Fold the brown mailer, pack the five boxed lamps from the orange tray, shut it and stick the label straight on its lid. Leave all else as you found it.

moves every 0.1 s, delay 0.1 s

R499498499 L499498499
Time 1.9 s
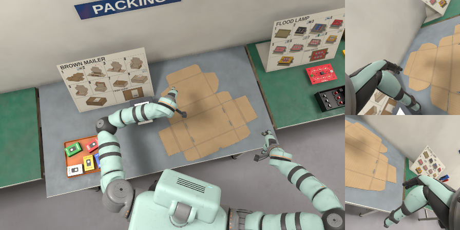C571 R606788310500600500516500599081t513490603i518589604m503590605e624700231 L501780357500600500484500401080t513510603i518411604m503410605e429764320

B500497502
L499499499 B499490509
R501499498 B499480518
B499470526
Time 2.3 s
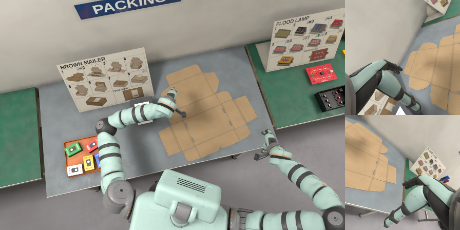C571 R607788312500600500513500599081t513490603i518589604m503590605e628700234 L500780356500600500487500401080t513510603i518411604m503410605e431764316

B498461533
B498454540
B499447546
B499441550
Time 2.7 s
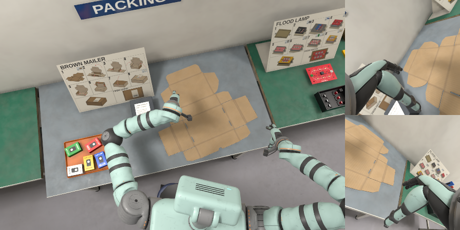C571 R615788320500600500501500600081t513490603i518589604m503590605e646700245 L505780351500600500499500400080t513510603i518411604m503410605e439764303

B499437554
B499435557
B499434557
B499435556
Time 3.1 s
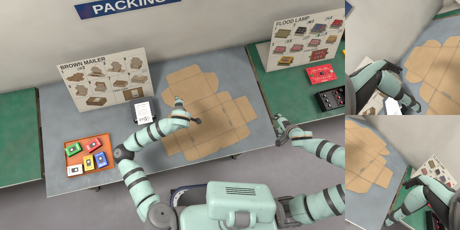C571 R625788333500600500484500599081t513490603i518589604m503590605e667700265 L511780345500600500516500401080t513510603i518411604m503410605e454764286

B499437555
B498440552
B498446547
B499453541
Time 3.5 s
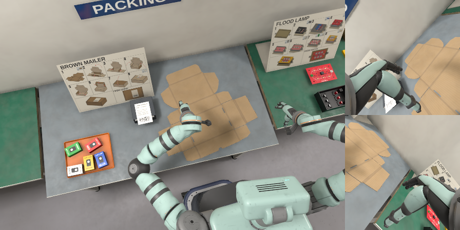C571 R632789347500600500468500595081t513490603i518589604m503590605e684700286 L517780340500600500532500405080t513510603i518411604m503410605e470764273

B499460534
B499468527
B499478519
B499488510
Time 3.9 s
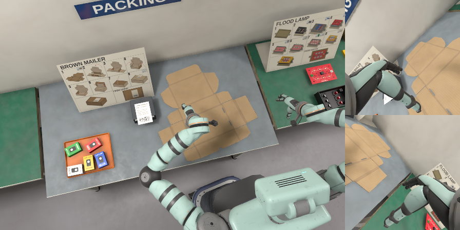C571 R634789356500600499460500592081t513490603i518589604m503590605e692700299 L521780338500600500540500408080t513510603i518411604m503410605e480764267

hold
hold
hold
hold
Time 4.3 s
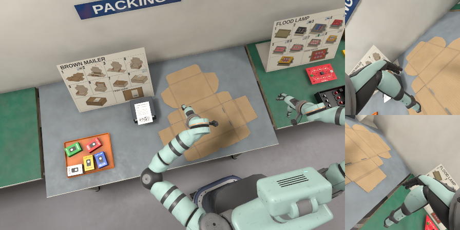C571 R634788355500600500459500591081t513490603i518589604m503590605e692700300 L520780338500600500541500409080t513510603i518411604m503410605e481764267

hold
hold
hold
hold
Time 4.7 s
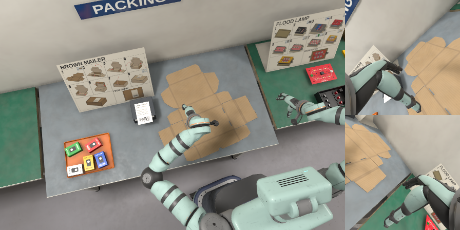C571 R634788356500600500460500591081t513490603i518589604m503590605e692700300 L521780338500600500541500409080t513510603i518411604m503410605e481764267

hold
Li499500500m500504500
Li498500500m500524497
Li496500500m501545480
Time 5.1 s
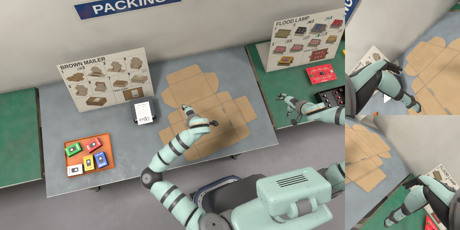C571 R634788356500600500460500591081t513490603i518589604m503590605e692700300 L520780338500600500541500409080t513510603i517411604m503417605e481764267

Li496500500m501546466
Lm501530461
Lm500511478
hold
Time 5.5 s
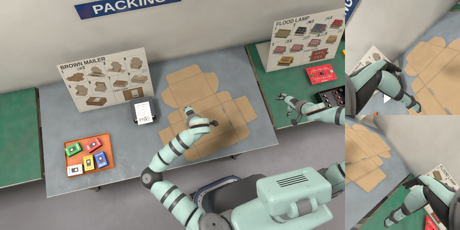C571 R634788356500600500460500591081t513490603i518589604m503590605e692700300 L520780338500600500541500409060t513510603i513412604m505463567e481764267

Lm501501495
hold
Ri499500500m500496500
Ri498500500m500476497 Lm500500499
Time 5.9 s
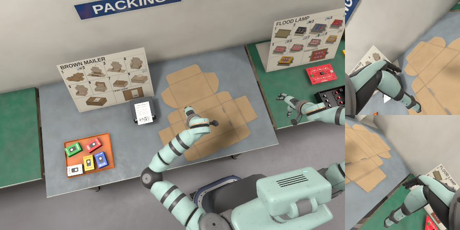C571 R634788356500600500460500591081t513490603i518589604m503589605e692700300 L520780338500600500541500409060t513511603i513412604m505464562e481764267

Ri496500500m501455480
Ri496500500m501454466
Rm501470461
Rm500489475
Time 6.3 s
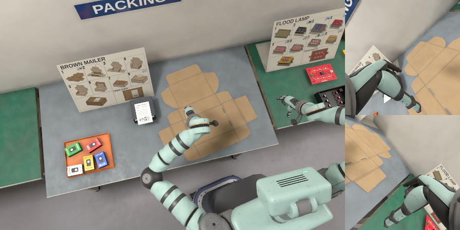C571 R634788356500600500460500591062t513490603i514588604m504539575e692700300 L520780338500600500541500409060t513511603i513412604m505464562e481764267

hold
Rm501499496
hold
R501497501501500500500
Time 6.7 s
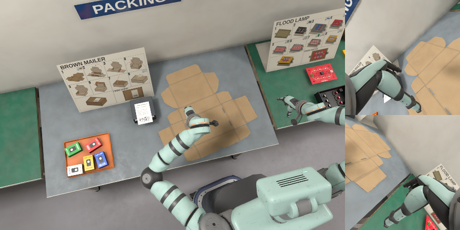C571 R634788356500600500460500591060t513490603i513588604m505537563e692700300 L520780338500600500541500409060t513511603i513412604m505464562e481764267

R504494508503500500500e506507501
R507490517505500501500e514515501
R512486525506500502500e521522501
R516485532507500502500e525531502
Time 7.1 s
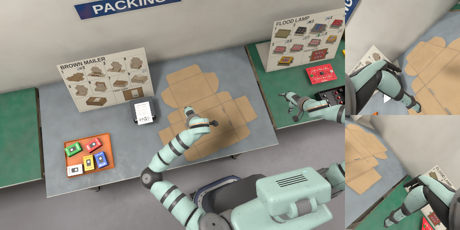C571 R637785364498600506459494591060t513489603i513588604m506536563e698705300 L520780338500600500541500409060t513511603i513412604m505464562e481764267

R520487536508500501500e527542505
R520493538507499501500e526552509
R517500538505497501500e521561514
R511510536502494501500e513569519
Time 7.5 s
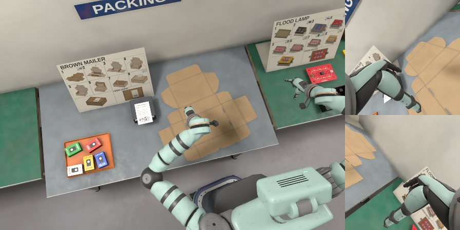C571 R645782382495599515458485589060t513489603i513588604m506536563e708726303 L521780338500600500541500409060t513511603i513412604m505464562e481764267

R498520533500490501500
R481528528498485501500
R463532522497480501500e472566536
R446532516498475501500e459560538
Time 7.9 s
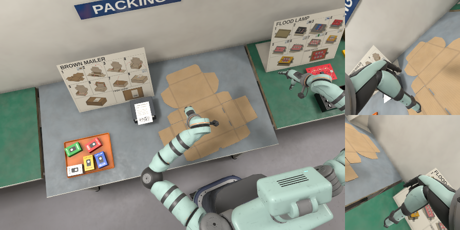C571 R637795395490599509439487578060t513489603i513588604m506536563e703756317 L521780338500600500541500409060t513511603i513412604m505464562e481764267

R432529508499472501500e450550536
R424524499500470501500e444539533
R421517492501469501500e441530529
R424510487503470502500e442521524
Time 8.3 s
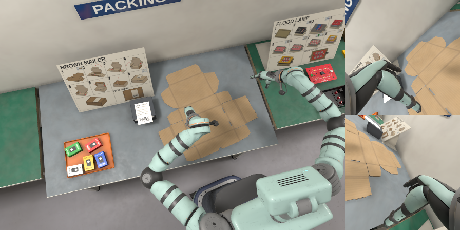C571 R604806395486599501411487543060t513489603i513588604m506536563e679774330 L520780338500600500541500409060t513511603i513412604m505464562e481764267

R433505485504473502500
R445501484504478502500
R460499486503484502500
R477498491502491501500
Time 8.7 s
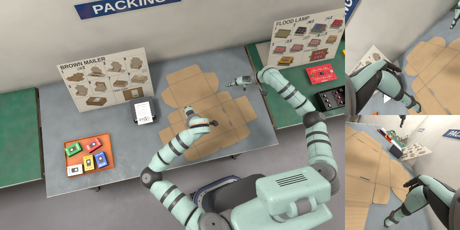C571 R580808388483599501402483509060t513489603i513588604m506536563e660778335 L520780338500600500541500409060t513511603i513412604m505464562e481764267

R491498495
hold
R501498498500500501500
hold
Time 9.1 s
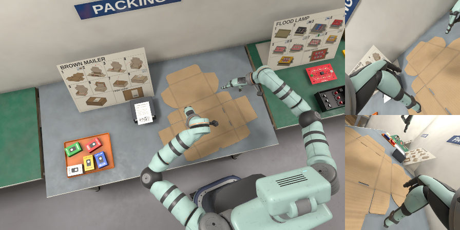C571 R577808387483598501402483506060t513489603i513588604m506536563e659778336 L520780338500600500541500409060t513511603i513412604m505464562e481764267

R500499499500500500500t500501501i500498501 L500499499t500499501i500502501
R500501499t500507501i500493500 L496507501501506500500t500493501i500507500
R500504499t500510499i499488494 L490516504502513499500t500490499i499512494
R500506499t500512494i500487490 L487520505503517499500t500488494i500513490
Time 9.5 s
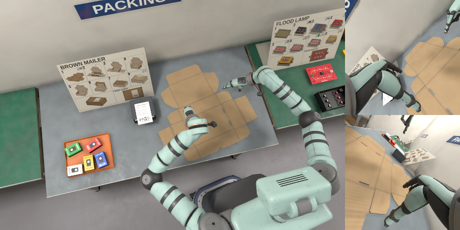C571 R578810387483598501402483506052t513494604i513580605m506536563e658778335 L518784339501600501531501405052t513506604i513420605m505464562e480769264

R500505498i500489487 L487521505504517500500i500511487
R500505498i501491491 L487522505504517500500i501509491
R500506499t497500492i500497495 L487522505503517499500t497500492i500503495
R501506499i500497498 L487521506503517499500i500503498
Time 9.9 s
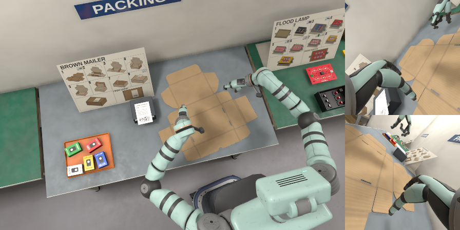C571 R577813387483598501402482506031t514508605i513567592m506536563e658780335 L512794342502600505505505400031t514492605i513433592m505464562e479779256

R501506499t499500488i500499500 L487522506504517500500t499500488i500501500
R500506499t500504492 L487522505504517500500t500496492
R500505499t500503495 L487521505503517500500t500497495
R500505498t500503497 L487521506503517500500t500497497
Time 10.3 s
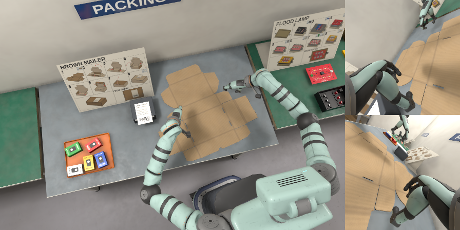C571 R577816387483598501402483506029t513510592i513566592m506536563e657782334 L506805345505599509479510403029t513490592i513434592m505464562e479784251

R501506498t500499500i500499500 L487521506504517500500t500501500i500501500
R501506499t500502500i500496499m500500499 L487522506504517500500t500497500i501505499m500500499
R500506499t500503500i500499500m500501500 L487522506503518500500i500501500m500499500
R500506499t500503499i500501500 L487521506503518500500t500497499i500499500m500499500
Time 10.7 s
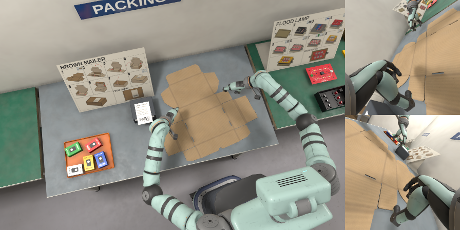C571 R577820387483598501402483506026t513511591i513564591m506536562e657783333 L500815348508599512454514413025t513488591i514437591m505463562e482787251

R501506499 L488521506503516500500m500500501
R501513499 L492524503502511500500
R501523499 L498526500
R500522498m500499500 L501522499
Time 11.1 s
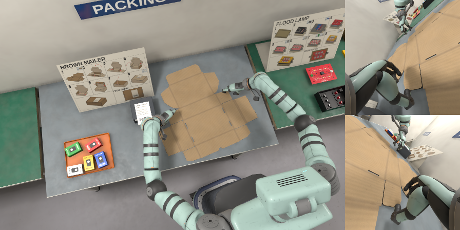C571 R578827387483598501402483506026t513513590i513566591m506537563e655786332 L497827350511599513440517422025t513487590i514434591m505463563e486790255

R500515498 L501515498
R501508499 L500507498
L500503499
hold
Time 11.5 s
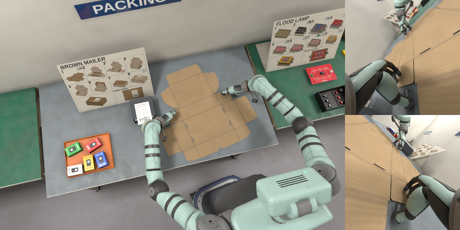C571 R578831386483598501402483506024t513514590i513566591m506536563e654788331 L497830350510599513440517422024t512486590i514434591m505463563e487791255

Rt501498501 Lt501502501
hold
R499501499 L501501500t501502501
R498499498t501498501 L503499500
R497499497t501498501 L505499500501500499500t501502501
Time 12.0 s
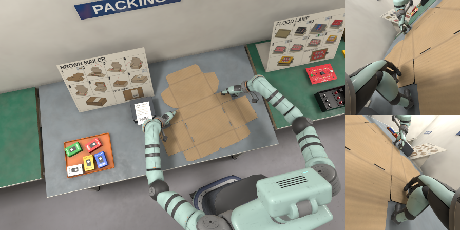C571 R577830386483599501402483506025t513513590i513566591m506536563e654788331 L497830350510599513440516422025t513487590i514434591m505463563e487791256

R495500496 L507500501
R493500495 L509500502
R491499495 L510500503
R493497496 L508497502t502500500
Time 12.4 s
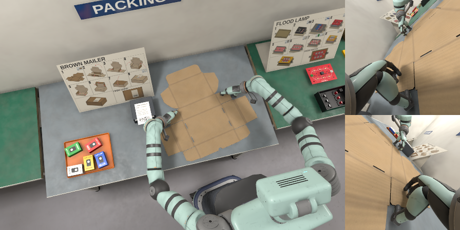C571 R575830385483599501402483506028t512511591i513566591m506536563e653788331 L500830351510599514440517422028t512489591i514434591m505463563e488792256

R495494497 L506494501t503499500
R495490497t504503499 L505490501t505497499
R495485496t504504498 L506485501
R494483495t505506497 L508483501t505495498
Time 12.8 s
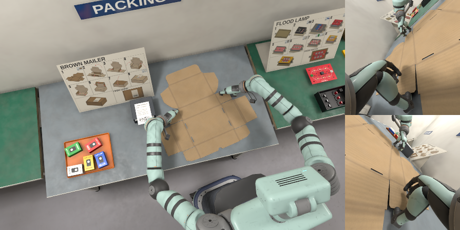C571 R574827385483599501402483506030t510508592i513566591m506536563e654787332 L500827351510599513440517422030t511491592i514434591m505463563e487791256

R492483495t506507497 L510483502t505494497
R489482494t507507497 L512483503t506493497
R485483492t507507496 L515483505t507492497
R480485491t508507497 L520485507t508493497
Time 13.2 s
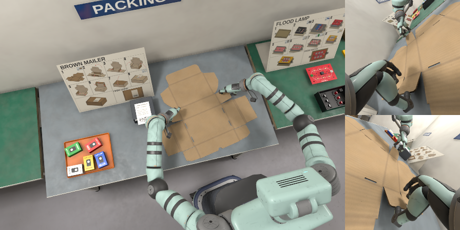C571 R571819383483599502402483506026t511512590i513566591m506536563e654783334 L503819352510599514440517422027t511488590i514434591m505463563e486787258

R477488490 L523488509t507494498
R476494489t507502499 L525494511
R476497490t503499501i500498500 L525497510t504500500i500502500
R478500489500500502500t501497503i500497500 L524500508501499499500t500502502
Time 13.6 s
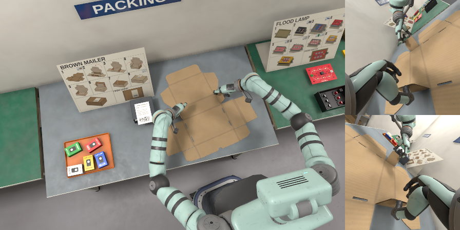C571 R562814379483599501402483506019t516520587i513566591m506536563e649782335 L513813357511599513440517422019t516480587i514434591m505463563e489786263

R480502488501500504500t498499503i500498500 L522503506503500498500t499501503
R484506489501500505500t497498503 L519506505504500497500t498502503
R485509490501500505500t498502501i500497499m500500499 L517507504505500497500t498497501i500503499m500500499
R489511492501500505500t499503500m500500498 L514511501504500497500i500504499m500500497
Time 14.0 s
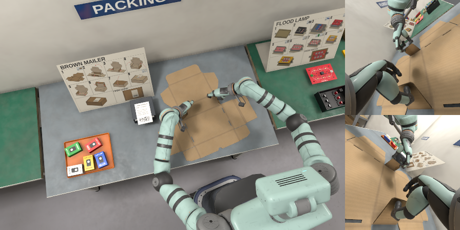C571 R554817375477597501403477506019t514518590i513563591m506536562e646785333 L521817360514597518441523423019t514482590i514437591m505463563e493789264

R492513493500500505500t500504499i500496499 L510513500504500497500t500496499
R496514495500500505500m500500498 L507514500504500497500m500500497
R498515496501500505500t500503500i500497500m500500498 L504514499504499497500t500497500i500502500
R499515498t500503500i500497500 L503516499t500497500i500503500
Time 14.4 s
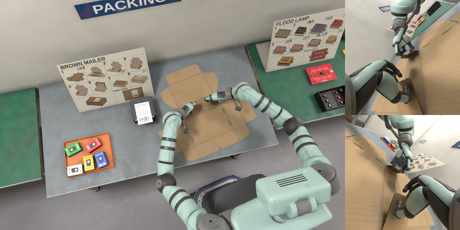C571 R551823373470595502405470505013t514523589i514559590m506536560e645791329 L525823361518595524442530424013t514477589i514440591m505463559e496795262

R498516498t500503500i500497500m500500498 L502517499t500497500i500504499m500500499
R499511498t501504499i501496499 L501511499t501496499i501504499m500500499
R500502499t501504499i501496499 L501502499t501496499i501504499m500500499
R500481498500500499500t500501500i500498500 L501481499499501501500t500499500i500502500
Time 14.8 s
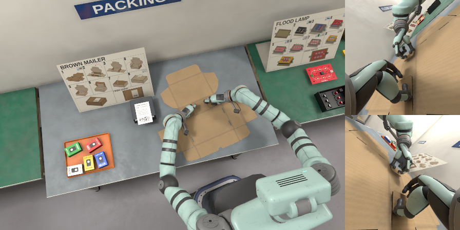C571 R551828373470595502405469505007t514527589i515555590m506536558e643793328 L525828361519595524442531424007t515474589i515445590m505463558e498796261

R500459497499500496500t500497501i500501501m500500502 L502459498497501502500t500503501i500499501m500500502
R509454492499499495500t499488502i499509502m500500504 L499454488496502503500t499512502i499491502m500500504e485482503
R521462486500496494500t499488502i498511501 L495462475496504504500t499512502i499489501
R533479480500493495500 L491478462496506504500
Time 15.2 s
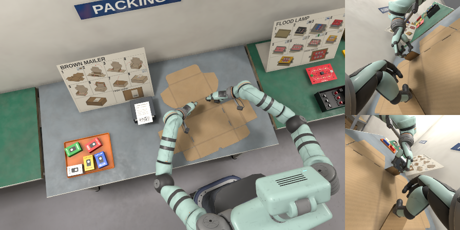C571 R555811370476597501403476503017t514519590i514561591m506536561e650785333 L524811356515597519439524425018t514481590i514439591m505463561e490790261

R542495475499491496500t499494500 L488495453496508503500t499506500i499496500
R546504473499491496500 L487504449497509502500
R545507472499491496500 L488507448497510501500
R543509469499491498500 L492510448497509501500
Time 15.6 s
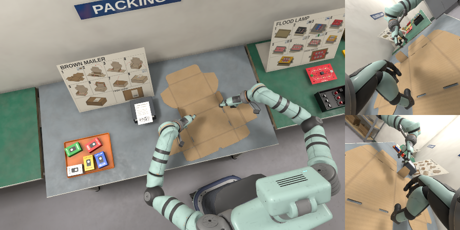C571 R575812359482598499402482491025t513513591i513565591m506536562e668784330 L520812334513598513429519432025t513487590i513435591m505463562e480790245

R540512467499492499500 L496512448498508500500
R538514465499492499500 L498513448499508499500e493509457
R537516464499492500500 L499516448499508499500
R531523470499494500500 L500524457499506500500
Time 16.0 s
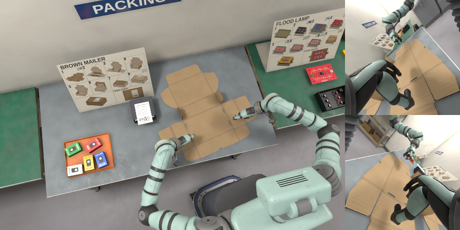C571 R592818344483598497404482479025t513513590i513566591m506536562e686785320 L519818311514598511421518441026t513487590i513435591m505463562e477793225

R523532478499495500500 L500532468499505500500
R513525488 L500524482
hold
R501500499
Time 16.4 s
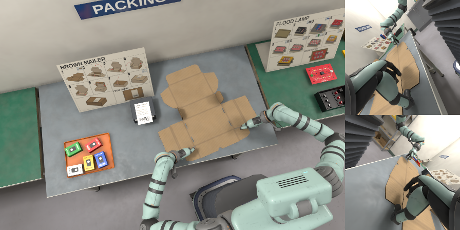C571 R599827339483598496405482475025t513513590i513566591m506536562e691789313 L519827302514598510419518444026t513487590i513435591m505463562e479797216

L500499499
hold
hold
hold
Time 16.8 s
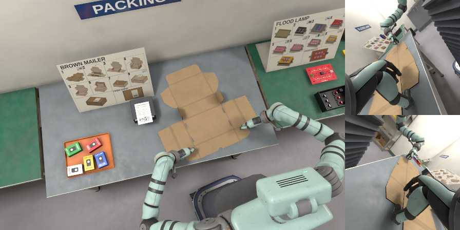C571 R599827339483598496405482475025t513513590i513566591m506536562e691789313 L519827302514598510419517444026t513487590i513435591m505463562e479796216

R500498498 L501498498
hold
R501498499 L500498499
hold
hold
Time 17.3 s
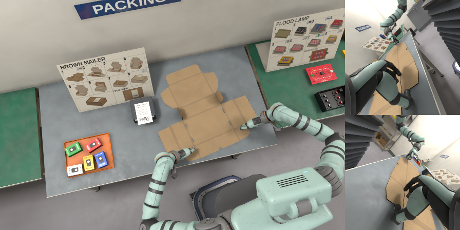C571 R599827338483598496405482475025t513513590i513566591m506536562e691788313 L519827302514598510419517444026t513487590i513435591m505463562e479796216

R498505499 L501505501
R496511499500500499500 L503510502
R495508498 L504507502
R495502498 L505502502
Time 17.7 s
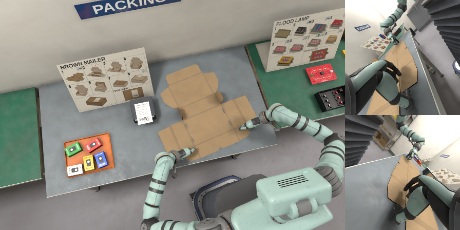C571 R598830338484599495405483475026t513513590i513566591m506536562e690790313 L520830303515598510419517444026t513487590i513435591m505463562e480798217

R493500496 L508500502
R491499495 L509499503
R494496497 L507496503t501499500
R495493497t501503499 L505493502
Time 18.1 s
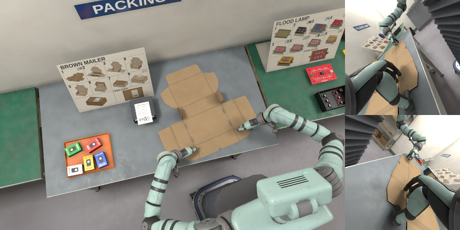C571 R596830337484599496404484475029t512510591i513566591m506536562e688790314 L522830304514599509419517444029t513490591i513435591m505463562e480798219

R496489497t501505499 L505489501t501495498
R496486496t502506498 L506486500t501494498
R494484496t502507497 L507484501t501493497e499499506
R492483495t503508497 L509483502t503492497
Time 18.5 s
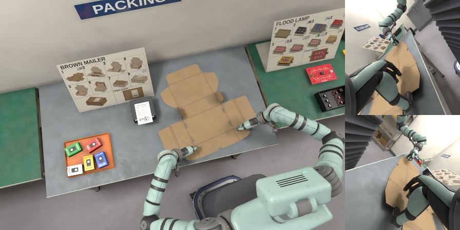C571 R595826337484599496404484475030t512508592i513566591m506536562e688788316 L523826304514599510419517444030t512491592i513435591m505463562e479797220

R489483494t503509496 L512483504t503491496
R485484492t504509496 L516483505
R481485490t504509496 L520485507t503491496
R478489489 L523489508
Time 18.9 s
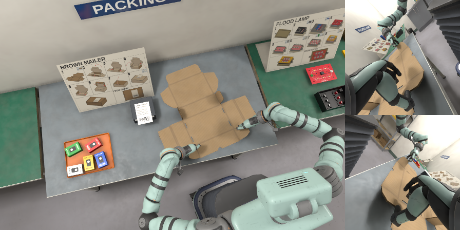C571 R591817335485599497404484475025t512513590i513566591m506536562e686785320 L527817306513599510419516444025t512486590i513435591m505463562e477793226

R476494489 L524495510
R476497489t502499501i500498500 L524497510t502501501i500502500
R478500489499500503500t502496503 L523500508502500498500t501504503
R481503490499500505500t500498504i500497500 L521503507503500496500t500502504i500502500
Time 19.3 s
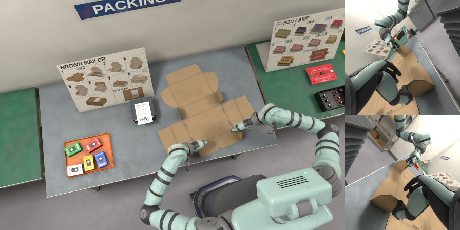C571 R581814331484599496405483475017t514521587i513565591m506536562e678787324 L537813311514599510419517444017t514479587i513435591m505463562e480795234

R484507491499500505500i500499500 L518507506503500495500e517518502
R486509492499500505500t499503501i500496499m500500499 L516509504503500495500t500497501i501504499m500500499
R489512493499500505500m500500498 L512512502503500496500m500500498
R493514495500500505500t500504499 L508514501503500497500t500496499m500500497
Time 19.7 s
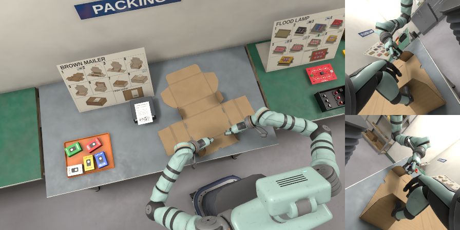C571 R574818327477597494406476475017t514519590i514562591m506536562e675793321 L544818314520597514420524445017t514481590i514438591m505463562e486802234

R496514496500500505500t500503500i500498500m500500498 L505514500503499496500i500502500
R498515497499500505500t500503500 L503514500503499496500t500498500
R499518498t500503500i500498500m500500499e497515487 L502518500t500498500i500502500m500500499
R499520499t501503499i501497499m500500499 L502520500t500497500i500503500
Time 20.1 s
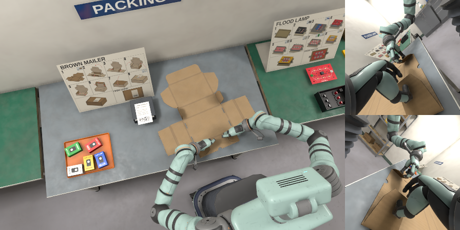C571 R572825326471595492408469476012t514523590i514559591m506536559e674800315 L546824315525595518422531446012t514477589i514441591m505463559e491807230

R499512499t501504499i501496499m500500499 L502513500t501496499i501504499m500500499
R499500499i501496499m500500499 L501500499
R498480500500500498500t501500501i500499500 L500480501499500502500t500500501i500501500m500500501
R498458503501500496500t500496501i499503501m500500502 L498459504498500503500t500504501i499497501m500500503e485481522
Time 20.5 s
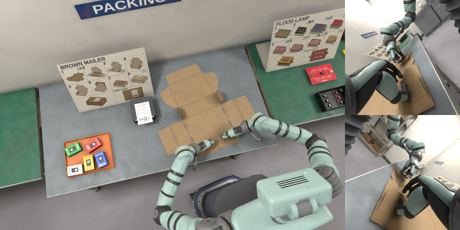C571 R572827326471595492408470476007t514527589i515555590m506536558e673799316 L547827315524595517422530446007t514473588i515445590m505463558e490806231

R503453510501500495500t499487502i498510501m500500504 L490453505497500504500t499513503i498490502m500500504e481474524
R511460518501500495500t499489502 L479460504497500504500t499511502
R521478528501500496500t499491502i499507501 L466477505498501503500t499509501
R528495536501500497500t499495500 L455495505498501503500
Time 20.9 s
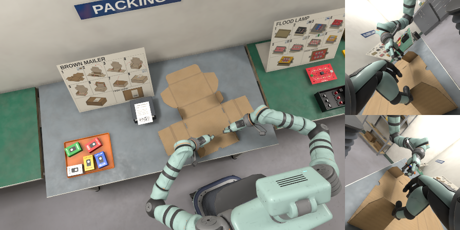C571 R575810333478597495406478475021t514516591i514564591m506536562e675786326 L539810317519597513420523445021t514484591i513436592m505463562e481795238

R531502540500500498500 L449502505498500502500
R532504541500500497500 L449504505499500502500e491491493
R533506539501500497500 L449507504499500503500e494493495
R533510537501500498500 L450510503
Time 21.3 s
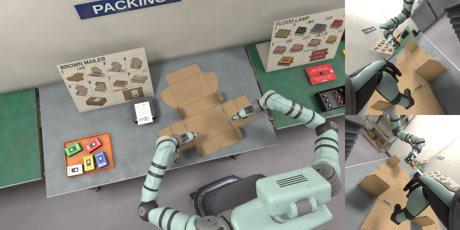C571 R588811351482598495405481475025t513513591i513565592m506536562e680781326 L517811319516598511419519445025t513486591i513435592m505463562e476790233

R534514535 L451514501
R533519532 L453519499
R527527526 L463527498
R520532518 L474532498
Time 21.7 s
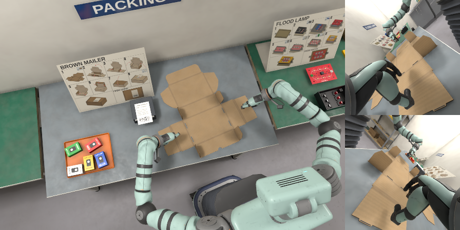C571 R602819367483598495405482475026t513513591i513565592m506536562e681783325 L495819319515598511419519445025t513487591i513435592m505463562e475789231

R510522508 L487522498
R503507501
hold
L501499499
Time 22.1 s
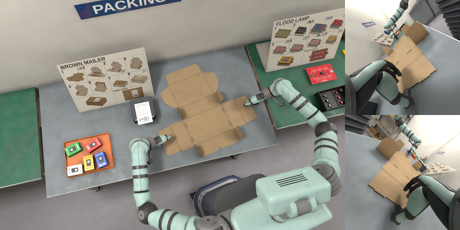C571 R606827371483598495405482475026t513513591i513565592m506536562e679785324 L490827318515598511419518445025t513487591i513435592m505463562e476791231

R500500499 L500500500
R498505499 L501506501499500501500
R496510498501501500500 L503511502
R496507497 L505507502
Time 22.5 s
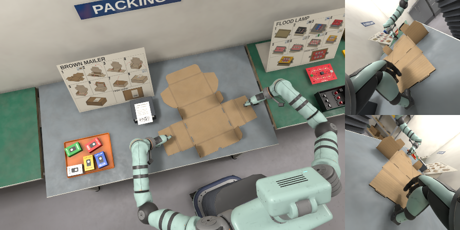C571 R605829371483598495405483475026t513513591i513565592m506536562e679786324 L490829319514599510419517444025t513487591i513435592m505463562e477792233

R495501496 L506501501
R492499495 L509500502
R490498496 L510499503
R493496497t501501500 L507496502t501500500
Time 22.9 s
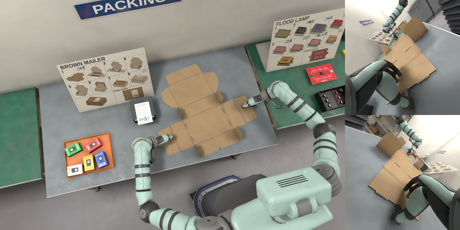C571 R603830369484599497404483476027t513511591i513565592m506536562e678787324 L493830320513599510419516444026t513488591i513435592m505463562e478793233

R495493497 L505494502
R496489498t501505498 L505490501t501497498
R495486497 L506486501t501495498
R494485496t501507497 L507485501t501494497
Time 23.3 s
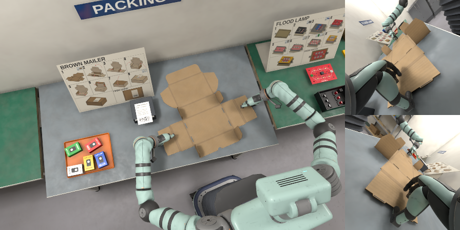C571 R602827369484599497404484475029t513509592i513565592m506536562e678785325 L494827320513599509419516444029t512491592i513435592m505463562e477791234

R492484495t502507497 L509484502t502493497
R489484494t503508496 L512484504t503493496
R485484493 L515484505t503492496
R481486491t503509496 L520486506t503491496
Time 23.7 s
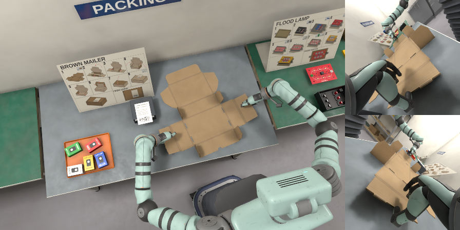C571 R600820368484599497404484475028t512510591i513565592m506536562e678782326 L496820321513599510418516444029t512491591i513435592m505463562e475788235

R478490490t503507497 L523489508t503492497
R477495490 L524494509
R477498490t502500501i500498500 L524498510t503499500i501502500
R479501490499500503500t500497503 L523501509501499497500t501503502i501504499
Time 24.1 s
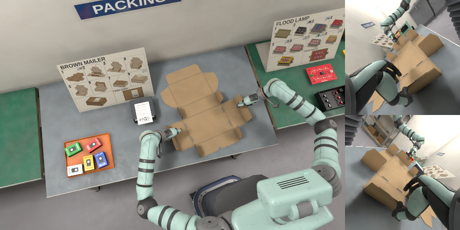C571 R591814364484599497404484475018t514520587i513565592m506536562e675781329 L505814325513599510418516444019t513481587i513435592m505463562e476787240

R481503491498500504500t500499503i500497500 L520504507502500496500t500502503i500503499e511513506
R484507492498500505500 L517508505502500496500t500501503
R486511493499500505500t501502502i501496499m500500499 L515512504502500495500t500498502i500503499m500500499
R489513494499500505500t501504501i501494498m500500497 L512514503503500495500t501495501i501508498m500500497
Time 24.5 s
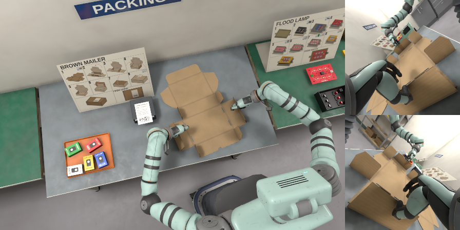C571 R583816360479598495406478476017t514520589i514562592m506536562e671786328 L513816329518598512420521444014t514478588i514438591m505463562e480792242

R491512494499500505500t500503500i500497499 L509515502503500496500t501491499i502513495
R492513494499500505500t500503500i500498500 L508513501503500496500t501493499i501508498m500500497
R494513496499500504500t500502500i500499500m500500499 L507512500503500496500t501495499i501505499m500500497
R497507498500500503500t501502500i500498500m500500499 L504507500t500509503i499493504m500501503
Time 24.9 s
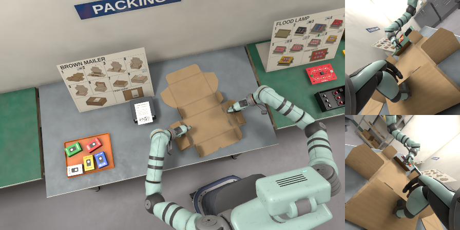C571 R579823358472596492407471476012t514523589i514558591m506536559e669791325 L517823330524596516421529446002t514471588i516449588m505463559e485798241

R500498499501501501500t500502500i500498499m500500499 L502499500t499514504i498492504m500501503
R500478499501501497500t500500501i500499500 L501478500499499502500t499517504i498491503m500500504
R502460500501501495500t500496501i500502501m500500502 L497460499497498504500i499496501
R515462507500502497500t499489501i499509501m500500504 L483463493498498502500t499513500i499493500
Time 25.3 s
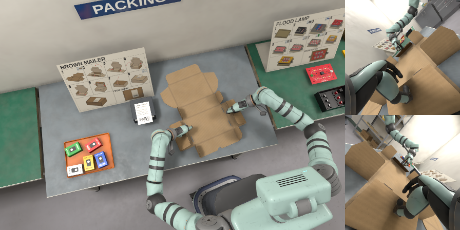C571 R578817358473596494407473477009t514525590i514557590m506536559e671786328 L518817331523596516421527445019t514484591i514441592m505464562e481793242

R530475514500503501500t499489501 L469475488500498500500t499508499
R540487518500502503500t499491501 L460487485502498498500t499501499
R544496520499502504500t500496500 L455496483503497496500t500496499
R543505520499503505500 L455505483503497495500t501495499e497503480
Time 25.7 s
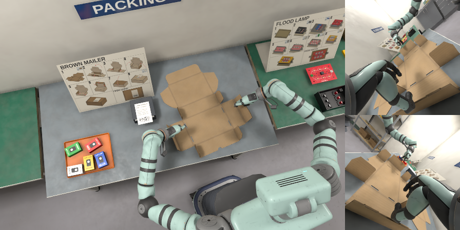C571 R592808366472596495406471480024t513514591i514565591m506536562e680782326 L503808325523596518424529442030t513492591i513435592m505463562e475788234

R539514518499503505500 L459514484503498496500t500497500e501507485
R528529512499502504500 L472528489502498497500t500498500
R515539506499502503500 L485539494502498498500
R506526502 L494527497501499499500
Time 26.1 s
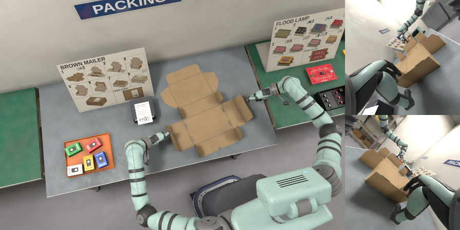C571 R606818373464593494408464485025t514513590i513565591m506536562e682787321 L488818319528593523428536441026t513487591i513435592m505463562e478794228

hold
R501499498501500500500
hold
R500499499
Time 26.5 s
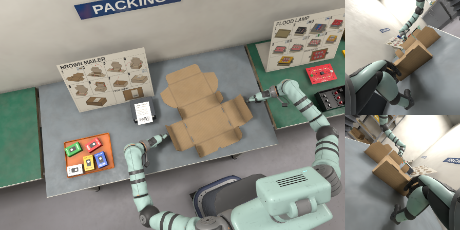C571 R607822373463593495408463485025t514513590i513565591m506536562e682788320 L487822319528593523428537441025t513487591i513435592m505463562e478795228

R497499499 L503499501
R482499493 L517499507
R468500487499499500500 L530500513501500499500
R468505486 L531505512
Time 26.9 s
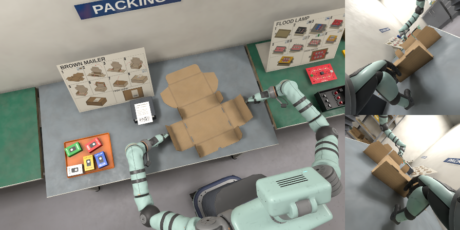C571 R602822371463593494408463485025t514513590i513565591m506536562e679790321 L492822321528593523428537441025t513487591i513435592m505463562e480796230

R475510488 L526510510
R481512491 L520512507
R485512493 L515511505i500499500
R489508494 L512508504
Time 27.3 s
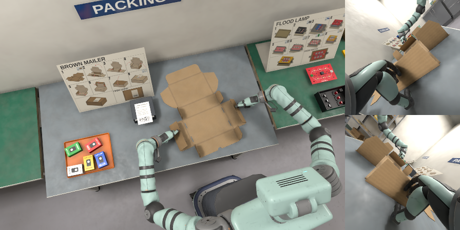C571 R591827367463593493408463485025t514513590i513565591m506536562e674794320 L502827326529593524429538441025t513487591i513435591m505463562e484800233

R492504495i499501501 L510504503
R491502495i499502502 L510502503
R489501495 L511501504i500498501
R492496496500500502500t500501500i499502501 L508497503501500498500
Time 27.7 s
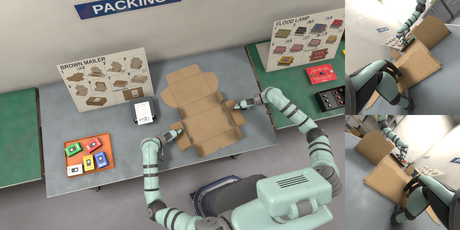C571 R587829364464593494408463484026t513512591i513565591m506536562e673795320 L507829328529593524428537441025t512487591i513435591m505463562e486801235

R496491498499500505500i499502501 L504492501503500496500
R497486498499500507500 L504486500505500495500t501498499i499498501
R496482496499500509500 L505482500505500493500
R494480495499500510500t502504498i500501500 L507480501506500492500t502496498
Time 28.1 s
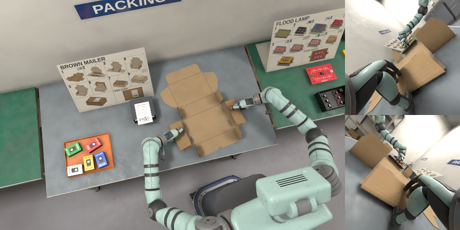C571 R586825364457590493411457485029t512510592i513566592m506536562e674796319 L508825329533590528430544443028t512490592i513434592m505463562e486802234

R492480495499500510500t502505498 L509479502506500492500i500499500
R489481494498500508500i500500499 L512480503504500494500t503496498
R487483493498500506500t503504499 L513483504503500495500t504496498
R487487493t501502500i500498499 L513488504t502498500i500502499
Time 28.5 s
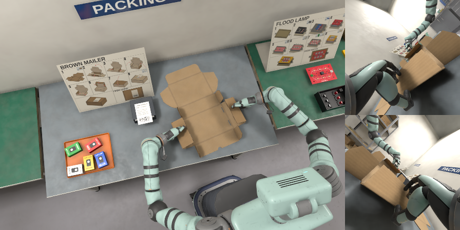C571 R583815363447584491417446486026t512514590i513567592m506536562e673796319 L511815330541584534435554446026t512486590i513433592m505463562e487802234

R491492495500501502500t501502500i500495499m500500498 L509492503501499498500t502498501i501505499m500500498
R503501500500503501500i501495499m500500497 L497500498501497499500t501498501i501506499m500500497
R516509506500506500500t501502500 L484508492501494500500
R526513510500506500500m500500497 L475512488501494500500m500500497
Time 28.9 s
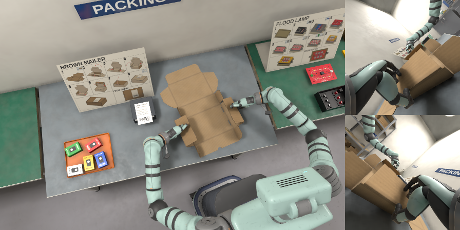C571 R582814362445583492418445489022t512515590i514563591m506536560e675797317 L512814330542583537438556445021t513484590i514437591m505463560e487803232

R533511511500505500500t501500500i500501500m500500497 L469511485500495500500t501500500i500499500m500500497
R537500512501505497500t500497501i499505501m500500503 L465500482497495503500t500504500i499495501m500500503
R537488512501504493500 L465489482495496505500
R524489507500502495500i500503501 L479489488497498504500
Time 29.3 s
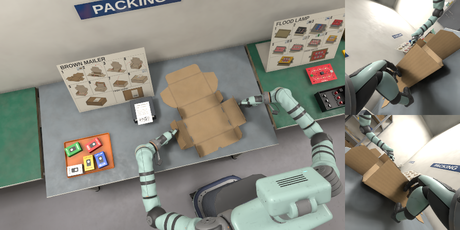C571 R597817369447585497415447495023t513515590i513564591m506536560e683794315 L497816323537585538441553439022t514485590i513436591m505464559e482800224

L493495496i500499500
Lm500500501
Ri500499500
R500498499
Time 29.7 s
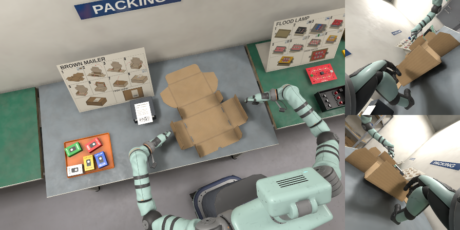C571 R601815370450586497414450496026t513513591i514566591m506536562e684793315 L494815322534587536440550437025t513487590i513434591m505463562e481799223

hold
Lt501502503i500498504m500500503
Lt501507509i501490511m499497517
L501499499t499514513i502482513m498479536
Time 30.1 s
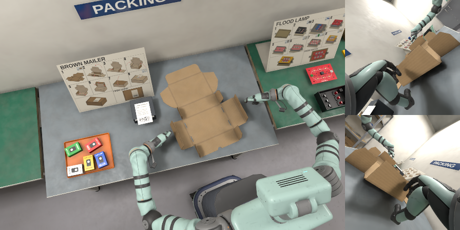C571 R601815370450586497414450496025t513513591i514565591m506536562e684793315 L494815321534587536440550437027t514488592i513433594m505464564e481799223

Lt498520510i503480508m498459538
Lt499516505i504488502m499451526
Lt501511501m500464509
Lt500504500i502499500m500481501
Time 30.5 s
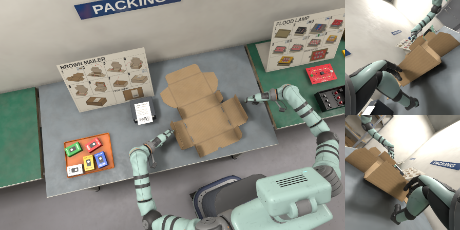C571 R601815370450586497414450496025t513513591i514565591m506536562e684793315 L494815321534587536440550437077t513507604i516412604m503423606e481799223

Lt500502500
Lm500497500
hold
Rt500499503i500503505m499500504
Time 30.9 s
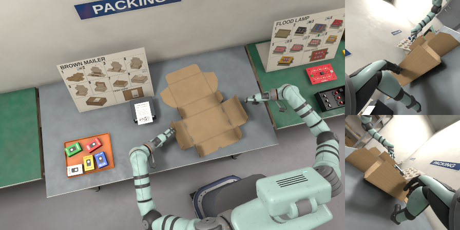C571 R601815370450586497414450496025t513513591i514565591m506536562e684793315 L494815321534587536440550437080t513510603i518411604m503411606e481799223

Rt501493510i500510511m499503518
Rt501484513i502518513m498521536
Rt499479510i503520508m498541538
Rt500483503i504512502m499549525
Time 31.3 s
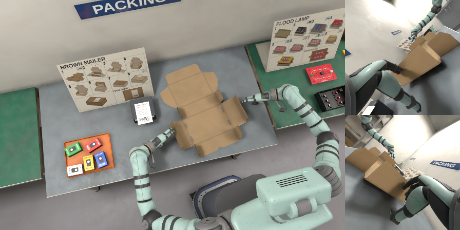C571 R601815370450586497414450496056t514499604i515584605m503552596e684793315 L494815321534587536440550437080t513510603i518411604m503411606e481799223

Rt499491500i503505499m500536509
Rt500496499m500519501
hold
Rm500503500
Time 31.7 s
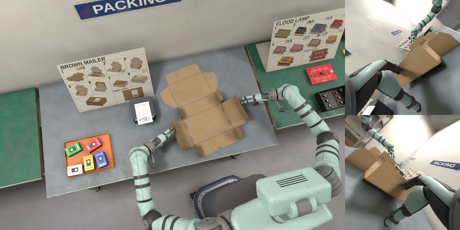C571 R601815370450586497414450496081t513490603i517586605m503589606e684793315 L494815321534587536440550437080t513510603i518411604m503411606e481799223

hold
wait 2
R507476500501498496500 L500488492498502502500t500498501i500502501m500502500
R509455499501497491500 L501478485497504505500t500493501i500507501m500507500
R493458492501496489500 L502476483497505507500t500489501i500512501m500511500
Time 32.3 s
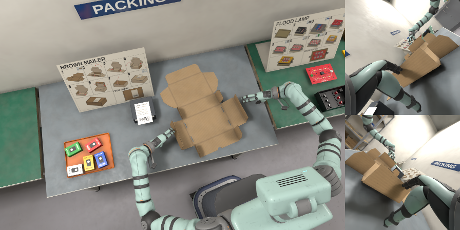C571 R603805370456590497411456494081t513490603i517586605m503589606e687785319 L494810318532589533437546438080t513509604i518414605m503413606e478796221

R473470486501494489500 L502477483497505507500t500488501i500512500m500511500
R459483482501495490500 L506479485496505506500i500511500m500511500
R452494480501496491500 L511482487496506506500t500493500i500511500m500512500e491486500
R450498479502496492500 L518485489497506507500i500512500m500512500e494489503
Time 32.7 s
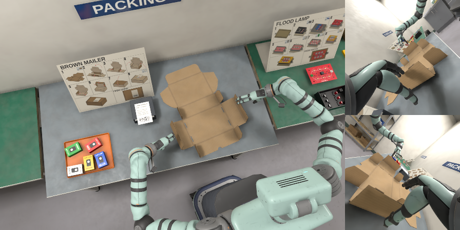C571 R587798363471596497405471486081t513490603i517586605m503589606e679778328 L497802312524593526427535441055t513496607i518428606m503427606e473788219

R450498479502495492500 L524489491497505507500t500498498i500511500m500512500
R450500478501495491500 L527492491496505506500t499494499i500510500m500512500
R451506479501496491500 L528493492497505506500t500489500i500505500m500506500
R456519481502496492500 L528495494497505506500t500489500i500504500m500505500
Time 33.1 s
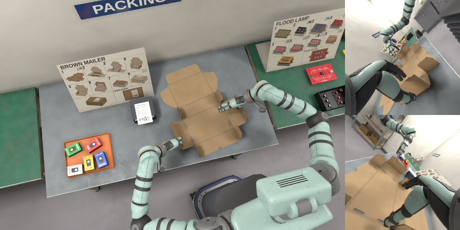C571 R566800353485599497403485479081t513490603i517586605m503589606e661775336 L508799308516597519420524445037t513490605i518441606m503440606e470783221

R462531483502496492500 L528496495496506506500t500489500
R467538485501496491500 L528499496497506507500t500495499i500506499m500504499
R471541487501496492500 L528502498497505507500t500499500i500501500m500501500
R482541491502497496500 L527507500497505506500t500499500i500501500
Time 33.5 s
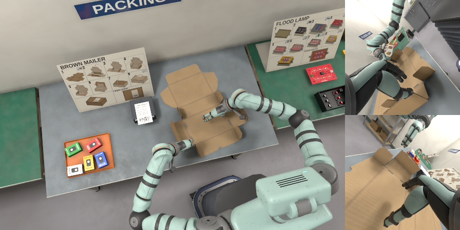C571 R551816346499600499404499472081t513490603i517586605m503589606e643779336 L520799307507599512414512451024t513481604i518445605m503444605e470780228

R493539495501499499500 L526511503497505506500t500491498i500504499m500502499
R499530498 L526512504497505506500t500497500i500498500m500499500e510507527
R501518499 L524511504497505506500t500499500i500498500e511507525
R502510499 L514507502498503504500
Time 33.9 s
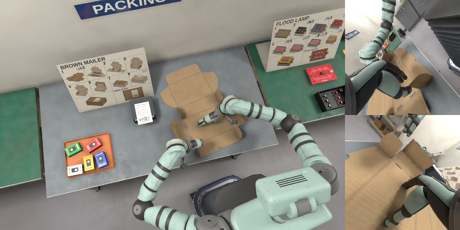C571 R549828345498600499404498472081t513490603i517586605m503590604e640786333 L531805309498600507409501458021t513477604i518444605m503443605e473782239

R501509499
L499500501
Ri501503499
Ri501504499
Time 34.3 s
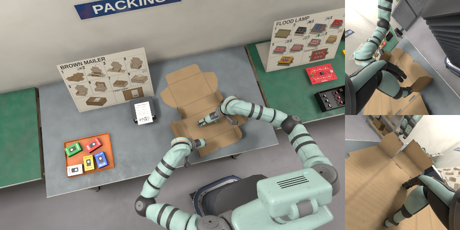C571 R549828345497600500404497472081t513489603i517587605m503590604e640786332 L532806309497600506409500458023t513479604i518443605m503443605e474783240

Rm501500502
Rt500501500
Ri499500500 L499499501
hold
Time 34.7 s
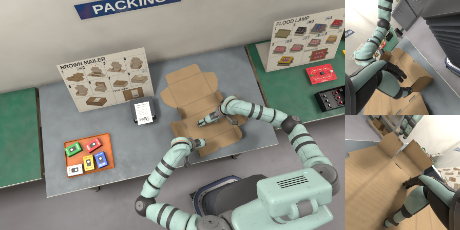C571 R549828345497600500404497472081t513489603i518590604m503590604e640786332 L531806309497600506409500458023t513479604i518443605m503443605e474783241

Ri500499500
Rt500502500
Rm500499502
Rt500504500
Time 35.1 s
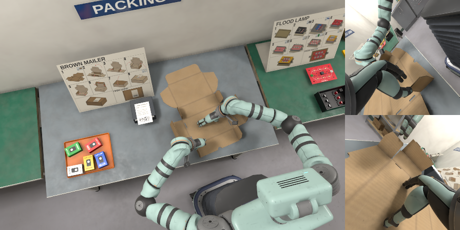C571 R549828345497600500404497472081t513489602i518589604m503590605e640786332 L531806310497600506409500458023t513479604i518443605m503443605e474783241

Rt500504501
Rt500505501
Rt500506502m501499503
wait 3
Rt500504500m500499501
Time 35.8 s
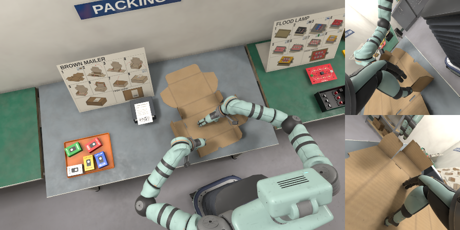C571 R549828345497600500404497472081t513491603i518589604m504590606e641786332 L532806309497600506409500458023t513479604i518443605m503443605e474783241

Rt500503500
hold
hold
hold
Rm500498501
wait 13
Rm500497501
hold
hold
hold
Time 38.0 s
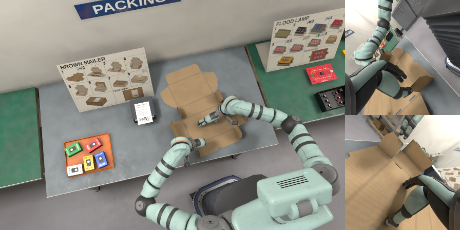C571 R549828345498600500404498472081t513491603i518589604m503590605e640786332 L531806309497600506409500458023t513479604i518443605m503443605e474783241

hold
Rm501497502
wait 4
L500512499
L499523499t500498500i500502500m500503500
L499521499m500501500
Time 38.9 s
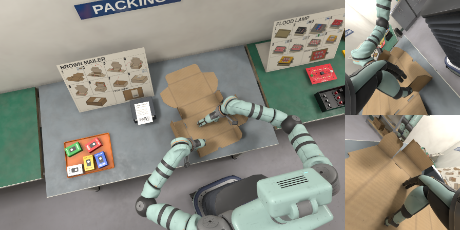C571 R549828345498600500404498472081t513491603i518589604m504590605e640786332 L531811309497600506409500458023t513478604i518443605m503443605e475786239

L500514500t501489498i500507499m500504499
Rm500497503 L500507500t500498500i500502500m500502500
Lt500493498i500505499m500504499
Lt499503501i500499500m500501500
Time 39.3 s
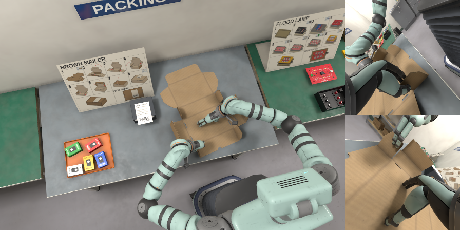C571 R549828345497600500404497472081t513492603i518589604m503590605e640786332 L531815309497600506409500458013t513473603i518447605m503446605e476788238

Rm500497502 Lt500498500i500502500m500501500
Lt500503502i500500501m500501501
Lt500498501i500503501m500504501
Lt500497500i500504500m500505500
Lt500495500i500505500m500506500
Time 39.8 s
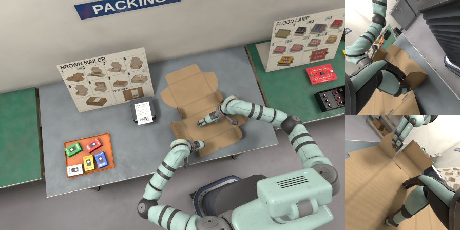C571 R549828345497600500404497472081t513492603i518589604m503590606e640786332 L531815309497600506409500458009t513472605i518450606m503450606e476788238

Lt500495500i500506500m500506500
Lt500496500i500505500m500505500
Lt500495500i500506500m500505500
Rm501497501 Lt500495498i500504498m500502498
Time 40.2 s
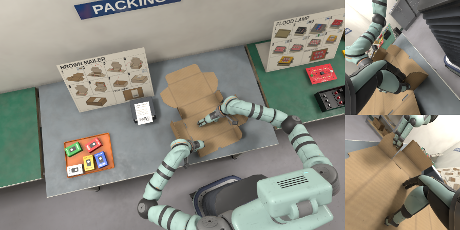C571 R549828345497600500404497472081t513492603i518589604m503590606e640786332 L531815309497600507409500458001t513469605i518455606m503455606e476788238

Lt501485494i499509496m500505497
Lt503475488i499515492m501508495
Lt503474487i498516492m501509495
hold
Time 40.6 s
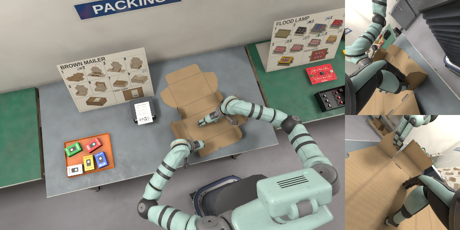C571 R549828345497600500404497472081t513492603i518589604m504590605e640786332 L531815309497600506409500458000t513466604i516456605m504456605e476788238

Li500517492m500509495
Li498516492
hold
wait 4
L499498504
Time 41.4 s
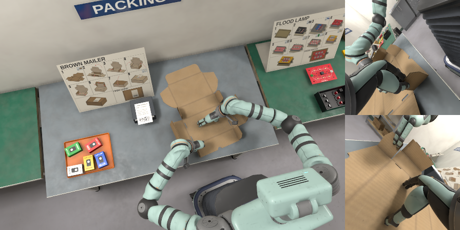C571 R549828345497600500404498472081t513492603i518589604m504590605e640786332 L531815309497600506409500458000t513466604i518457605m503456605e476788238

L499496509
L497496512
L494497515
L492499518
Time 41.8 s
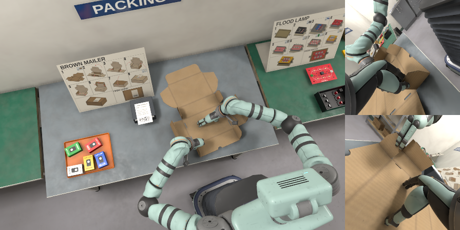C571 R549828345497600500404498472081t513492603i518589604m503590605e640786332 L530814313497600506409500458000t514466604i518457605m503456605e477787241

L491502520
Rm501497502 L491506520e508505511
L491509519
L492512517
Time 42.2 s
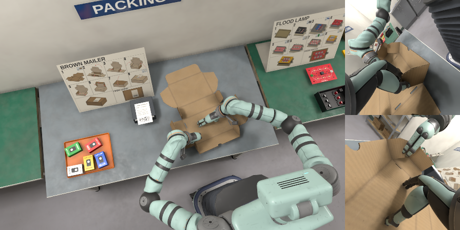C571 R549828345497600500404498472081t513492603i518589604m503590605e640786332 L527815321498600506409500458000t515466604i518457605m503456605e479788246

L493515515
L494515512
Rt501502500 L496514509
L497510505t500475487
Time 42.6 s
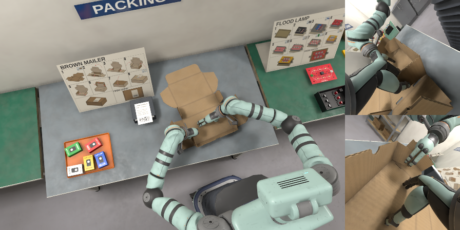C571 R549828345497600500404497472081t513492603i518589604m503590605e640786332 L524821326497600506409500458000t515466604i518457605m503456605e482790249

L499504501t500481491i499512494m501507496
L501496496t500493498i500504499m500502499
L502489492t500501500i499500500m500499500
L503486488t500501500i497498500m500498500
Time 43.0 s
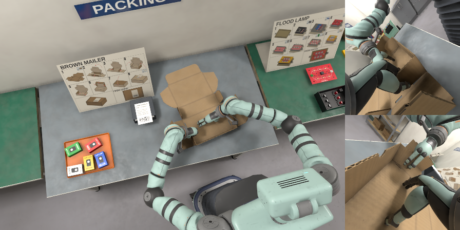C571 R549828345497600500404497472081t513492602i518589604m504590605e640786333 L525820326497600506409500458000t515467604i520456605m503456605e481789248

Rm500496502 L502482486t500501500i499498500m500498500
L501471491t500502499i500498499m500497500
L499462500t499505499i500494499m500493500
L494466514500501500500t498511500i500489500m500488500
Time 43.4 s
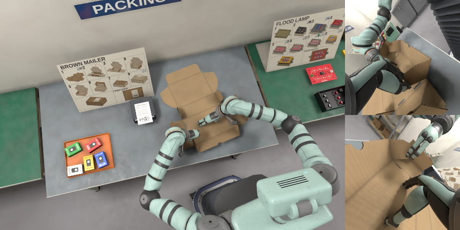C571 R549828345497600500404497472081t513492602i518589604m503590605e640786332 L525809322497600507409500458003t515469604i518454605m503453605e476782248

L488475526502500500500t498509500
L484486534503500501500i500493501e510492522
L482495537503500501500t499502500m501498500e514497524
L483503538504500501500
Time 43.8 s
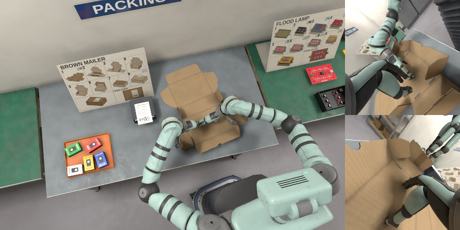C571 R549828345497600500404497472081t513492602i518589604m503590605e640786332 L519800334496599509409500459023t513479604i518443605m503443605e479777258

L484510539504500502500
L485515538504500502500
L487517533504499502500
L492511519503499502500
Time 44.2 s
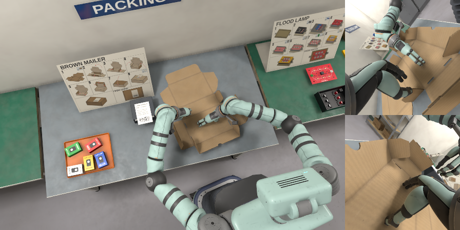C571 R549828345497600500404497472081t513492602i518589604m503590605e640786333 L512805351495599514409501459023t513479604i518443606m504442605e487777268

L497504506
hold
hold
hold
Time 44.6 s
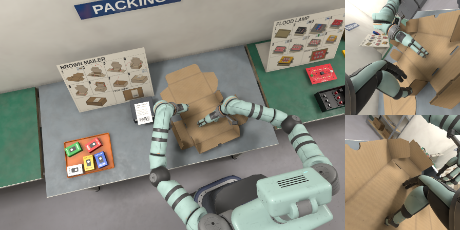C571 R549828345497600500404497472081t513492602i518589604m503590605e640786333 L511807354493599516409500458023t513479604i518443606m504442605e488777269

hold
hold
L500500500
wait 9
Rm501496501
hold
hold
Rm501496502
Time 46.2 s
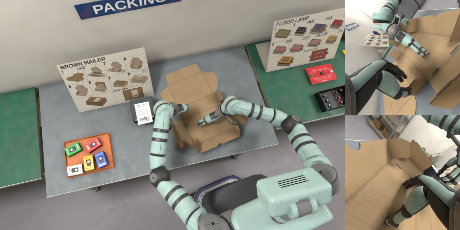C571 R549828345498600500404498472081t513492602i518589604m504590605e640786333 L511808354493598516409500458023t513479604i518443606m504442605e488777269

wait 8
Rm500496503
hold
hold
hold
hold
hold
hold
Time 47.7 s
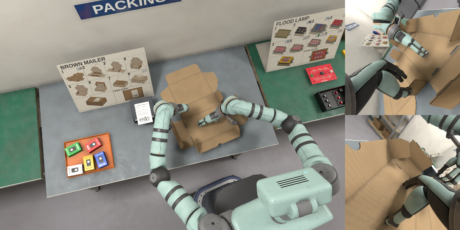C571 R549828345497600500404497472081t513492602i518589604m503590606e641786332 L511808354493598516409500458023t513479604i518443606m504442605e488777269

hold
Rm501496501
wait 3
Rt500502501
hold
Rm500496502
hold
hold
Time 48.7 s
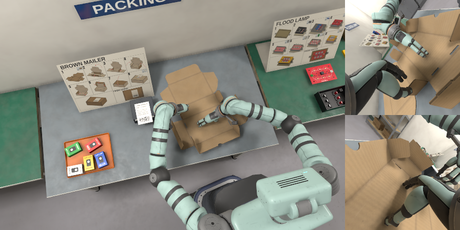C571 R548828345498600500404498472081t513492603i518589604m503589605e640786333 L511808354493598516409500458023t513479604i518443606m504442605e488777269

hold
Rm501497502 L499512500
Rt500502500 L499523500t500497500i500503500m500502500
L500521500i500503499m500501500
L499515500t501489498i499508498m500503499
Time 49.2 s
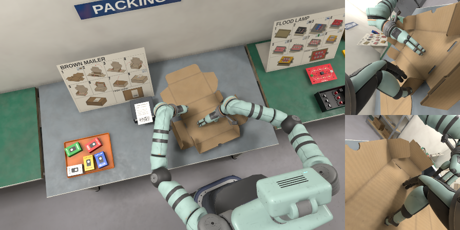C571 R549828345498600500404498472081t513492603i518589604m504590605e640786333 L510815354493599516409500458020t513477604i518445605m504444605e490780268

L500507499t500499500i500501500m500501500
L500501499t501493498i500505499m500502499
Lt499503501i500498501m500501501
Lt500499500i500501500m499500500
Lt500492498i500505499m500503500
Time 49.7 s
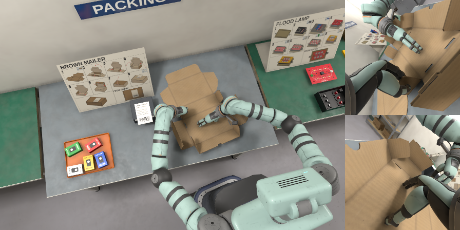C571 R549828345497600500404498472081t513492603i518589604m504590605e640786333 L510817354493598516409500458013t513473604i518448605m504445605e490781268

Lt500499501i500503501m500504501
Lt500499501i500503501m500504501
Lt499501502i500502501m500504501
Lt500498501i500506500m500506500
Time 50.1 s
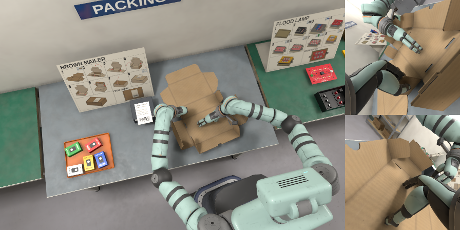C571 R549828345497600500404498472081t513492603i518589604m504590605e640786333 L510817354493598516409500458007t513470604i518452606m503449606e490781268

Rm500497502 Lt500496500i500506499m500506499
Lt500495500m500506500
Lt500496499m500502499
Lt501486495i499509497m500503498
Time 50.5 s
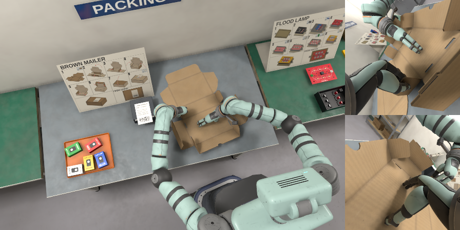C571 R549828345497600500404497472081t513492603i518589604m503590605e640786333 L510817354493598516409500458001t513469605i518456606m503455606e490781268

Lt503477489i498515493m500506496
Lt503474487i498519491m501508496
hold
Li496519491m501508496
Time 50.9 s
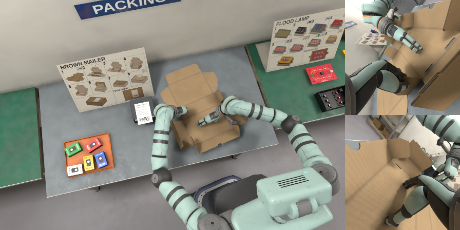C571 R549828345497600500404497472081t513492603i518589604m503590605e640786333 L510817354493598516409500458000t513466604i518456606m504456605e490781268

hold
hold
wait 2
L502498498
L505497495
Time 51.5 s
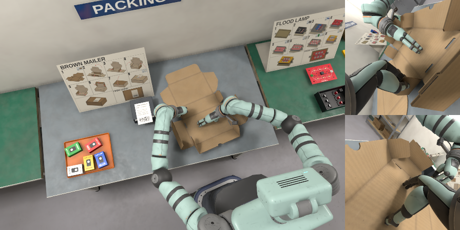C571 R549828345497600500404497472081t513492603i518589604m503590605e640786333 L511817354493598516409500458000t513466604i518457606m504456605e490781268

L506497491
L506497487
Rt499502500 L507498484
L508501481
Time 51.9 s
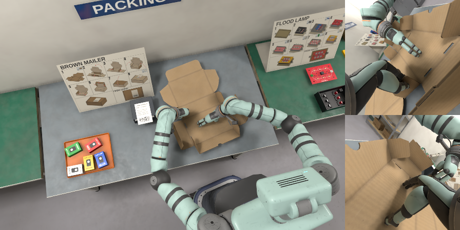C571 R549828345497600500404497472081t514492603i518589604m504590605e640786333 L513816350492598516409500458000t511466604i518457606m504456604e487783264

L508504481t506475487i498519490
L507507482
L506510483
L506512485
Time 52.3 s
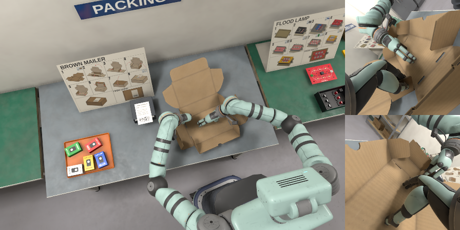C571 R549828345497600500404497472081t513492602i518589604m504590605e640786333 L516818343492598517409500458000t510467604i518458605m504457604e485787258

L505514488t508474487i498518491m500506498
L503514491
L502513494
R501508500t499509504i500493502m500495501 L501513497
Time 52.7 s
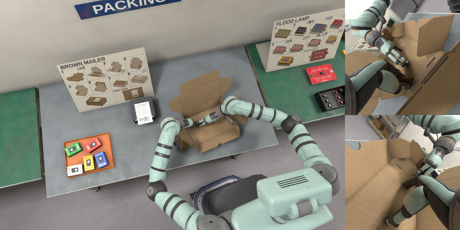C571 R549828345497600500404497472081t513492602i518589604m503590605e640786332 L518822339492598517409500458000t510466604i518457606m504456604e485790254

R501499500t500516502i500487501m500491500 L500510499
R501488500t500517502i500484501m501488500
R501478499t501509500i500488500m501489500
R503474498t501502498i500489500m500489500
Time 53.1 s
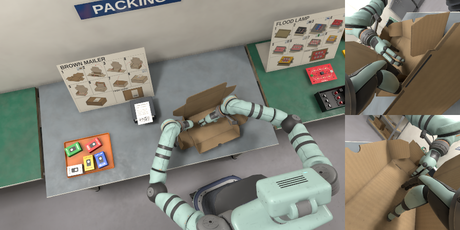C571 R549824345499600500404499472059t512506607i518575605m503581605e641783334 L519824339493598516409501458000t512466604i518457606m504456605e485791254

R508476497501499499500t500499498i500487500m500488500
R511478497501498500500t500504499i500488500m500488500
R514480496500497500500t500510500i500493500m500488500
R516481495500497500500t500510500i500495500m500489500
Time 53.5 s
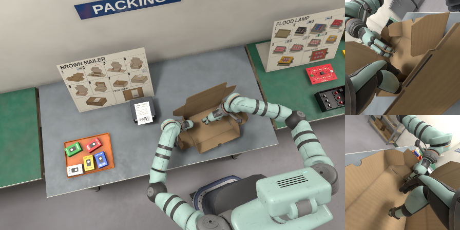C571 R553814344500600501405500470044t513508605i518561605m503567605e645778337 L519824339493598516409500458000t512466604i518457606m504456605e485791254

R517482494501498500500t500510500m500495500
R517483494501497500500t500499500i500499500m500499500
R519485496501497500500t501510498i499492498m500496499
R521488497501497500500t500502500i500499500m500497500e518498498
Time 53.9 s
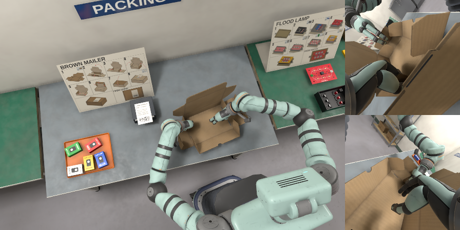C571 R560806342499600503406500466031t513516605i518558605m503561606e653774338 L519824339493598516409500458000t512466604i518457606m504456605e485791254

R523494498500497500500t500505499i500498499m500498499 Lt507475488i498519490
R524499499500497500500t500512498i500494499m500496499
R525501500501497500500t500501500i500502500m500501500
R524502500501498500500i500503501m500500501
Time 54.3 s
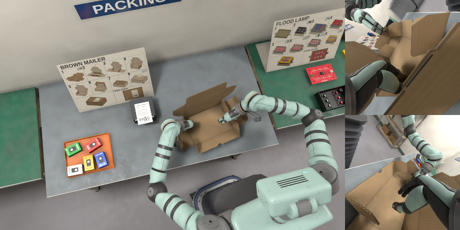C571 R571804342498600505408500462017t513525604i518553604m503556604e663774336 L519824339493598516409500458000t513466604i518457606m504456605e485791254

R524503500501498500500
R523503500501497500500
R514502500
hold
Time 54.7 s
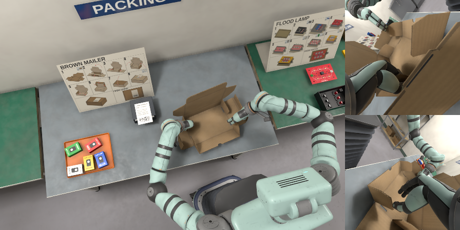C571 R581806342497600507409500459023t513522604i518557605m503557606e672774333 L519824339493598516409500458000t513466604i518457606m504456605e485791254

hold
hold
hold
hold
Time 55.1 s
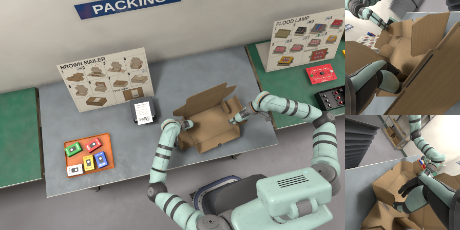C571 R581806342497600506409500458023t513522604i518557605m503557606e672774334 L519824339493598516409500458000t513466604i518457606m504456605e485791254

R499499501
hold
hold
hold
R500511499
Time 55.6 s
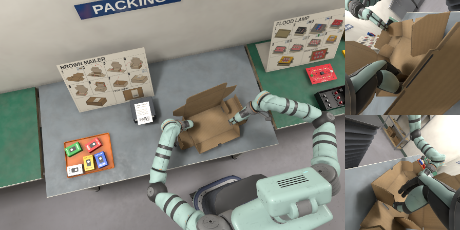C571 R581806343498600506409500458023t513522604i518557605m503557606e671774334 L519824339493598516409500458000t513466604i518457606m504456605e485791254

R501522498t500502500i500497500m500496500
R501520499500500501500t500503499i500498499m500498499
R500513499t501511497i500493498m500496498
R500507499t500501500i500499500m500499500
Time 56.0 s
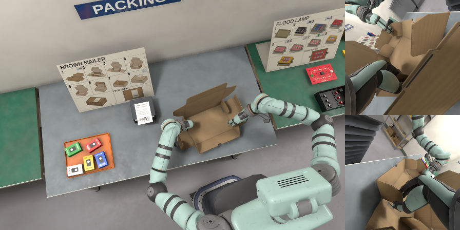C571 R581814342497600506409500458017t513525603i518554604m503554605e672779331 L519824339493598516409500458000t513466604i518457606m504456605e485791254

Rt500506499i500496499m500497499
Rt501510497i499493498m500495499
Rt499498501i500500501m500499500
Rt499498502i500500502m500497501
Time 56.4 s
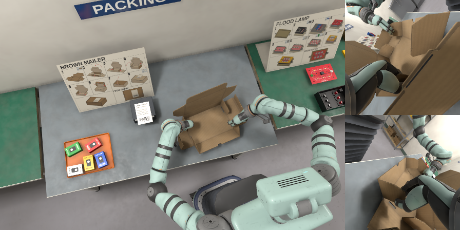C571 R582815342497600506409500458004t514533602i517549603m503551604e672779331 L519824339493598516409500458000t513466604i518457606m504456605e485791254

Rt499497503i501501502m500498501
Ri500496500m500496500 Lt508475488
Rt500504500i500494500m500495500
Rt500506500i500495500
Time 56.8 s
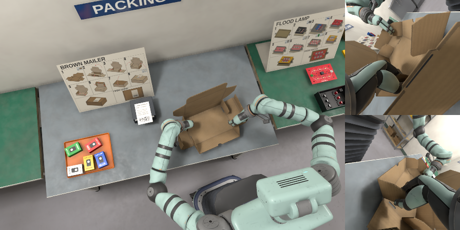C571 R582815342497600506409500458006t513530605i518548605m503548605e672779331 L519824339493598516409500458000t513466604i518457606m504456605e485791254

Ri500495500m500496500
Rt500505500i500495500m500496500
Rt500506497i499495498m500498499
Rt502516493i499489495m500496498
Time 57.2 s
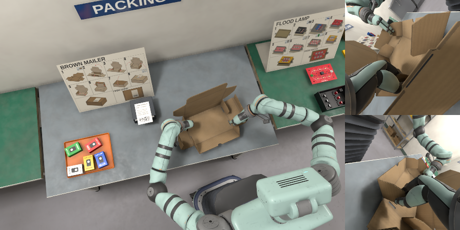C571 R582815342497600506409500458000t513532605i518545606m503544606e672779331 L519824339493598516409500458000t513466604i518457606m504456605e485791254

Rt503525486i498484491m501493495
Rt503526487
Ri498483491m501492495
hold
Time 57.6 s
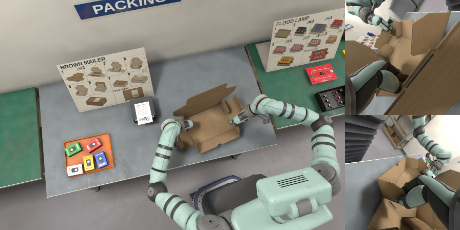C571 R581815342497600506409500459000t514534604i520544605m505544604e672779331 L519824339493598516409500458000t513466604i518457606m504456605e485791254

Rm499492497
hold
hold
R494503508
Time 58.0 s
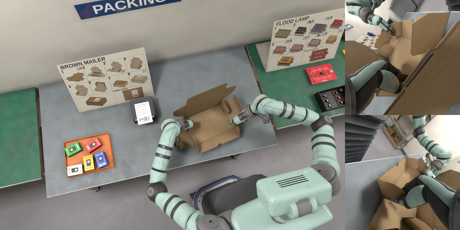C571 R582815342497600506409500458000t513534604i518544605m502544605e672779331 L519824339493598516409500458000t513466604i518457606m504456605e485791254

R490507516
R491511516
R493513514 L499502499500500501500
R495514511i499484492m502491494 L500502499506500504500
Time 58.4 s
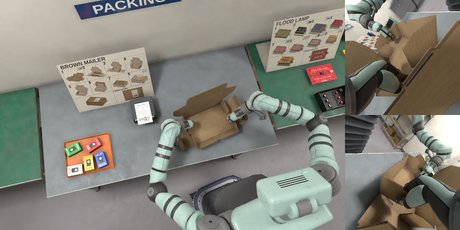C571 R577819349497600506409499458000t513534604i518543605m502544606e666781332 L519824339492598517409500458000t513466604i518457606m504456605e485791254

R497514508 L501503498511499508500
R498512504 L501503497514498510500
R500509502 L501503498514498510500
R500506500 L501503498514498510500
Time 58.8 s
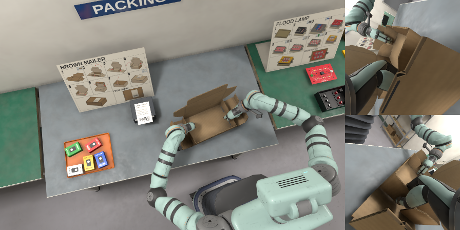C571 R576823351497600506409499458000t512534604i516543605m504544605e664783332 L519825338478591535410495456000t513466604i518457606m504456605e485795247

L501503498515498510500e508518483
L501503498515498510500
L501503498515497511500
L500503499515497511500
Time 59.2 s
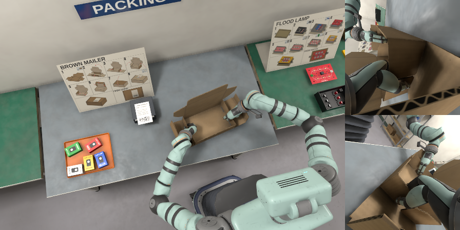C571 R576824351497600506409499458000t512534604i516543605m504545605e664784332 L519825338463576553413491451000t513467604i518458605m504456605e489803239

L500503499514498510500
L500502499509499506500
hold
R501502499
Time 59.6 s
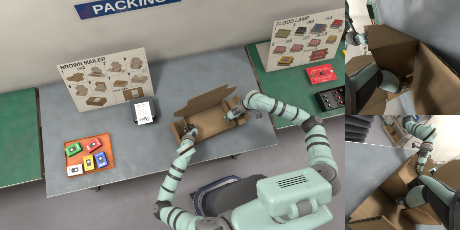C571 R576824351497600506409499458000t512534604i516543605m504545605e664784332 L519825338456566561415490449000t513467605i518458605m504456605e492806235

L499501500
hold
Rt503519492i500488495m500492496
Rt501507498i500496499m500497499
Rt500499500i500501500m500501500
Rt500499500i501501500m500501500
Rt500498500i500502500m500502500
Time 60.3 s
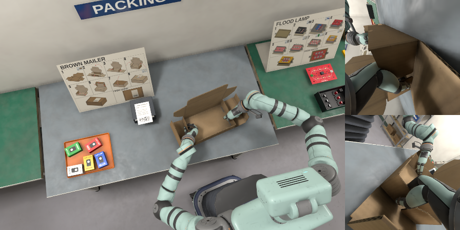C571 R576824351497600506409500458000t512532604i516545605m503545606e664784331 L519825338456566561415490449000t513467605i518458605m504456605e492806235

Rt500498500i500502500m500503500
Rt501495500i500506500m501507500
Rt501490500i501511500m500511500
hold
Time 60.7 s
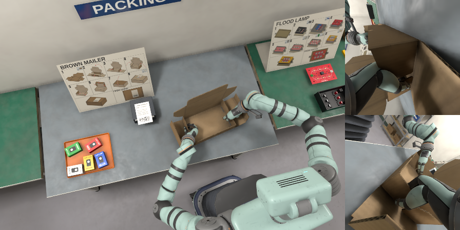C571 R576825351497600506409500458008t512529604i516548605m504550605e664784331 L519825338456566561415490449000t513467605i518458605m504456605e492806235

Ri501507500
Ri501503500
hold
hold
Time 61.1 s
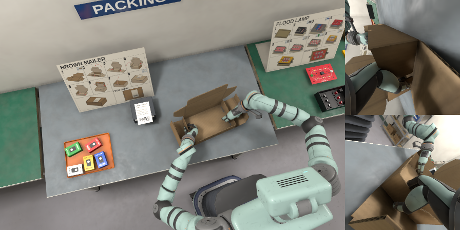C571 R576825351497600506409500458024t512521604i517557605m503558606e664784331 L519825338456566561415490449000t513467605i518458605m504456605e492806235

hold
R500495500
R501476500
R502457501t500497500i500503500m500502499
R506454503499502502500t500492500i500508500m500508499
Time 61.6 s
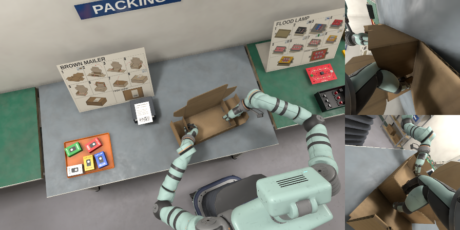C571 R577815351497600507409500458024t512521604i517558605m503558605e665778334 L519825338456566561415490449000t513467605i518458605m504456605e492806235

R511459506498505505500m500508500
R517468510497508509500
R521477514496511512500
R524484516496512513500
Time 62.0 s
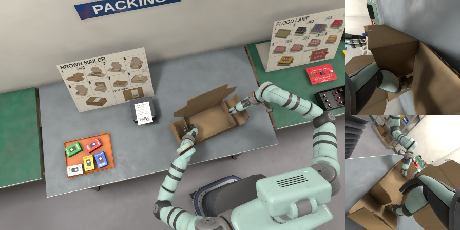C571 R583800356485599503406486470039t512514604i517565605m503566605e675773332 L519825338456566561415490449000t513467605i518458605m504456605e492806235

R526490516496512513500e525511481
R528495517496512513500e523514479
R528499517496512513500e521513479
R528502517496512513500e518514479
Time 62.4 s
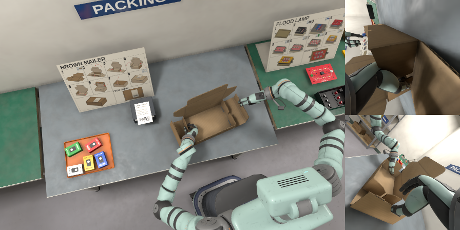C571 R595797364466594501407466489039t512513604i517565605m503566605e686778324 L519825338456566561415490449000t513467605i518458605m504456605e492806235

R527505517497511513500e514517479 Lt507473486i498517491m500507495
R521513514497509514500e506524479
R515524510498507515500e498532479
R506538506500504515500
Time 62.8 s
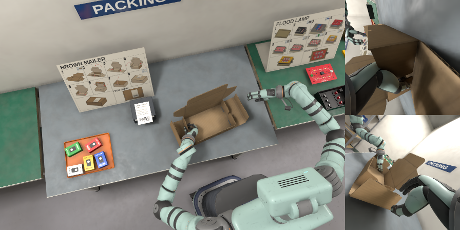C571 R604803371446584503416446504039t512513604i517565605m503566605e690788314 L519825338456566561415490449000t513467604i517458605m504456605e492806235

R499545501501502513500
R497529499501501508500
hold
R499500498
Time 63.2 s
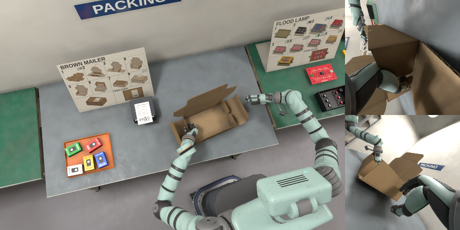C571 R603816372435576504424435505039t512513604i517565605m503566605e685800308 L519825338456566561415490449000t513467604i517457605m504456604e491806235

hold
R499499499
hold
R499498500
hold
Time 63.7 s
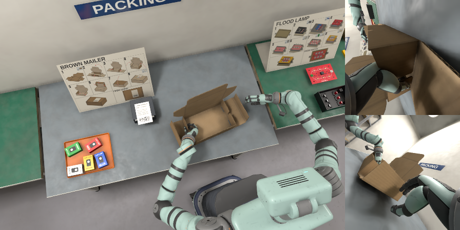C571 R603816371436576504424435505039t512513604i517565605m503566605e685800308 L519825338456566561415490449000t513467604i517457605m504456605e492806235

R499498499
hold
hold
R489504496500502503500t500498500i500502500m500502500
R478510493501505505500
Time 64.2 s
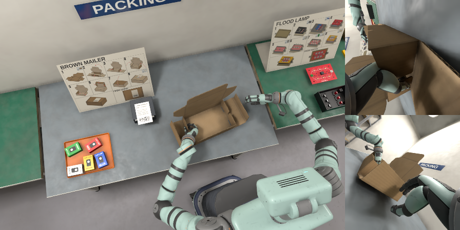C571 R601817371434575505425434506040t512513604i517566605m503566605e683801307 L519825338456566561415490449000t513467604i517457605m504456604e492806235

R474513491501508505500t500498500
R474511489501508505500
R476506489501507504500
R477499490501505503500t500497500i501503501m500502500
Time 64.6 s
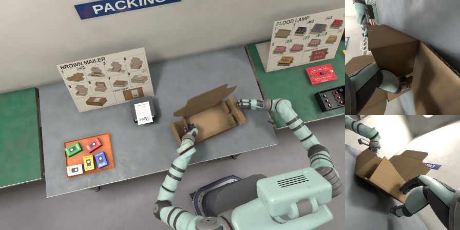C571 R590821367430570513431429513043t512512604i517567605m503568605e678809300 L519825338456566561415490449000t513467604i517457605m504456604e492806235

R482488491501500503500i501504501 Lt507474487m500506497
R487478494501495502500
R487478495500490497500i500502500
R485482495499487493500
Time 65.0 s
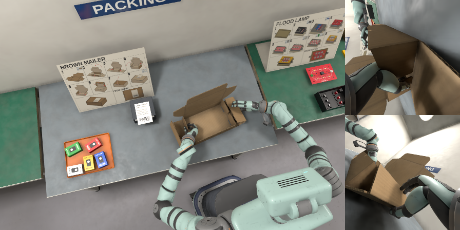C571 R583815363429569509431428508049t512508604i518571606m503569605e676808304 L519825338456566561415490449000t513467604i517457605m504456605e492806235

R486488496502488493500t501501500
R489492495505490495500t501502500i500499499
R490494494506490496500t501505500i500499500m500499500
R490494495506490496500t501507500i500498500m500498500
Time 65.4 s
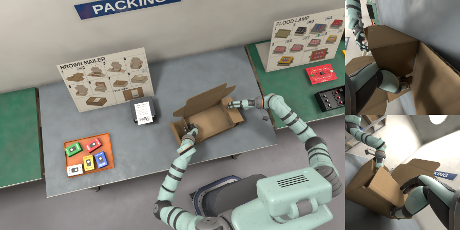C571 R578811361434575502425434492050t512507604i518571605m503569605e674802313 L519825338456566561415490449000t513467604i517457605m504456605e492806235

R490495495507492497500t501505500i500499500m500499500
R490497495508493499500t501501500i500501500m500502500
R490498496508494499500t500498500m500503500
R489498496508494498500t500497500m500503500
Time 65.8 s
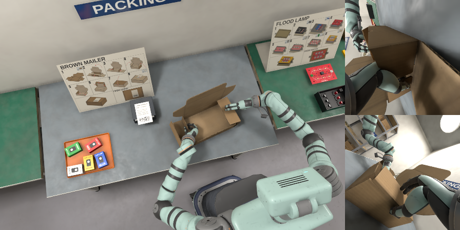C571 R574810360436577503425438476050t513508604i518571605m503570605e670801316 L519825338456566561415490449000t513467604i517457605m504456605e492806235

R486499494511493497500t500498500i500501500m500502500
R485501494514493495500
R490502495512495494500
R495502497509498494500t500502500
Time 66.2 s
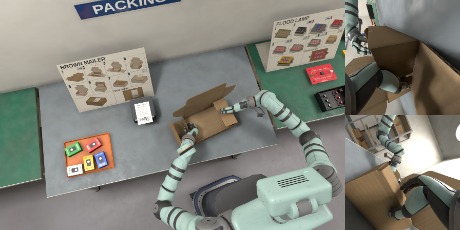C571 R569811358440579512424449459054t513505604i518572605m503572605e667800319 L519825338456566561415490449000t513467604i517457605m504456605e492806235

R498502497508499494500t500503501
R499503497508500494500t500502500i500498500m500499500
R498505498510501492500t500507500i500497500m500498500
R498506498512502489500t500509500i500495500m500497500 Lt506473486
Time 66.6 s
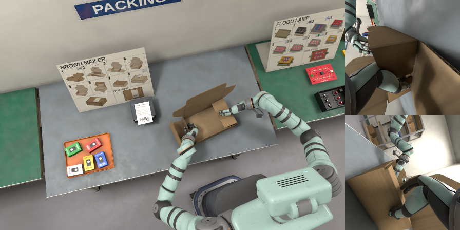C571 R569813357449583523420464452052t513507604i518571605m503571605e667798320 L519825338456566561415490449000t513467604i517457605m504456605e492806235

R498507498513504488500
R498508498514504489500t501507500i500495500m500497500
R499508498513504490500t501507499i500494499m500497499
R500509499512505492500t501508499i500493499m500496499
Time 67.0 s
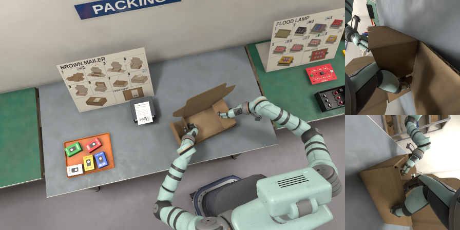C571 R569817357464583543413488452041t512513604i518566605m503568605e668797321 L519825338456566561415490449000t513467604i517457605m503456605e492806235

R500508500511506494500t501509499i500493499m500495499
R501507501508506495500t501509499i500494500m500495500
R502506501504503497500t502510499i500494500m500495500
R503506501t502510499i500494500m500495500
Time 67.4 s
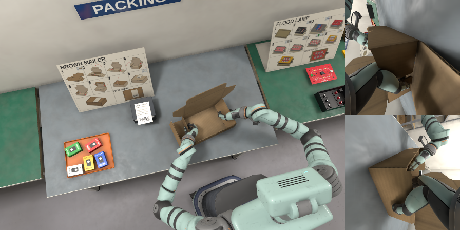C571 R570820358474579556409499458029t512519604i518560605m503562604e668799319 L519825338456566561415490449000t513467604i517457605m503456605e492806235

R504504502498497503500t502511498i500493499m500495500
R505502502497494506500t502512497i500491498m500495499
R506502503496493508500t502512497i500489497m500495499
R506501503496493508500t502512497i500487497m500495499
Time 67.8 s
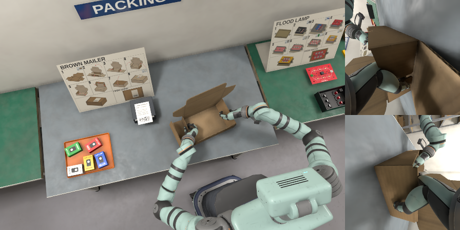C571 R571822359464578550413491452020t512526603i518559605m503557604e671798318 L519825338456566561415490449000t513467604i517457605m503456605e492806235

R506500503497495506500i500485496m500495499
R505500502499497504500i499484496m500494498
Ri499483495
R503500501499499501500m501493497
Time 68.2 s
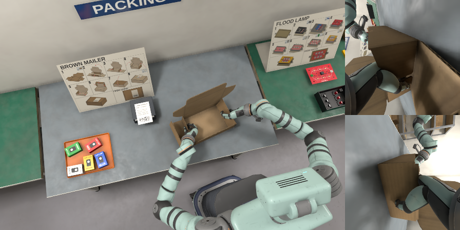C571 R572822359456577546416484448017t512529602i517560605m503558605e672798318 L519825338456566561415490449000t513467604i517457605m503456605e491806235

R503503501t503506498
R503506501
R503508501
R503510501
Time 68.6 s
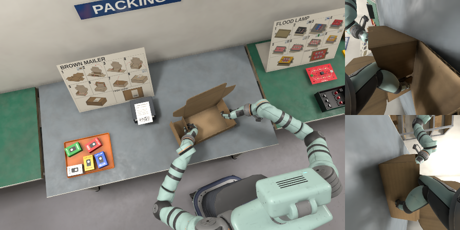C571 R572822359456577546416483448016t512529602i517557605m504556604e672799317 L519825338456566561415490449000t513467604i517457605m503456605e492806235

R503511501t503510497i500489497m500496499
R503511501
R503511502
R503511502t503511497i500490497m500496499
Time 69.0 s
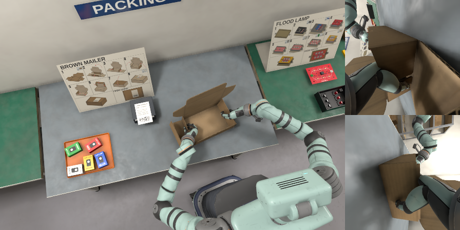C571 R572823359457578545416484449014t511529602i517556605m504555604e672798318 L519825338456566561415490449000t512467604i517457605m503456605e492806235

Rt503509498i500491498m500497500
Rt503507499i500492498
Rt503505499i500493498m500498500
Rt503503500i500495499
Rt503501500i500496499m500499500
Rt503500500i500497499
R503510502t502499500i500498499m500500501
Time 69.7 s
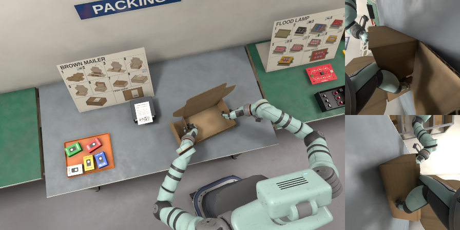C571 R572823359458579545416484449015t511527603i517556605m503555605e672798318 L519825338456566561415490449000t512467604i517457605m503456605e492806236

R502506504
R501501505503497502500t501500501
R501498505t501502500i500496499m500499499
R501496504502498502500t501505499i500494499m500498498
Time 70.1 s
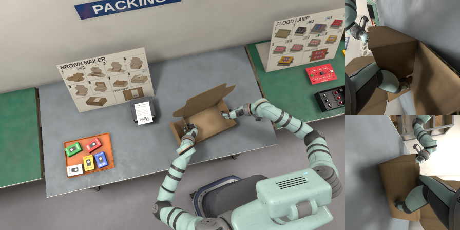C571 R572822360457578545417484447018t513527603i518557605m503556606e671798319 L519825338456566561415490449000t512467604i517457605m503456605e491806235

R501496502t501510497i500490498m500495498
Rt501513496i500488497
Ri499487496m500494498
Rt501513495i499487496m500494498
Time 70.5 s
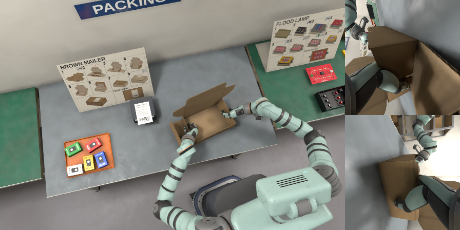C571 R572822360456578545417484446013t514529603i518556605m503554605e672798319 L519825338456566561415490449000t513467604i517457605m503456605e491807235

hold
hold
hold
R501498501499499503500t501520492i499484494m501493497
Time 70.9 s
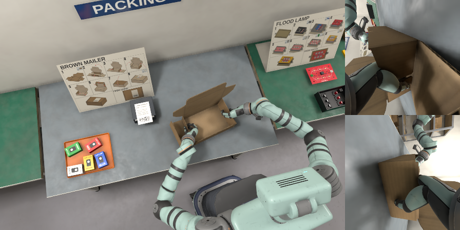C571 R572822360456578545417484446012t513529603i518555605m503554605e672798319 L519825338456566561415490449000t513467604i517457605m503456605e492806235

R501497502499497504500t502521491i499483494m501492497
R500497502i499482493
Rt502521490m500491497
R501498500 Lm500505497
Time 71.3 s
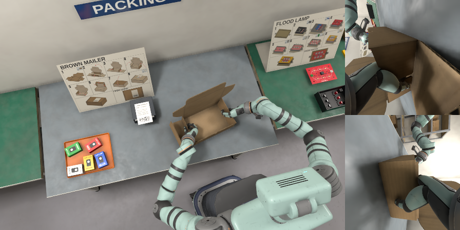C571 R572822361453577543419482444010t513530603i517553605m504553605e671798319 L519825338456566561415490449000t513467604i517457605m503456605e492806235

hold
hold
hold
Lm501504498
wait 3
Lm500506497
hold
R500500501
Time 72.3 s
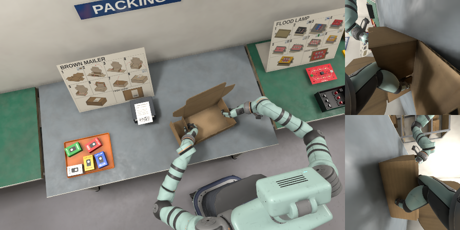C571 R572822361453577543419482444010t513530603i517553605m503553605e671798319 L519825338456566561415490449000t513467604i517457605m503456605e492806235

R499503502500499501500 Lm500505498
R499505501501501498500
R499507501503503495500
R498508501504505494500
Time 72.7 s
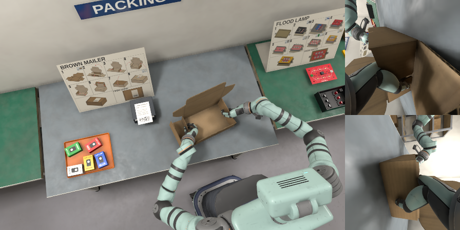C571 R572823361457578545417486446006t512532602i517550604m503550604e671797319 L519825338456566561415490449000t513467604i517457605m503456605e492806235

R497509500505506493500
R496510499505507493500t504520492i500487495m500494498
R496510500505506493500
R496509500504503496500
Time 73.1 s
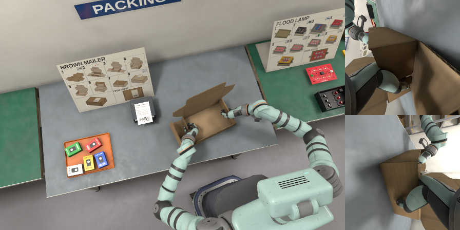C571 R572824361471580553411498454004t510532602i518547603m503548603e669797321 L519825338456566561415490449000t512467604i517457605m503456605e492806236

R497509501
hold
R498508501500500499500
hold
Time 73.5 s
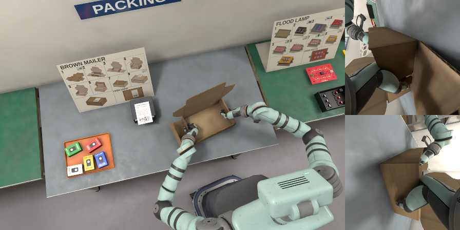C571 R572824361472579555411499455004t510531602i518547603m503548603e669797320 L519825338456566560415490449000t512467604i517457605m503456605e492806236

hold
R498509502t505520492i499490497
Rt505516494i499493497m500498499
R498510501t505514495i499494498
Rt504512496i500495498m500499500
R498510502t504511497i500496499
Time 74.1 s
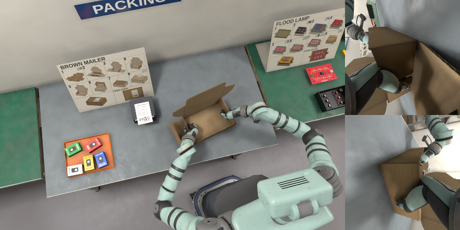C571 R572824361472579555411500455004t510530603i517547603m503548603e669797320 L519825338456566560415490449000t512467604i517457605m503456605e492806236

Rt504510497i500497499m501500500
R498509501
Rt504510497i500498499
hold
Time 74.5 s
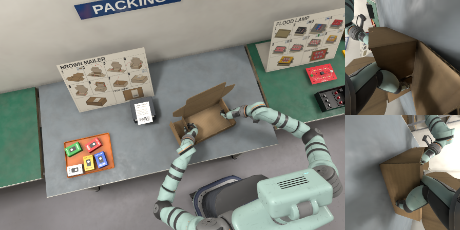C571 R571824361473580554411500455005t509529603i517547603m504548603e668797321 L519825338456566561415490449000t512467604i517457605m503456605e492806236

Rt504509497
R499507502501499501500t504510497
R499504502500498503500t504511497i500497499
R500500502499496505500
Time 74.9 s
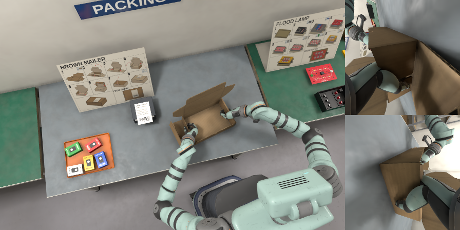C571 R571824361472580553411498455006t510529603i518547603m504548603e669797321 L519825338456566561415490449000t512467604i517457605m503456605e492806236

R502498502498493508500
R503498503497490511500 Lt505474486
R503498503496489513500t502512496i499496499m500499500
R503499503496490513500
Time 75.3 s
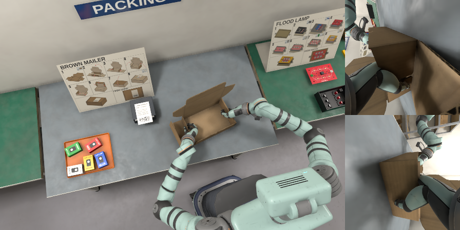C571 R571823361456578544418485445007t514528604i518547603m504548603e671796320 L519825338456566561415490449000t512467604i517457605m503456605e491806235

R503504502t499514496
R501507501t498513496i500495499m500498500
R501508501501500500500i500495498
R501510501502501499500t501513495
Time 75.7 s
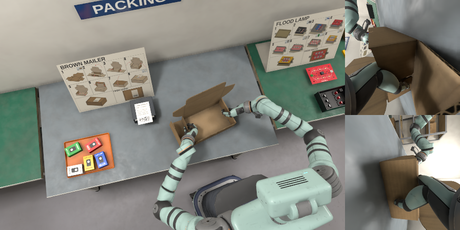C571 R572823361452578541420480444006t513529604i517547604m504548604e671796320 L519825338456566561415490449000t512467604i517457605m503456605e492806235

R500510501503500499500
R500510501504500499500
hold
hold
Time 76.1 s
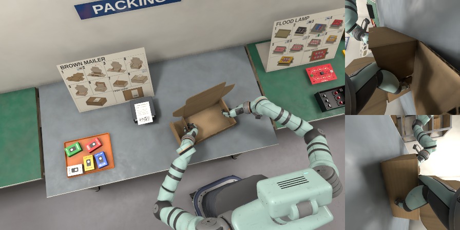C571 R572823361455578543418483445005t512530603i517548604m504548605e671796320 L519825338456566561415490449000t512467604i517457605m503456605e492806235

hold
Rt501506498i500497499m500499499 Lt506476488i499516492
R500509501t500501500i500500501m500499500 Lt505477490i499515493m501504498
Rt500499500i500501500m500501500 Lt505478491
Rt500499500i500502500m500502500 Lt505479491i499514494
Rt500498500i500503500m500503500
R500509501503500501500i500502500 Lt505480491i499513494
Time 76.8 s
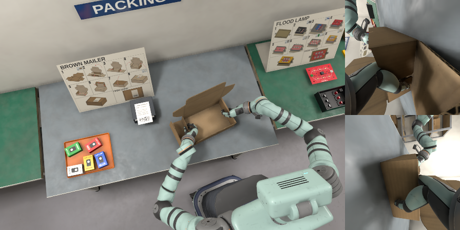C571 R572824361455579542418483445010t512528604i517550604m504550604e671796320 L519825338456566561415490449000t512467604i518457606m503456605e492806235

hold
hold
hold
hold
R500509501504501499500t501502501i500498501m499496501 L499500501501499501500t502490497i500507498m500502499
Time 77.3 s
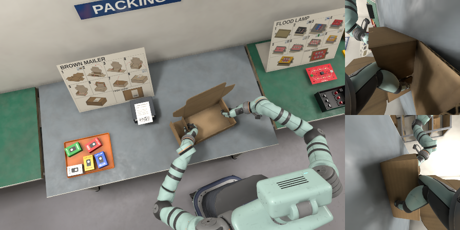C571 R571824361455579542418483445012t512527604i517551604m504552605e671796320 L519825338456566561415490449000t512467604i518457605m503456605e492806235

R499508500506504495500 L499498502501497501500t500501500i500501500m500501500
R498508500508507492500t501503501i500497501 L499497502502496501500i500499500m500499500
R496507499508508491500t500504500i500495500m500499499 Lt500501500i500496501m500498500
R496507499507507492500t500505500i500499500 Lt499501500i500496500m500497500
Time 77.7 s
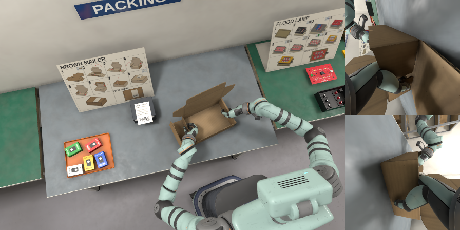C571 R572824361466580549413493451008t513529605i517549606m503549606e670795322 L519824338453565559417490445001t513470605i518457606m503455606e493808236

Rt501505499i500497499m501497499 L499499500t499501500i500493501m500497500
Rt502512496i500494497m501495499 L502488495498500499500t499503499i500496499m500496500
Rt502519492i499489495m500493497 L506470486494501496500t500509499i500488500m500491500
Rt502520492 L506462483493501492500t500513499i500486499m500489499
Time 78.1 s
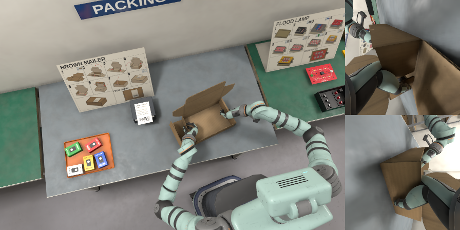C571 R571825361472580553411499454005t513529605i518547605m504547605e669795322 L519820337454567558417490445007t512472605i518453606m503451605e491805237

Rt502520492i499489496m500493497 L503465487495499486500t500515500i500484499m500484500
L499469490497498483500t500510500i500488499e492492500
L496471492497498483500
L492474493498498482500
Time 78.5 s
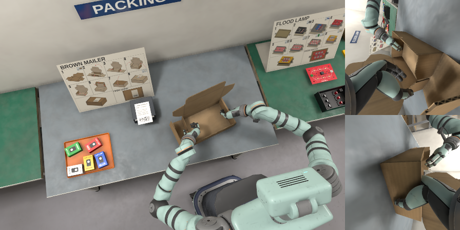C571 R571825361472580553411500455004t512530605i517546605m503547605e669795322 L521806331469579553417505445037t512486604i518436605m503436605e486801237

L486478494498497482500
L479482494498497483500
L474485495498498483500
L472489495498498483500e493497485
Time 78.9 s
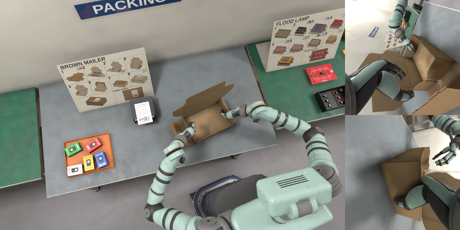C571 R571825361472580553411500454004t512530605i517546605m503547605e669795322 L514797328489586550423525441040t512487604i518434605m503434605e480796231

L471492494499497483500e497501485
L471497493499497483500e498502484
L472502491498497482500e500503484
L472506490498497483500e503505485
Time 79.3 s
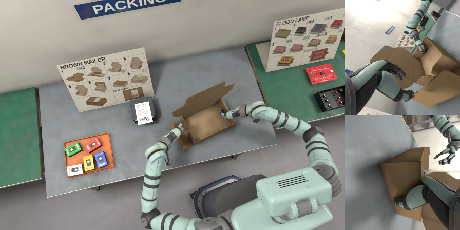C571 R571825361472580553411500454004t512530605i517546605m503547605e669795322 L502794325511586549435544438040t512487604i518434605m503434605e479797224

L472509490498497483500e504506488
L476515492499498484500
L482523494500499487500
L490533496502499491500
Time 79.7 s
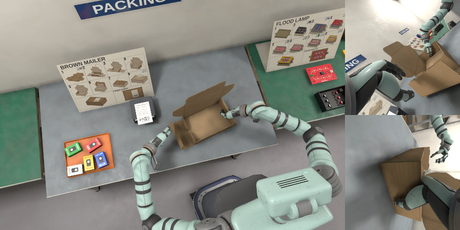C571 R571825361472580553411500455004t512530605i517546605m503547605e669795322 L491800320531581549450558435040t512487604i518434605m503434605e483801219

L500543499503499494500
L504537501503499497500
L503517501
hold
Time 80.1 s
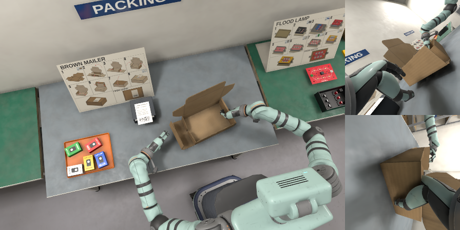C571 R571825361472580553411500454004t512530605i517546605m503547605e669795322 L491816320537576553456565438040t512487604i518434605m503434605e491808218

hold
L500499499
hold
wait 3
L511504504502497498500t500502500i500498500m500498500
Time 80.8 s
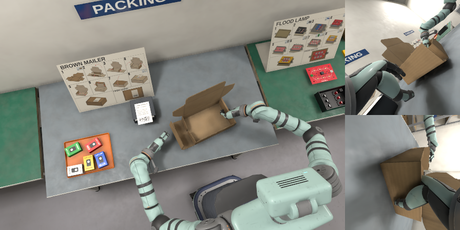C571 R571825361472580553411500454004t512530605i517546605m503547605e669795322 L491816320537577553456564437040t512487604i518434605m503434605e491808218

L522510509505494497500
L525511511505493497500
L525509511504492497500
Ri500491496m500493496 L524505510503493498500
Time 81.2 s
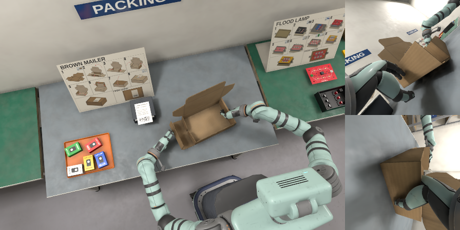C571 R571825361472580553411500454004t512530605i517546605m503547605e669795322 L500820324535572560464570438043t512488604i518433605m503432605e502816218

L523499510503495499500t500502500i500497500m500498500
L517490508503500499500
L512481506502505499500i500497500e498498511
L512480506498510501500
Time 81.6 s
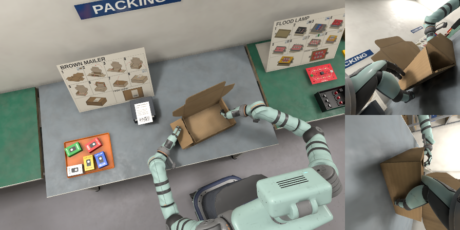C571 R571825361472580553411500454004t512530605i517546605m503547605e669795322 L508818329534568565468573440047t512490604i518431605m503431605e505818221

L513483508494513504500i500499501
L512488507496512506500
L510492505500510507500t501499500i500501500
L510494504501510507500
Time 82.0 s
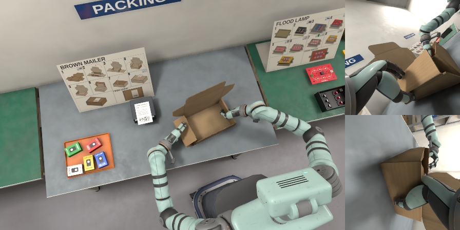C571 R571825361472580553411500454004t512530605i517546605m503546605e669795322 L514812332540574555453567443050t512493604i518429606m503430605e497812228

L510495504502510507500t501500501i500499500m500498500
L510496504503508507500
L509497504504506507500
L510497504504506507500
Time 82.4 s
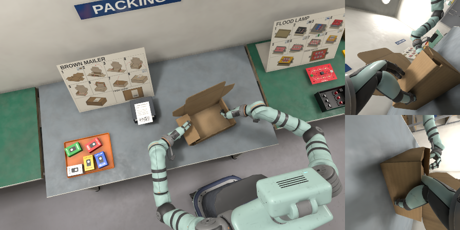C571 R571825361472580553411500454004t512530605i517546605m503546605e669795322 L517810333538577552438563452054t513495605i518428606m503429605e495810233

L510498505504507507500t500497500i500501500m500501500
L512500506505507510500t500492500i500505500m500503500
L514502507505507513500t500485499i500509499m501505499
L510502505504505513500t500482498i500511499m501506499
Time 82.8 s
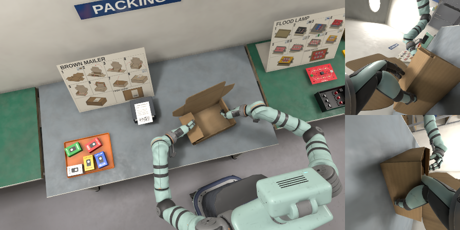C571 R571825361473580553411500454004t512530605i517546605m503546605e669795322 L522810336532578553425556463050t513493605i517430606m503430605e495808238

L505502501502502511500t500490499i500504499m500503499
L503502500501501510500t500494499i500502500m500503500
L504503500501500510500t500497500
L504505500500499512500t500499500m500500501
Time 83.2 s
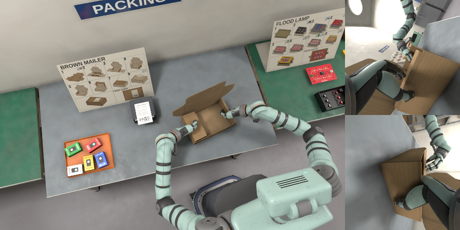C571 R571825361473580553411500455004t512529605i517546605m503546605e669795322 L524812337520582554415542467039t513488604i517437605m504435604e494807239

L504507500500498516500t500499500m500499500e501500503
L503509501501496518500t501501500i500498500m500497500
L502509500501496517500t501498500i500501500m500500499
L500509499501495516500i500501500m500501500
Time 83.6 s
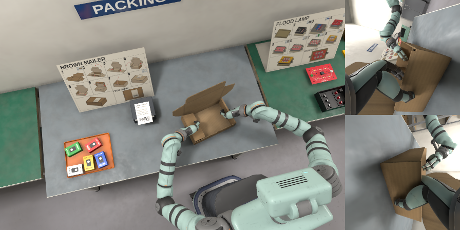C571 R571825361473580553411500455004t512530605i517546605m503546605e669795322 L524815337497584555409521464042t513490604i517436605m504434605e494807240

L499509500502494515500t500499500i500499500
L499508500502494512500t500494500i500502500m500500501
L498507499501495509500t501484498i500509499m500503500
Rt501520492i500492497m501492497 L497506498501497505500t500490499i500506499m500501500
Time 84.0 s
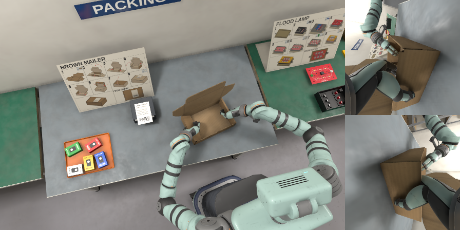C571 R571825361473580553411500455004t512530605i517546605m503546605e669795322 L523819337476580555410502457038t513486604i517437605m504435605e497809239

L496506498501500501500i500505499m500503499
L495504498502504496500t501495499i500506499m500503499
L494502497504508491500i500507499
L492500497505510488500t501495499i500508499m500503500e494499490
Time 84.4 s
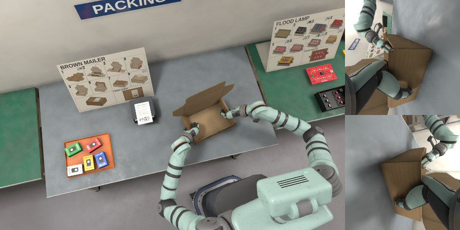C571 R571825361473580553411500455004t512530605i517546605m503546605e669795322 L522821336478578558409505459027t512478603i517440605m504438604e495809235

L491499497505511487500t501495499i500510498m500503500e495499492
L492498497506511487500t501493499m500503500
L493497497506510488500t501493499i500513498m500503500
L494497498504506492500i500514497m500504499
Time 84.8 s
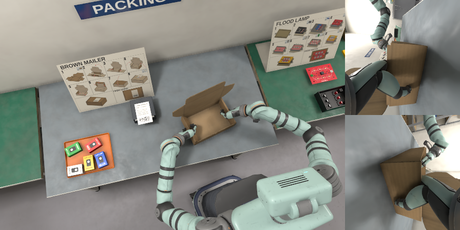C571 R571825361472580553411499454004t512530604i517547605m503547605e669795322 L520821336503575566406526476021t514473603i517438605m504441604e494809232

L496499499t500494498i500515497
Rm501491495 L497502499500500501500t499492497
L498505499499498502500t499491497i499515496
L498507499499497503500t499491497i499515496m500504499
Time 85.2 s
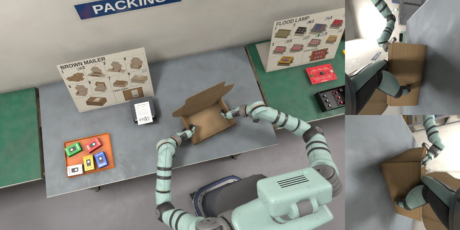C571 R571825361472580553411500455004t512530604i517547605m502547605e669795322 L520821336507574567407529478019t514473603i518440606m504442604e494809232

L498509499498497505500t500490497i500515496
L499510500498496506500t501490497i500515496m500504499
L499511500498496506500t502489496i500514496
L499510500500498505500t503489496
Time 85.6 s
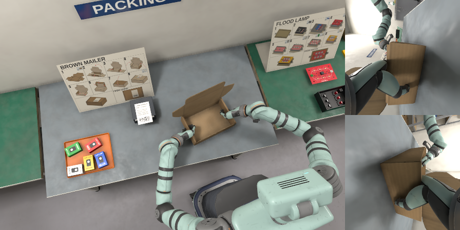C571 R571825361473580553411500455004t512530604i517547605m502547605e669795322 L520822335498577564407522470011t511470602i518447604m504445603e494809233

Li500509497m500501500
Lt504489496m500501500
L500508501t504488496i500507497
Lt504488495i499508497m500501500
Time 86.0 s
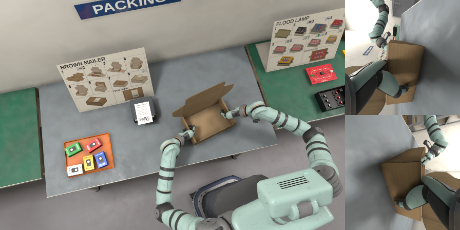C571 R571825361473580553411500455004t512530604i517547605m502547605e669795322 L520823335495578563407519468007t510468601i518451603m504447603e494809233

Lt505482493i499513495m500506499
hold
hold
L500508500502500502500t505484494i499512496
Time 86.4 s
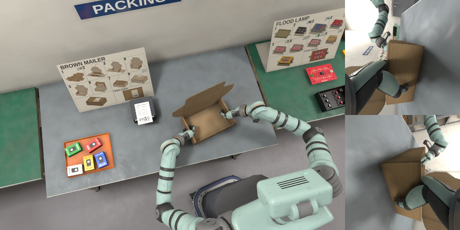C571 R571825361473580553411500455004t512530604i517547605m502547605e669795322 L520823335494578563407519468004t510468601i518451603m504450603e494809233

L500509500501498503500t504487496i499510497m500501500
L500509500t504490497i499508497
L500509500t504494498i500506498m500501500
Rt502519492m502490495 L500509500502501502500t502498499i500502499
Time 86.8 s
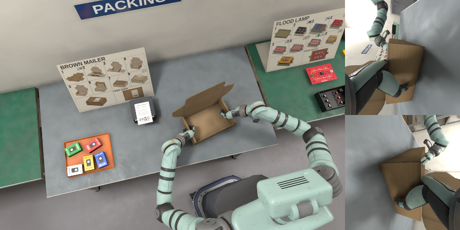C571 R571825361473580553411500455004t512530604i517547605m502547605e669795322 L520823335492578562408517466005t509467602i517451604m503449604e494809232

Lt501500500i501500500m500500499
Lt500501500i500499500m500499500
Lt501502500i500498500m500498500
Lm500498500
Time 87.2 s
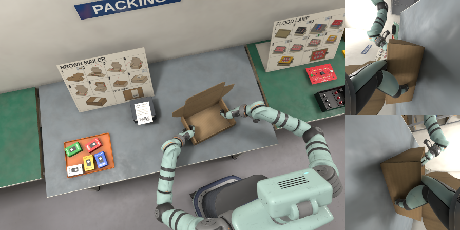C571 R571825361472580553411500455004t512530604i517547605m504547605e669795322 L520823335493579561408518466008t509469602i518449604m503448604e494809233

Lt501501500
Lm500500499
Lm500501500
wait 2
R501502501t501510497i500496499m500495498 Lt500507501i500493500m500494501
R501500501t499500500i500499500m500499500 L499506500t501511502i500489500m500491501
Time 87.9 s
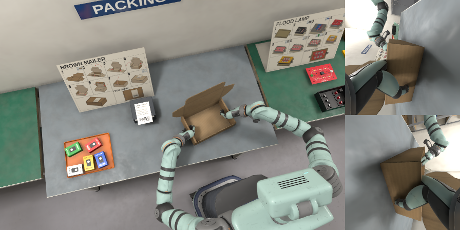C571 R571825361472580554411500455004t512530604i517547605m504547605e669795322 L520823335493579561408518466010t510470602i517447604m503448603e494809233

R500498501t500499500i500501500m500501500 L499503500t502511502i500487500m500491501
R500495501t500498500i500501500m500501500 L500500500t502508502i500490501
R501491501t500498499i500502499m500502499 L500496500t502505501i500493501m500497501
R501486499t500501499i500499499m500499499 L501490500502499502500t501505501i500494501m500497501
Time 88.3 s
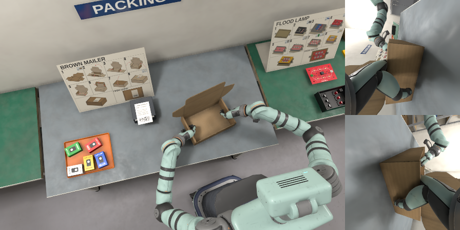C571 R571824362472579554411500455009t512528605i517549606m504549606e669794322 L519823335492579561407517466033t512482604i517434605m503438605e493808232

R501474496495499501500t500496500i500505499m500505499 L503479499497495505500t501504501i500496500m500496501
R502464494489499501500t500490500i500511500m500510500 L505470498491492507500t500504500i500501500m500497500
R504467493488500497500t500483500i500516500m500512500 L505469494487492504500t500507500i500499500m500493500
R505475491487502494500t501482500i500517500m500514500 L505472490485493499500
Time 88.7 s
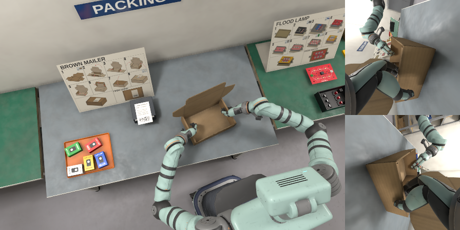C571 R572812360472584546411496454021t512522604i517556605m504555605e670786328 L520814334482583553410507458041t512486605i517431605m503435605e488802239

R505478489487503492500t501488500i500512500m500513500 L505474488484495496500e487476520
R506480489488503492500 L504476487484496495500e488476518
R505488493492502496500t500498500 L502485490490498496500
R502496497
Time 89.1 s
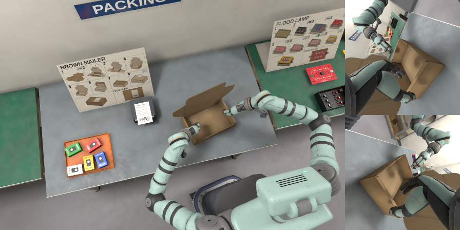C571 R575804356484594531409498459049t513508604i517570605m504569605e670777333 L522803329483593532414502450049t512492605i517429606m503430605e482792245

L501498499
R500499499
R503499499499501500500 L501499498499499500500t500503500i500498500m500498500
R519497498495506500500 L505497491494495497500t500508500i500492500m500492500
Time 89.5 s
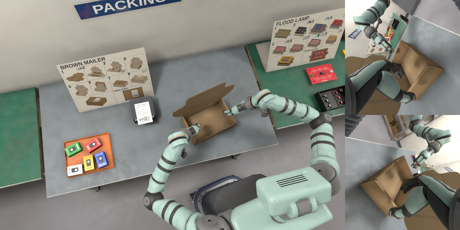C571 R575803355484594530409498459050t513508604i517570605m504570605e670776333 L523803328484594530414502450050t512492605i517429606m503429605e482792245

R536494496491512500500 L509494485490491493500t500513500i500487500m500487500
R543493495489514500500 L511492482488490492500t501515499i500486499m500485500
R545494496488514500500 L511491481487489491500
R544495496488515500500 L509493482487489491500i500495499
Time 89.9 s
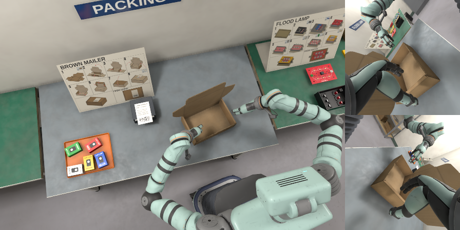C571 R591801354489597519403493476050t513508604i517570605m504570605e687770327 L527801322491599514421502438077t513506604i518415605m503416606e478787245

R544495496488515500500 L508494484488490492500
R544494497488514500500 L505495490492494495500
R541494497489513500500 Lm500499500
R525496497493509500500 L500499498
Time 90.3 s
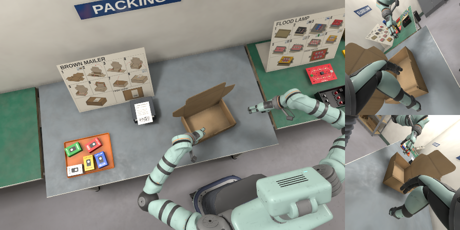C571 R610799353491600504400491500050t513508604i517570605m504570605e702760317 L530799316500600500430500429080t513509604i518412605m503413606e476784245

R508498498
hold
hold
R500499499
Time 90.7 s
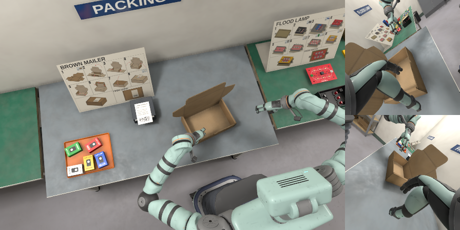C571 R614799353491600500401491506050t513508604i517570605m504570605e703759315 L530799316500600499429500429080t513509604i518412605m503412606e476784245

hold
R502499498
R502499498
hold
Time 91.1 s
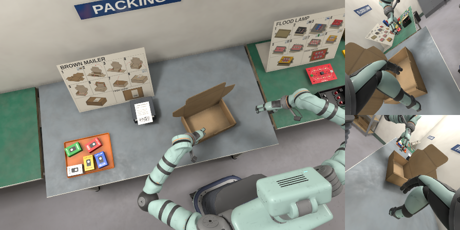C571 R615799352491600500401491506050t513508604i517570605m504570605e704758315 L530799316500600500429500429080t513509604i518412605m503412606e476784245

hold
hold
L500498498 B501507497
B504518492
B507530487
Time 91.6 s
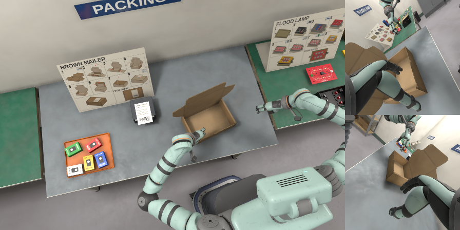C571 R615799352491600500401491506050t513508604i517570605m504570605e701759313 L530798316500600499429499430080t513509604i518412605m503412606e473784245

B509541483
B510550480
B512556477
B513559475
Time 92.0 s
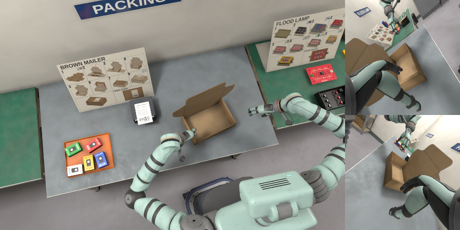C571 R601799347491600501401491512050t513508604i517570605m504570605e685759303 L514799315500600499425500434080t513509604i518412605m503412606e453784249

L501499500 B513559475
B512557477
B511551479
B509543482
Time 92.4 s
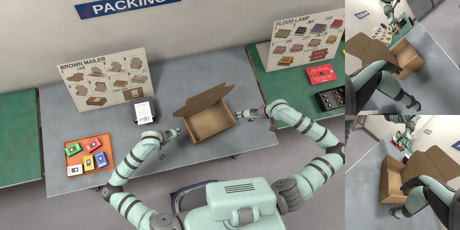C571 R584799342492600501402492519050t513508604i517570605m504570605e665759291 L495799317500600499420500440080t513509604i518412605m503412606e430784255

L503498499 B507533486
B504521491
hold
hold
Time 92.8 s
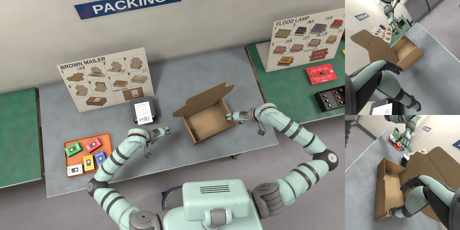C571 R575799339492600502403492523050t513508604i517570605m504570605e657758287 L486799318501600499418500443080t513509604i518412605m503412606e421784258

hold
hold
hold
hold
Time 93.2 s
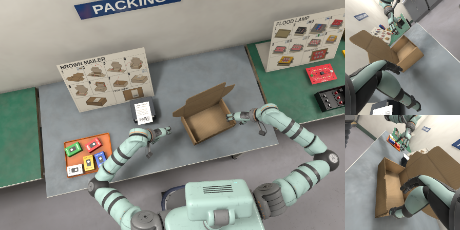C571 R577799339491600502403491523050t513508604i517570605m504570605e657759287 L487799318500600499418500443080t513509604i518412605m503412606e421784258

hold
hold
hold
L478500498
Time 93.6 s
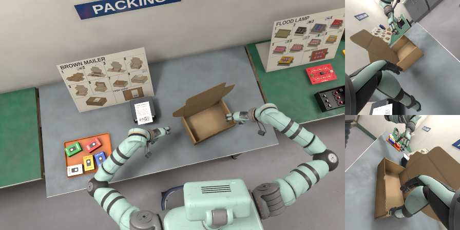C571 R576799339492600502403491523050t513508604i517570605m504570605e657758287 L487799318500600499418500443080t513509604i518412605m503412606e421784258

L456501497
L449501497e483497473
L449502497e486497475
L451502497e488495477
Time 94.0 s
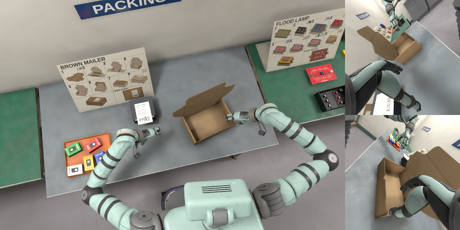C571 R576799339491600502403491523050t513508604i517570605m504570605e658759287 L469800317501600500418500443080t513509604i518412605m503412606e414783245

L451501498500499501500e490494479
L451501498e491494482
L451502497e492494485
L450502497e494494488
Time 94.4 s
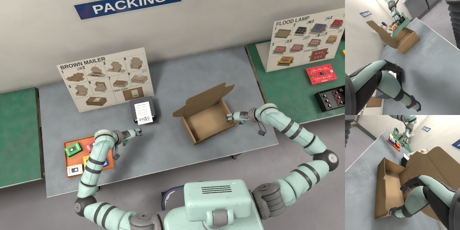C571 R576799339491600502403491523050t513508604i517570605m504570605e657759287 L447801315501600500419500442080t513509604i518412605m503412606e410780236

L450502498e495494491
L451502498e496494495
L451503497e497495498
L452506497
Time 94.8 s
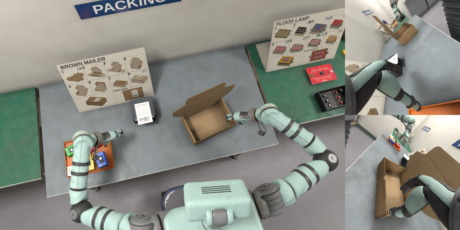C571 R576799339492600502403491523050t513508604i517570605m504570605e657759287 L424802314501600500419501442080t513509604i518412605m503412606e408777232

L452509498
L452511498500499501500
L457513498
L474508498
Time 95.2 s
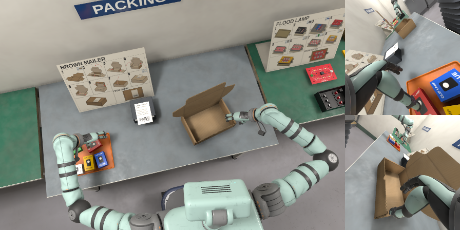C571 R576799339492600502403491523050t513508604i517570605m504570605e657759287 L403807312501600500419501441080t513509604i518412605m503412606e408776235

hold
hold
hold
hold
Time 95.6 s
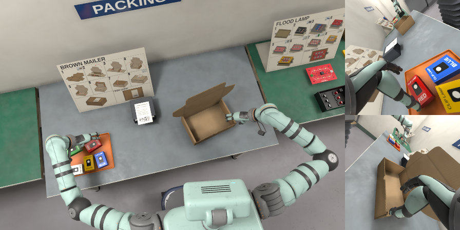C571 R576799339492600502403491523050t513508604i517570605m504570605e658759287 L399809312500600500419500441080t513509604i518412605m503412606e408776235

hold
L500498500
L500498501
hold
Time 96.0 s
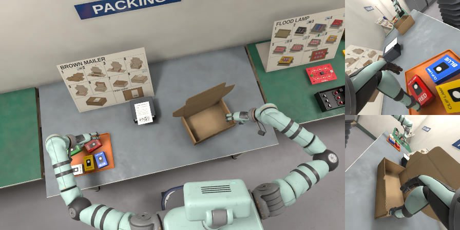C571 R576799339492600502403491523050t513508604i517570605m504570605e657759287 L398809312500600500419500441080t513509604i518412605m503412606e408775236

hold
hold
L500519499
L500537499501500500500
L500534499
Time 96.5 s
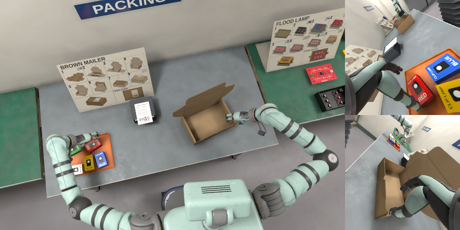C571 R576799339492600502403491523050t513508604i517570605m504570605e657759287 L398815312500600500419500441080t513509604i518412605m503412606e410780236

L500524499
L501512499
hold
hold
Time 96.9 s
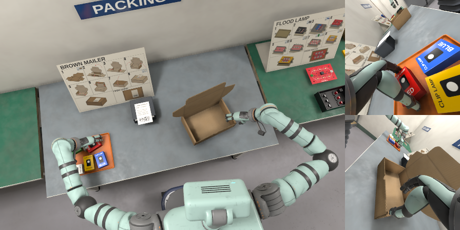C571 R576799339492600502403491523050t513508604i517570605m504570605e658759287 L398824312500600500419500441080t513509604i518412605m503412606e411783237

Lt500494501i500504501m500502500
Lt500489501i500510501m500508500
Lt499486501i500513501m500511500
Lt499494500i500509500m500511500
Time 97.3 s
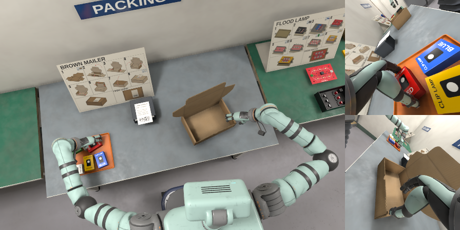C571 R576799339492600502403491523050t513508604i517570605m504570605e657759287 L398824312500600500419500441071t513502604i518419605m503418606e411783237

Lt500498500i500500501m500499499
Lt501492502i500502501m500499500
Lt501486502i500506501m500501500
Lt500484501i500510501
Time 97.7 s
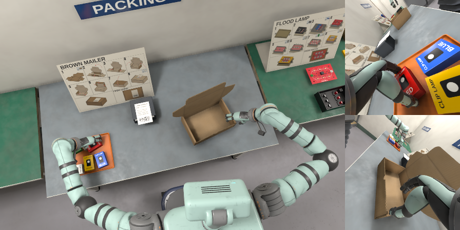C571 R576799339492600502403491523050t513508604i517570605m504570605e658759287 L398824312500600500419500441071t513502605i518418606m503418605e411783237

Lt500486501m500504500
hold
hold
L500480499500501500500
L501461499
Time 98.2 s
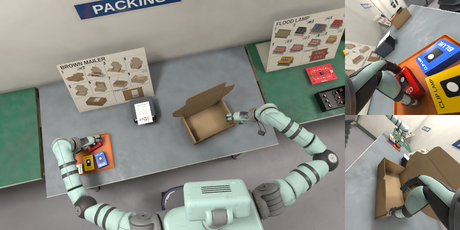C571 R576799339492600502403491523050t513508604i517570605m504570605e657759287 L398821312500600500419500442070t513501605i518418605m503418605e411781237

L505452499
L511452499500501500500
L527465500500502500500
L544482502e501503498
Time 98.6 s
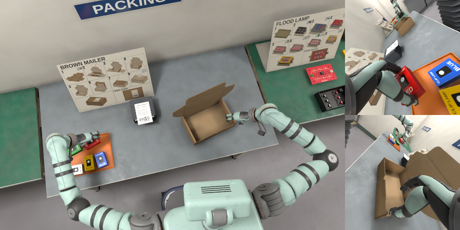C571 R576799339492600502403491523050t513508604i517570605m504570605e658759287 L404803313499600500418500443070t513501605i518418605m503418605e407773235

L551493503500501499500
L553498503500502499500
L553500502
L553499502500501499500
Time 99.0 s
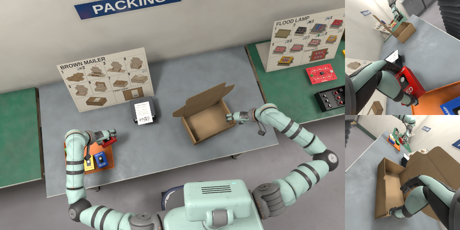C571 R576799339492600502403491523050t513508604i517570605m504570605e657759287 L427802315499600500417499445070t513501605i518418605m503418605e408777235

L554499502500502499500e508512512
L554499503e510513516
L554499503501501499500t502487501i499510501e511511518
L554499503501501499500e513510520
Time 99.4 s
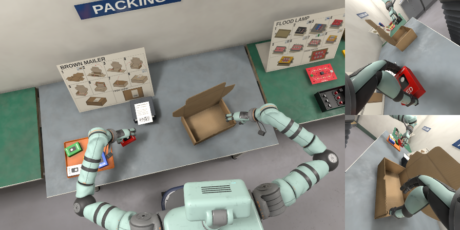C571 R576799340492600502403491523050t513508604i517570605m504570605e657759287 L451802317499600500416499446070t513501605i518419605m503418605e412781241

L553499502500502499500e515510523
L553498502e517509526
L553498504501501499500
L553499505501502499500
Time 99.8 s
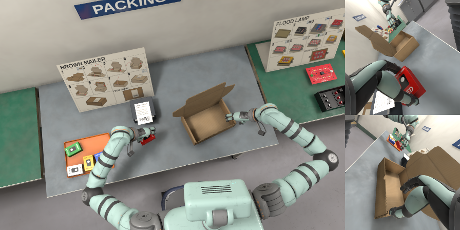C571 R576799339492600502403491523050t513508604i517570605m504570605e657758287 L474802320499600500415499448070t514501605i517419605m503418605e418785252

L553499507
L552499509t499487500e531508533
L552499511501501499500e535507532
L552498512501502499500e536504531
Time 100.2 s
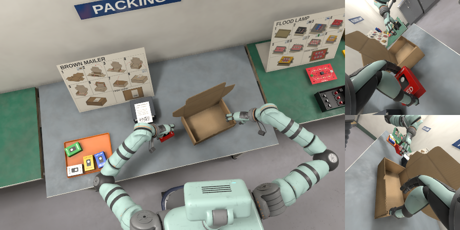C571 R576799340492600502403491523050t513508604i517570605m504570605e657758287 L498802325499600500414500450070t513501605i517419605m503418605e430787266

L552498511e538502529
L552499511501501500500e540501527
L551499512501502500500e542499524
L551499511
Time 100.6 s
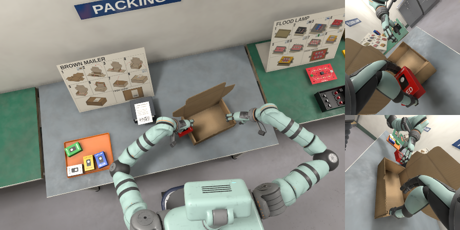C571 R577799340492600502403491523050t513508604i517570605m504570605e658758287 L520802331499600500412499452070t513501604i517419605m503418605e447787279

L551499511501501499500
L551499511501501499500
L552498511501502499500e543487517
L552498511e542481516
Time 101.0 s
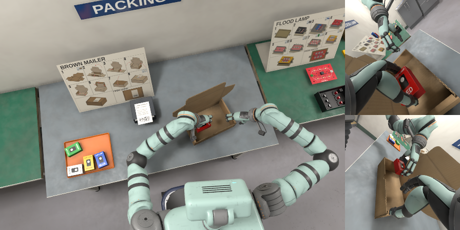C571 R577799340492600502403491523050t513508604i517570605m504570605e657758287 L543803337500600499411499454070t513501604i517419605m503418605e466782288

L551499512501501500500
L547499511
Rm500502500 L529498505
Rm502514501 L514496499
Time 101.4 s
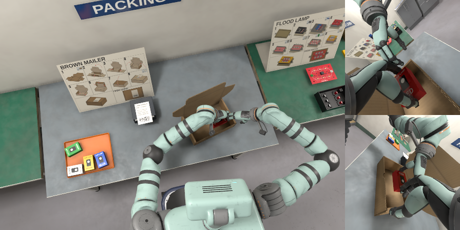C571 R579799341490600502404490525043t513508604i517570605m501555604e658758286 L560804343500600500411500454070t513504604i517423606m503420605e481777292

Rm503516501
Rm503522501 L507495498500501502500
Rm504525501
Rm504528501
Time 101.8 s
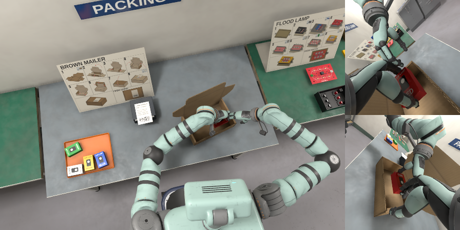C571 R578799341490599502404489526042t513508604i517570605m501555604e658758286 L560804343502600501411503455070t512504604i516423606m503421605e480778291

Rm505530500
Rm506530500
Rm507532499
Rm508534497
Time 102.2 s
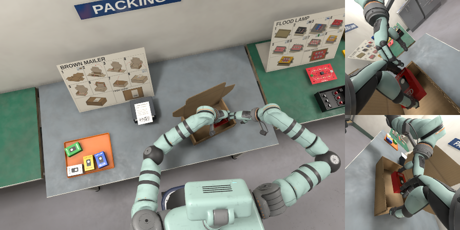C571 R579799341490599502404489526044t513508604i517570605m502558604e658758285 L560804343503600501411503454070t512505604i516424607m503421605e480778291

Rm508536496
Rm509537495
L509497498
Rm509536496 L509510498
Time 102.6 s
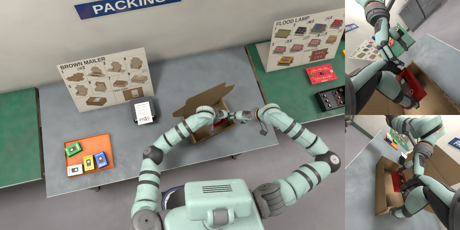C571 R579799341490599502404490527046t513508604i517570605m502563604e659758285 L560804343503600501411503454070t512505604i515424607m503421605e480778291

Rm510535496 L508527497
Rm511534495 L508535497
L507537497
Rm508531495 L506530497
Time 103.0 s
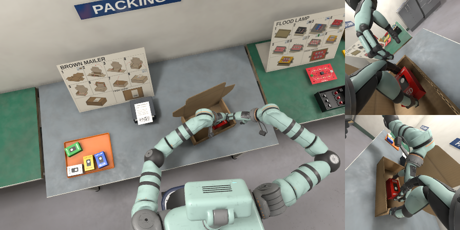C571 R577799340490600502404490525055t513508604i518570605m509581603e658758286 L561819343503600500411503455070t513502604i517420606m503419605e482784288

Rm503519497 L503519498t500487501i501507501
Rm495492503 L500511499t500495501i500503501m500501500e503498501
Rm493478505 Lt500501500i499500500m499500500e500496502
Rm493476504 Lt500502500i500499500m500499500
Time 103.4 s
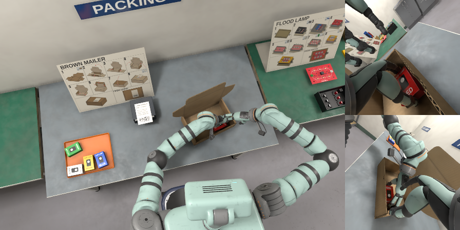C571 R577799340491600502403491523059t513508604i517570605m509588603e657759287 L562825343500600500411500455071t513503604i517419606m503419605e484785288

Rm495483502 Lt500502500i500499500m500498500
Rm497491501 Lt500502500i500498500m500497500
Lt500504500m500495500
Li500495499
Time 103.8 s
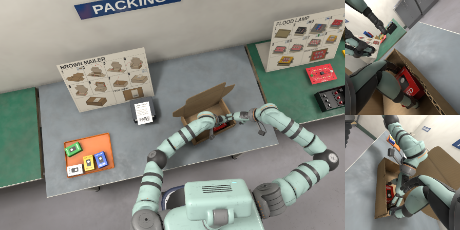C571 R577799340491600502403491523051t513508604i517570605m504571605e657759287 L562825343500600500411500455077t512506604i517417605m503416605e484784288

Li501496499
hold
L499498498t500499500i501500500
hold
hold
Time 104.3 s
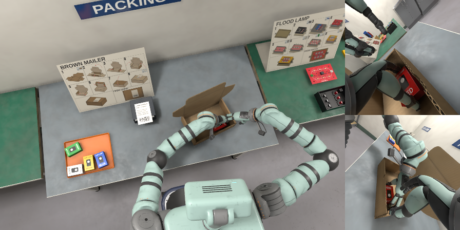C571 R577799340491600502403491523050t513508604i517570605m504571605e657758287 L562825343499600500411500455080t513508604i518413605m503413605e484784288

hold
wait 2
L498498498
hold
hold
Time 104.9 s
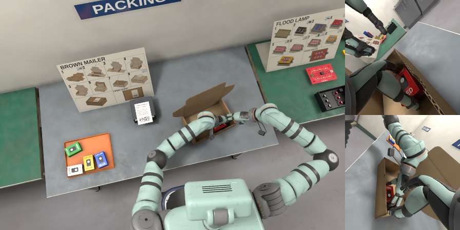C571 R577799340491600502403491523050t513508604i517570605m504571605e657758287 L562825342499600500411500455080t512508604i518414605m503413605e483785288

hold
L499475499
L497453498t500501500i500499500m500499500
L486452494500497499500t500502500
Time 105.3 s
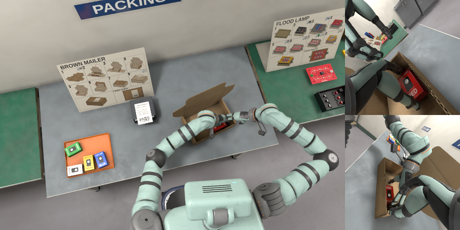C571 R577798340491600502403491523048t513508604i518569605m503567605e658758287 L561815342499600501411499455080t512508604i518413605m503413605e481781290

L475457490500494499500i500499500m500499500
Rm501504500 L461472488500491500500i500499500
L451490486499489501500
Rm500501500 L448498484498488501500
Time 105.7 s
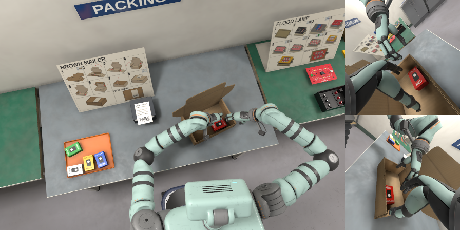C571 R577799340491600502403491523050t513508604i517570605m503571605e657759287 L545804337500600502417501444080t512509604i518412605m503412605e464780289

L448499484499488500500
Rm500499500 L448499484499489500500
L447499484499489501500e458504478
L447499484499488501500e459503475
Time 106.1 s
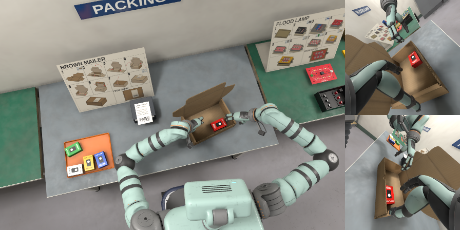C571 R577799340491600502403491523050t513508604i517570605m503571605e658758287 L522803330500600501429501430080t512509604i518412605m503412605e444783280

L447499484499488501500e459500473
L447499484499488500500e460498471
L447499484499488500500e462496468
L448499484499488501500e464493465
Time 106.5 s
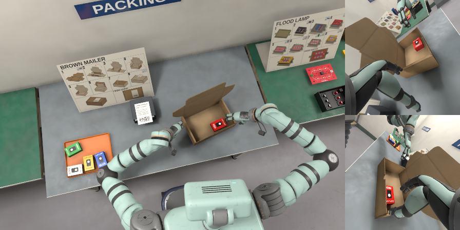C571 R577799340491600502403491523050t513508604i517570605m503571605e658759287 L499803322500600501443501418080t512509604i518412605m503412605e426783266

L448499484499488501500e466491463
L447499483499488500500e468490460
L447499484499488500500e471487457
L447499484499488501500e474484456
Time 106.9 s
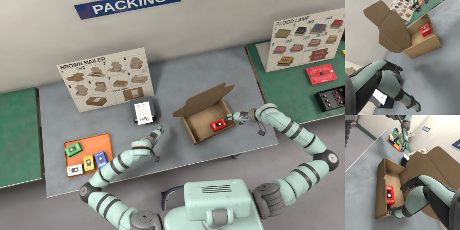C571 R576799339491600502403491523050t513508604i517570605m503571605e658759287 L477803315500600501459501409080t512509604i518412605m503412605e412778247

L447499484499488501500
L448499484500488500500
L448499484500488500500
L448499484499488501500e490477458
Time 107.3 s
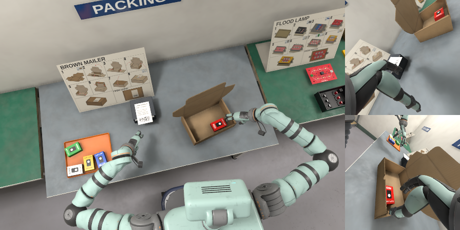C571 R576799339491600502403491523050t513508604i517570605m503571605e657759287 L453803307500600501476501403080t512509604i518412605m503412605e404768225

L449499484500488501500
L449499484500488501500
L448499484499488501500e499479467
L448499485500488501500e502488470
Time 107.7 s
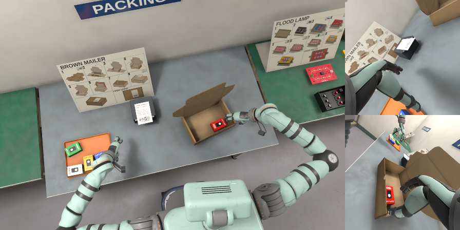C571 R576799339491600502403491523050t513508604i517570605m503571605e657759287 L431803300500600500494500400080t512509604i518412605m503412605e403758208

L449501485500488500500e504497473
L449504484500487501500e505503476
L449508484499487501500e505508480
L450512484499488501500
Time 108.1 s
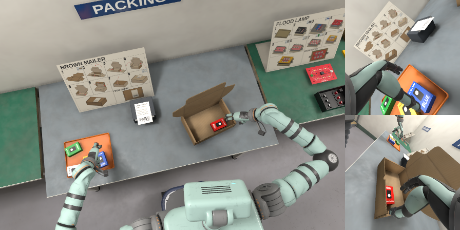C571 R576799339491600502403491523050t513508604i517570605m503571605e657759287 L408805293500600500513500401080t512509604i518412605m503412605e405758196

L454514485500489501500
L472509490500493501500
L491502496
hold
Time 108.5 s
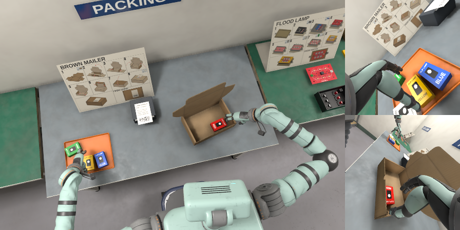C571 R576799339492600502403491523050t513508604i517570605m503571605e657759287 L395809289500600500523500403080t512509604i518412605m503412605e407761193

hold
hold
L500499499
L500510500500499500500
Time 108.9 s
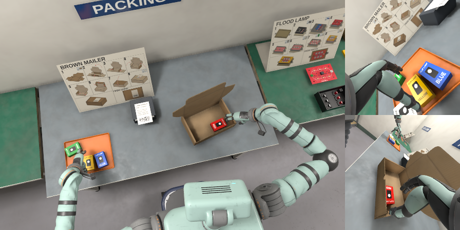C571 R576799339492600502403491523050t513508604i517570605m503571605e657759287 L395809289499600500523500403080t512509604i518412605m503412605e407761193

L500529500500499499500
L500536500
L501529499
L501517499
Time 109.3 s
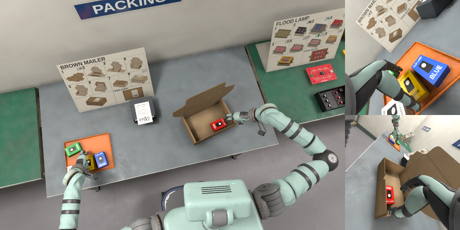C571 R576799340492600502403491523050t513508604i517570605m503571605e657759287 L395823289500600500524500403080t512509604i518412605m503412605e408769194

L501506499
hold
hold
Lt500491501i500506501m500506500
Lt500486501i500511501m500511500
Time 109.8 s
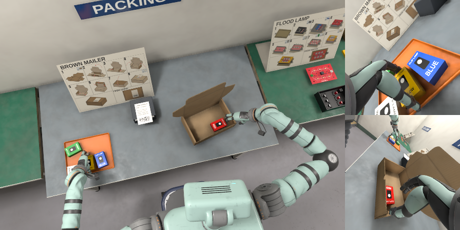C571 R576799339492600502403491523050t513508604i517570605m503571605e657759287 L395825289500600500524500403080t512509604i518412605m503412605e409771194

Lt500486500i500511500m500512500
Lt500498500i500498499m500499500
Lt500494502i500498501m500499501
Lt500490502i500503502m500503500
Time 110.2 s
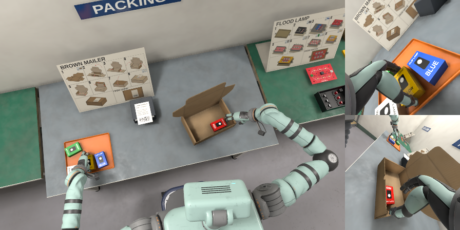C571 R576799339492600502403491523050t513508604i517570605m503571605e657759287 L395825289500600500524500403072t513502604i518416605m503418605e409771194

Lt500488502i500509502m500505500
Lt500488501i499510502m500506500
Lt500488501
hold
Li500508502
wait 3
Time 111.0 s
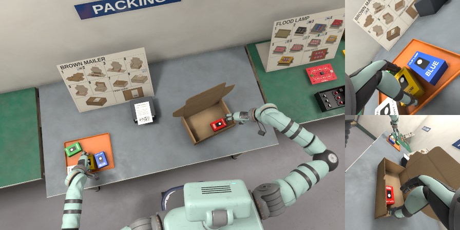C571 R576799339492600502403491523050t513508604i517570605m503571605e657759287 L395824289500600500524500403072t512502605i518416606m503419605e409771194

L501499499
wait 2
L500481499500501500500e497490500
L501462499500503500500e494477501
L504453500499508500500e493471502
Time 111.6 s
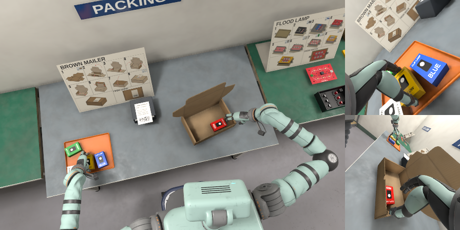C571 R576799339492600502403491523050t513508604i517570605m503571605e657759287 L395817289500600500522500402072t512502605i518416606m503419605e408766193

L510452502500512500500e494473504
L526466506500513500500e495480508
L541482510500513500500e495487512
L548491512500513500500e495490515
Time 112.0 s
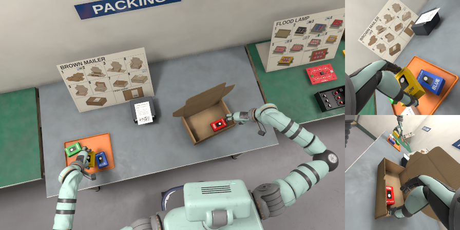C571 R576799339492600502403491523050t513508604i517570605m503571605e657759287 L406802292499600500503500400072t512502605i518416606m503419605e405757196

L550496512500513499500e495492520
L551498512500513499500e495494524
L551499512500512499500e496500529
L551498512500512499500e497507531
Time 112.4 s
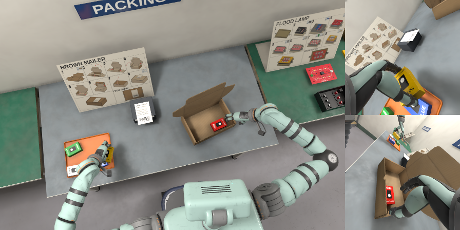C571 R576799339492600502403492523050t513508604i517570605m503571605e657758287 L428802299500600499484499401072t512502605i518416606m503419605e403754206

L551499512501512499500e499516534
L551499513501512499500e501524537
L551498513500512499500e504527540
L551498513501513500500e508528543
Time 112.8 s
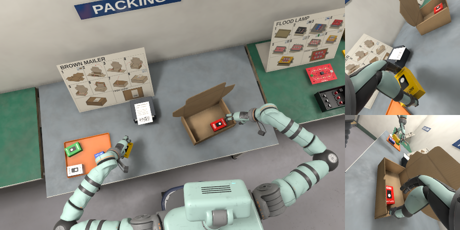C571 R576799340492600502403492523050t513508604i517570605m503571605e657759287 L450802305500600499467499406072t512502605i518416606m503419605e403763222

L551498513501513500500e512527545
L551499512500512499500t502487501i499509502
L551498512500512499500
L551498512501512499500
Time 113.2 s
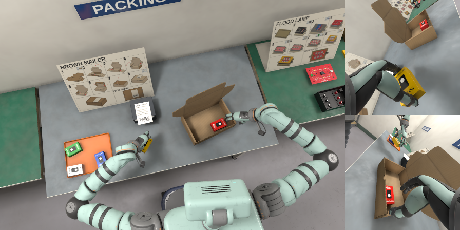C571 R576799339492600502403492523050t513508604i517570605m503571605e657759287 L473802312499600499449499414072t513502605i518416606m503419606e409773242

L550499512501512499500
L550499512500512499500
L550498512500512499500e534513541
L550498512501512500500e536512537
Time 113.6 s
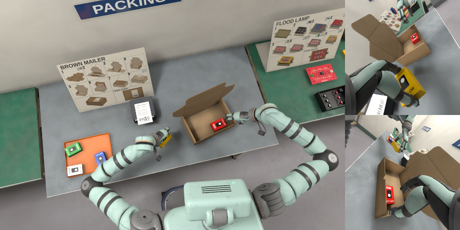C571 R576799340492600502403492523050t513508604i517570605m503571605e657758287 L495803319500600499434499425072t513503605i517416606m503420606e421778262

L550499512501512500500e537508535
L549499512500511499500t500486501m501502500e538505532
L549499512500511499500e540504529
L549498512501512499500
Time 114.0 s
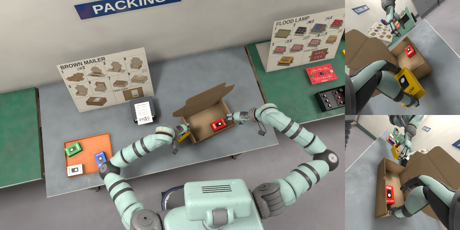C571 R577799340492600502403491523050t513508604i517570605m503571605e657758287 L517803325499600499422498438072t513503605i517416606m504420606e438780278

L549498512501512499500
L549499512501512499500
L546499511501511499500
L527498506501506499500
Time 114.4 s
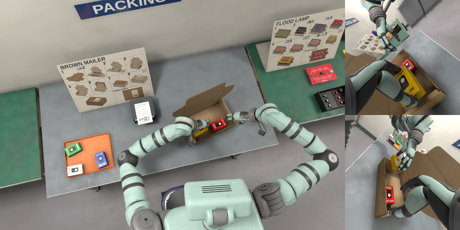C571 R577799340492600502403491523050t513508604i517570605m503571605e657758287 L539803332498600499411498454072t513503605i517416606m504420606e457778288

L508498501
hold
hold
L498498500500500499500
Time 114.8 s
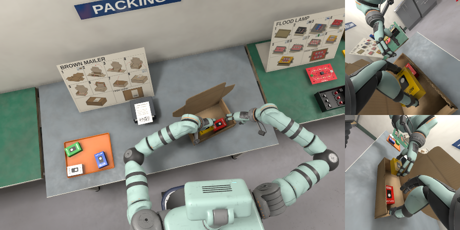C571 R576799339492600502403491523050t513508604i517570605m503571605e657758287 L541803332499600500411499455072t513503605i517416606m504420606e459778289

hold
L500508499
L499524499
L499535498
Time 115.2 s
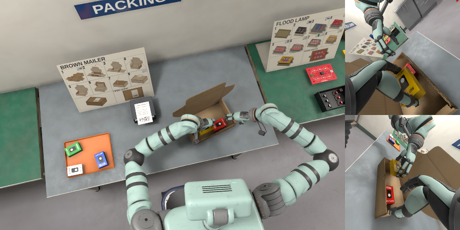C571 R577799340491600502403491523050t513508604i517570605m503571605e658758287 L541808332500600500411500455072t513503605i517416606m504420606e459782287

L499538498e505525486
L499533499
L499523498
L500513498t500493501i500504501m500501500
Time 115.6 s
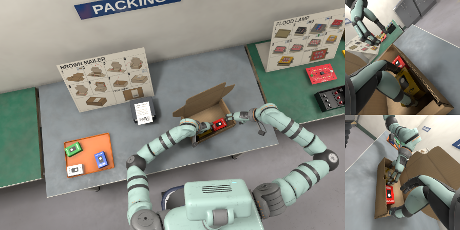C571 R577799340492600502403491523050t513508604i517570605m503571605e658758287 L541823332500600499411500455072t513503605i517416606m504420606e460790282

L500505499t499500500i500501500m500500501
Lt500501500i500499500m500499500
L499499499t500501500i500499500m500498500
Lt500501501m500497500
Lm500497500
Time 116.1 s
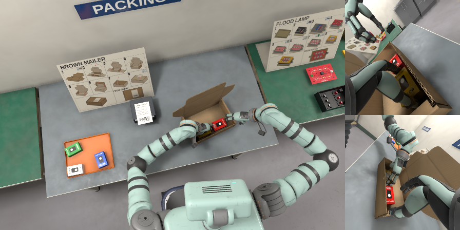C571 R577799339491600502403491523050t513508604i517570605m503571605e657759287 L541825332500600500411500455076t512506604i518415606m504419606e461791282

hold
Lt501499500
hold
hold
L499476499t500499501
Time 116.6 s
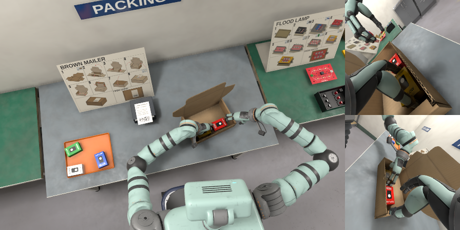C571 R577799340491600502403491523050t513508604i517570605m503571605e657758287 L541825332500600500411500455078t513506604i518415605m504417606e461791282

L497454498t500496500i500498499m500501499
L487452495t500494500m500507499
L474459492501500501500t500496500m500504500
L461475489t500496500i500499500m500505500
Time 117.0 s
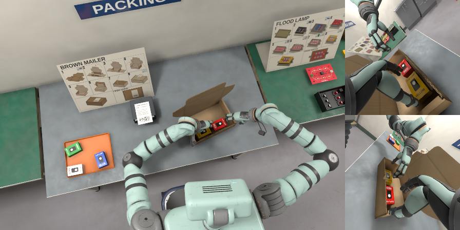C571 R577799340491600502403491523050t513508604i517570605m503571605e657758287 L535806331499600501411500455071t513501605i518413605m504421605e453781285

L452490486501501501500t500496500m500504500
L448497485502501501500e458504476
L448498486502501501500t500499500i500504501m499500500e460504472
L448499485501501501500t500494501i500508502m500502500
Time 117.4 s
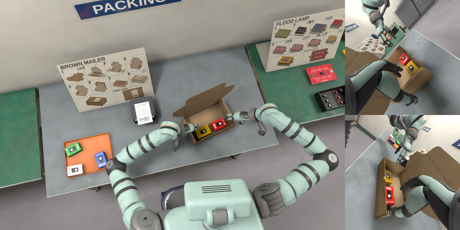C571 R576799340491600502403491523050t513508604i517570605m503571605e658758287 L514804324498600505410501456066t513498605i518413605m504424605e435782275

L448499485501500501500t500499500i500504500m500501500
L448499485502500501500i500507500m500501500
L448499485502501502500t500501500i500498500m500501500
L448499485t500493500i500502501m500503500e471493462
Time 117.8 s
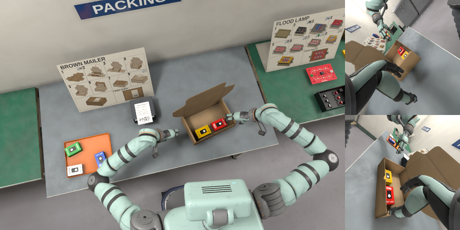C571 R577799339491600502403491523050t513508604i517570605m503571605e658758287 L491803317497600508410501456061t513496605i518420606m503425605e419779258

L447499486501501501500t499500500i500502499m500499500e474493460
L448499486502501501500m500499500e476490459
L448499485502500502500t500501500i500498500m500499500e479488459
L448499485502500502500t500494500i500498501m500502500
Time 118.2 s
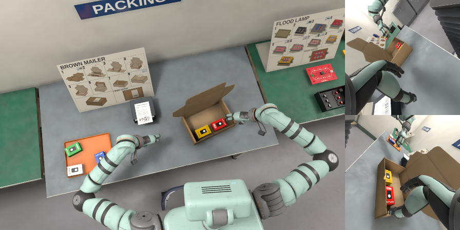C571 R576799339491600502403491523050t513508604i517570605m503571605e657759287 L468803311495599511410501457059t513495605i518422606m503425605e408775239

L448499485t500502500i500500499m500501500
L448499486501501501500t500498500i500506500m500502500
L448499486502501502500t500494500i500508500m500503500e493488466
L448500485502500502500t501490499i500508500e496491468
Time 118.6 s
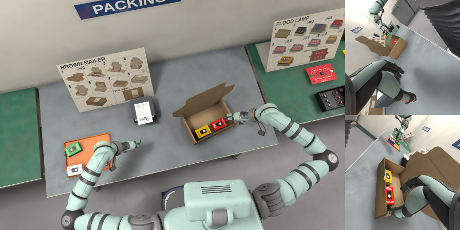C571 R576799339491600502403491523050t513508604i517570605m503571605e657759287 L446803304494599514409501458054t513492605i518425606m503427605e404768222

L448501485502500502500t500504499i500500499m500498500e497491471
L448504485e499496476
L449508485501501502500
L450512486502501502500
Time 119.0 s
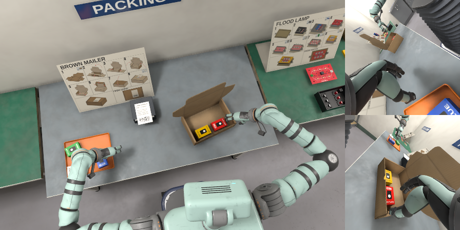C571 R576799339491600502403491523050t513508604i517570605m503571605e657759287 L423805297493598517409500459056t513494604i518425605m503426605e404766210

L454514487502500502500t500502500m500499500
L471509491
hold
hold
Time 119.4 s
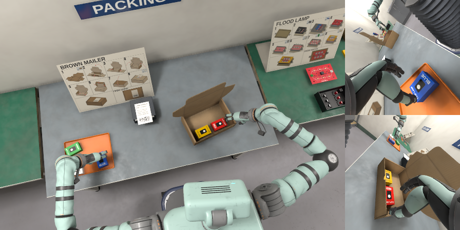C571 R576799339492600502403491523050t513508604i517570605m503571605e657759287 L410809293492598519409500460059t512496604i518425605m503425605e405768207

hold
L500518499
L500537498
L500534499501500500500
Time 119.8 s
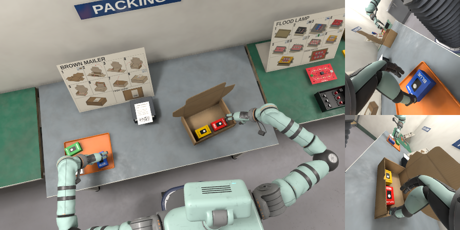C571 R576799339492600502403491523050t513508604i517570605m503571605e657759287 L410818293492598518409500459059t513496604i518425605m503425605e406773207

L500523499
L501511499
hold
hold
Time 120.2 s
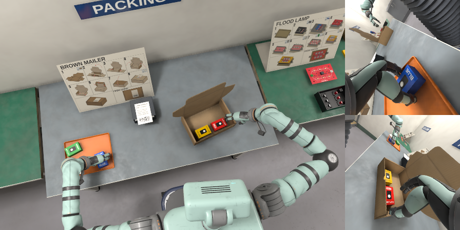C571 R576799339492600502403491523050t513508604i517570605m503571605e657759287 L410824293492598519409500459059t513496604i518425605m503425605e408778208

Lt500496500i500504500m500503500
L500499499t500490500i500509500m500508500
Lt500487500i500513500m500512500
Lt500488500i500512500m500512500
Lt500498500i500501500m500499500
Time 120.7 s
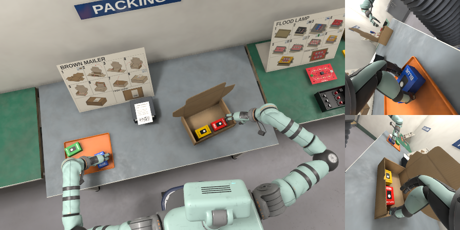C571 R576799339492600502403491523050t513508604i517570605m503571605e657759287 L410824293491598519409500459044t513490604i518433605m503432606e408778208

Lt501492499i500502499m500499499
Lt501486498i500505499m500500498
Li500507499m500503499
Lt501486498i500511499m500506499
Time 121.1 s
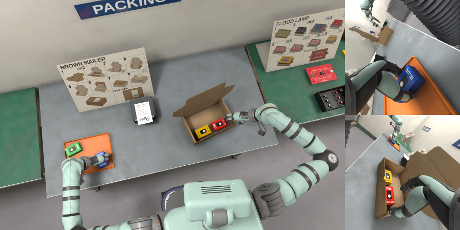C571 R576799339492600502403491523050t513508604i517570605m503571605e657759287 L410825293491598519409500459043t513488604i518432605m503432605e408778208

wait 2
L500479499
L501460499
L505452500
L512452503
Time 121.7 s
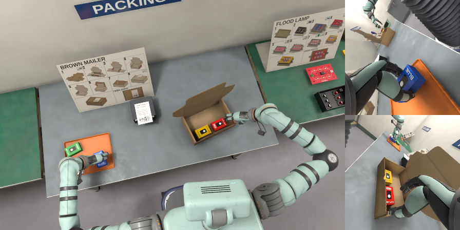C571 R576799339492600502403491523050t513508604i517570605m503571605e657759287 L411813293491598519409500459043t513488604i518433605m503432605e405769207

L528466508
L543484512500499500500
L549494514
L552497515
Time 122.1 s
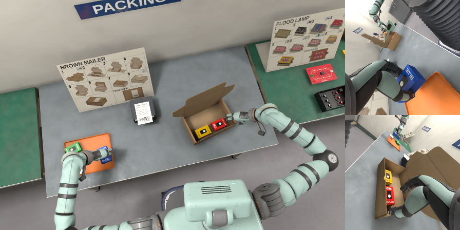C571 R576799339492600502403492523050t513508604i517570605m503571605e657759287 L425802298490598519409499458043t513488604i518433605m503432605e403764212

L552498515
L552499514e504515530
L552499514e507518534
L553499515501499499500e509517538
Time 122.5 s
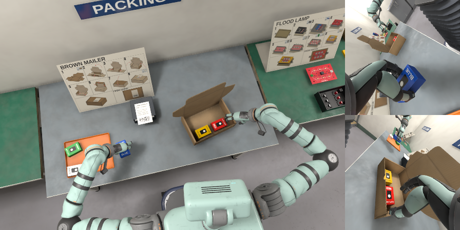C571 R576799339492600502403492523050t513508604i517570605m503571605e657758287 L447802306490598518409499458043t513488604i518433605m503432605e404768225

L553499515e512517541
L552499515e516517543
L552498516e520516545
L552498516e524515546
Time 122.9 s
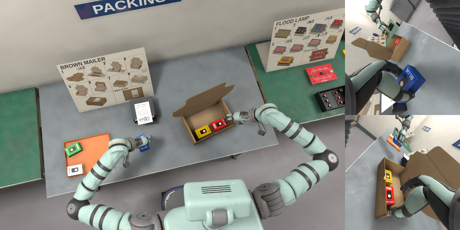C571 R576799340492600502403492523050t513508604i517570605m503571605e657758287 L470802314490598518410499457043t513488604i518433605m503432605e410775244

L552499517e528514545
L551499520501499499500e533512544
L550498522e536509543
L549499523e539507540
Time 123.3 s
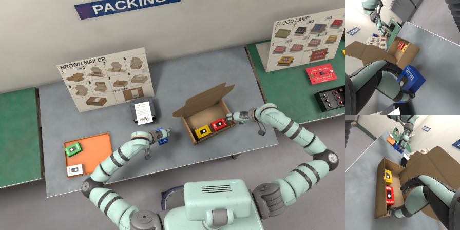C571 R576799340492600502403492523050t513508604i517570605m503571605e657758287 L492802323490598518410499456043t513488604i518433605m503432605e423779264

L549499523e541505537
L548499524e543502534
L548499524e544500530
L548498523501499500500e546498527
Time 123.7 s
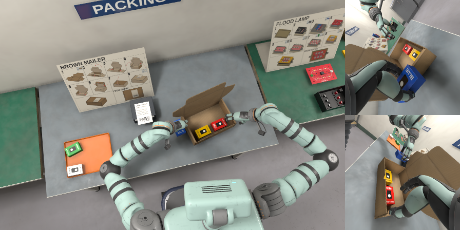C571 R577799340492600502403491523050t513508604i517570605m503571605e658758287 L513803335490598518410499456043t513488604i518433605m503432605e441780280

L548498523
L549499523
L548499523
L548499523
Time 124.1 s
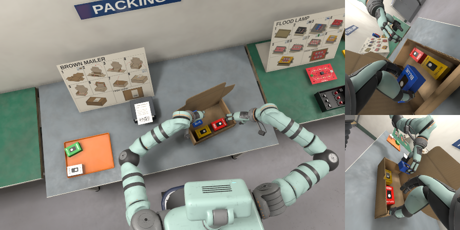C571 R577799340492600502403491523050t513508604i517570605m503571605e658758287 L534803347490598518411499455043t513488604i518433605m503432605e462776290

L548499523
L544498522
L527498512
L509499502502499499500t500486498i499510499m501505500
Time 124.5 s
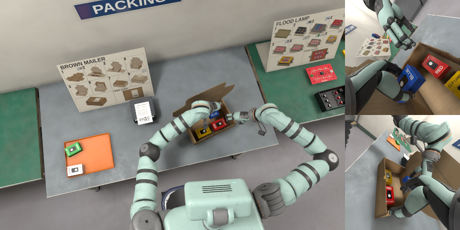C571 R577799340492600502403491523050t513508604i517570605m503571605e657758287 L553803357490598517410499456043t513488604i518433605m503432605e481770294

hold
hold
hold
hold
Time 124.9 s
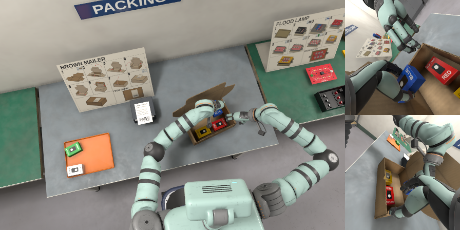C571 R576799339492600502403491523050t513508604i517570605m503571605e657758287 L554803358491598519411500455043t513488604i518433605m504432606e481771294

L500515499
L499532499
L499538498
L499537498
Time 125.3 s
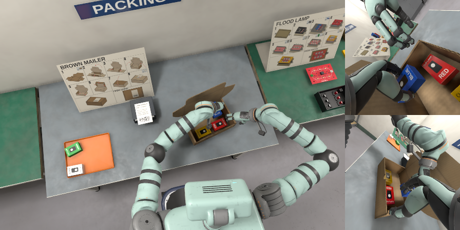C571 R577799340491600502403491523050t513508604i517570605m503571605e657758287 L554813358491598519411500455043t513488604i518433605m504432606e482776292

L499528498
L499517498t500490499i500508499m500504499
L500508498t500497500i500503500m500501500
Lt500501500i500499500m500499500
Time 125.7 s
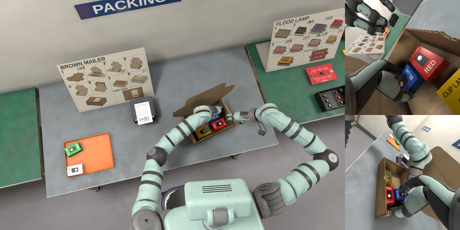C571 R577799340491600502403491523050t513508604i517570605m503571605e657758287 L554824358491598519411500455043t512488604i518433605m504432606e484780290

L499498499t500501500i500498500m500498500
Lt500501500i500498500m500498500
Lt500502500i500497500m500497500
Lt500505500i500495500m500495500
Li500496500m500496500
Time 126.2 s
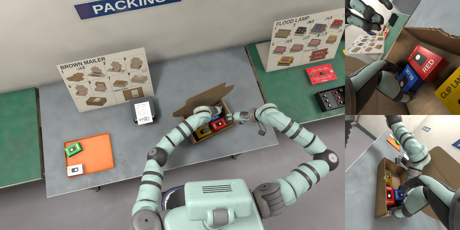C571 R577799340491600502403491523050t513508604i517570605m503571605e657758287 L554825358491598519411500455051t512492604i518429605m504428606e484780290

hold
Lm499500500
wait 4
L498498498
hold
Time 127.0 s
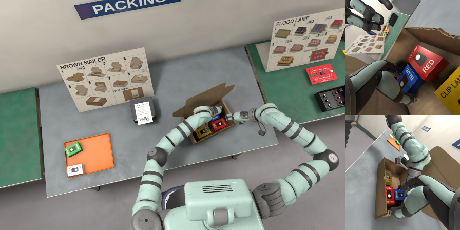C571 R577799340491600502403491523050t513508604i517570605m503571605e657758287 L554825358491598519411500455056t512495604i518426605m503426606e484780290

hold
hold
L499474498
L497452497
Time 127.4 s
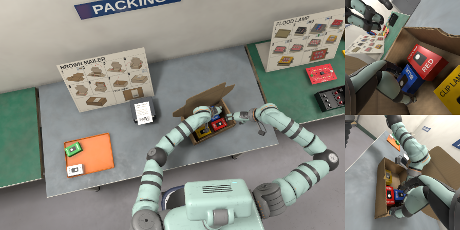C571 R577799340491600502403491523050t513508604i517570605m503571605e657758287 L554820358491598519411500455056t512495604i518426605m503426606e483779291

L486452493
L473461487
L460476481
L452491478
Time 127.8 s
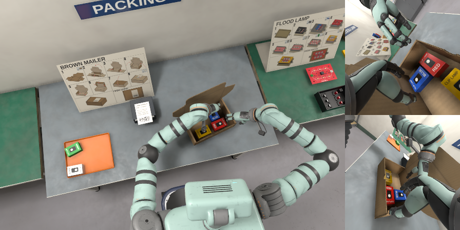C571 R577799340491600502403491523050t513508604i517570605m503571605e657758287 L543804352491598520411501455056t512495604i518426605m503426606e469777291

L449497477
L449498476498499500500
L449499476
L449499477
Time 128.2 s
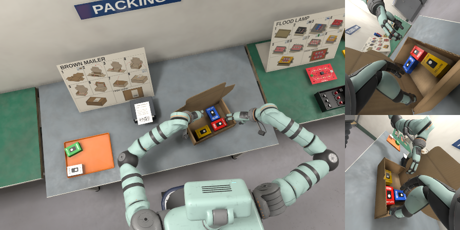C571 R577799340491600502403491523050t513508604i517570605m503571605e658758287 L521803342491598519411501454056t512495604i518426605m503426606e447781283

L449499477499499501500
L449499476
L449498476
L448498477e462498464
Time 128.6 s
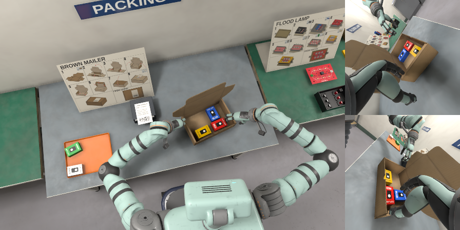C571 R577799340491600502403491523050t513508604i517570605m503571605e658758287 L499803331490598519412500453056t512495604i518426605m503426606e428780269

L448499477
L448499478499499500500t500503500i500497500m500497500
L447499481t500508500i500492500m500492500
L447499486t500513499i500487499m500486499
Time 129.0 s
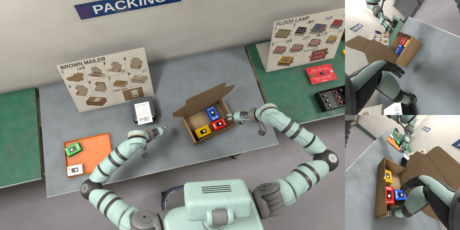C571 R576799339491600502403491523050t513508604i517570605m503571605e658759287 L477803321490598519412501452061t512498605i518423605m503424606e413777250

L445499491t500511499i500489499e481489465
L444499494e485490468
L445499495499499501500e488489472
L445499495m500499500e490488475
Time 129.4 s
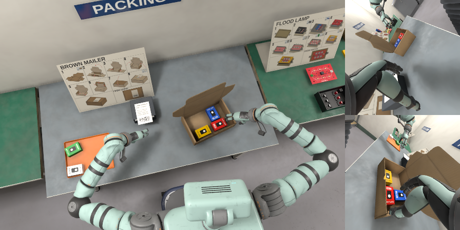C571 R576799339491600502403491523050t513508604i517570605m503571605e657759287 L453803318490598518412500452080t512509604i518412604m503412605e406772235

L445498495500499500500e493491479
L445498495
L445499495500499501500
L445499495
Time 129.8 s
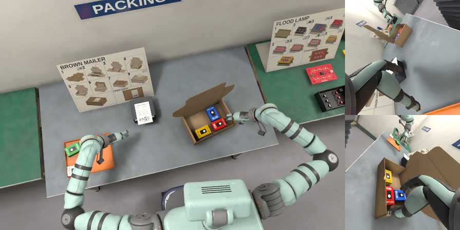C571 R576799339491600502403491523050t513508604i517570605m503571605e657759287 L428803315490598519413501451080t512509604i518412604m503412605e404768226

L445498495
L445498495500499501500
L445499496
L446501495
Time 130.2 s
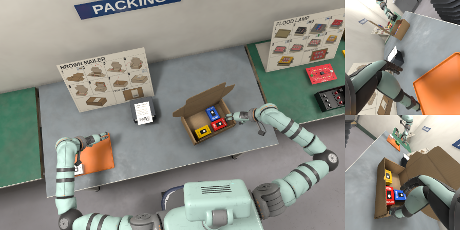C571 R576799339492600502403491523050t513508604i517570605m503571605e657759287 L404803313490598519413501451080t512509604i518412604m503412605e403766225

L447504492499499501500
L447507490
L448511489500499501500
L453513488
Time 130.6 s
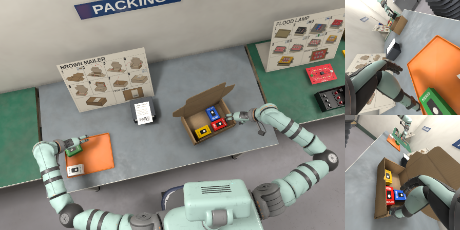C571 R576799339492600502403491523050t513508604i517570605m503571605e657759287 L380806308491598519413501450080t512509604i518412604m503412605e404766232

L472508491
L492502497
hold
hold
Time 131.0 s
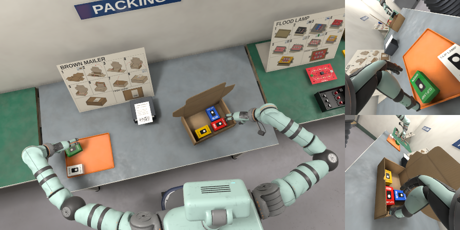C571 R576799339492600502403491523050t513508604i517570605m503571605e657758287 L373809306490598518413500450080t512509604i518412604m503412605e405766236

hold
L501498499500499500500
hold
hold
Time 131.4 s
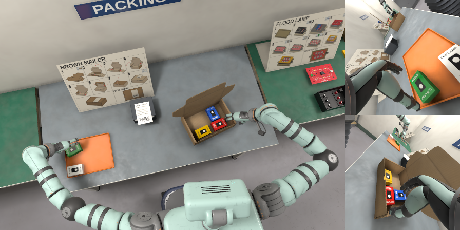C571 R576799339492600502403491523050t513508604i517570605m503571605e657759287 L373809306490598518414500449080t512509604i518412604m503412605e405766236

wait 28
L501502499
L501519499
L502535498
L501534498
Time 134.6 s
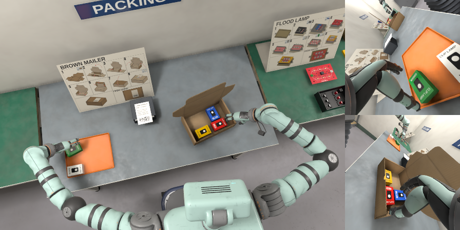C571 R576799339492600502403491523050t513508604i517570605m503571605e657759287 L373815306490598518414500449080t512509604i518412604m503412605e406770237

L501524499
L502511499
L501501499500500501500
hold
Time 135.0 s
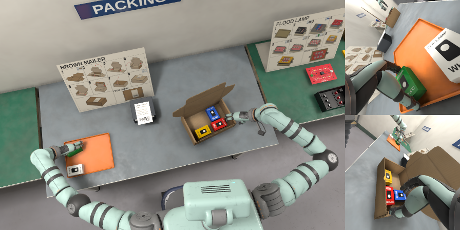C571 R576799339492600502403491523050t513508604i517570605m503571605e657758287 L373824306490598518414500449080t512509604i518412604m503412605e408773239

Lt500494501i500505501m500504500
L501499499t500488501i500511501m500509500
Lt500486501i500514501m500513501
Lt500494500i500508500m500508500
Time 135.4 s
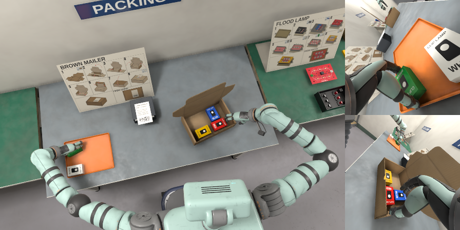C571 R576799339492600502403491523050t513508604i517570605m503571605e657759287 L373825306489598518414500449072t512503604i518419605m503417605e408773239

Lt500495501i500501501m500499500
Lt500489502i500504502m500499500
Lt500485502i499507502m500501501
Li499509501m500503500
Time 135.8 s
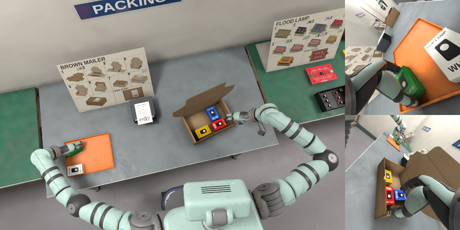C571 R576799339492600502403491523050t513508604i517570605m503571605e657759287 L373824306489598518414500449071t512501605i518418606m503418605e408773239

Lt501486501i499511501m500505500
hold
Li500510501
hold
hold
L502498499
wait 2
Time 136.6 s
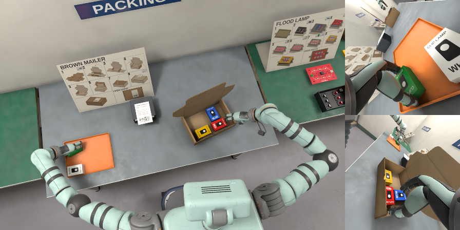C571 R576799339492600502403491523050t513508604i517570605m503571605e657759287 L373824306489598518414500449070t512501605i518419605m503418605e408773239

L501480499
L502460499
L505451499500501500500
L512451501
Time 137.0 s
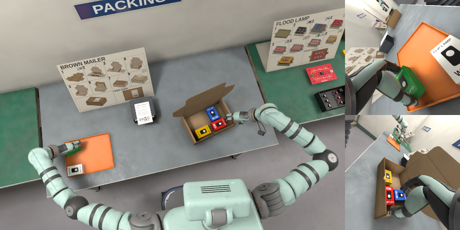C571 R576799339492600502403492523050t513508604i517570605m503571605e657758287 L374814306489598518414499449070t512501605i518419605m503419605e405767235

L528466504
L544483506
L551493508500501499500
L553497508e499501491
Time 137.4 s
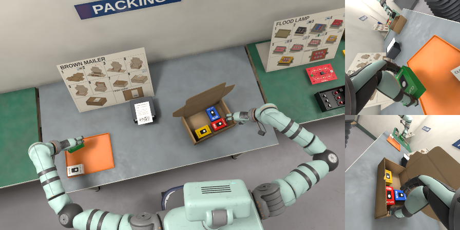C571 R576799339492600502403491523050t513508604i517570605m503571605e657759287 L388802309488598518413499450070t512501605i518419605m503419605e403765227

L554498508
L554499508501501499500
L553499508
L553500508
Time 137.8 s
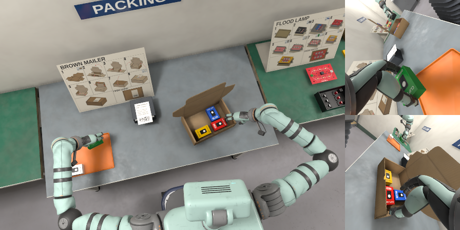C571 R576799339492600502403492523050t513508604i517570605m503571605e657759287 L411802314488598518413498451070t512501605i518419605m503419605e404766226

L553499509
L554498509500501499500
L554499508
L553499508501501499500
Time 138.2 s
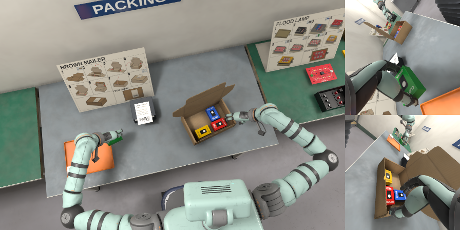C571 R576799339492600502403492523050t513508604i517570605m503571605e657759287 L434802318488598517413498452070t512501605i518419605m503419605e405768232

L554498508
L554498509
L553499509500501499500
L553499508e518514533
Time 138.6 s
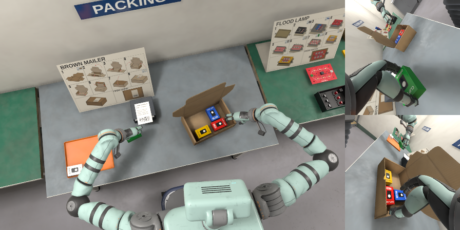C571 R576799339492600502403492523050t513508604i517570605m503571605e657758287 L458802323489598518412499452070t512501605i518419605m503419605e409772245

L553498508501501499500e522515534
L554498508
L553498508
L553499508
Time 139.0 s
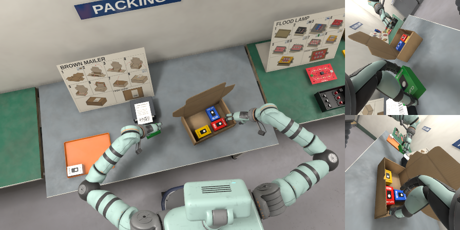C571 R576799340492600502403492523050t513508604i517570605m503571605e657758287 L481802328490598518412499453070t512501605i518419605m503419605e419777260

L553499508501501500500
L552498508
L552498508500501499500e539506530
L552499508e542506528
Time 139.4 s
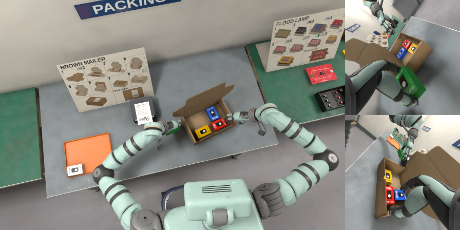C571 R577799340492600502403491523050t513508604i517570605m503571605e657758287 L504803333489598518411499454070t512501605i518419605m503419605e434779275

L552499509e543503526
L551499513501501500500
L545498523
L535498529
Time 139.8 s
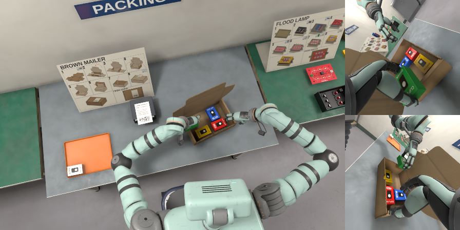C571 R577799340492600502403491523050t513508604i517570605m503571605e658758287 L527803340490598517411499455070t512501605i518419605m503419605e453778287

L519499519
L505498506
hold
hold
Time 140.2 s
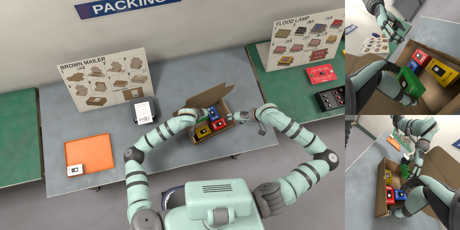C571 R577799340492600502403491523050t513508604i517570605m503571605e657758287 L534803347490598518411499455070t512501605i518419605m503419605e459777289

hold
hold
hold
L499499500
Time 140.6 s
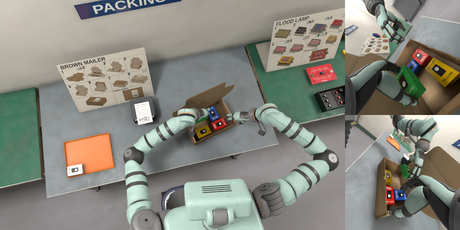C571 R577799340491600502403491523050t513508604i517570605m503571605e658758287 L534803347490598518411499455070t512501605i518419605m503419605e459777289

hold
hold
L499498498
hold
L499507499
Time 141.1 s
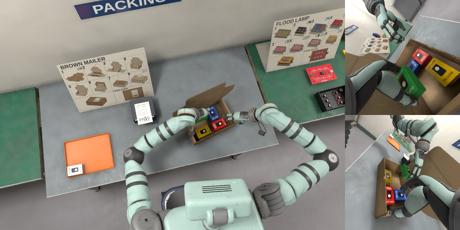C571 R577799340491600502403491523050t513508604i517570605m503571605e658758287 L534803347490598518411499455070t512501605i518419605m503419605e459777289

L500524499
L500535499
L499538498
L499533498
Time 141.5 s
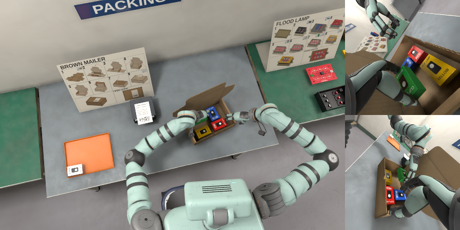C571 R577799340491600502403491523050t513508604i517570605m503571605e657758287 L534815347490598518411499455070t512501605i518419605m503419605e460784286

L499523499
L499513499t500493501i500505501m500502500
Lt501500500i500501500m500501500
Lt500501500i500499500m500499500
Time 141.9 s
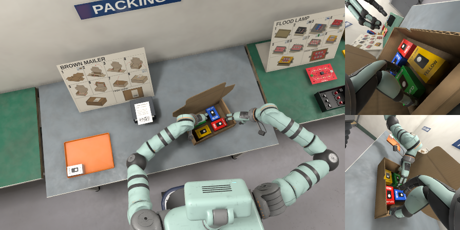C571 R577799340491600502403491523050t513508604i517570605m503571605e658758287 L534825347490598518411499455071t512502605i518419605m503418605e461788284

Lt500501500i500498500m500498500
Lt500502500i500498500m500497500
Lt500502500i500498500m500497500
Lt500502500i500498500m500497500
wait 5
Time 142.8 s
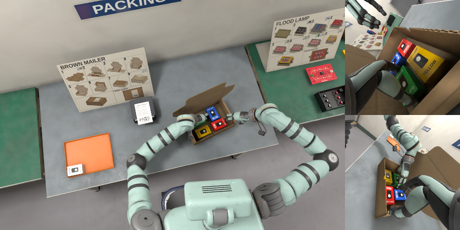C571 R577799340491600502403491523050t513508604i517570605m503571605e657758287 L534825347490598518411499455080t512506604i518414605m503414605e461788284

L500476498
L498454497
L488453493500498500500
L477460488500495500500t500501500
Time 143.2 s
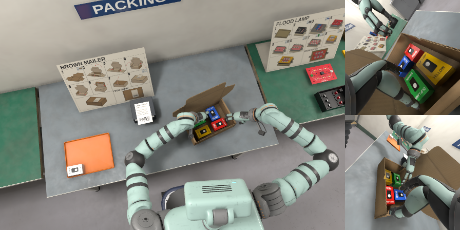C571 R577799340491600502403491523050t513508604i517570605m503571605e657758287 L532810346490598519411500454079t512506605i518414605m503414605e457781287

L465475482500491500500
L456490477500489500500t500501500e462503482
L452497475499488500500i500499500e461506477
L452499475499488500500
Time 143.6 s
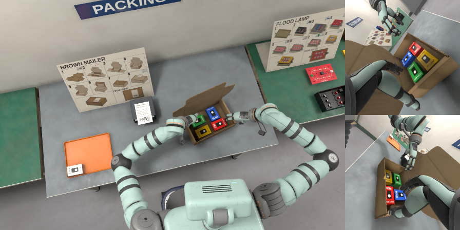C571 R576799339491600502403491523050t513508604i517570605m503571605e657758287 L515804336488598518419500441080t512507604i518414605m503414605e441781279

L453499475499488500500t500501500
L453499475499488500500
L453500475499488501500
L453499475499488501500
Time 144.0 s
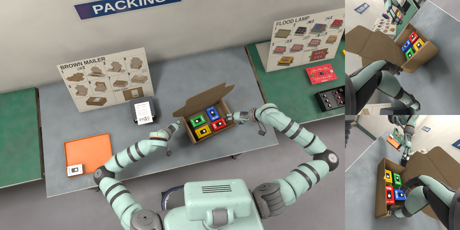C571 R577799340491600502403491523050t513508604i517570605m503571605e658759287 L494804325485598515431501427080t512508604i518413605m503414605e424780265

L452499475499488500500e468492461
L452499476499488500500t500498500i500502500m500503500e470491458
L452499476499488501500t500492500i500508500m500508500e472486457
L452499477499488501500t500489500i500511500m500511500
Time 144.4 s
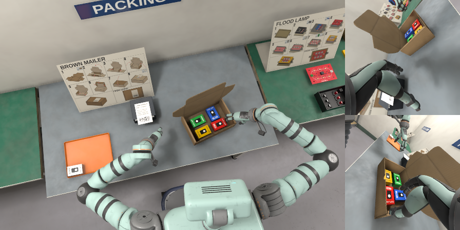C571 R576799339491600502403491523050t513508604i517570605m503571605e657759287 L474803314482598512446500416077t512506605i518416606m503417605e411775246

L451499480499488500500i500504500m500505500
L450499482499488500500t500498499i500504500m500504500
L450499484499488501500t500499500
L450499485500488501500t500495501i500507500m500504500e491469459
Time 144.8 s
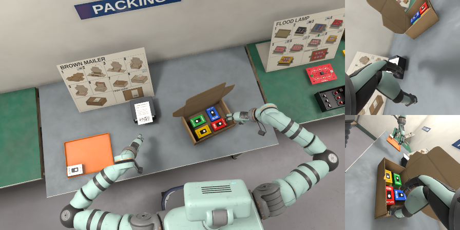C571 R576799339491600502403491523050t513508604i517570605m503571605e657759287 L452803305481598508462500408062t513498604i518424605m503424605e403762225

L450499485500488500500t500498500i499500500m501500500e495468460
L449499485500488500500i499500500m500501500
L449499485500488501500i500498500
L451498485500488501500t500501500e505466475
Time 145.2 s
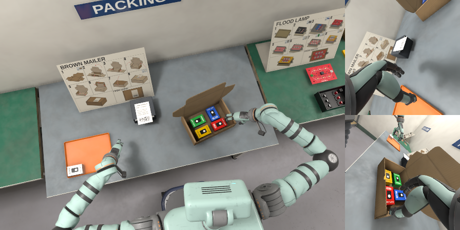C571 R576799339491600502403491523050t513508604i517570605m503571605e657759287 L429803298480598504479500402058t513496604i517425605m503425605e402745208

L452498485499488501500e505490476
L450499485499488501500e504511475
L449500484500488501500e504517474
L449501482500488501500
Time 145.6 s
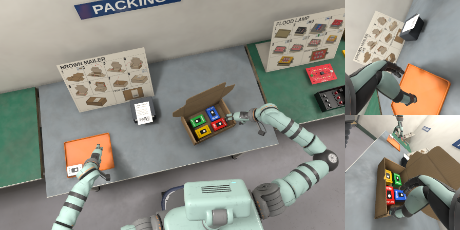C571 R576799340491600502403491523050t513508604i517570605m503571605e657759287 L408803292480598501497500400059t513496605i518425605m503425605e405746196

L451504482500488500500
L452509482499488501500
L453513481499487501500
L457513482500488501500
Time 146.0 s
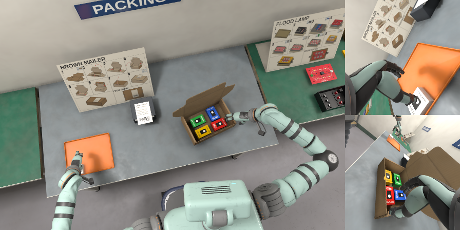C571 R576799339492600502403491523050t513508604i517570605m503571605e657759287 L386807283480598497515500401059t513496605i518425605m503425605e407751190

L475508487500493501500
L493503494
hold
hold
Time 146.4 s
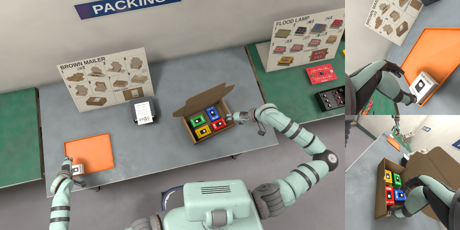C571 R576799339492600502403491523050t513508604i517570605m503571605e657759287 L379809280479598496521500402059t513496605i518425605m503425605e407753188

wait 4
L501499499
hold
hold
L500518498
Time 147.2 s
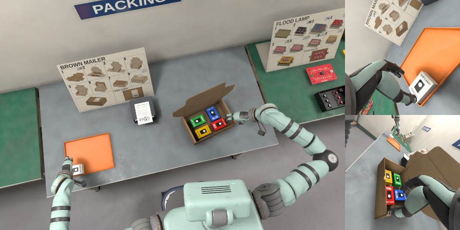C571 R576799339492600502403491523050t513508604i517570605m503571605e657759287 L380809280479598495521500402059t513496605i518425605m503425605e407753188

L499536497500500499500
L499533498
L500523498500500500500
L501511499
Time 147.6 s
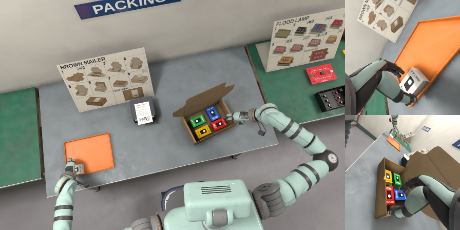C571 R576799339492600502403492523050t513508604i517570605m503571605e657759287 L379822279480598495521499402058t513496605i518425605m503425605e408760190

hold
hold
Lt500497500i500502500m500503500
Lt500492500i500508500m500508500
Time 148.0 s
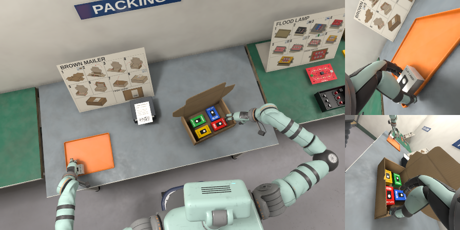C571 R576799339492600502403491523050t513508604i517570605m503571605e657759287 L379824280480598495521499402058t513496605i518425605m503426605e408761190

Lt500488500i500511500m500512500
Lt500489500i500511500m500512500
Lt500498500i500504500m501500500
Lt500495499i500501499m500500499
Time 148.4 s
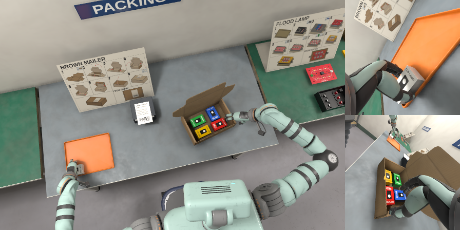C571 R576799339492600502403491523050t513508604i517570605m503571605e657759287 L379824280480598495521500402045t513491605i518433606m503433606e408761190

Lt501489499i500504499m500501499
Lt501485498i500507499m500504499
Lt501487498m500505499
Lt500486498i499510499m500507499
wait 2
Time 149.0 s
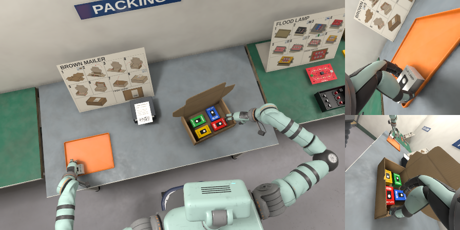C571 R576799339492600502403491523050t513508604i517570605m503571605e657759287 L379824280480598495521499402043t513489604i517433605m503433605e408761190

hold
hold
L500497499
hold
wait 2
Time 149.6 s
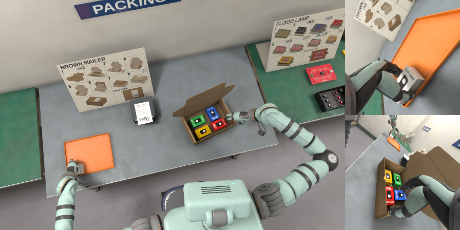C571 R576799339492600502403491523050t513508604i517570605m503571605e657759287 L379824280480598495521500402043t513489604i517433605m503433605e408761190

Le501506500
Le504517498
Le506522497
L500486499e503508497
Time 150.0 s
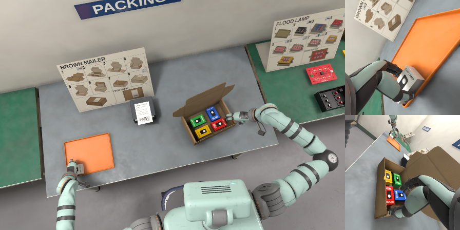C571 R576799339492600502403491523050t513508604i517570605m503571605e657759287 L379824279480598495521499402043t513489604i517433605m503433605e409767189

L500468499500502500500e498488498
L504456500500505500500
L508451501500508500500
L520460505500510500500
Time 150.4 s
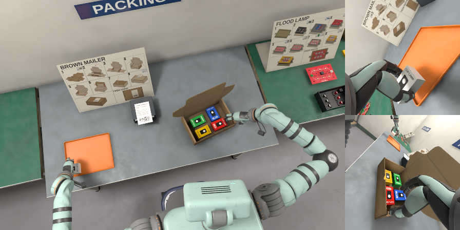C571 R576799339492600502403491523050t513508604i517570605m503571605e657759287 L380807280480598497514500401043t513489604i517433605m503433605e408758187

L537476511500511500500
L548489514500511500500
L551496515500511500500
L551498515500510499500
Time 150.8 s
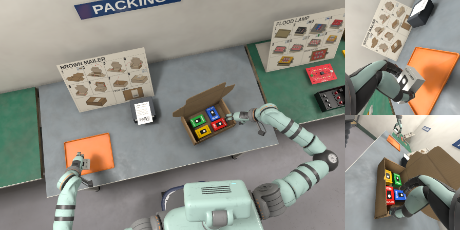C571 R576799339492600502403492523050t513508604i517570605m503571605e657759287 L399801287479598500498500400043t513489604i517433605m503433605e407753190

L552499515500510499500
L552499515500510499500
L552499515500510499500e493481531
L552499515500510499500e494485535
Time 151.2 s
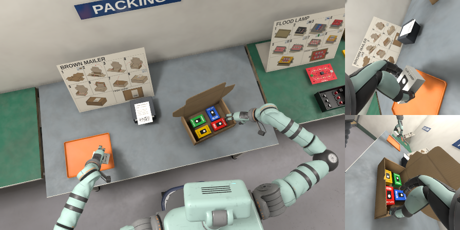C571 R576799339492600502403492523050t513508604i517570605m503571605e657759287 L422801295479598503483499401043t513489604i517433605m503433605e404746201

Re500501500 L551499514501510499500e495504535
L550499514501510499500e497530535
L551498515500510499500
L552498515500510499500
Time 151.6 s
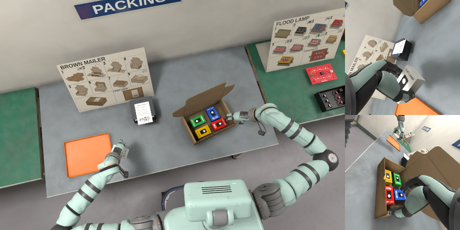C571 R576799339492600502403492523050t513508604i517570605m503571605e657758287 L444802302480598505469499405043t513489604i517433605m503433605e402755218

L552498516501510499500
L552498516501510499500
L551498516500510500500
L549498518500510500500
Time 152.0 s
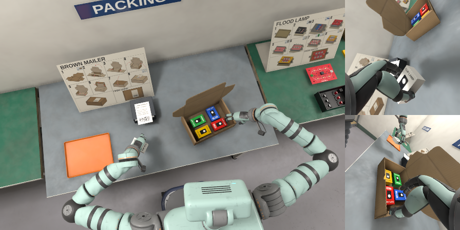C571 R576799340492600502403492523050t513508604i517570605m503571605e657758287 L466802311481598508455499411043t513489604i517433605m503433605e407769240

L548498520501510499500
L548499521501510499500e531520545
L547499522500510499500e534517543
L547499522500510499500
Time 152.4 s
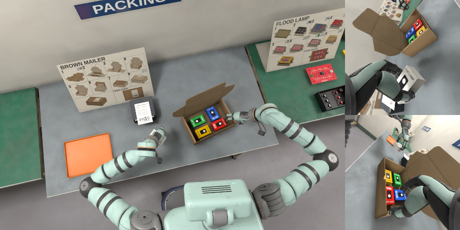C571 R576799339492600502403491523050t513508604i517570605m503571605e657759287 L488802321483598511441499419043t513489604i517433605m503433605e420777262

L547498522501509499500
L546498522501509499500t499486498i501509499
L546498522501510499500
L546499522501510499500
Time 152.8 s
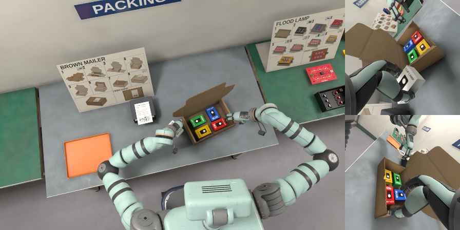C571 R577799340492600502403491523050t513508604i517570605m503571605e658758287 L509802332484598514430499429043t512489604i518433605m503433605e436778278

L546499522500509499500
L545499522500509499500
L545498522501510498500
L545498523501510498500
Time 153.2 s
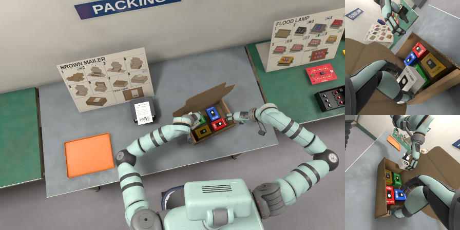C571 R577799340492600502403491523050t513508604i517570605m503571605e658758287 L530802343486598515420498440043t511489604i518433605m503433605e455776288

L545499523501509499500
L545499522501509499500
L545498523501509498500t502486498
L532498517501506498500
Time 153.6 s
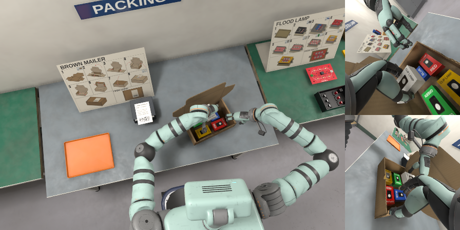C571 R577799340492600502403491523050t513508604i517570605m503571605e657758287 L551802355489598517412498453043t511489604i518433605m503433605e477770294

L512499507
hold
L497498499501500499500
hold
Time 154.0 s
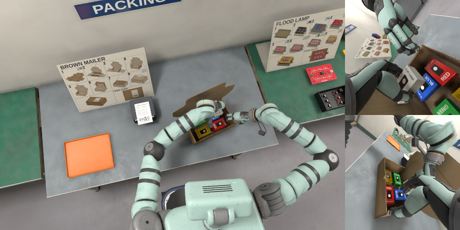C571 R576799339492600502403491523050t513508604i517570605m503571605e657758287 L554802357490598518411499455043t512489604i518433605m503433605e481769295

L499511499
L499530499
L499534499
L498527499i499508499
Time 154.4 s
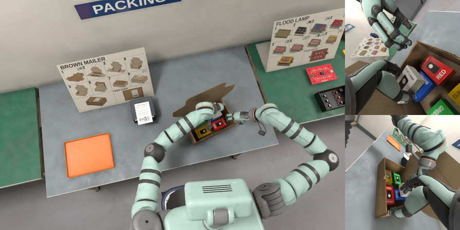C571 R577799340491600502403491523050t513508604i517570605m503571605e657758287 L555813357490598518411499455043t512489604i518433605m503433605e482775293

L498516499t500494500i499504500m500503500
Lt500501500i501500500m500499500
Li501499500
L500498498t500501500i501498500m500498500
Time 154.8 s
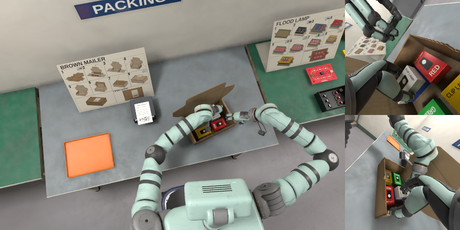C571 R577799340491600502403491523050t513508604i517570605m503571605e657758287 L554817357490598518411499455046t512491604i519432605m503432606e482777292

Lt500502500i500498500m500498500
Lt500503500i500496500m500497500
Lt500504500i499495500m500495500
Li499496500
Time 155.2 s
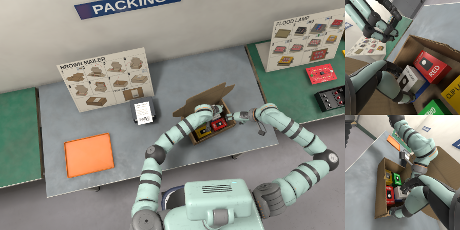C571 R577799340491600502403491523050t513508604i517570605m503571605e657758287 L554817357490598518411499455052t512493604i519428605m503429606e482777292

hold
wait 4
L498498499
hold
hold
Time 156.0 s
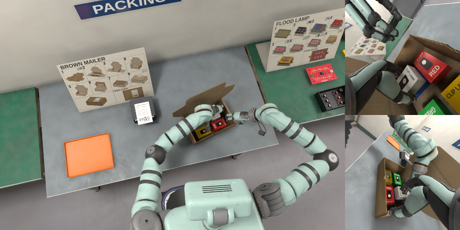C571 R577799340491600502403491523050t513508604i517570605m503571605e657758287 L554817357490598518411499455056t512495604i518426605m503426606e482777292

L499495498
L497477497
L493459494501500499500
L481459485502496495500
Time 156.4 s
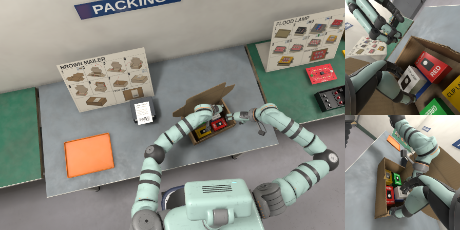C571 R577799340491600502403491523050t513508604i517570605m503571605e657758287 L553811356490598518411500455056t512495604i518426605m503426606e479774293

R497496499501501501500t500503500i500497500m500497500 L468468476504492491500e450507495
R486486501503504506500m500499500 L461476473505491490500
R475477503506508511500t500510500i500494500m500497500 L458480473505492490500
R471473505507510513500t500501500i500499500m500499500 L457480475505492489500
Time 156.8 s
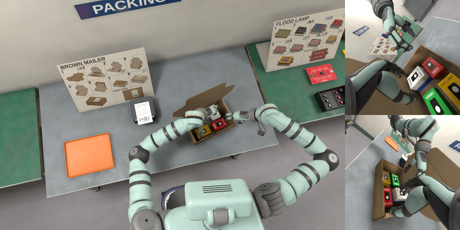C571 R572795340485599505405484527046t513510604i517568605m504569605e657759287 L540798346500597525417515446056t512495604i518426605m503426606e456779287

R471472505507510514500t500507500i500495500m500496500 L456479479504491489500
R471473505508510515500t500498500i500501500m500499500 L454479482504491490500
R471473505508510515500m500499500 L453480484505491490500
R470473504507510514500 L453480484505491490500
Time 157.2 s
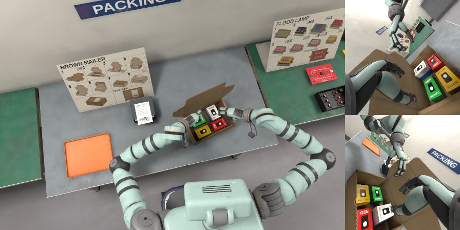C571 R559784343466592519416461538039t513514605i517565605m504566605e655763290 L521788337512593535429532438056t512495604i518426605m503426606e437783275

R470473504507509514500e482530513 L453480484505491490500t500497500i500503500m500503500e466508465
R470473504508509515500 L453480486505491490500t500495500i500505500m500505500e468506462
R472475504508510514500 L453480489505491490500t500495500e470503461
R483484502505506508500 L453479492505491489500t500495500i500505500m500505500
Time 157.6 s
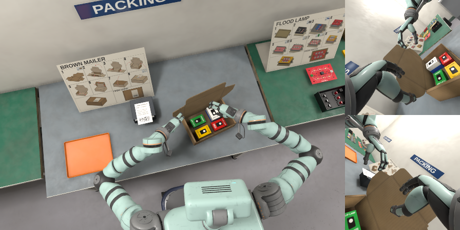C571 R545772346451580534433440544042t513512604i517567605m504567605e645777296 L501779331521587545444548432050t512492604i518430605m503429606e422786257

R495494500502502503500 L452480496505491489500t500497500i500502500m500501500
L452480499506491490500t501493499i500505499m500503499
L455481500505492491500t501500500i500501500m500501500
L472488501503495494500t500496500i500504500m500503500
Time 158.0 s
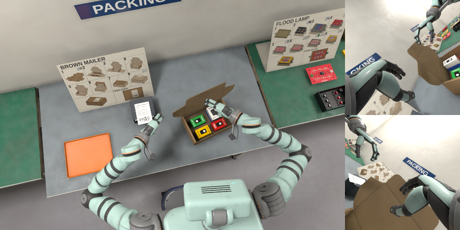C571 R542769346448577538438436545042t513512604i517567605m504567605e643780296 L480770329528579555462561431041t513487604i518434605m503432605e413784241

Lt500502500i500499500m500501500
L499499500i500499500
hold
Lm500499500
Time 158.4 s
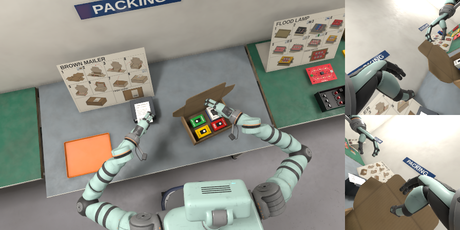C571 R542769346448577538438436545042t513512604i517567605m504567605e643780296 L476769330529577557466564431041t513488604i518434605m503434605e413784239

hold
hold
R499498499
hold
hold
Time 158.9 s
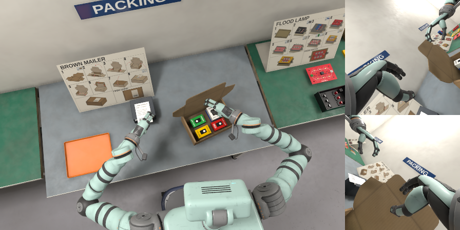C571 R542769346448577538438436545042t513512604i517567605m504567605e643780297 L476769330529577557466564431042t513488604i518434605m503433605e413784239

hold
L501498499 B499497501
B498489505
B496478511
B493466516
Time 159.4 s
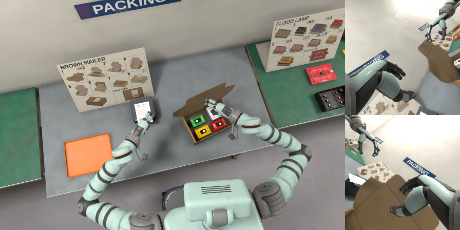C571 R542769346448577537437436544042t513512604i517567605m504567605e647780299 L477769329528577557467564430042t513488604i518434605m503433605e418784237

B491456520
B490448524
B489443527
B488440528
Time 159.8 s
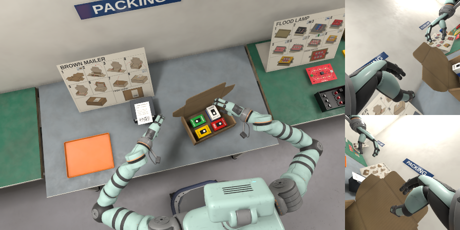C571 R556769348445577534435436540042t513512604i517567605m504567605e663780307 L492769326524577559472564428042t513488604i518434605m503433605e439784230

B488439528
R501498499 B489441527
B489445525
B490452522
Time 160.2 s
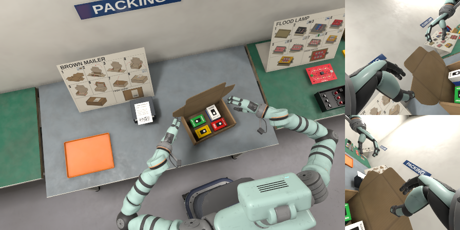C571 R572769351442576529432436534042t513512604i517567605m504567605e682780319 L510769323519577561478564426042t513488604i518434605m503433605e465784223

B492461518
B494471513
L496500498 B497483508
hold
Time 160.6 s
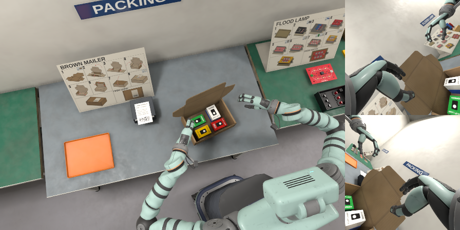C571 R582769353441576526430435531042t513512604i517567605m504567605e690780326 L521769323515577562481564425042t513488604i518434605m503433605e478784220

hold
hold
hold
hold
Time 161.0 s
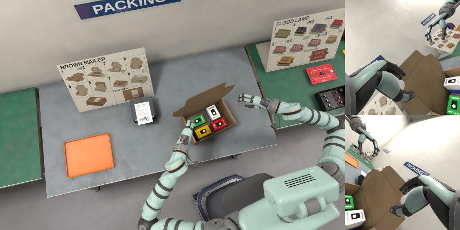C571 R581769353441577526430436531042t513512604i517567605m504567605e691780326 L520769322516577562482564425042t513488604i518434605m503433605e478784221

hold
hold
hold
hold
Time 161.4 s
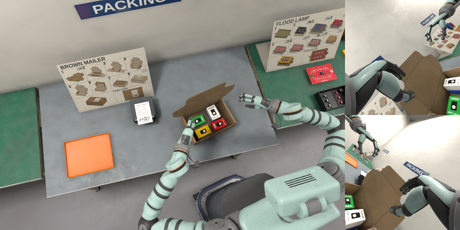C571 R581769353441577526430436531042t513512604i517567605m504567605e691780326 L520769323516577562482564425042t513488604i518434605m503433605e478784221

hold
R494491513 L494491513
R488484528 L487484528
R485483534 L484483534501499500500
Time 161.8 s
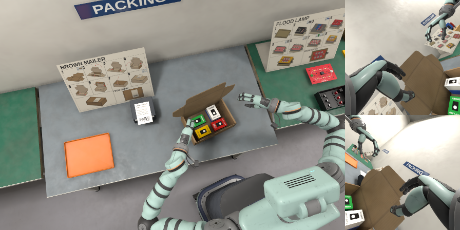C571 R579767357441577526430436530042t513512604i517567605m504567605e687777330 L518766327516577562482564425042t513488604i518434605m503433605e477781226

R486484531 L485484531
R492489518 L492489517
R498494504 L498494504
hold
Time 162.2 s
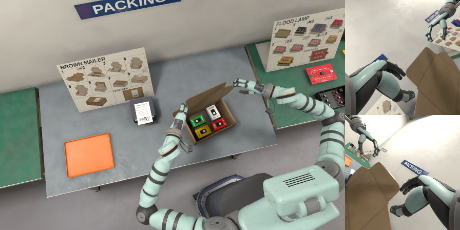C571 R574762368441577525430436531042t513512604i517567605m504567605e682773334 L513762338515577562482564425042t513488604i518434605m503433605e477777233

R501498498 L501498498
hold
hold
R500499500 L500499500
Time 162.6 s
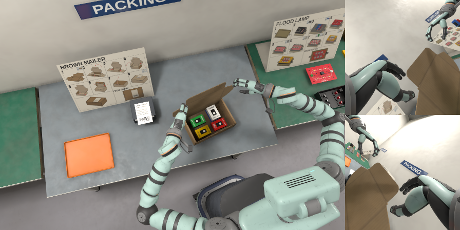C571 R574762368441577526430436531042t513512604i517567605m504567605e682773334 L513762337515576563482564426042t513488604i518434605m503433605e477777233

R501500500 L501499500
hold
hold
R500498499
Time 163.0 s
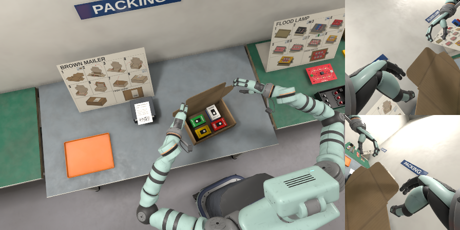C571 R574762368441577526430436531042t513512604i517567605m504567605e682773334 L513762338515576563482564426042t513488604i518434605m503433605e477778233

L500499499
R493497505t500504500i500496500m500496500 L500498508500500501500t500496500i500504500m500504500
R480494518500499500500t500507500m500498500 L499495526t500493500m500502500
R472495520t500501500i500499500 L502495534t500498500i500501500
R471500507t500503500i500498500m500499500 L513501526t500496500i500503500m500502500
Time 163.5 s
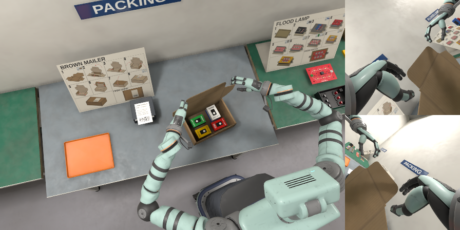C571 R568761373441577525429436530035t513516605i517564605m504564605e673772338 L512761345515577562482564425035t513484604i518437605m503436605e479776242

R473504494t501511498i500492499m500495499 L522504516t501488498i500509499m500505499
R475505487t500502500i500499500m500499500 L526505510t500498500i500502500m500501500
R481504487504500502500t500509498i500495499m500497499 L522505506503499502500t500492499i500505499m500503499
R492502493510500505500t499498501i500499501m500497501 L511503502510500505500t499502501i500499500m500503500
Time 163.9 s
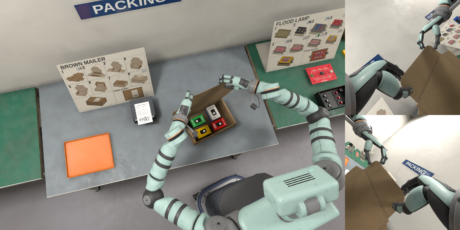C571 R556763371441576526430435529027t513521604i517560605m504562605e663776339 L521764353514577563482564426026t513478604i518441605m503438605e485780250

R499501496514500507500t500504499i500497500m500498500 L504501498515500506500t500496500i500504500m500502500
R502501494516500508500t500505499i500496500m500498500 L503501495517500507500t501488497i500509498m500504499
R503502492517500508500t500505499i500498499m500500499 L504501493517500508500t502478492i499516495m501506498
R504502491517500508500t500507499i500495499m500498500 L504502491517500508500t501476491i499517495m501507498
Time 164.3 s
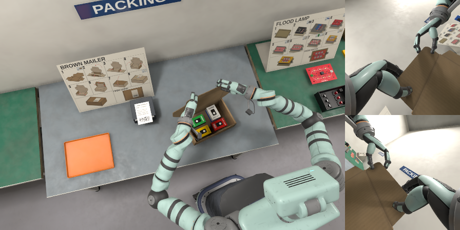C571 R555764369433562540437423514022t514523604i517558605m504559605e664787333 L523764353507562578474577441021t515476604i518443605m503442604e489790245

R505504490516500507500t500507499i500495499m500498500 L504504490516500508500t500478491i500517495m500507498
R505506489515500507500t500507498i500495499m500497500 L504506489516500507500t497483493i500517495m500505499
R505507488514500507500t499507498i500493499m500497499 L505508488515500507500i500517494m500504499
R505510488512500506500t499507498i500493498m500497499 L505511488513500506500t496486494i500518494m500503500
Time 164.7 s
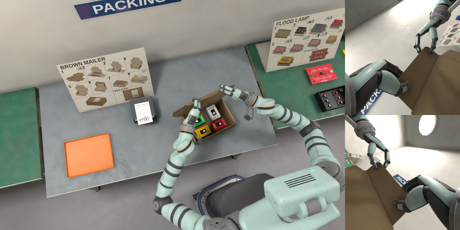C571 R557766365427543553447415495014t514529603i517555604m504557605e666798325 L525766349500543590465585460004t518465601i517447604m504449602e494800238

R505513489511500505500t500507498i500493498m500497499 L504513489511501505500m500503500
R504514491510500504500t500506498i500493498m500497499 L502515492509501505500t496487495i500518494
R502515494508500503500t500506498i500493498 L501517495508500504500t496487494m500503499
R501516497506500503500t500506498i500492498m500497500 L501518497507500504500t495489496m500502500
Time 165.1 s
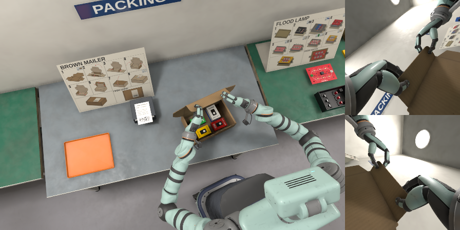C571 R559771361424528559454413482006t514534601i517552604m504553603e668805317 L527771345498528596458587473000t516463601i518450604m504453602e499807232

R500515498505500503500t500503499i500496499m500499500 L499516499506500504500t498494498i500509497m500501500
R500513500505500502500t500499500i500501500m500501500 L498514501505500503500t501499499i501500499m500499500
R500509500504500501500m500501500 L498511501t502500499i501498500m500497500
L498505500501499501500t501500499i501498500m500496500
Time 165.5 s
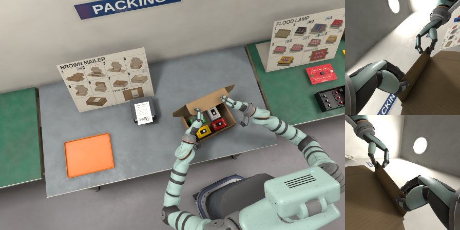C571 R559777361423520561457413475006t514534601i518552604m504553603e668808313 L528777344497520598454587481001t516465602i518449604m504454602e501809229

R500500499m500499500 L499501500t501502499i501498500
hold
R500499500i500499500 Lt500501500
R508498500502498498500t500495501i500503500m500505500 L495499494500502503500t499506501i500496500m500496501
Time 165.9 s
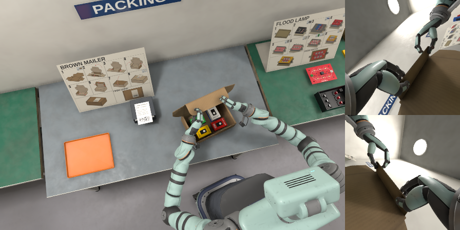C571 R559778361423520561457413474006t514534601i517553604m504552603e667808313 L527778344496519598454587481005t517466601i519446604m504450602e502809229

R523497499506495495500t500494501i500506500m500506500 L485497482499506508500t498512503i499492501m500491502
R532497500510493492500 L479497476499507513500t497514503i499491501m500490503
R530500503512492490500i500503499 L478500479500507515500t497512502i499494500
R524504508512493490500 L479504487501507516500t498507501i499496500m500496501
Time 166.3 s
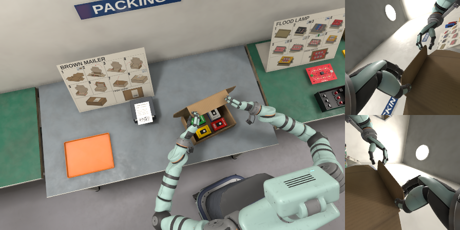C571 R569777361420520557453421461018t514529602i517561604m504558603e684794320 L521777337501520598441579484025t515477603i518436606m504442604e485795220

R518507512513494490500i500497499 L480507494501506517500t499504501i499499500
R514510513514495489500i500495500 L482509498501505518500i499501500
R512510513514495489500t500496501m500501501 L482510499500505518500i500504500
R511508513514495489500t499493501i500500501m500502501 L483509500500505517500i501505500m500499500
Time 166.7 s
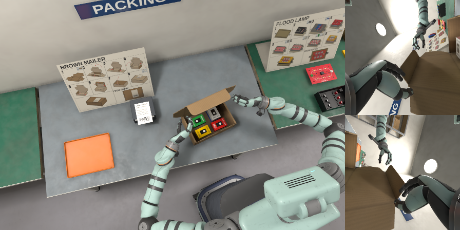C571 R576781366419520554446439442018t514528602i517559604m504558603e691780326 L512781334504520598421561491033t513483604i517434605m504439605e476780219

R510507512514496489500t499492502i500502501m500503502 L484508500501505517500
R506507513513496489500t499493501 L486506504501505517500
R499505515513495489500t500495501i500502501 L490504510501504518500
R494502516514495489500m500501500 L492503515501504518500
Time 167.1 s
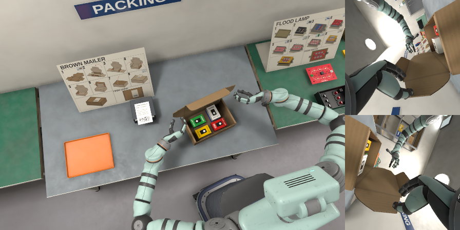C571 R579785373418521553443462427028t513520604i518560605m504561605e689770331 L506785336506521598407538498032t513483605i518438605m504438605e473770223

R491501515514496490500t500498501 L493501517500504517500
R488500511511497491500i500499500m500499500 L499500516500504514500i500501500m500501501
R484499502507498494500m500499500 L510499513500502509500
R485498496503499497500 L513498510500501505500i500501500m500501500
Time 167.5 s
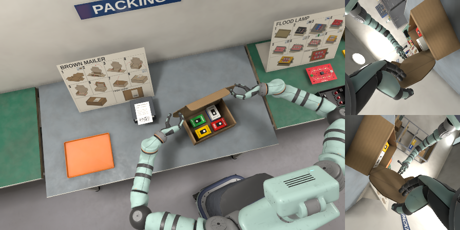C571 R574787379418522552444485419031t513517605i518561605m504561605e682765337 L504787344507522597401515504031t513483605i518438605m504438605e472764232

R492498496t500501500 L508498504
Lt500498500
hold
Rt500504499 Lt500497500
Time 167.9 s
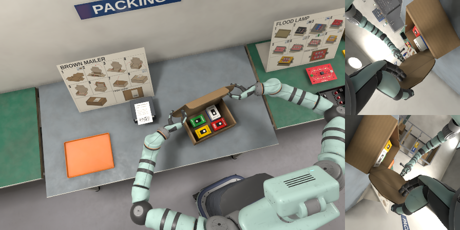C571 R571786378418523552444487418032t513516605i517561605m504560605e681764337 L507787346507522597401512505032t513484605i518439605m504439605e473764233

R501499498500501500500t500505499i500498500 L501498498500498500500t500496499i500503499
R502499497501505499500t501513497i500493498m500496499 L501499496500494501500t501485497i500509498m500504499
R503499494501510498500t502521495i500487497m500493498 L503499493499490502500t502476493i499515496m500507498
R503499490501514496500t503527491i500483494m500489496 L506499491498486503500t502473491i499516495m500510497
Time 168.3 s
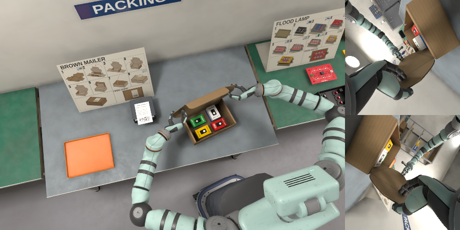C571 R572787377423524559438489423021t513523603i517554604m504559605e683764336 L507787344498523597401511496020t513476603i518447604m504441605e472764231

R502499487502516496500t502521493i500488496 L508499491498484504500t502480493m500509497
R500499486502517496500t502516494i499490496m500490497 L510499491498483504500t501486495i500512496m500510497
R499500486502517496500t501511496i499489496m500492498 L511499492498483504500i500513496m500509498
R499500485502514497500t502512495i499489496m500491498 L512500492498486504500t501488496m500509498
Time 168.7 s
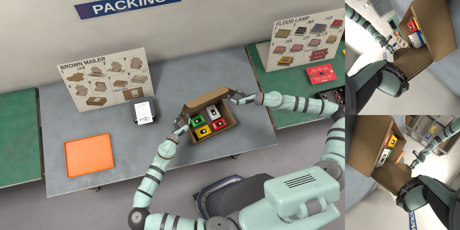C571 R573787372441526577420496440004t513533601i517547602m503552603e686759336 L510787341473525593404505471004t513467601i518453603m504448603e471760228

R498499485501510498500t502514495i500489496 L512500491499490503500t502486494i499512495m500508498
R497499485500506498500t502515494i500489496m501492498 L513499493500494501500t502484494i499512495m500508498
R495498486500503499500t502516494 L513498495500497500500i499512495m500508498
R493498488t502517493i499489495m500493498 L514498497t502483493
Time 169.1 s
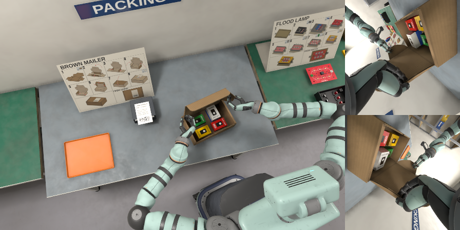C571 R571787366450526583414498449000t513534602i518545602m504548603e684758337 L515787338463525589408502461000t513467602i517455603m503452603e471760230

R492498489i499488495 L514498499t502482493i499513495m501507498
R491498490i499487494m500494498 L513498501i499514494
R493498493t501516493i500486494 L511498501t501483493i500515493
R497498496t501517493i499485493 Lt501482492i500517491m500506497
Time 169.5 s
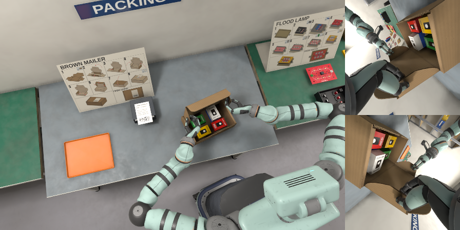C571 R568787363451526583414498449000t514535602i517545603m504546603e681759338 L521787339463525589408502461000t514465602i518455604m504454603e472762233

R499498497m500495498
Ri502484492
hold
hold
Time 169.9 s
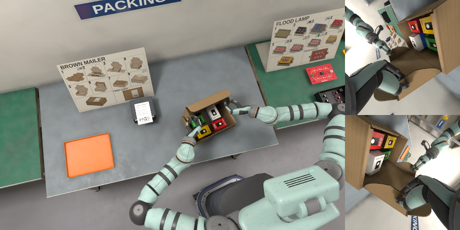C571 R568787362451526583414498449000t513535602i517545604m504545603e681759339 L521787339463525589408502461000t513465602i517455604m504454603e472762233

hold
hold
R502501494t501516493i498487493m500496498 L503500495t500485494i500515493m500505498
R504504489t500512495i498489495m500497499 L506503490t500488496i500513494m500504499
R506508485501500500500t499510496i498491495m500498499 L508507486501500501500t499490497i500511495m500503499
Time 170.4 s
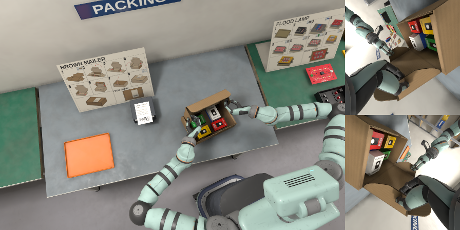C571 R568788361450526583414498449000t514534603i521544604m503545603e682760338 L522788338463525589408502461000t513465602i516455604m503454603e472763232

R507511483502500501500t499509497i496492496m500499500 L508511484502500501500t499491497i500512494m500502499
R507514483503500501500t500508497i499490495 L508514484503500501500t499491497i499511495
R507517484503500501500t501507498i499491496m501500500 L508517484503500502500t500492497i500510495m500501500
R507519486504500502500 L506519485504500502500m501500500
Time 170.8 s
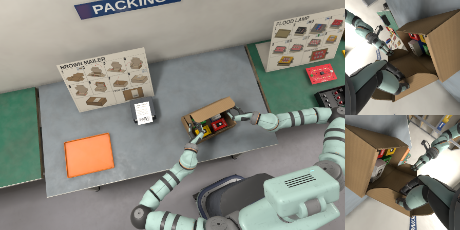C571 R571794355450522584414499449000t512533603i517544603m503545604e685768334 L525794331462521590408502461000t512467604i516456604m503455603e473771227

R506521487504500502500i499492496m500501500 L505520487504500502500t501492497
R506521490504500502500m500499500 L504521489504500502500i500508496
R506520493504500502500 L502520491503500502500
R504512496 L501512494502500501500i500507497
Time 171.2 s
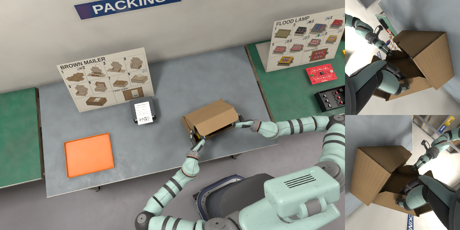C571 R574802350450515585414499449000t511532603i516543603m504545604e688780328 L527803326462515591408501461000t511468604i517457603m504455604e477782221

Lt503491497i500508496m500502499
R500500499
L500500499
Rt502506499i501494498
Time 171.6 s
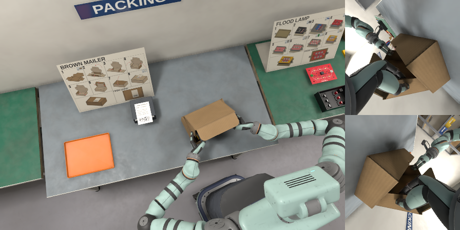C571 R575805349450514585414499449000t511532604i517543603m504545604e688781327 L527805325462513591408501461000t511467603i517457603m504455603e478784220

Rt501502500i500498500
Rt500499500i500501500m500501500
Rm500502500
Rt500498499i500502499m500503500
Rt500498500i500503500m500503500 Lt504492498
Rt500494500i500506501m500507501
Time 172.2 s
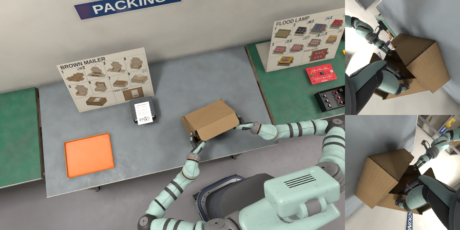C571 R575805349450514585414499449004t511530603i516545603m504547604e688781327 L527805325462513591408501461000t511467603i517457603m504455603e478784220

Rt501494501i500507502m500507501
Ri501507502m500506501
Rt502497500i501505501
hold
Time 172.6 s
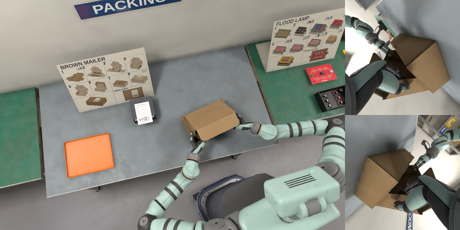C571 R575805349450514585414499449017t512524604i517553605m504554605e688781327 L527805325462513591408501461000t512467604i517457603m504455603e478784220

Rt501499500i501502500m500501500
R502499497
R509498486499500499500
R518496476497500498500t500497500i500504500m500504500
R527492485493502496500t500495500i500505500m500505500
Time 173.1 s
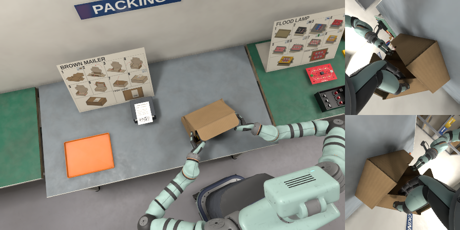C571 R578804345450516585414499449020t513523604i518555605m504555605e692779325 L527805325462513591408501461000t512467604i517457603m504455603e478784220

R533489499488504494500t500497500i500503500m500503500e523459500
R530485509486506494500t500493500i500507500m500506500e518451503
R523482515486507494500t500489500i500511500m500511500
R511480514487510497500t500489500i500511500
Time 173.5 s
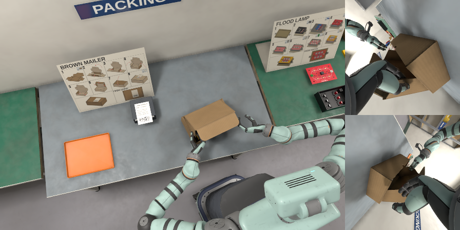C571 R591800346458535584410499456031t512518604i518561605m504561605e700760326 L527805325462513591408501461000t512468604i517457603m504455603e478783220

R499479511487512500500
R493478510487513501500
R492478510487513501500
R492478510487512501500
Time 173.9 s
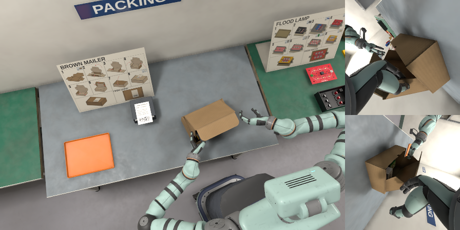C571 R591792352474553581404492474049t512508604i518570605m504570605e695753331 L527805325462513591408501461000t512468604i517457603m504455603e478783220

R491478509488512501500
R490479507488513501500
R489481506487513501500t500498500i500502500m500502500
R487485501487513501500t500492500i500507500m500508500
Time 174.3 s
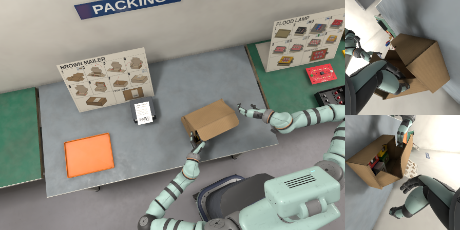C571 R587784356488568573401488495050t512508604i518571605m504570605e687748337 L527805325462513591408501461000t512468604i517457603m504455603e478783220

R484489496488513501500i500507500 Lt504491497
R481492492488513501500
R480495489487512501500
R480497488488512501500
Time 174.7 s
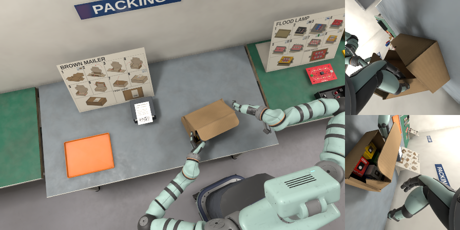C571 R580780353501581559402489517064t512501604i518577605m504578605e672748343 L527805325462513591408501461000t512467604i517457603m504455603e478783220

R480497488488513501500
R480496488488513501500
R480496488488512501500
R481496488488512501500
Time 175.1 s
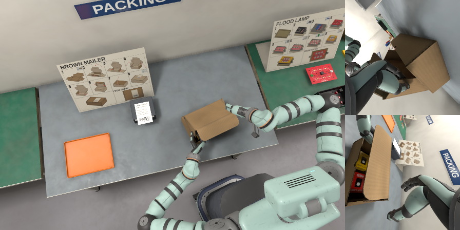C571 R572780347510591541408493538065t512500604i518578605m504578605e657745346 L527805325462513591408501461000t512467604i517456603m504455603e478783220

R481496488487513501500
R481497489487513501500
R481497489488512501500
R481498489488512502500
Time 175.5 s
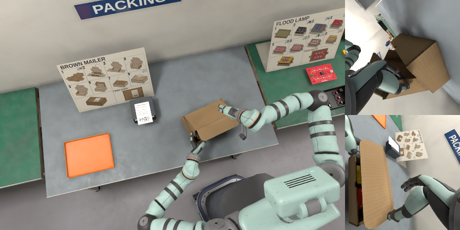C571 R563779342516597520417502556065t512500604i518578605m504578605e644741346 L527805325462513591408501461000t512467604i517456603m504455603e478783220

R483501490488512502500
R485505491488513501500
R488510492487513501500 Lt503494498i500507497
R490514492487512502500 Lt501498499i500502499m500501500
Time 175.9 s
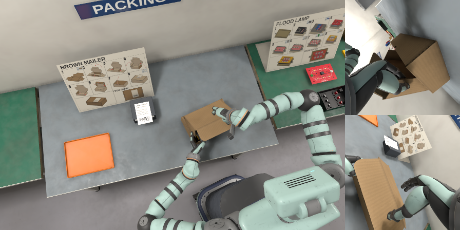C571 R555781337517599497430514570065t512500604i518578605m504578605e635740345 L527805325462513591408501461000t512467604i517456603m504455603e478783220

R492515493489511502500 Lt500501500i500499500m500499500
R496509496494507501500 Lt500501500i500499500
R499502498 Lt500502500i500498500m500498500
Lt500503500i500498500m500497500
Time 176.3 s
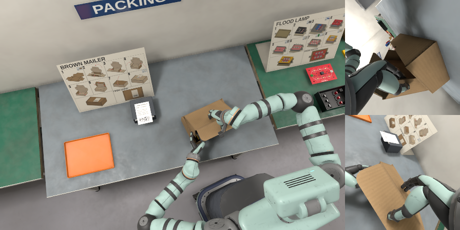C571 R552787334514597482439523576065t512500604i518578605m504578605e633742344 L527805325462514591408501461002t512469604i517454604m504454604e478783220

Lt500507500i500494500m500493500
Lt501507501i500492501m500493501
Li501493501m500494501
L502497500
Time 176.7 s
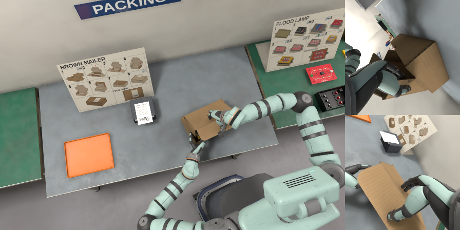C571 R552787334514597482439523576065t512500604i518578605m504578605e633742344 L527805325462514591408501461014t512475604i517448604m504447604e478783220

R503498499i499500500 Li501498501
Lm499499501
hold
L501498499
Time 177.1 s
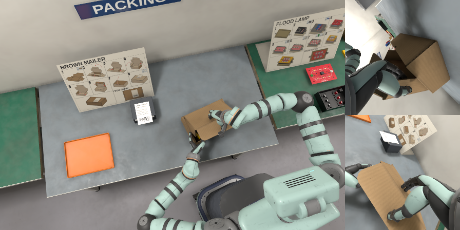C571 R553787334514597482439523576066t512500604i517579605m504578605e633742344 L527805325462514591408501461019t512477605i518445605m503445605e478783220

hold
L503498490499500500500
Ri500500501 L506498475498500499500
L498495468494500497500t500505500i500495500m500495500
L479491471489500495500t500510500i500490500m500490500
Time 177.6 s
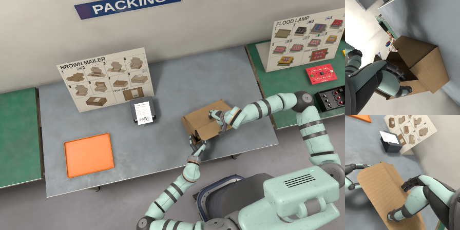C571 R553787334514597482439523576066t512500604i517579605m504578605e633742344 L528804318462517591408501461019t512477605i518445605m503445605e476779214

Ri501499500 L466490483485501493500i500490500m500490500
L463490498484501492500
L467489514484501491500m500498500
L473491528485501489500
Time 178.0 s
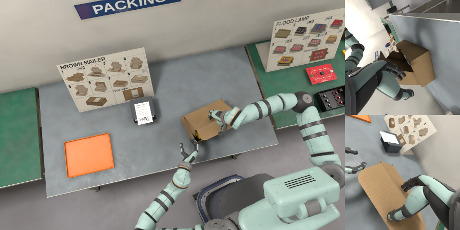C571 R553787334514597482439522576066t512500604i518579606m504578605e633742344 L514802313467541585408503462039t512486605i518435606m503434606e470757210

Ri500499500 L477491536485501488500
L478491539485502489500
Ri500499500 L481492539486501489500
L487494538485501489500
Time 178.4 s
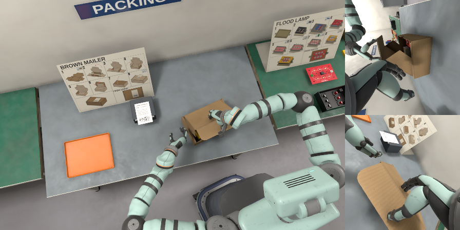C571 R553787334514597482439523576066t512500604i518578606m504578605e633742344 L503800329479563574408513463039t512486605i518434605m503434606e470738229

L498497537485502490500
L510501536485501490500
L520506535485501490500
L525508533485501490500
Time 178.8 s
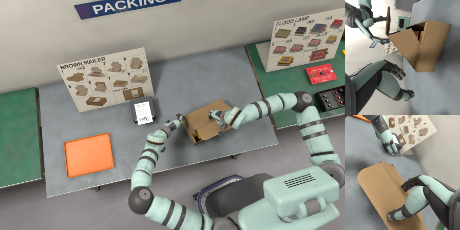C571 R553787334514597482439522576066t512500604i518578605m504578605e633742344 L504801345494581558410521461039t512486605i518434605m503434606e481728255

R501500498501500502500m500501500 L528511530485501490500
R502503497505500504500 L531513525486501489500
R503505497508500506500 L533516520486501489500
R502505497508500506500i501500500 L535518517486502489500
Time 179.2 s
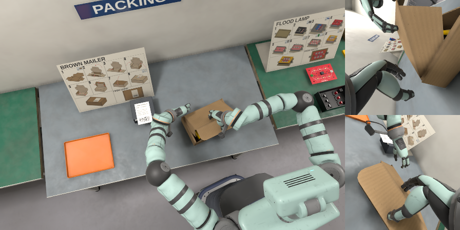C571 R553788334510599487438516577066t512500604i518578605m504579605e635744345 L516807358510592538414527458039t512486605i518434605m503434606e495734274

R502507497509500507500 L532517510489501491500
R502511498512500509500t500499500 L524515500494500495500
R502511498514500510500t500500501i499500500 L514511495498500498500
R502511497514500510500i499500500 L506504495
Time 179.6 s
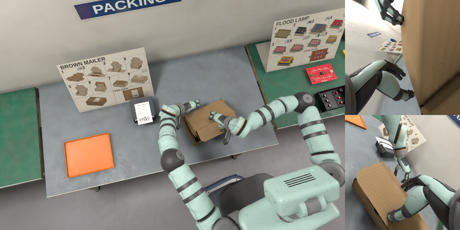C571 R553792333497600503438496578067t513499604i519579605m504579605e637749345 L529815361522594525416531455039t512486605i518434605m503434606e502741281

R501511499513500510500t500505500i499498500m500499500
R500511501513500510500t500511500i500495500m500497500
R500511502513501510500t500512500i500494500m500496500
R500509503512501509500t501508500
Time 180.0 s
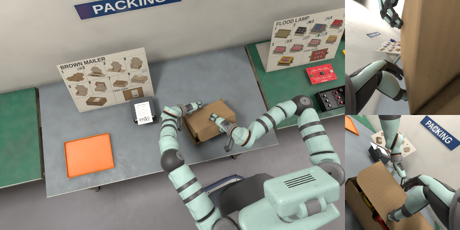C571 R553796334482596522440471575062t512502604i518576605m504577605e640758344 L529816360522594525416531455039t512486605i518434605m503434606e502741281

R499507503511500508500t501507500i500495500m500497500
R498507503510500507500
R498506503508500506500e501509499
R499506501506500504500t502505500e500506499
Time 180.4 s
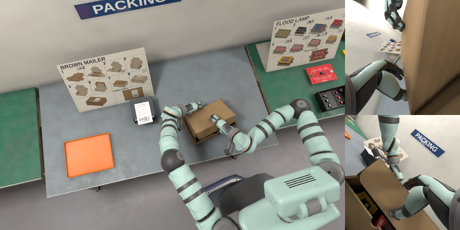C571 R552799336471589536445454569055t511506604i518572605m504574605e641764343 L529816360522594525416531455039t512486605i518434605m503434606e502741281

R500506500504500503500i500499500
R501506499
R501507498500500500500
R501507498499500499500t502507500i500495500m500496500
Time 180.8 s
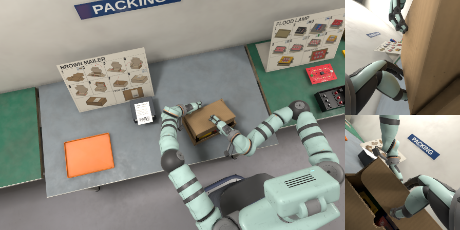C571 R552802335468586540446449567053t512507604i518572605m504574605e641766343 L529816360522594525416531455039t512486605i518434605m503434606e502741281

R500506498498500498500
R500505498497501497500
R500503498497501497500t501506500i500496500
Rt500504500i500497500m500499500
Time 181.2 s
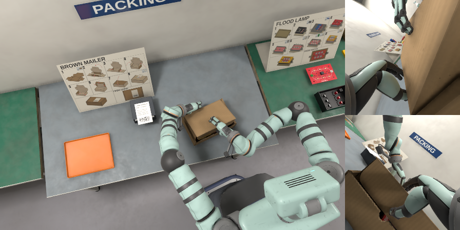C571 R553804334470588537445453569052t513507604i518572605m504572605e641767343 L529816361522594525416531455039t512486605i518434605m503434606e502741281

Rt500503500i500498500
Ri500499500
Rt500503500m499500500
Rt499503500
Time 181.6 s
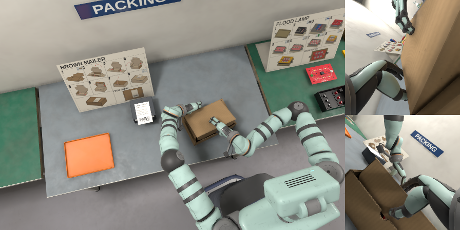C571 R553805334471588536445453569053t513506604i518572605m504572605e640767343 L529816360522594525416531455039t512486605i518434605m503434606e502741281

Rm500499500
Rt499505500i500498501 L500499499
Rt499506500i500497501
Ri500496500
Rt499507500
Rt499508500i500495500m500498500
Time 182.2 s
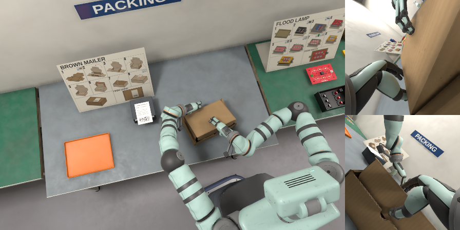C571 R553804334471589536445453569053t513506604i517572605m503572605e640767343 L529816360522594525416531455039t512486605i518434605m503434606e502741281

R501501500499500499500t499506500i500497500
R504502498495500497500t500502500i500499500m500499500
R506503496491500494500t500499500i500501500m500501500e502490503
R506503495488500491500t500498500m500501500
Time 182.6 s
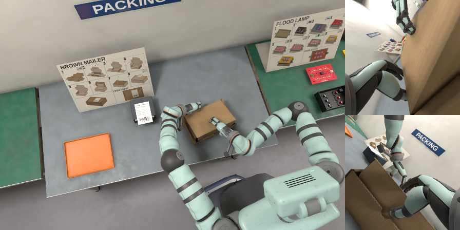C571 R554805333474591532444459572053t513507604i518573605m503573605e641765343 L529816360522594525416531455039t512486605i518434605m503434606e502741281

R505503494486500489500t500498500i500499500m500499500 L499496498t500496500i500503500m500504500
R504504494486500489500t500498500i500499500m500499500 L494484497498499501500i500502500m500502500
R503504494486500489500t500496500i500502500m500501500 L488472494496498502500t501487498i500508499m500504499e494481494
R502502495485500489500t500493500i500507500m500504500 L484470487494497504500t500499500i500501500m500501500e490476490
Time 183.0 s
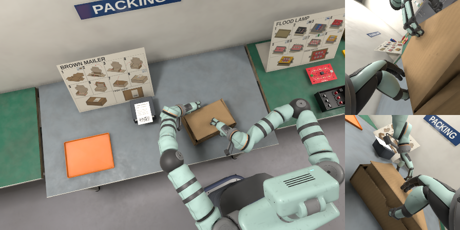C571 R556808331490599513439484577057t513505604i518574605m503577605e640761344 L527812360521595523417530453034t513483605i518436606m503437606e500736279

R501501497486500489500i500506500m500504500 L482473480491497505500t501492498i500506499m500504499e491472487
R500501499489500491500m500503500 L481474478490496505500t500504500i500500501m500501500e491474486
R500501500491500494500t500499500 L482477479490496505500t500503500e492478486
R500500500 L490484487494498504500i500499500e497487493
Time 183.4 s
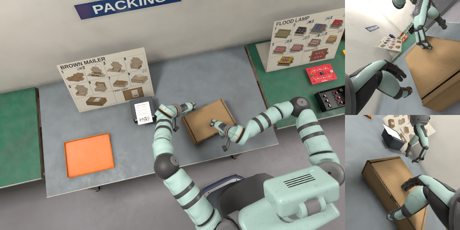C571 R557809329505600494438507578069t513499605i518580605m503581605e637757344 L519800351513598512418518445026t513479604i518440605m503440605e495723272

L498494495
L500498499499500500500
Rm501500501
hold
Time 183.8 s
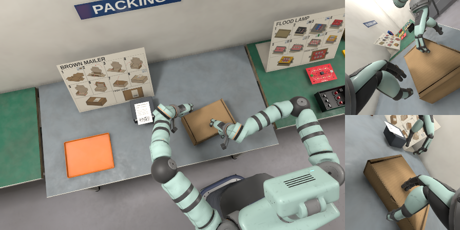C571 R557809329506599492438510578069t513499605i518580605m503581605e637757344 L517798349511599508418514444030t513482604i518440605m503439605e495722271

R501497500500499500500t500503500i500496501m500497501 L500497498t500503500i500497500m500498500
R504485502500497500500t500508500i500490500m500491500 L495485497501497499500e493498493
R508473505500493501500t500512500i500487500m500489500 L488474495501494497500e488494486
R512478507500488501500t500512500i500489500m500489500 L480481492502490494500
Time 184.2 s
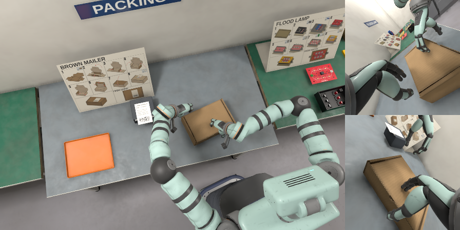C571 R558805331506599492435510576059t513503605i518574605m503576606e641753345 L515794349512599509420515441034t513484604i518438605m503438605e492720267

R516489510501484501500t500511500i500489500m500488500 L474494490504486492500
R518495512501482502500t500510500i500495500m500489500 L471502489504484492500
R519496514500482502500t500503500i500495500m500494500 L469503489503484492500
R519496514500482501500t500503500i500497500m500496500 L470502489503484492500
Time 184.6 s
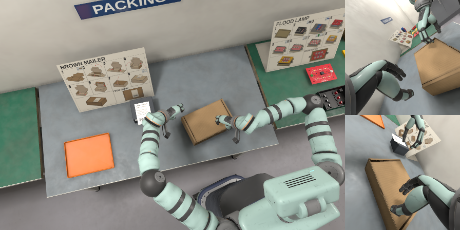C571 R564800336505600494418508557034t513516605i518562605m503562606e655754346 L503792344520596518437527427035t513485604i518437605m503437605e483722255

R519496513501482501500i500498500 L470501489504484492500
R518496512501482502500t500508499i500494499m500496499 L470502488504485492500
R518496513500482502500t500501500i500499500m500499500 L471502489504485492500
R519496513500482501500t500501500 L470502490504484492500
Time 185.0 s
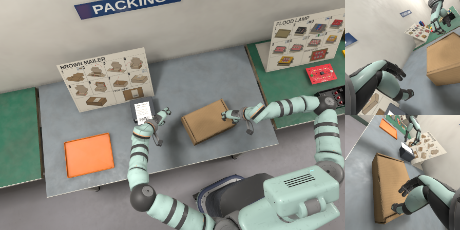C571 R572799342504600497406505532026t513520604i518558605m503559605e668754344 L490793340526592529461538416035t513485604i518437605m503437605e475728243

R519496513501482501500m500501500 L470502489504484492500
R518496513501482502500 L471502489504484492500
R519496513500482502500i500501500 L471502489504484492500
R519496513500482501500 L471502489504484492500
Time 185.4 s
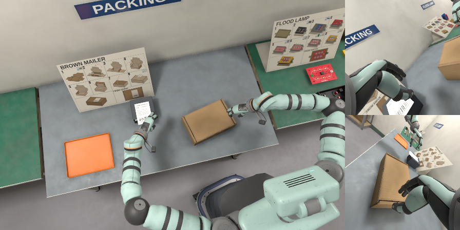C571 R580798349502600498400502505027t513519605i518559605m503559605e676754341 L476794335529586542487547412035t513485604i518437605m503437605e471734233

R519496513501482501500 L471502489504484492500
R518496513501482501500 L471502489504484492500
R517496512501483501500 L473502490504486493500
R511497507501489501500 L484500493503491496500
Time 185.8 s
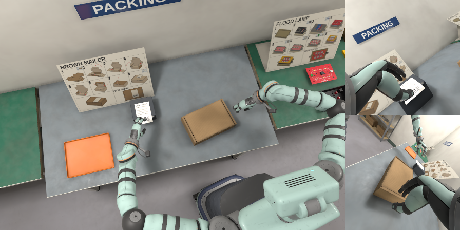C571 R588796355501600499403500478028t513519605i518560605m503559605e679755340 L463796330527580554515552416035t513485604i518437605m503437605e470741224

hold
hold
L501499500500500500500
hold
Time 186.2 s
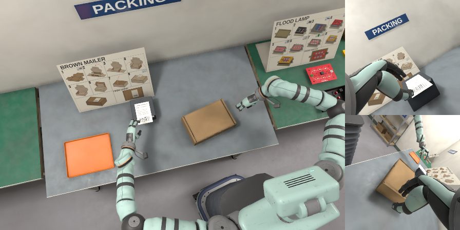C571 R589796357500600500404500472028t513519605i518560605m503559605e679755340 L460796330526578556520553418035t513485604i518437605m503437605e469742223

L502500500501500499500
L504506500506501497500e500513502
L506512501512501494500
L505515501514500493500
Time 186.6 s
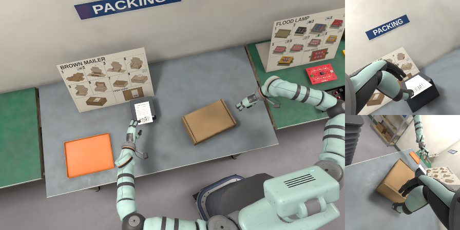C571 R589796356500600500404500472028t513519605i518560605m503559605e679755340 L461798330529574561522557421035t513485604i518437605m503437605e469748223

L505516501515499492500
L505517501515500492500
L505517502515500493500
L506515503515499493500
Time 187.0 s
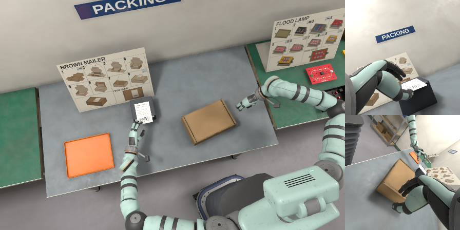C571 R589796356500600500404500472028t513519605i518560605m503559605e679755340 L463805332536554576529571435035t513485604i518437605m503437605e471763225

L506514504514499493500t500497500i500502500m500503500
L505511508510500495500t500495500i500504500m500505500
L504506513505500497500i500504500
L503502517t500496500i500504500m500505500
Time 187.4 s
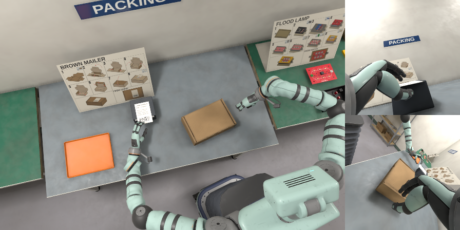C571 R589796356500600500404500472028t513519605i518560605m503559605e679755340 L465811335540537584535578449029t513482604i518439605m503440605e475774232

L503500517t500497500i500504500
L502499510t500497500
hold
Lt500500501
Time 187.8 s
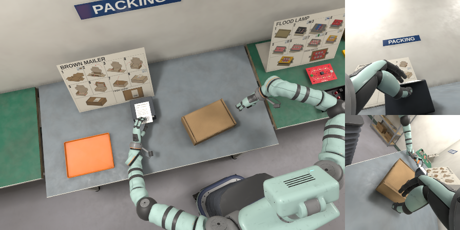C571 R589796357500600500404500472028t513519605i518560605m503559605e679755340 L465812341540536584536578449022t513478604i518444605m503444605e477775237

Lt500499500i500501500m500501500
Lt500494499i500504499m500503499
Lt500495500i500504500m500505500
Lt500496500
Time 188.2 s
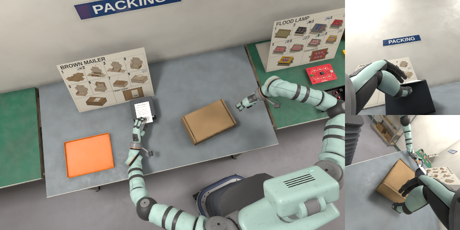C571 R589796356500600500404500472028t513519605i518560605m503559605e679755340 L465812341540536584536578449017t513475604i518446605m503445605e477775237

Lt500497501i500503501m500499501
Lt500496500i500504500
Lt500496500i500505500m500499499
Lt500495500i500505500
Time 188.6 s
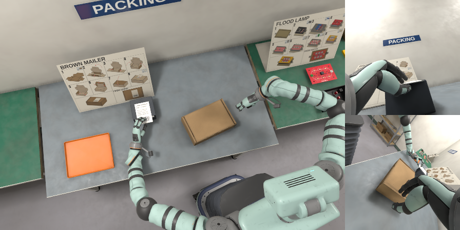C571 R589796356500600500404500472028t513519605i518560605m503559605e679755340 L465812341540536584536578449011t513471605i518450605m503445606e477775237

Lt500495500i500505500
Lt500495500i500505500
Lt500495500i500505500
Lt500496499i500502499m500501500
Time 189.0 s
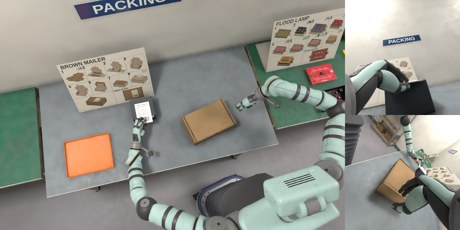C571 R589796357500600500404500472028t513519605i518560605m503559605e679755340 L465812341540536584536578449004t513467605i518455606m503445605e477775237

Lt500493497i499505497m500502499
hold
Lt500491497i499508497m500505499
Lt501490496
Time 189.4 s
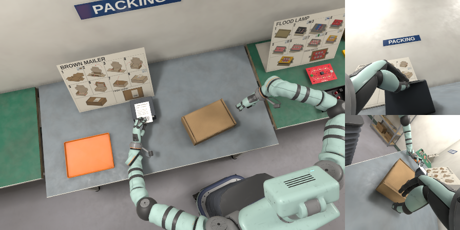C571 R589796357500600500404500472028t513519605i518560605m503559605e679755340 L465812341540536584536578449002t513465604i517455605m503445605e477775237

Lt501489496i500510497m501506499
Lt501488496i499510496
Lt501487495i499511495m500506498
L501498498m500506498
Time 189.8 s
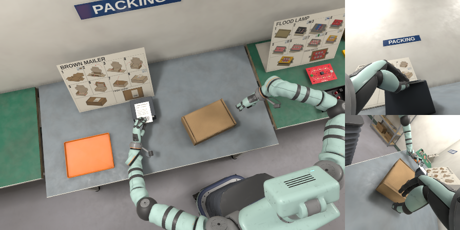C571 R589796356500600500404500472028t513519605i518560605m503559605e679755340 L465811341540536584536579450000t513464604i518456606m504447605e477775237

L501491495t502487495
L500481490
L496468483m500503499
R501497498500500500500 L494457480e486469478
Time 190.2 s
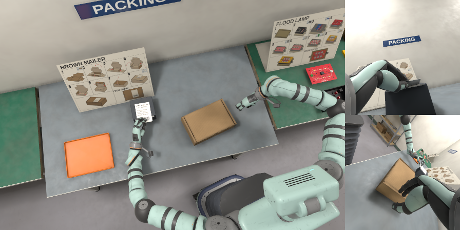C571 R589796357500600500404500472028t513519605i518560605m503559605e679755340 L465806339540537584536578449000t512463604i517457605m504450604e473770230

L499454480
L509456484500499500500
L529471492500498500500
L547486499501497500500
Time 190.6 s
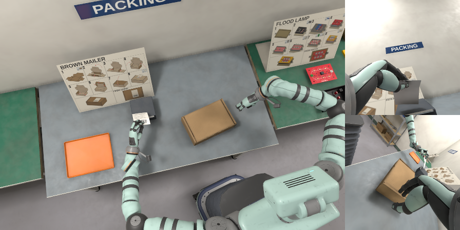C571 R589796357500600500404500472028t513519605i518560605m503559605e679755340 L467788331538537585537578450000t512463604i517457605m503450604e470758218

R501499499 L554493503501497500500t504488496i499511496e502511497
L555495504501497500500e503514505
L555496504500497500500e503516509
L554497504500497500500e504517514
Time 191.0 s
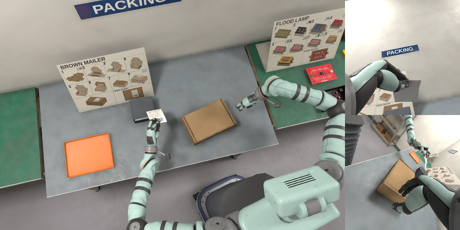C571 R589796356500600500404500472028t513519605i518560605m503559605e679755340 L490786334533536587540578452000t512463604i517457606m503450604e471764218

L554496505500497500500e506517519
L554496504500496501500e508518524
L554497504500496501500t505488495
L554497504500497500500
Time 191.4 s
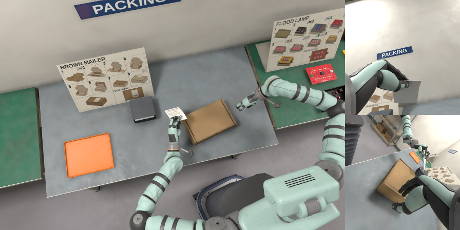C571 R589796357500600500404500472028t513519605i518560605m503559605e679755340 L514785337528536589542578455000t512463604i517457606m503450604e474772229

L554497504500497500500
L554497504500496501500t505492497i500509496m500501500
L554497504501496501500
L550496504501497500500
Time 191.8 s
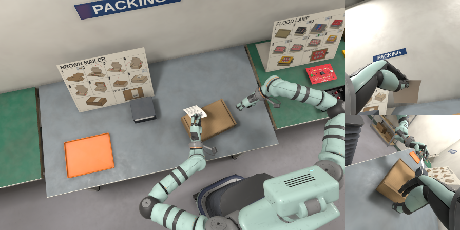C571 R589796357500600500404500472028t513519605i518560605m503559605e679755340 L538784340523537590545578457000t512464604i518457606m503449605e484785244

L531497502500498500500i498508497
L510498499
hold
hold
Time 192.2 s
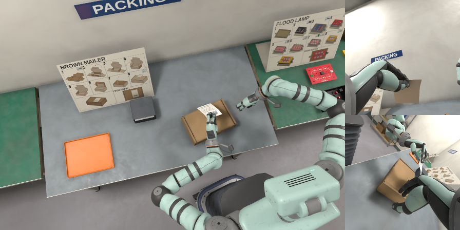C571 R590796357500600500404500472028t513519605i518560605m503559605e679755340 L549784341520536591546578458000t513464604i517457606m503450605e490789249

hold
hold
R485498509 L501509497502499495500
R469498518 L503519494505498490500
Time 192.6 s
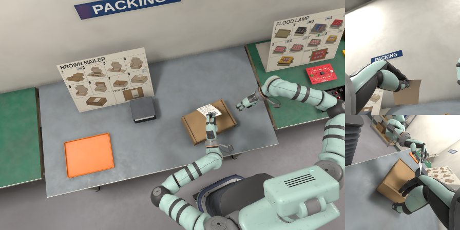C571 R589796357500600500404500472028t513519605i518560605m503559605e676756341 L549784341521536591547578459000t513464604i517457606m503450605e491791248

R463498521 L502522494504498492500
R465497520 L501520495502499496500
R479497511 L501511496501500498500
R494498502
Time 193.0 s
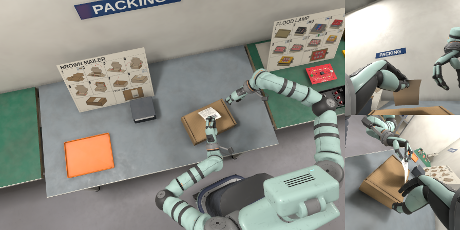C571 R574796366500600499404500471028t513519605i518560605m503559605e661757345 L550794339522529593555575464000t513464604i517457606m503450605e495798244

R501498499501500500500
hold
R500499499
hold
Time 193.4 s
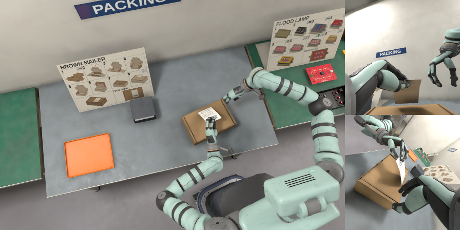C571 R573796366500600500404500471028t513519605i518560605m503559605e660757345 L550794339522529593555575464000t513464604i517457606m503450605e495798244

hold
R499498498
R499498498 L500498499
hold
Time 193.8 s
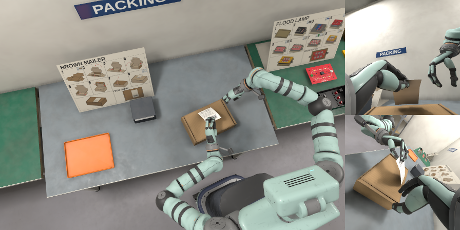C571 R573796366500600500404500471028t513519605i518560605m503559605e660757345 L550794339522529593556575464000t513464604i517457606m503450605e495798244

hold
R479502493 L500507497
R457506487 L501515494
R450506486 L502517492501499499500e504507495
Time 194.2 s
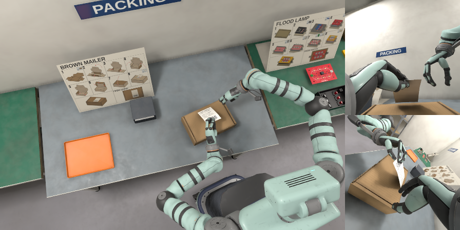C571 R564797363501600499404500471028t513519605i518560605m503559605e652758345 L550797338522529593555575464000t513464604i517457606m503450605e496800243

R454506486 L503517490
R472503490 L504517491500500500500
L505516493
L504509495
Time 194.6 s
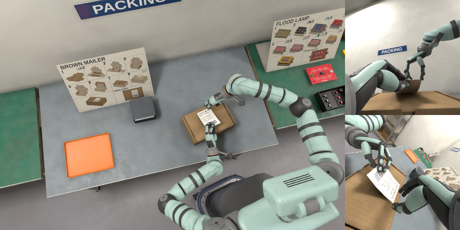C571 R551799359501600500404501471028t513519605i518560605m503559605e641759344 L551805335522528594556575465000t513464604i517457606m503450605e498803240

R501498499501500501500 L502502498
hold
hold
R491505493 Lt504490496i500511495
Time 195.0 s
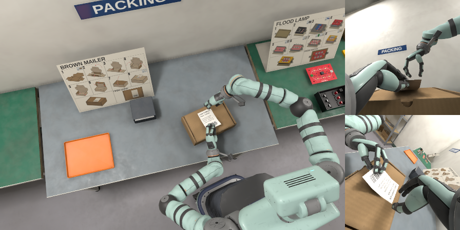C571 R551799359500600500404500471028t513519605i518560605m503559605e641760344 L552806335522528594556575465000t513464604i517457606m503450605e498803240

R482511487500501500500 L500498499t505484493i499515493m500503499
R480515486 Lt505482492i499516492
R484517489 Li497515493m500504498
R492517494 Lt505482492
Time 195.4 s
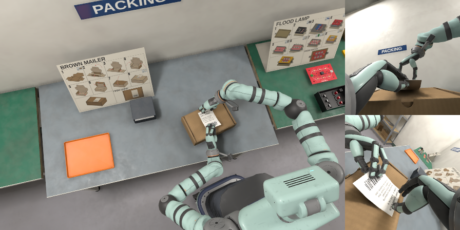C571 R543806354500600500404500472028t513519605i518560605m503559605e635763343 L552806335522528594556575465000t513463604i518458605m503450605e498803240

R499514497
R501508499
R502503499 Lt504486495i498511495m500502499
R502496499 L500499500t501495499i499504499m500501500
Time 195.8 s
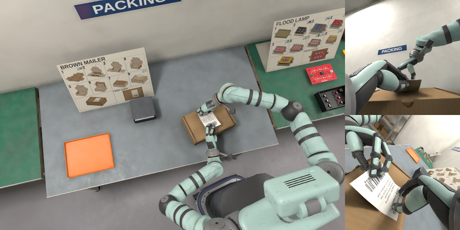C571 R543810353500600500404500472027t513519604i518559605m503559605e634765342 L552806334521528594556575465000t513463604i519458606m503450605e498803240

R502489497 L499498501t500501500i499499500m500499500
R507486486e511491504 L499498502t500502500i499499500
R512490474 L500498502t500502500i500496501m500498500
R510497480 L500498501t500502499i500496500m500497500
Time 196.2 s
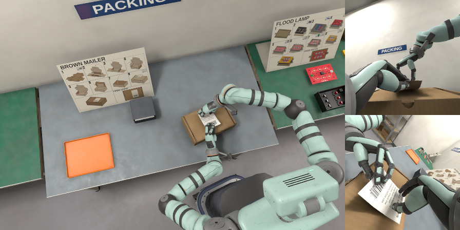C571 R545806348500600501404500472028t513519605i518560605m503559605e639762344 L551806336522528593556575465000t513466605i519458606m503449605e498803240

R505503491 L500498501t500507499i501491500m500494500
R501507497 Lt500510499i500489499m500494500
R500510499 Lt500511500i499491499m500497500
R501510499 Lt500509500m500500501
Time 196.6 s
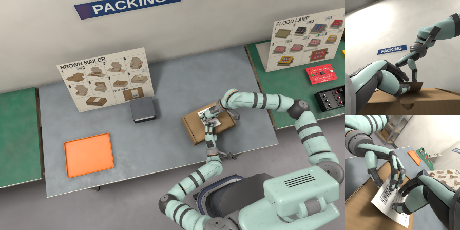C571 R546809346500600500404500472028t513519605i518560605m503559605e640764343 L551806336521528593556575465017t511475604i519448605m503443605e498803241

R501509499 Li499498500m500503500
R501508499t499500500 Lt503502500m500503500
Lt505502500i500498500m500501500
Rm500501501 L503498495m500499500
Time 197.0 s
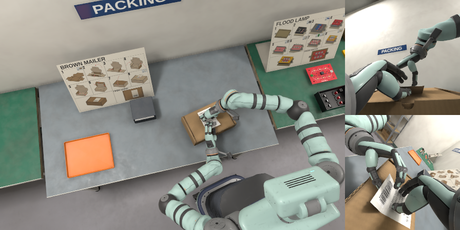C571 R546810346500600500404500472028t513519604i517559605m503559605e640765343 L551806336521528594556575465021t509480604i518446605m503446605e498803241

L505497491t506501500
L506496488t507499500
Rm500502501 L507494484t509498500
Rt498501500 L509492480t510497500
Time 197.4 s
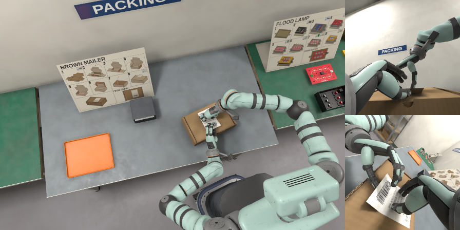C571 R546810346500600500404500472027t515519604i518559605m504558605e640765343 L552806333521528594556575465024t509481604i518444605m503444605e499804238

L510492479
Rt494501500i500502501m500503502 L507493483t512496500
Rt493501500m500504502 Lt513496500
Lt513496499
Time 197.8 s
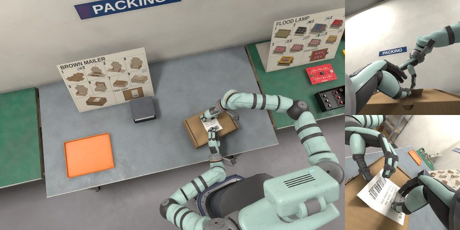C571 R546810346500600500404500472026t515520604i518558605m504558605e640765343 L555804328521528594556575465021t514478605i518444605m503444605e499806236

Rt494500500i500503501 Lt502498500
Lt495500500
Rm500504501 Lt493501500
Rt496499500 L500500502
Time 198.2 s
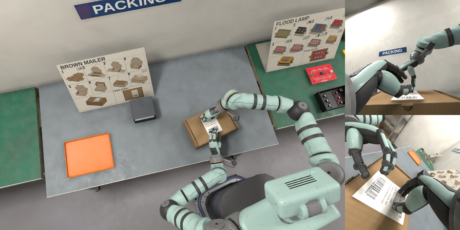C571 R546810346499600500404499472026t513520604i518559605m504559605e640765343 L555804327521528594556575465019t515477604i518444605m503444605e499806235

Rm499505502 L500500502
Ri500504501 Lt499500500
Rt496498500i500504500
Rm500505502
hold
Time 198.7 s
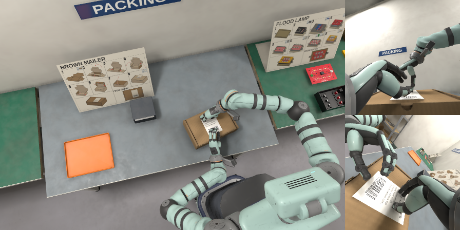C571 R546810346499600500404499472027t512520604i518560605m503559605e640765343 L555804327522528594556575465020t513477604i518444605m503444605e499806236

R501506501t496497501 L499494497t500505500i500495500m500495500
R501502501 L497482487t500511500i500489500m500489500
R501497500 L489475480t500515500i500486500m500486500
R502493498i500499500m500505502 L474480482e473479484
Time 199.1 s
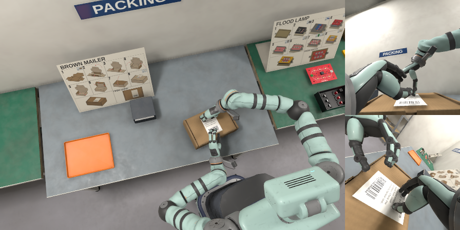C571 R547809346500600500404500472031t510518605i518562605m504561606e640765343 L553798323522529593556575464037t513485604i518435605m503435605e496804232

R504491491t501500500i500498500 L463486486
R508493481t503501499m500498499 L459488487
R510500479t504501499i500498500m500496498 L459488486t500501500
R507508487 L459489487
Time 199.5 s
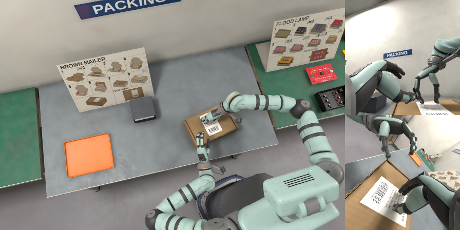C571 R549808340500600501404500472030t511519604i518560605m503562606e644764344 L535793316522528593556575464050t513492604i518430605m503430605e482790221

R502512496 L458490488
L458489488
R501501500t500499500 L466491490
R502494498t500504500i500498500 L483495495
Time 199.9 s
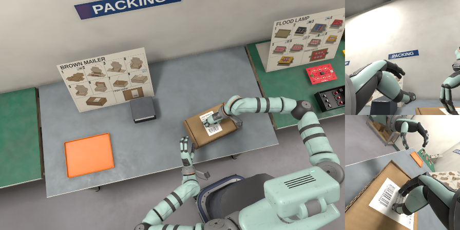C571 R550810339500600500404500472028t513518604i518559605m503559605e644765344 L518789310522528593556575464050t513492604i518430605m503430605e473773210

R505490491t501508499i500495499m500498500 L496498499
R511492479t500501500i500501500m500500501
R513500474
R508508484
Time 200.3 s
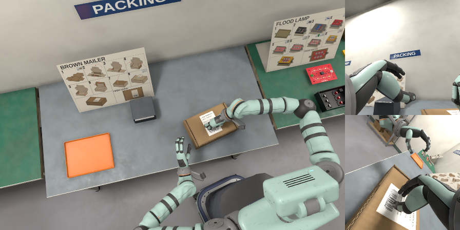C571 R553808332500600500404500472025t513521604i518558605m503559606e648764344 L516788310522528593556575465050t513492604i518430605m503430605e473772209

R503511495
Rm500500499
R503497501t500495500i500505500m500505500
R507479502500501500500t500488500i500512500m500513500
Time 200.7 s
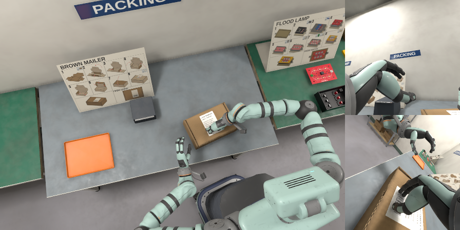C571 R554810331500600500404500472028t513519604i518560605m503560605e649765344 L516789310522528594556575465050t513492604i518430605m503430605e473772210

R515465504500502501500t500488500i500512500m500512500
R530470508499504502500t500492500i500507500m500508500
R541480511499506502500m500502500
R545485513499506502500
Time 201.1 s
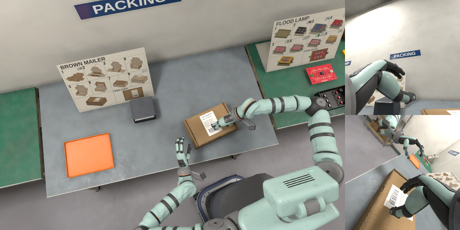C571 R565798334497600500402497478050t512508604i518571605m503571605e662757344 L516788310522528594556575465050t513492604i518430605m503430605e473772210

R545486514499506502500
R544486514499506502500
R544486514499506502500
R545486513499507502500
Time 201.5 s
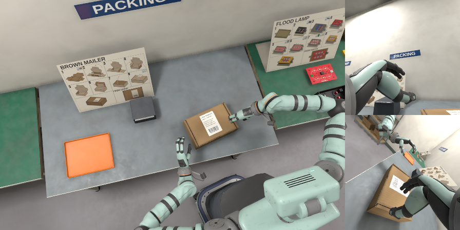C571 R585792341493600499401493488050t512508604i518571605m503571605e683751338 L517788310522528593556575464050t513492604i518430605m503430605e473772210

R538488511500506502500
R520494505
R505498501
hold
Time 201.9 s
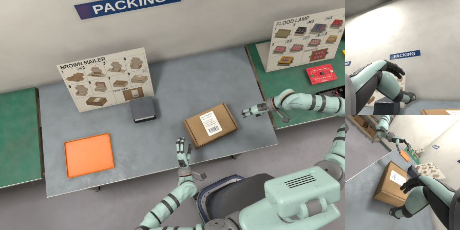C571 R595789345491600500401491493050t512508604i518571605m503571605e693747333 L517788310522528594556575465050t513492604i518430605m503430605e473772210

hold
hold
hold
R502498499 L502498497
L502498496
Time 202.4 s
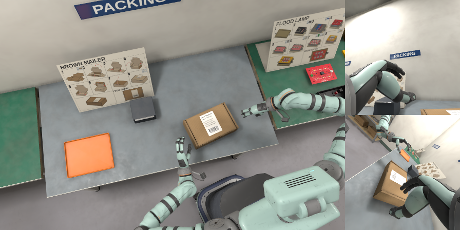C571 R595789345491600500401491493050t512508604i518571605m503571605e693747333 L517788310522528594556575465050t513492604i518430605m503430605e473772209

R501499499
hold
hold
hold
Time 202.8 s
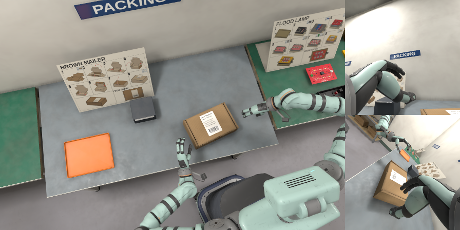C571 R595789345491600500401491493050t512508604i518571605m503571605e693747333 L517788309522528593556575465050t513492604i518430605m503430605e473772209

hold
hold
hold
hold
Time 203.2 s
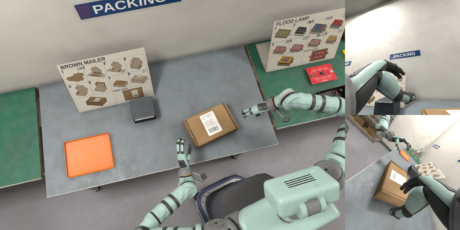C571 R595789345491600500401491493050t512508604i518571605m503571605e693747333 L517788309522528594556575465050t513492604i518430605m503430605e473772209

hold
hold
hold
hold
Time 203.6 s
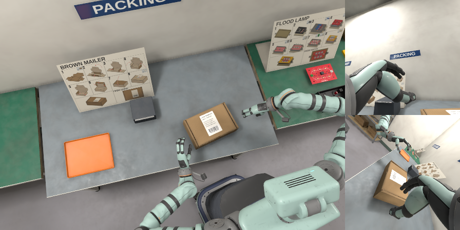C571 R595789345491600500401491493050t512508604i518571605m503571605e693747333 L517788309522528594556575465050t513492604i518430605m503430605e473772209

done
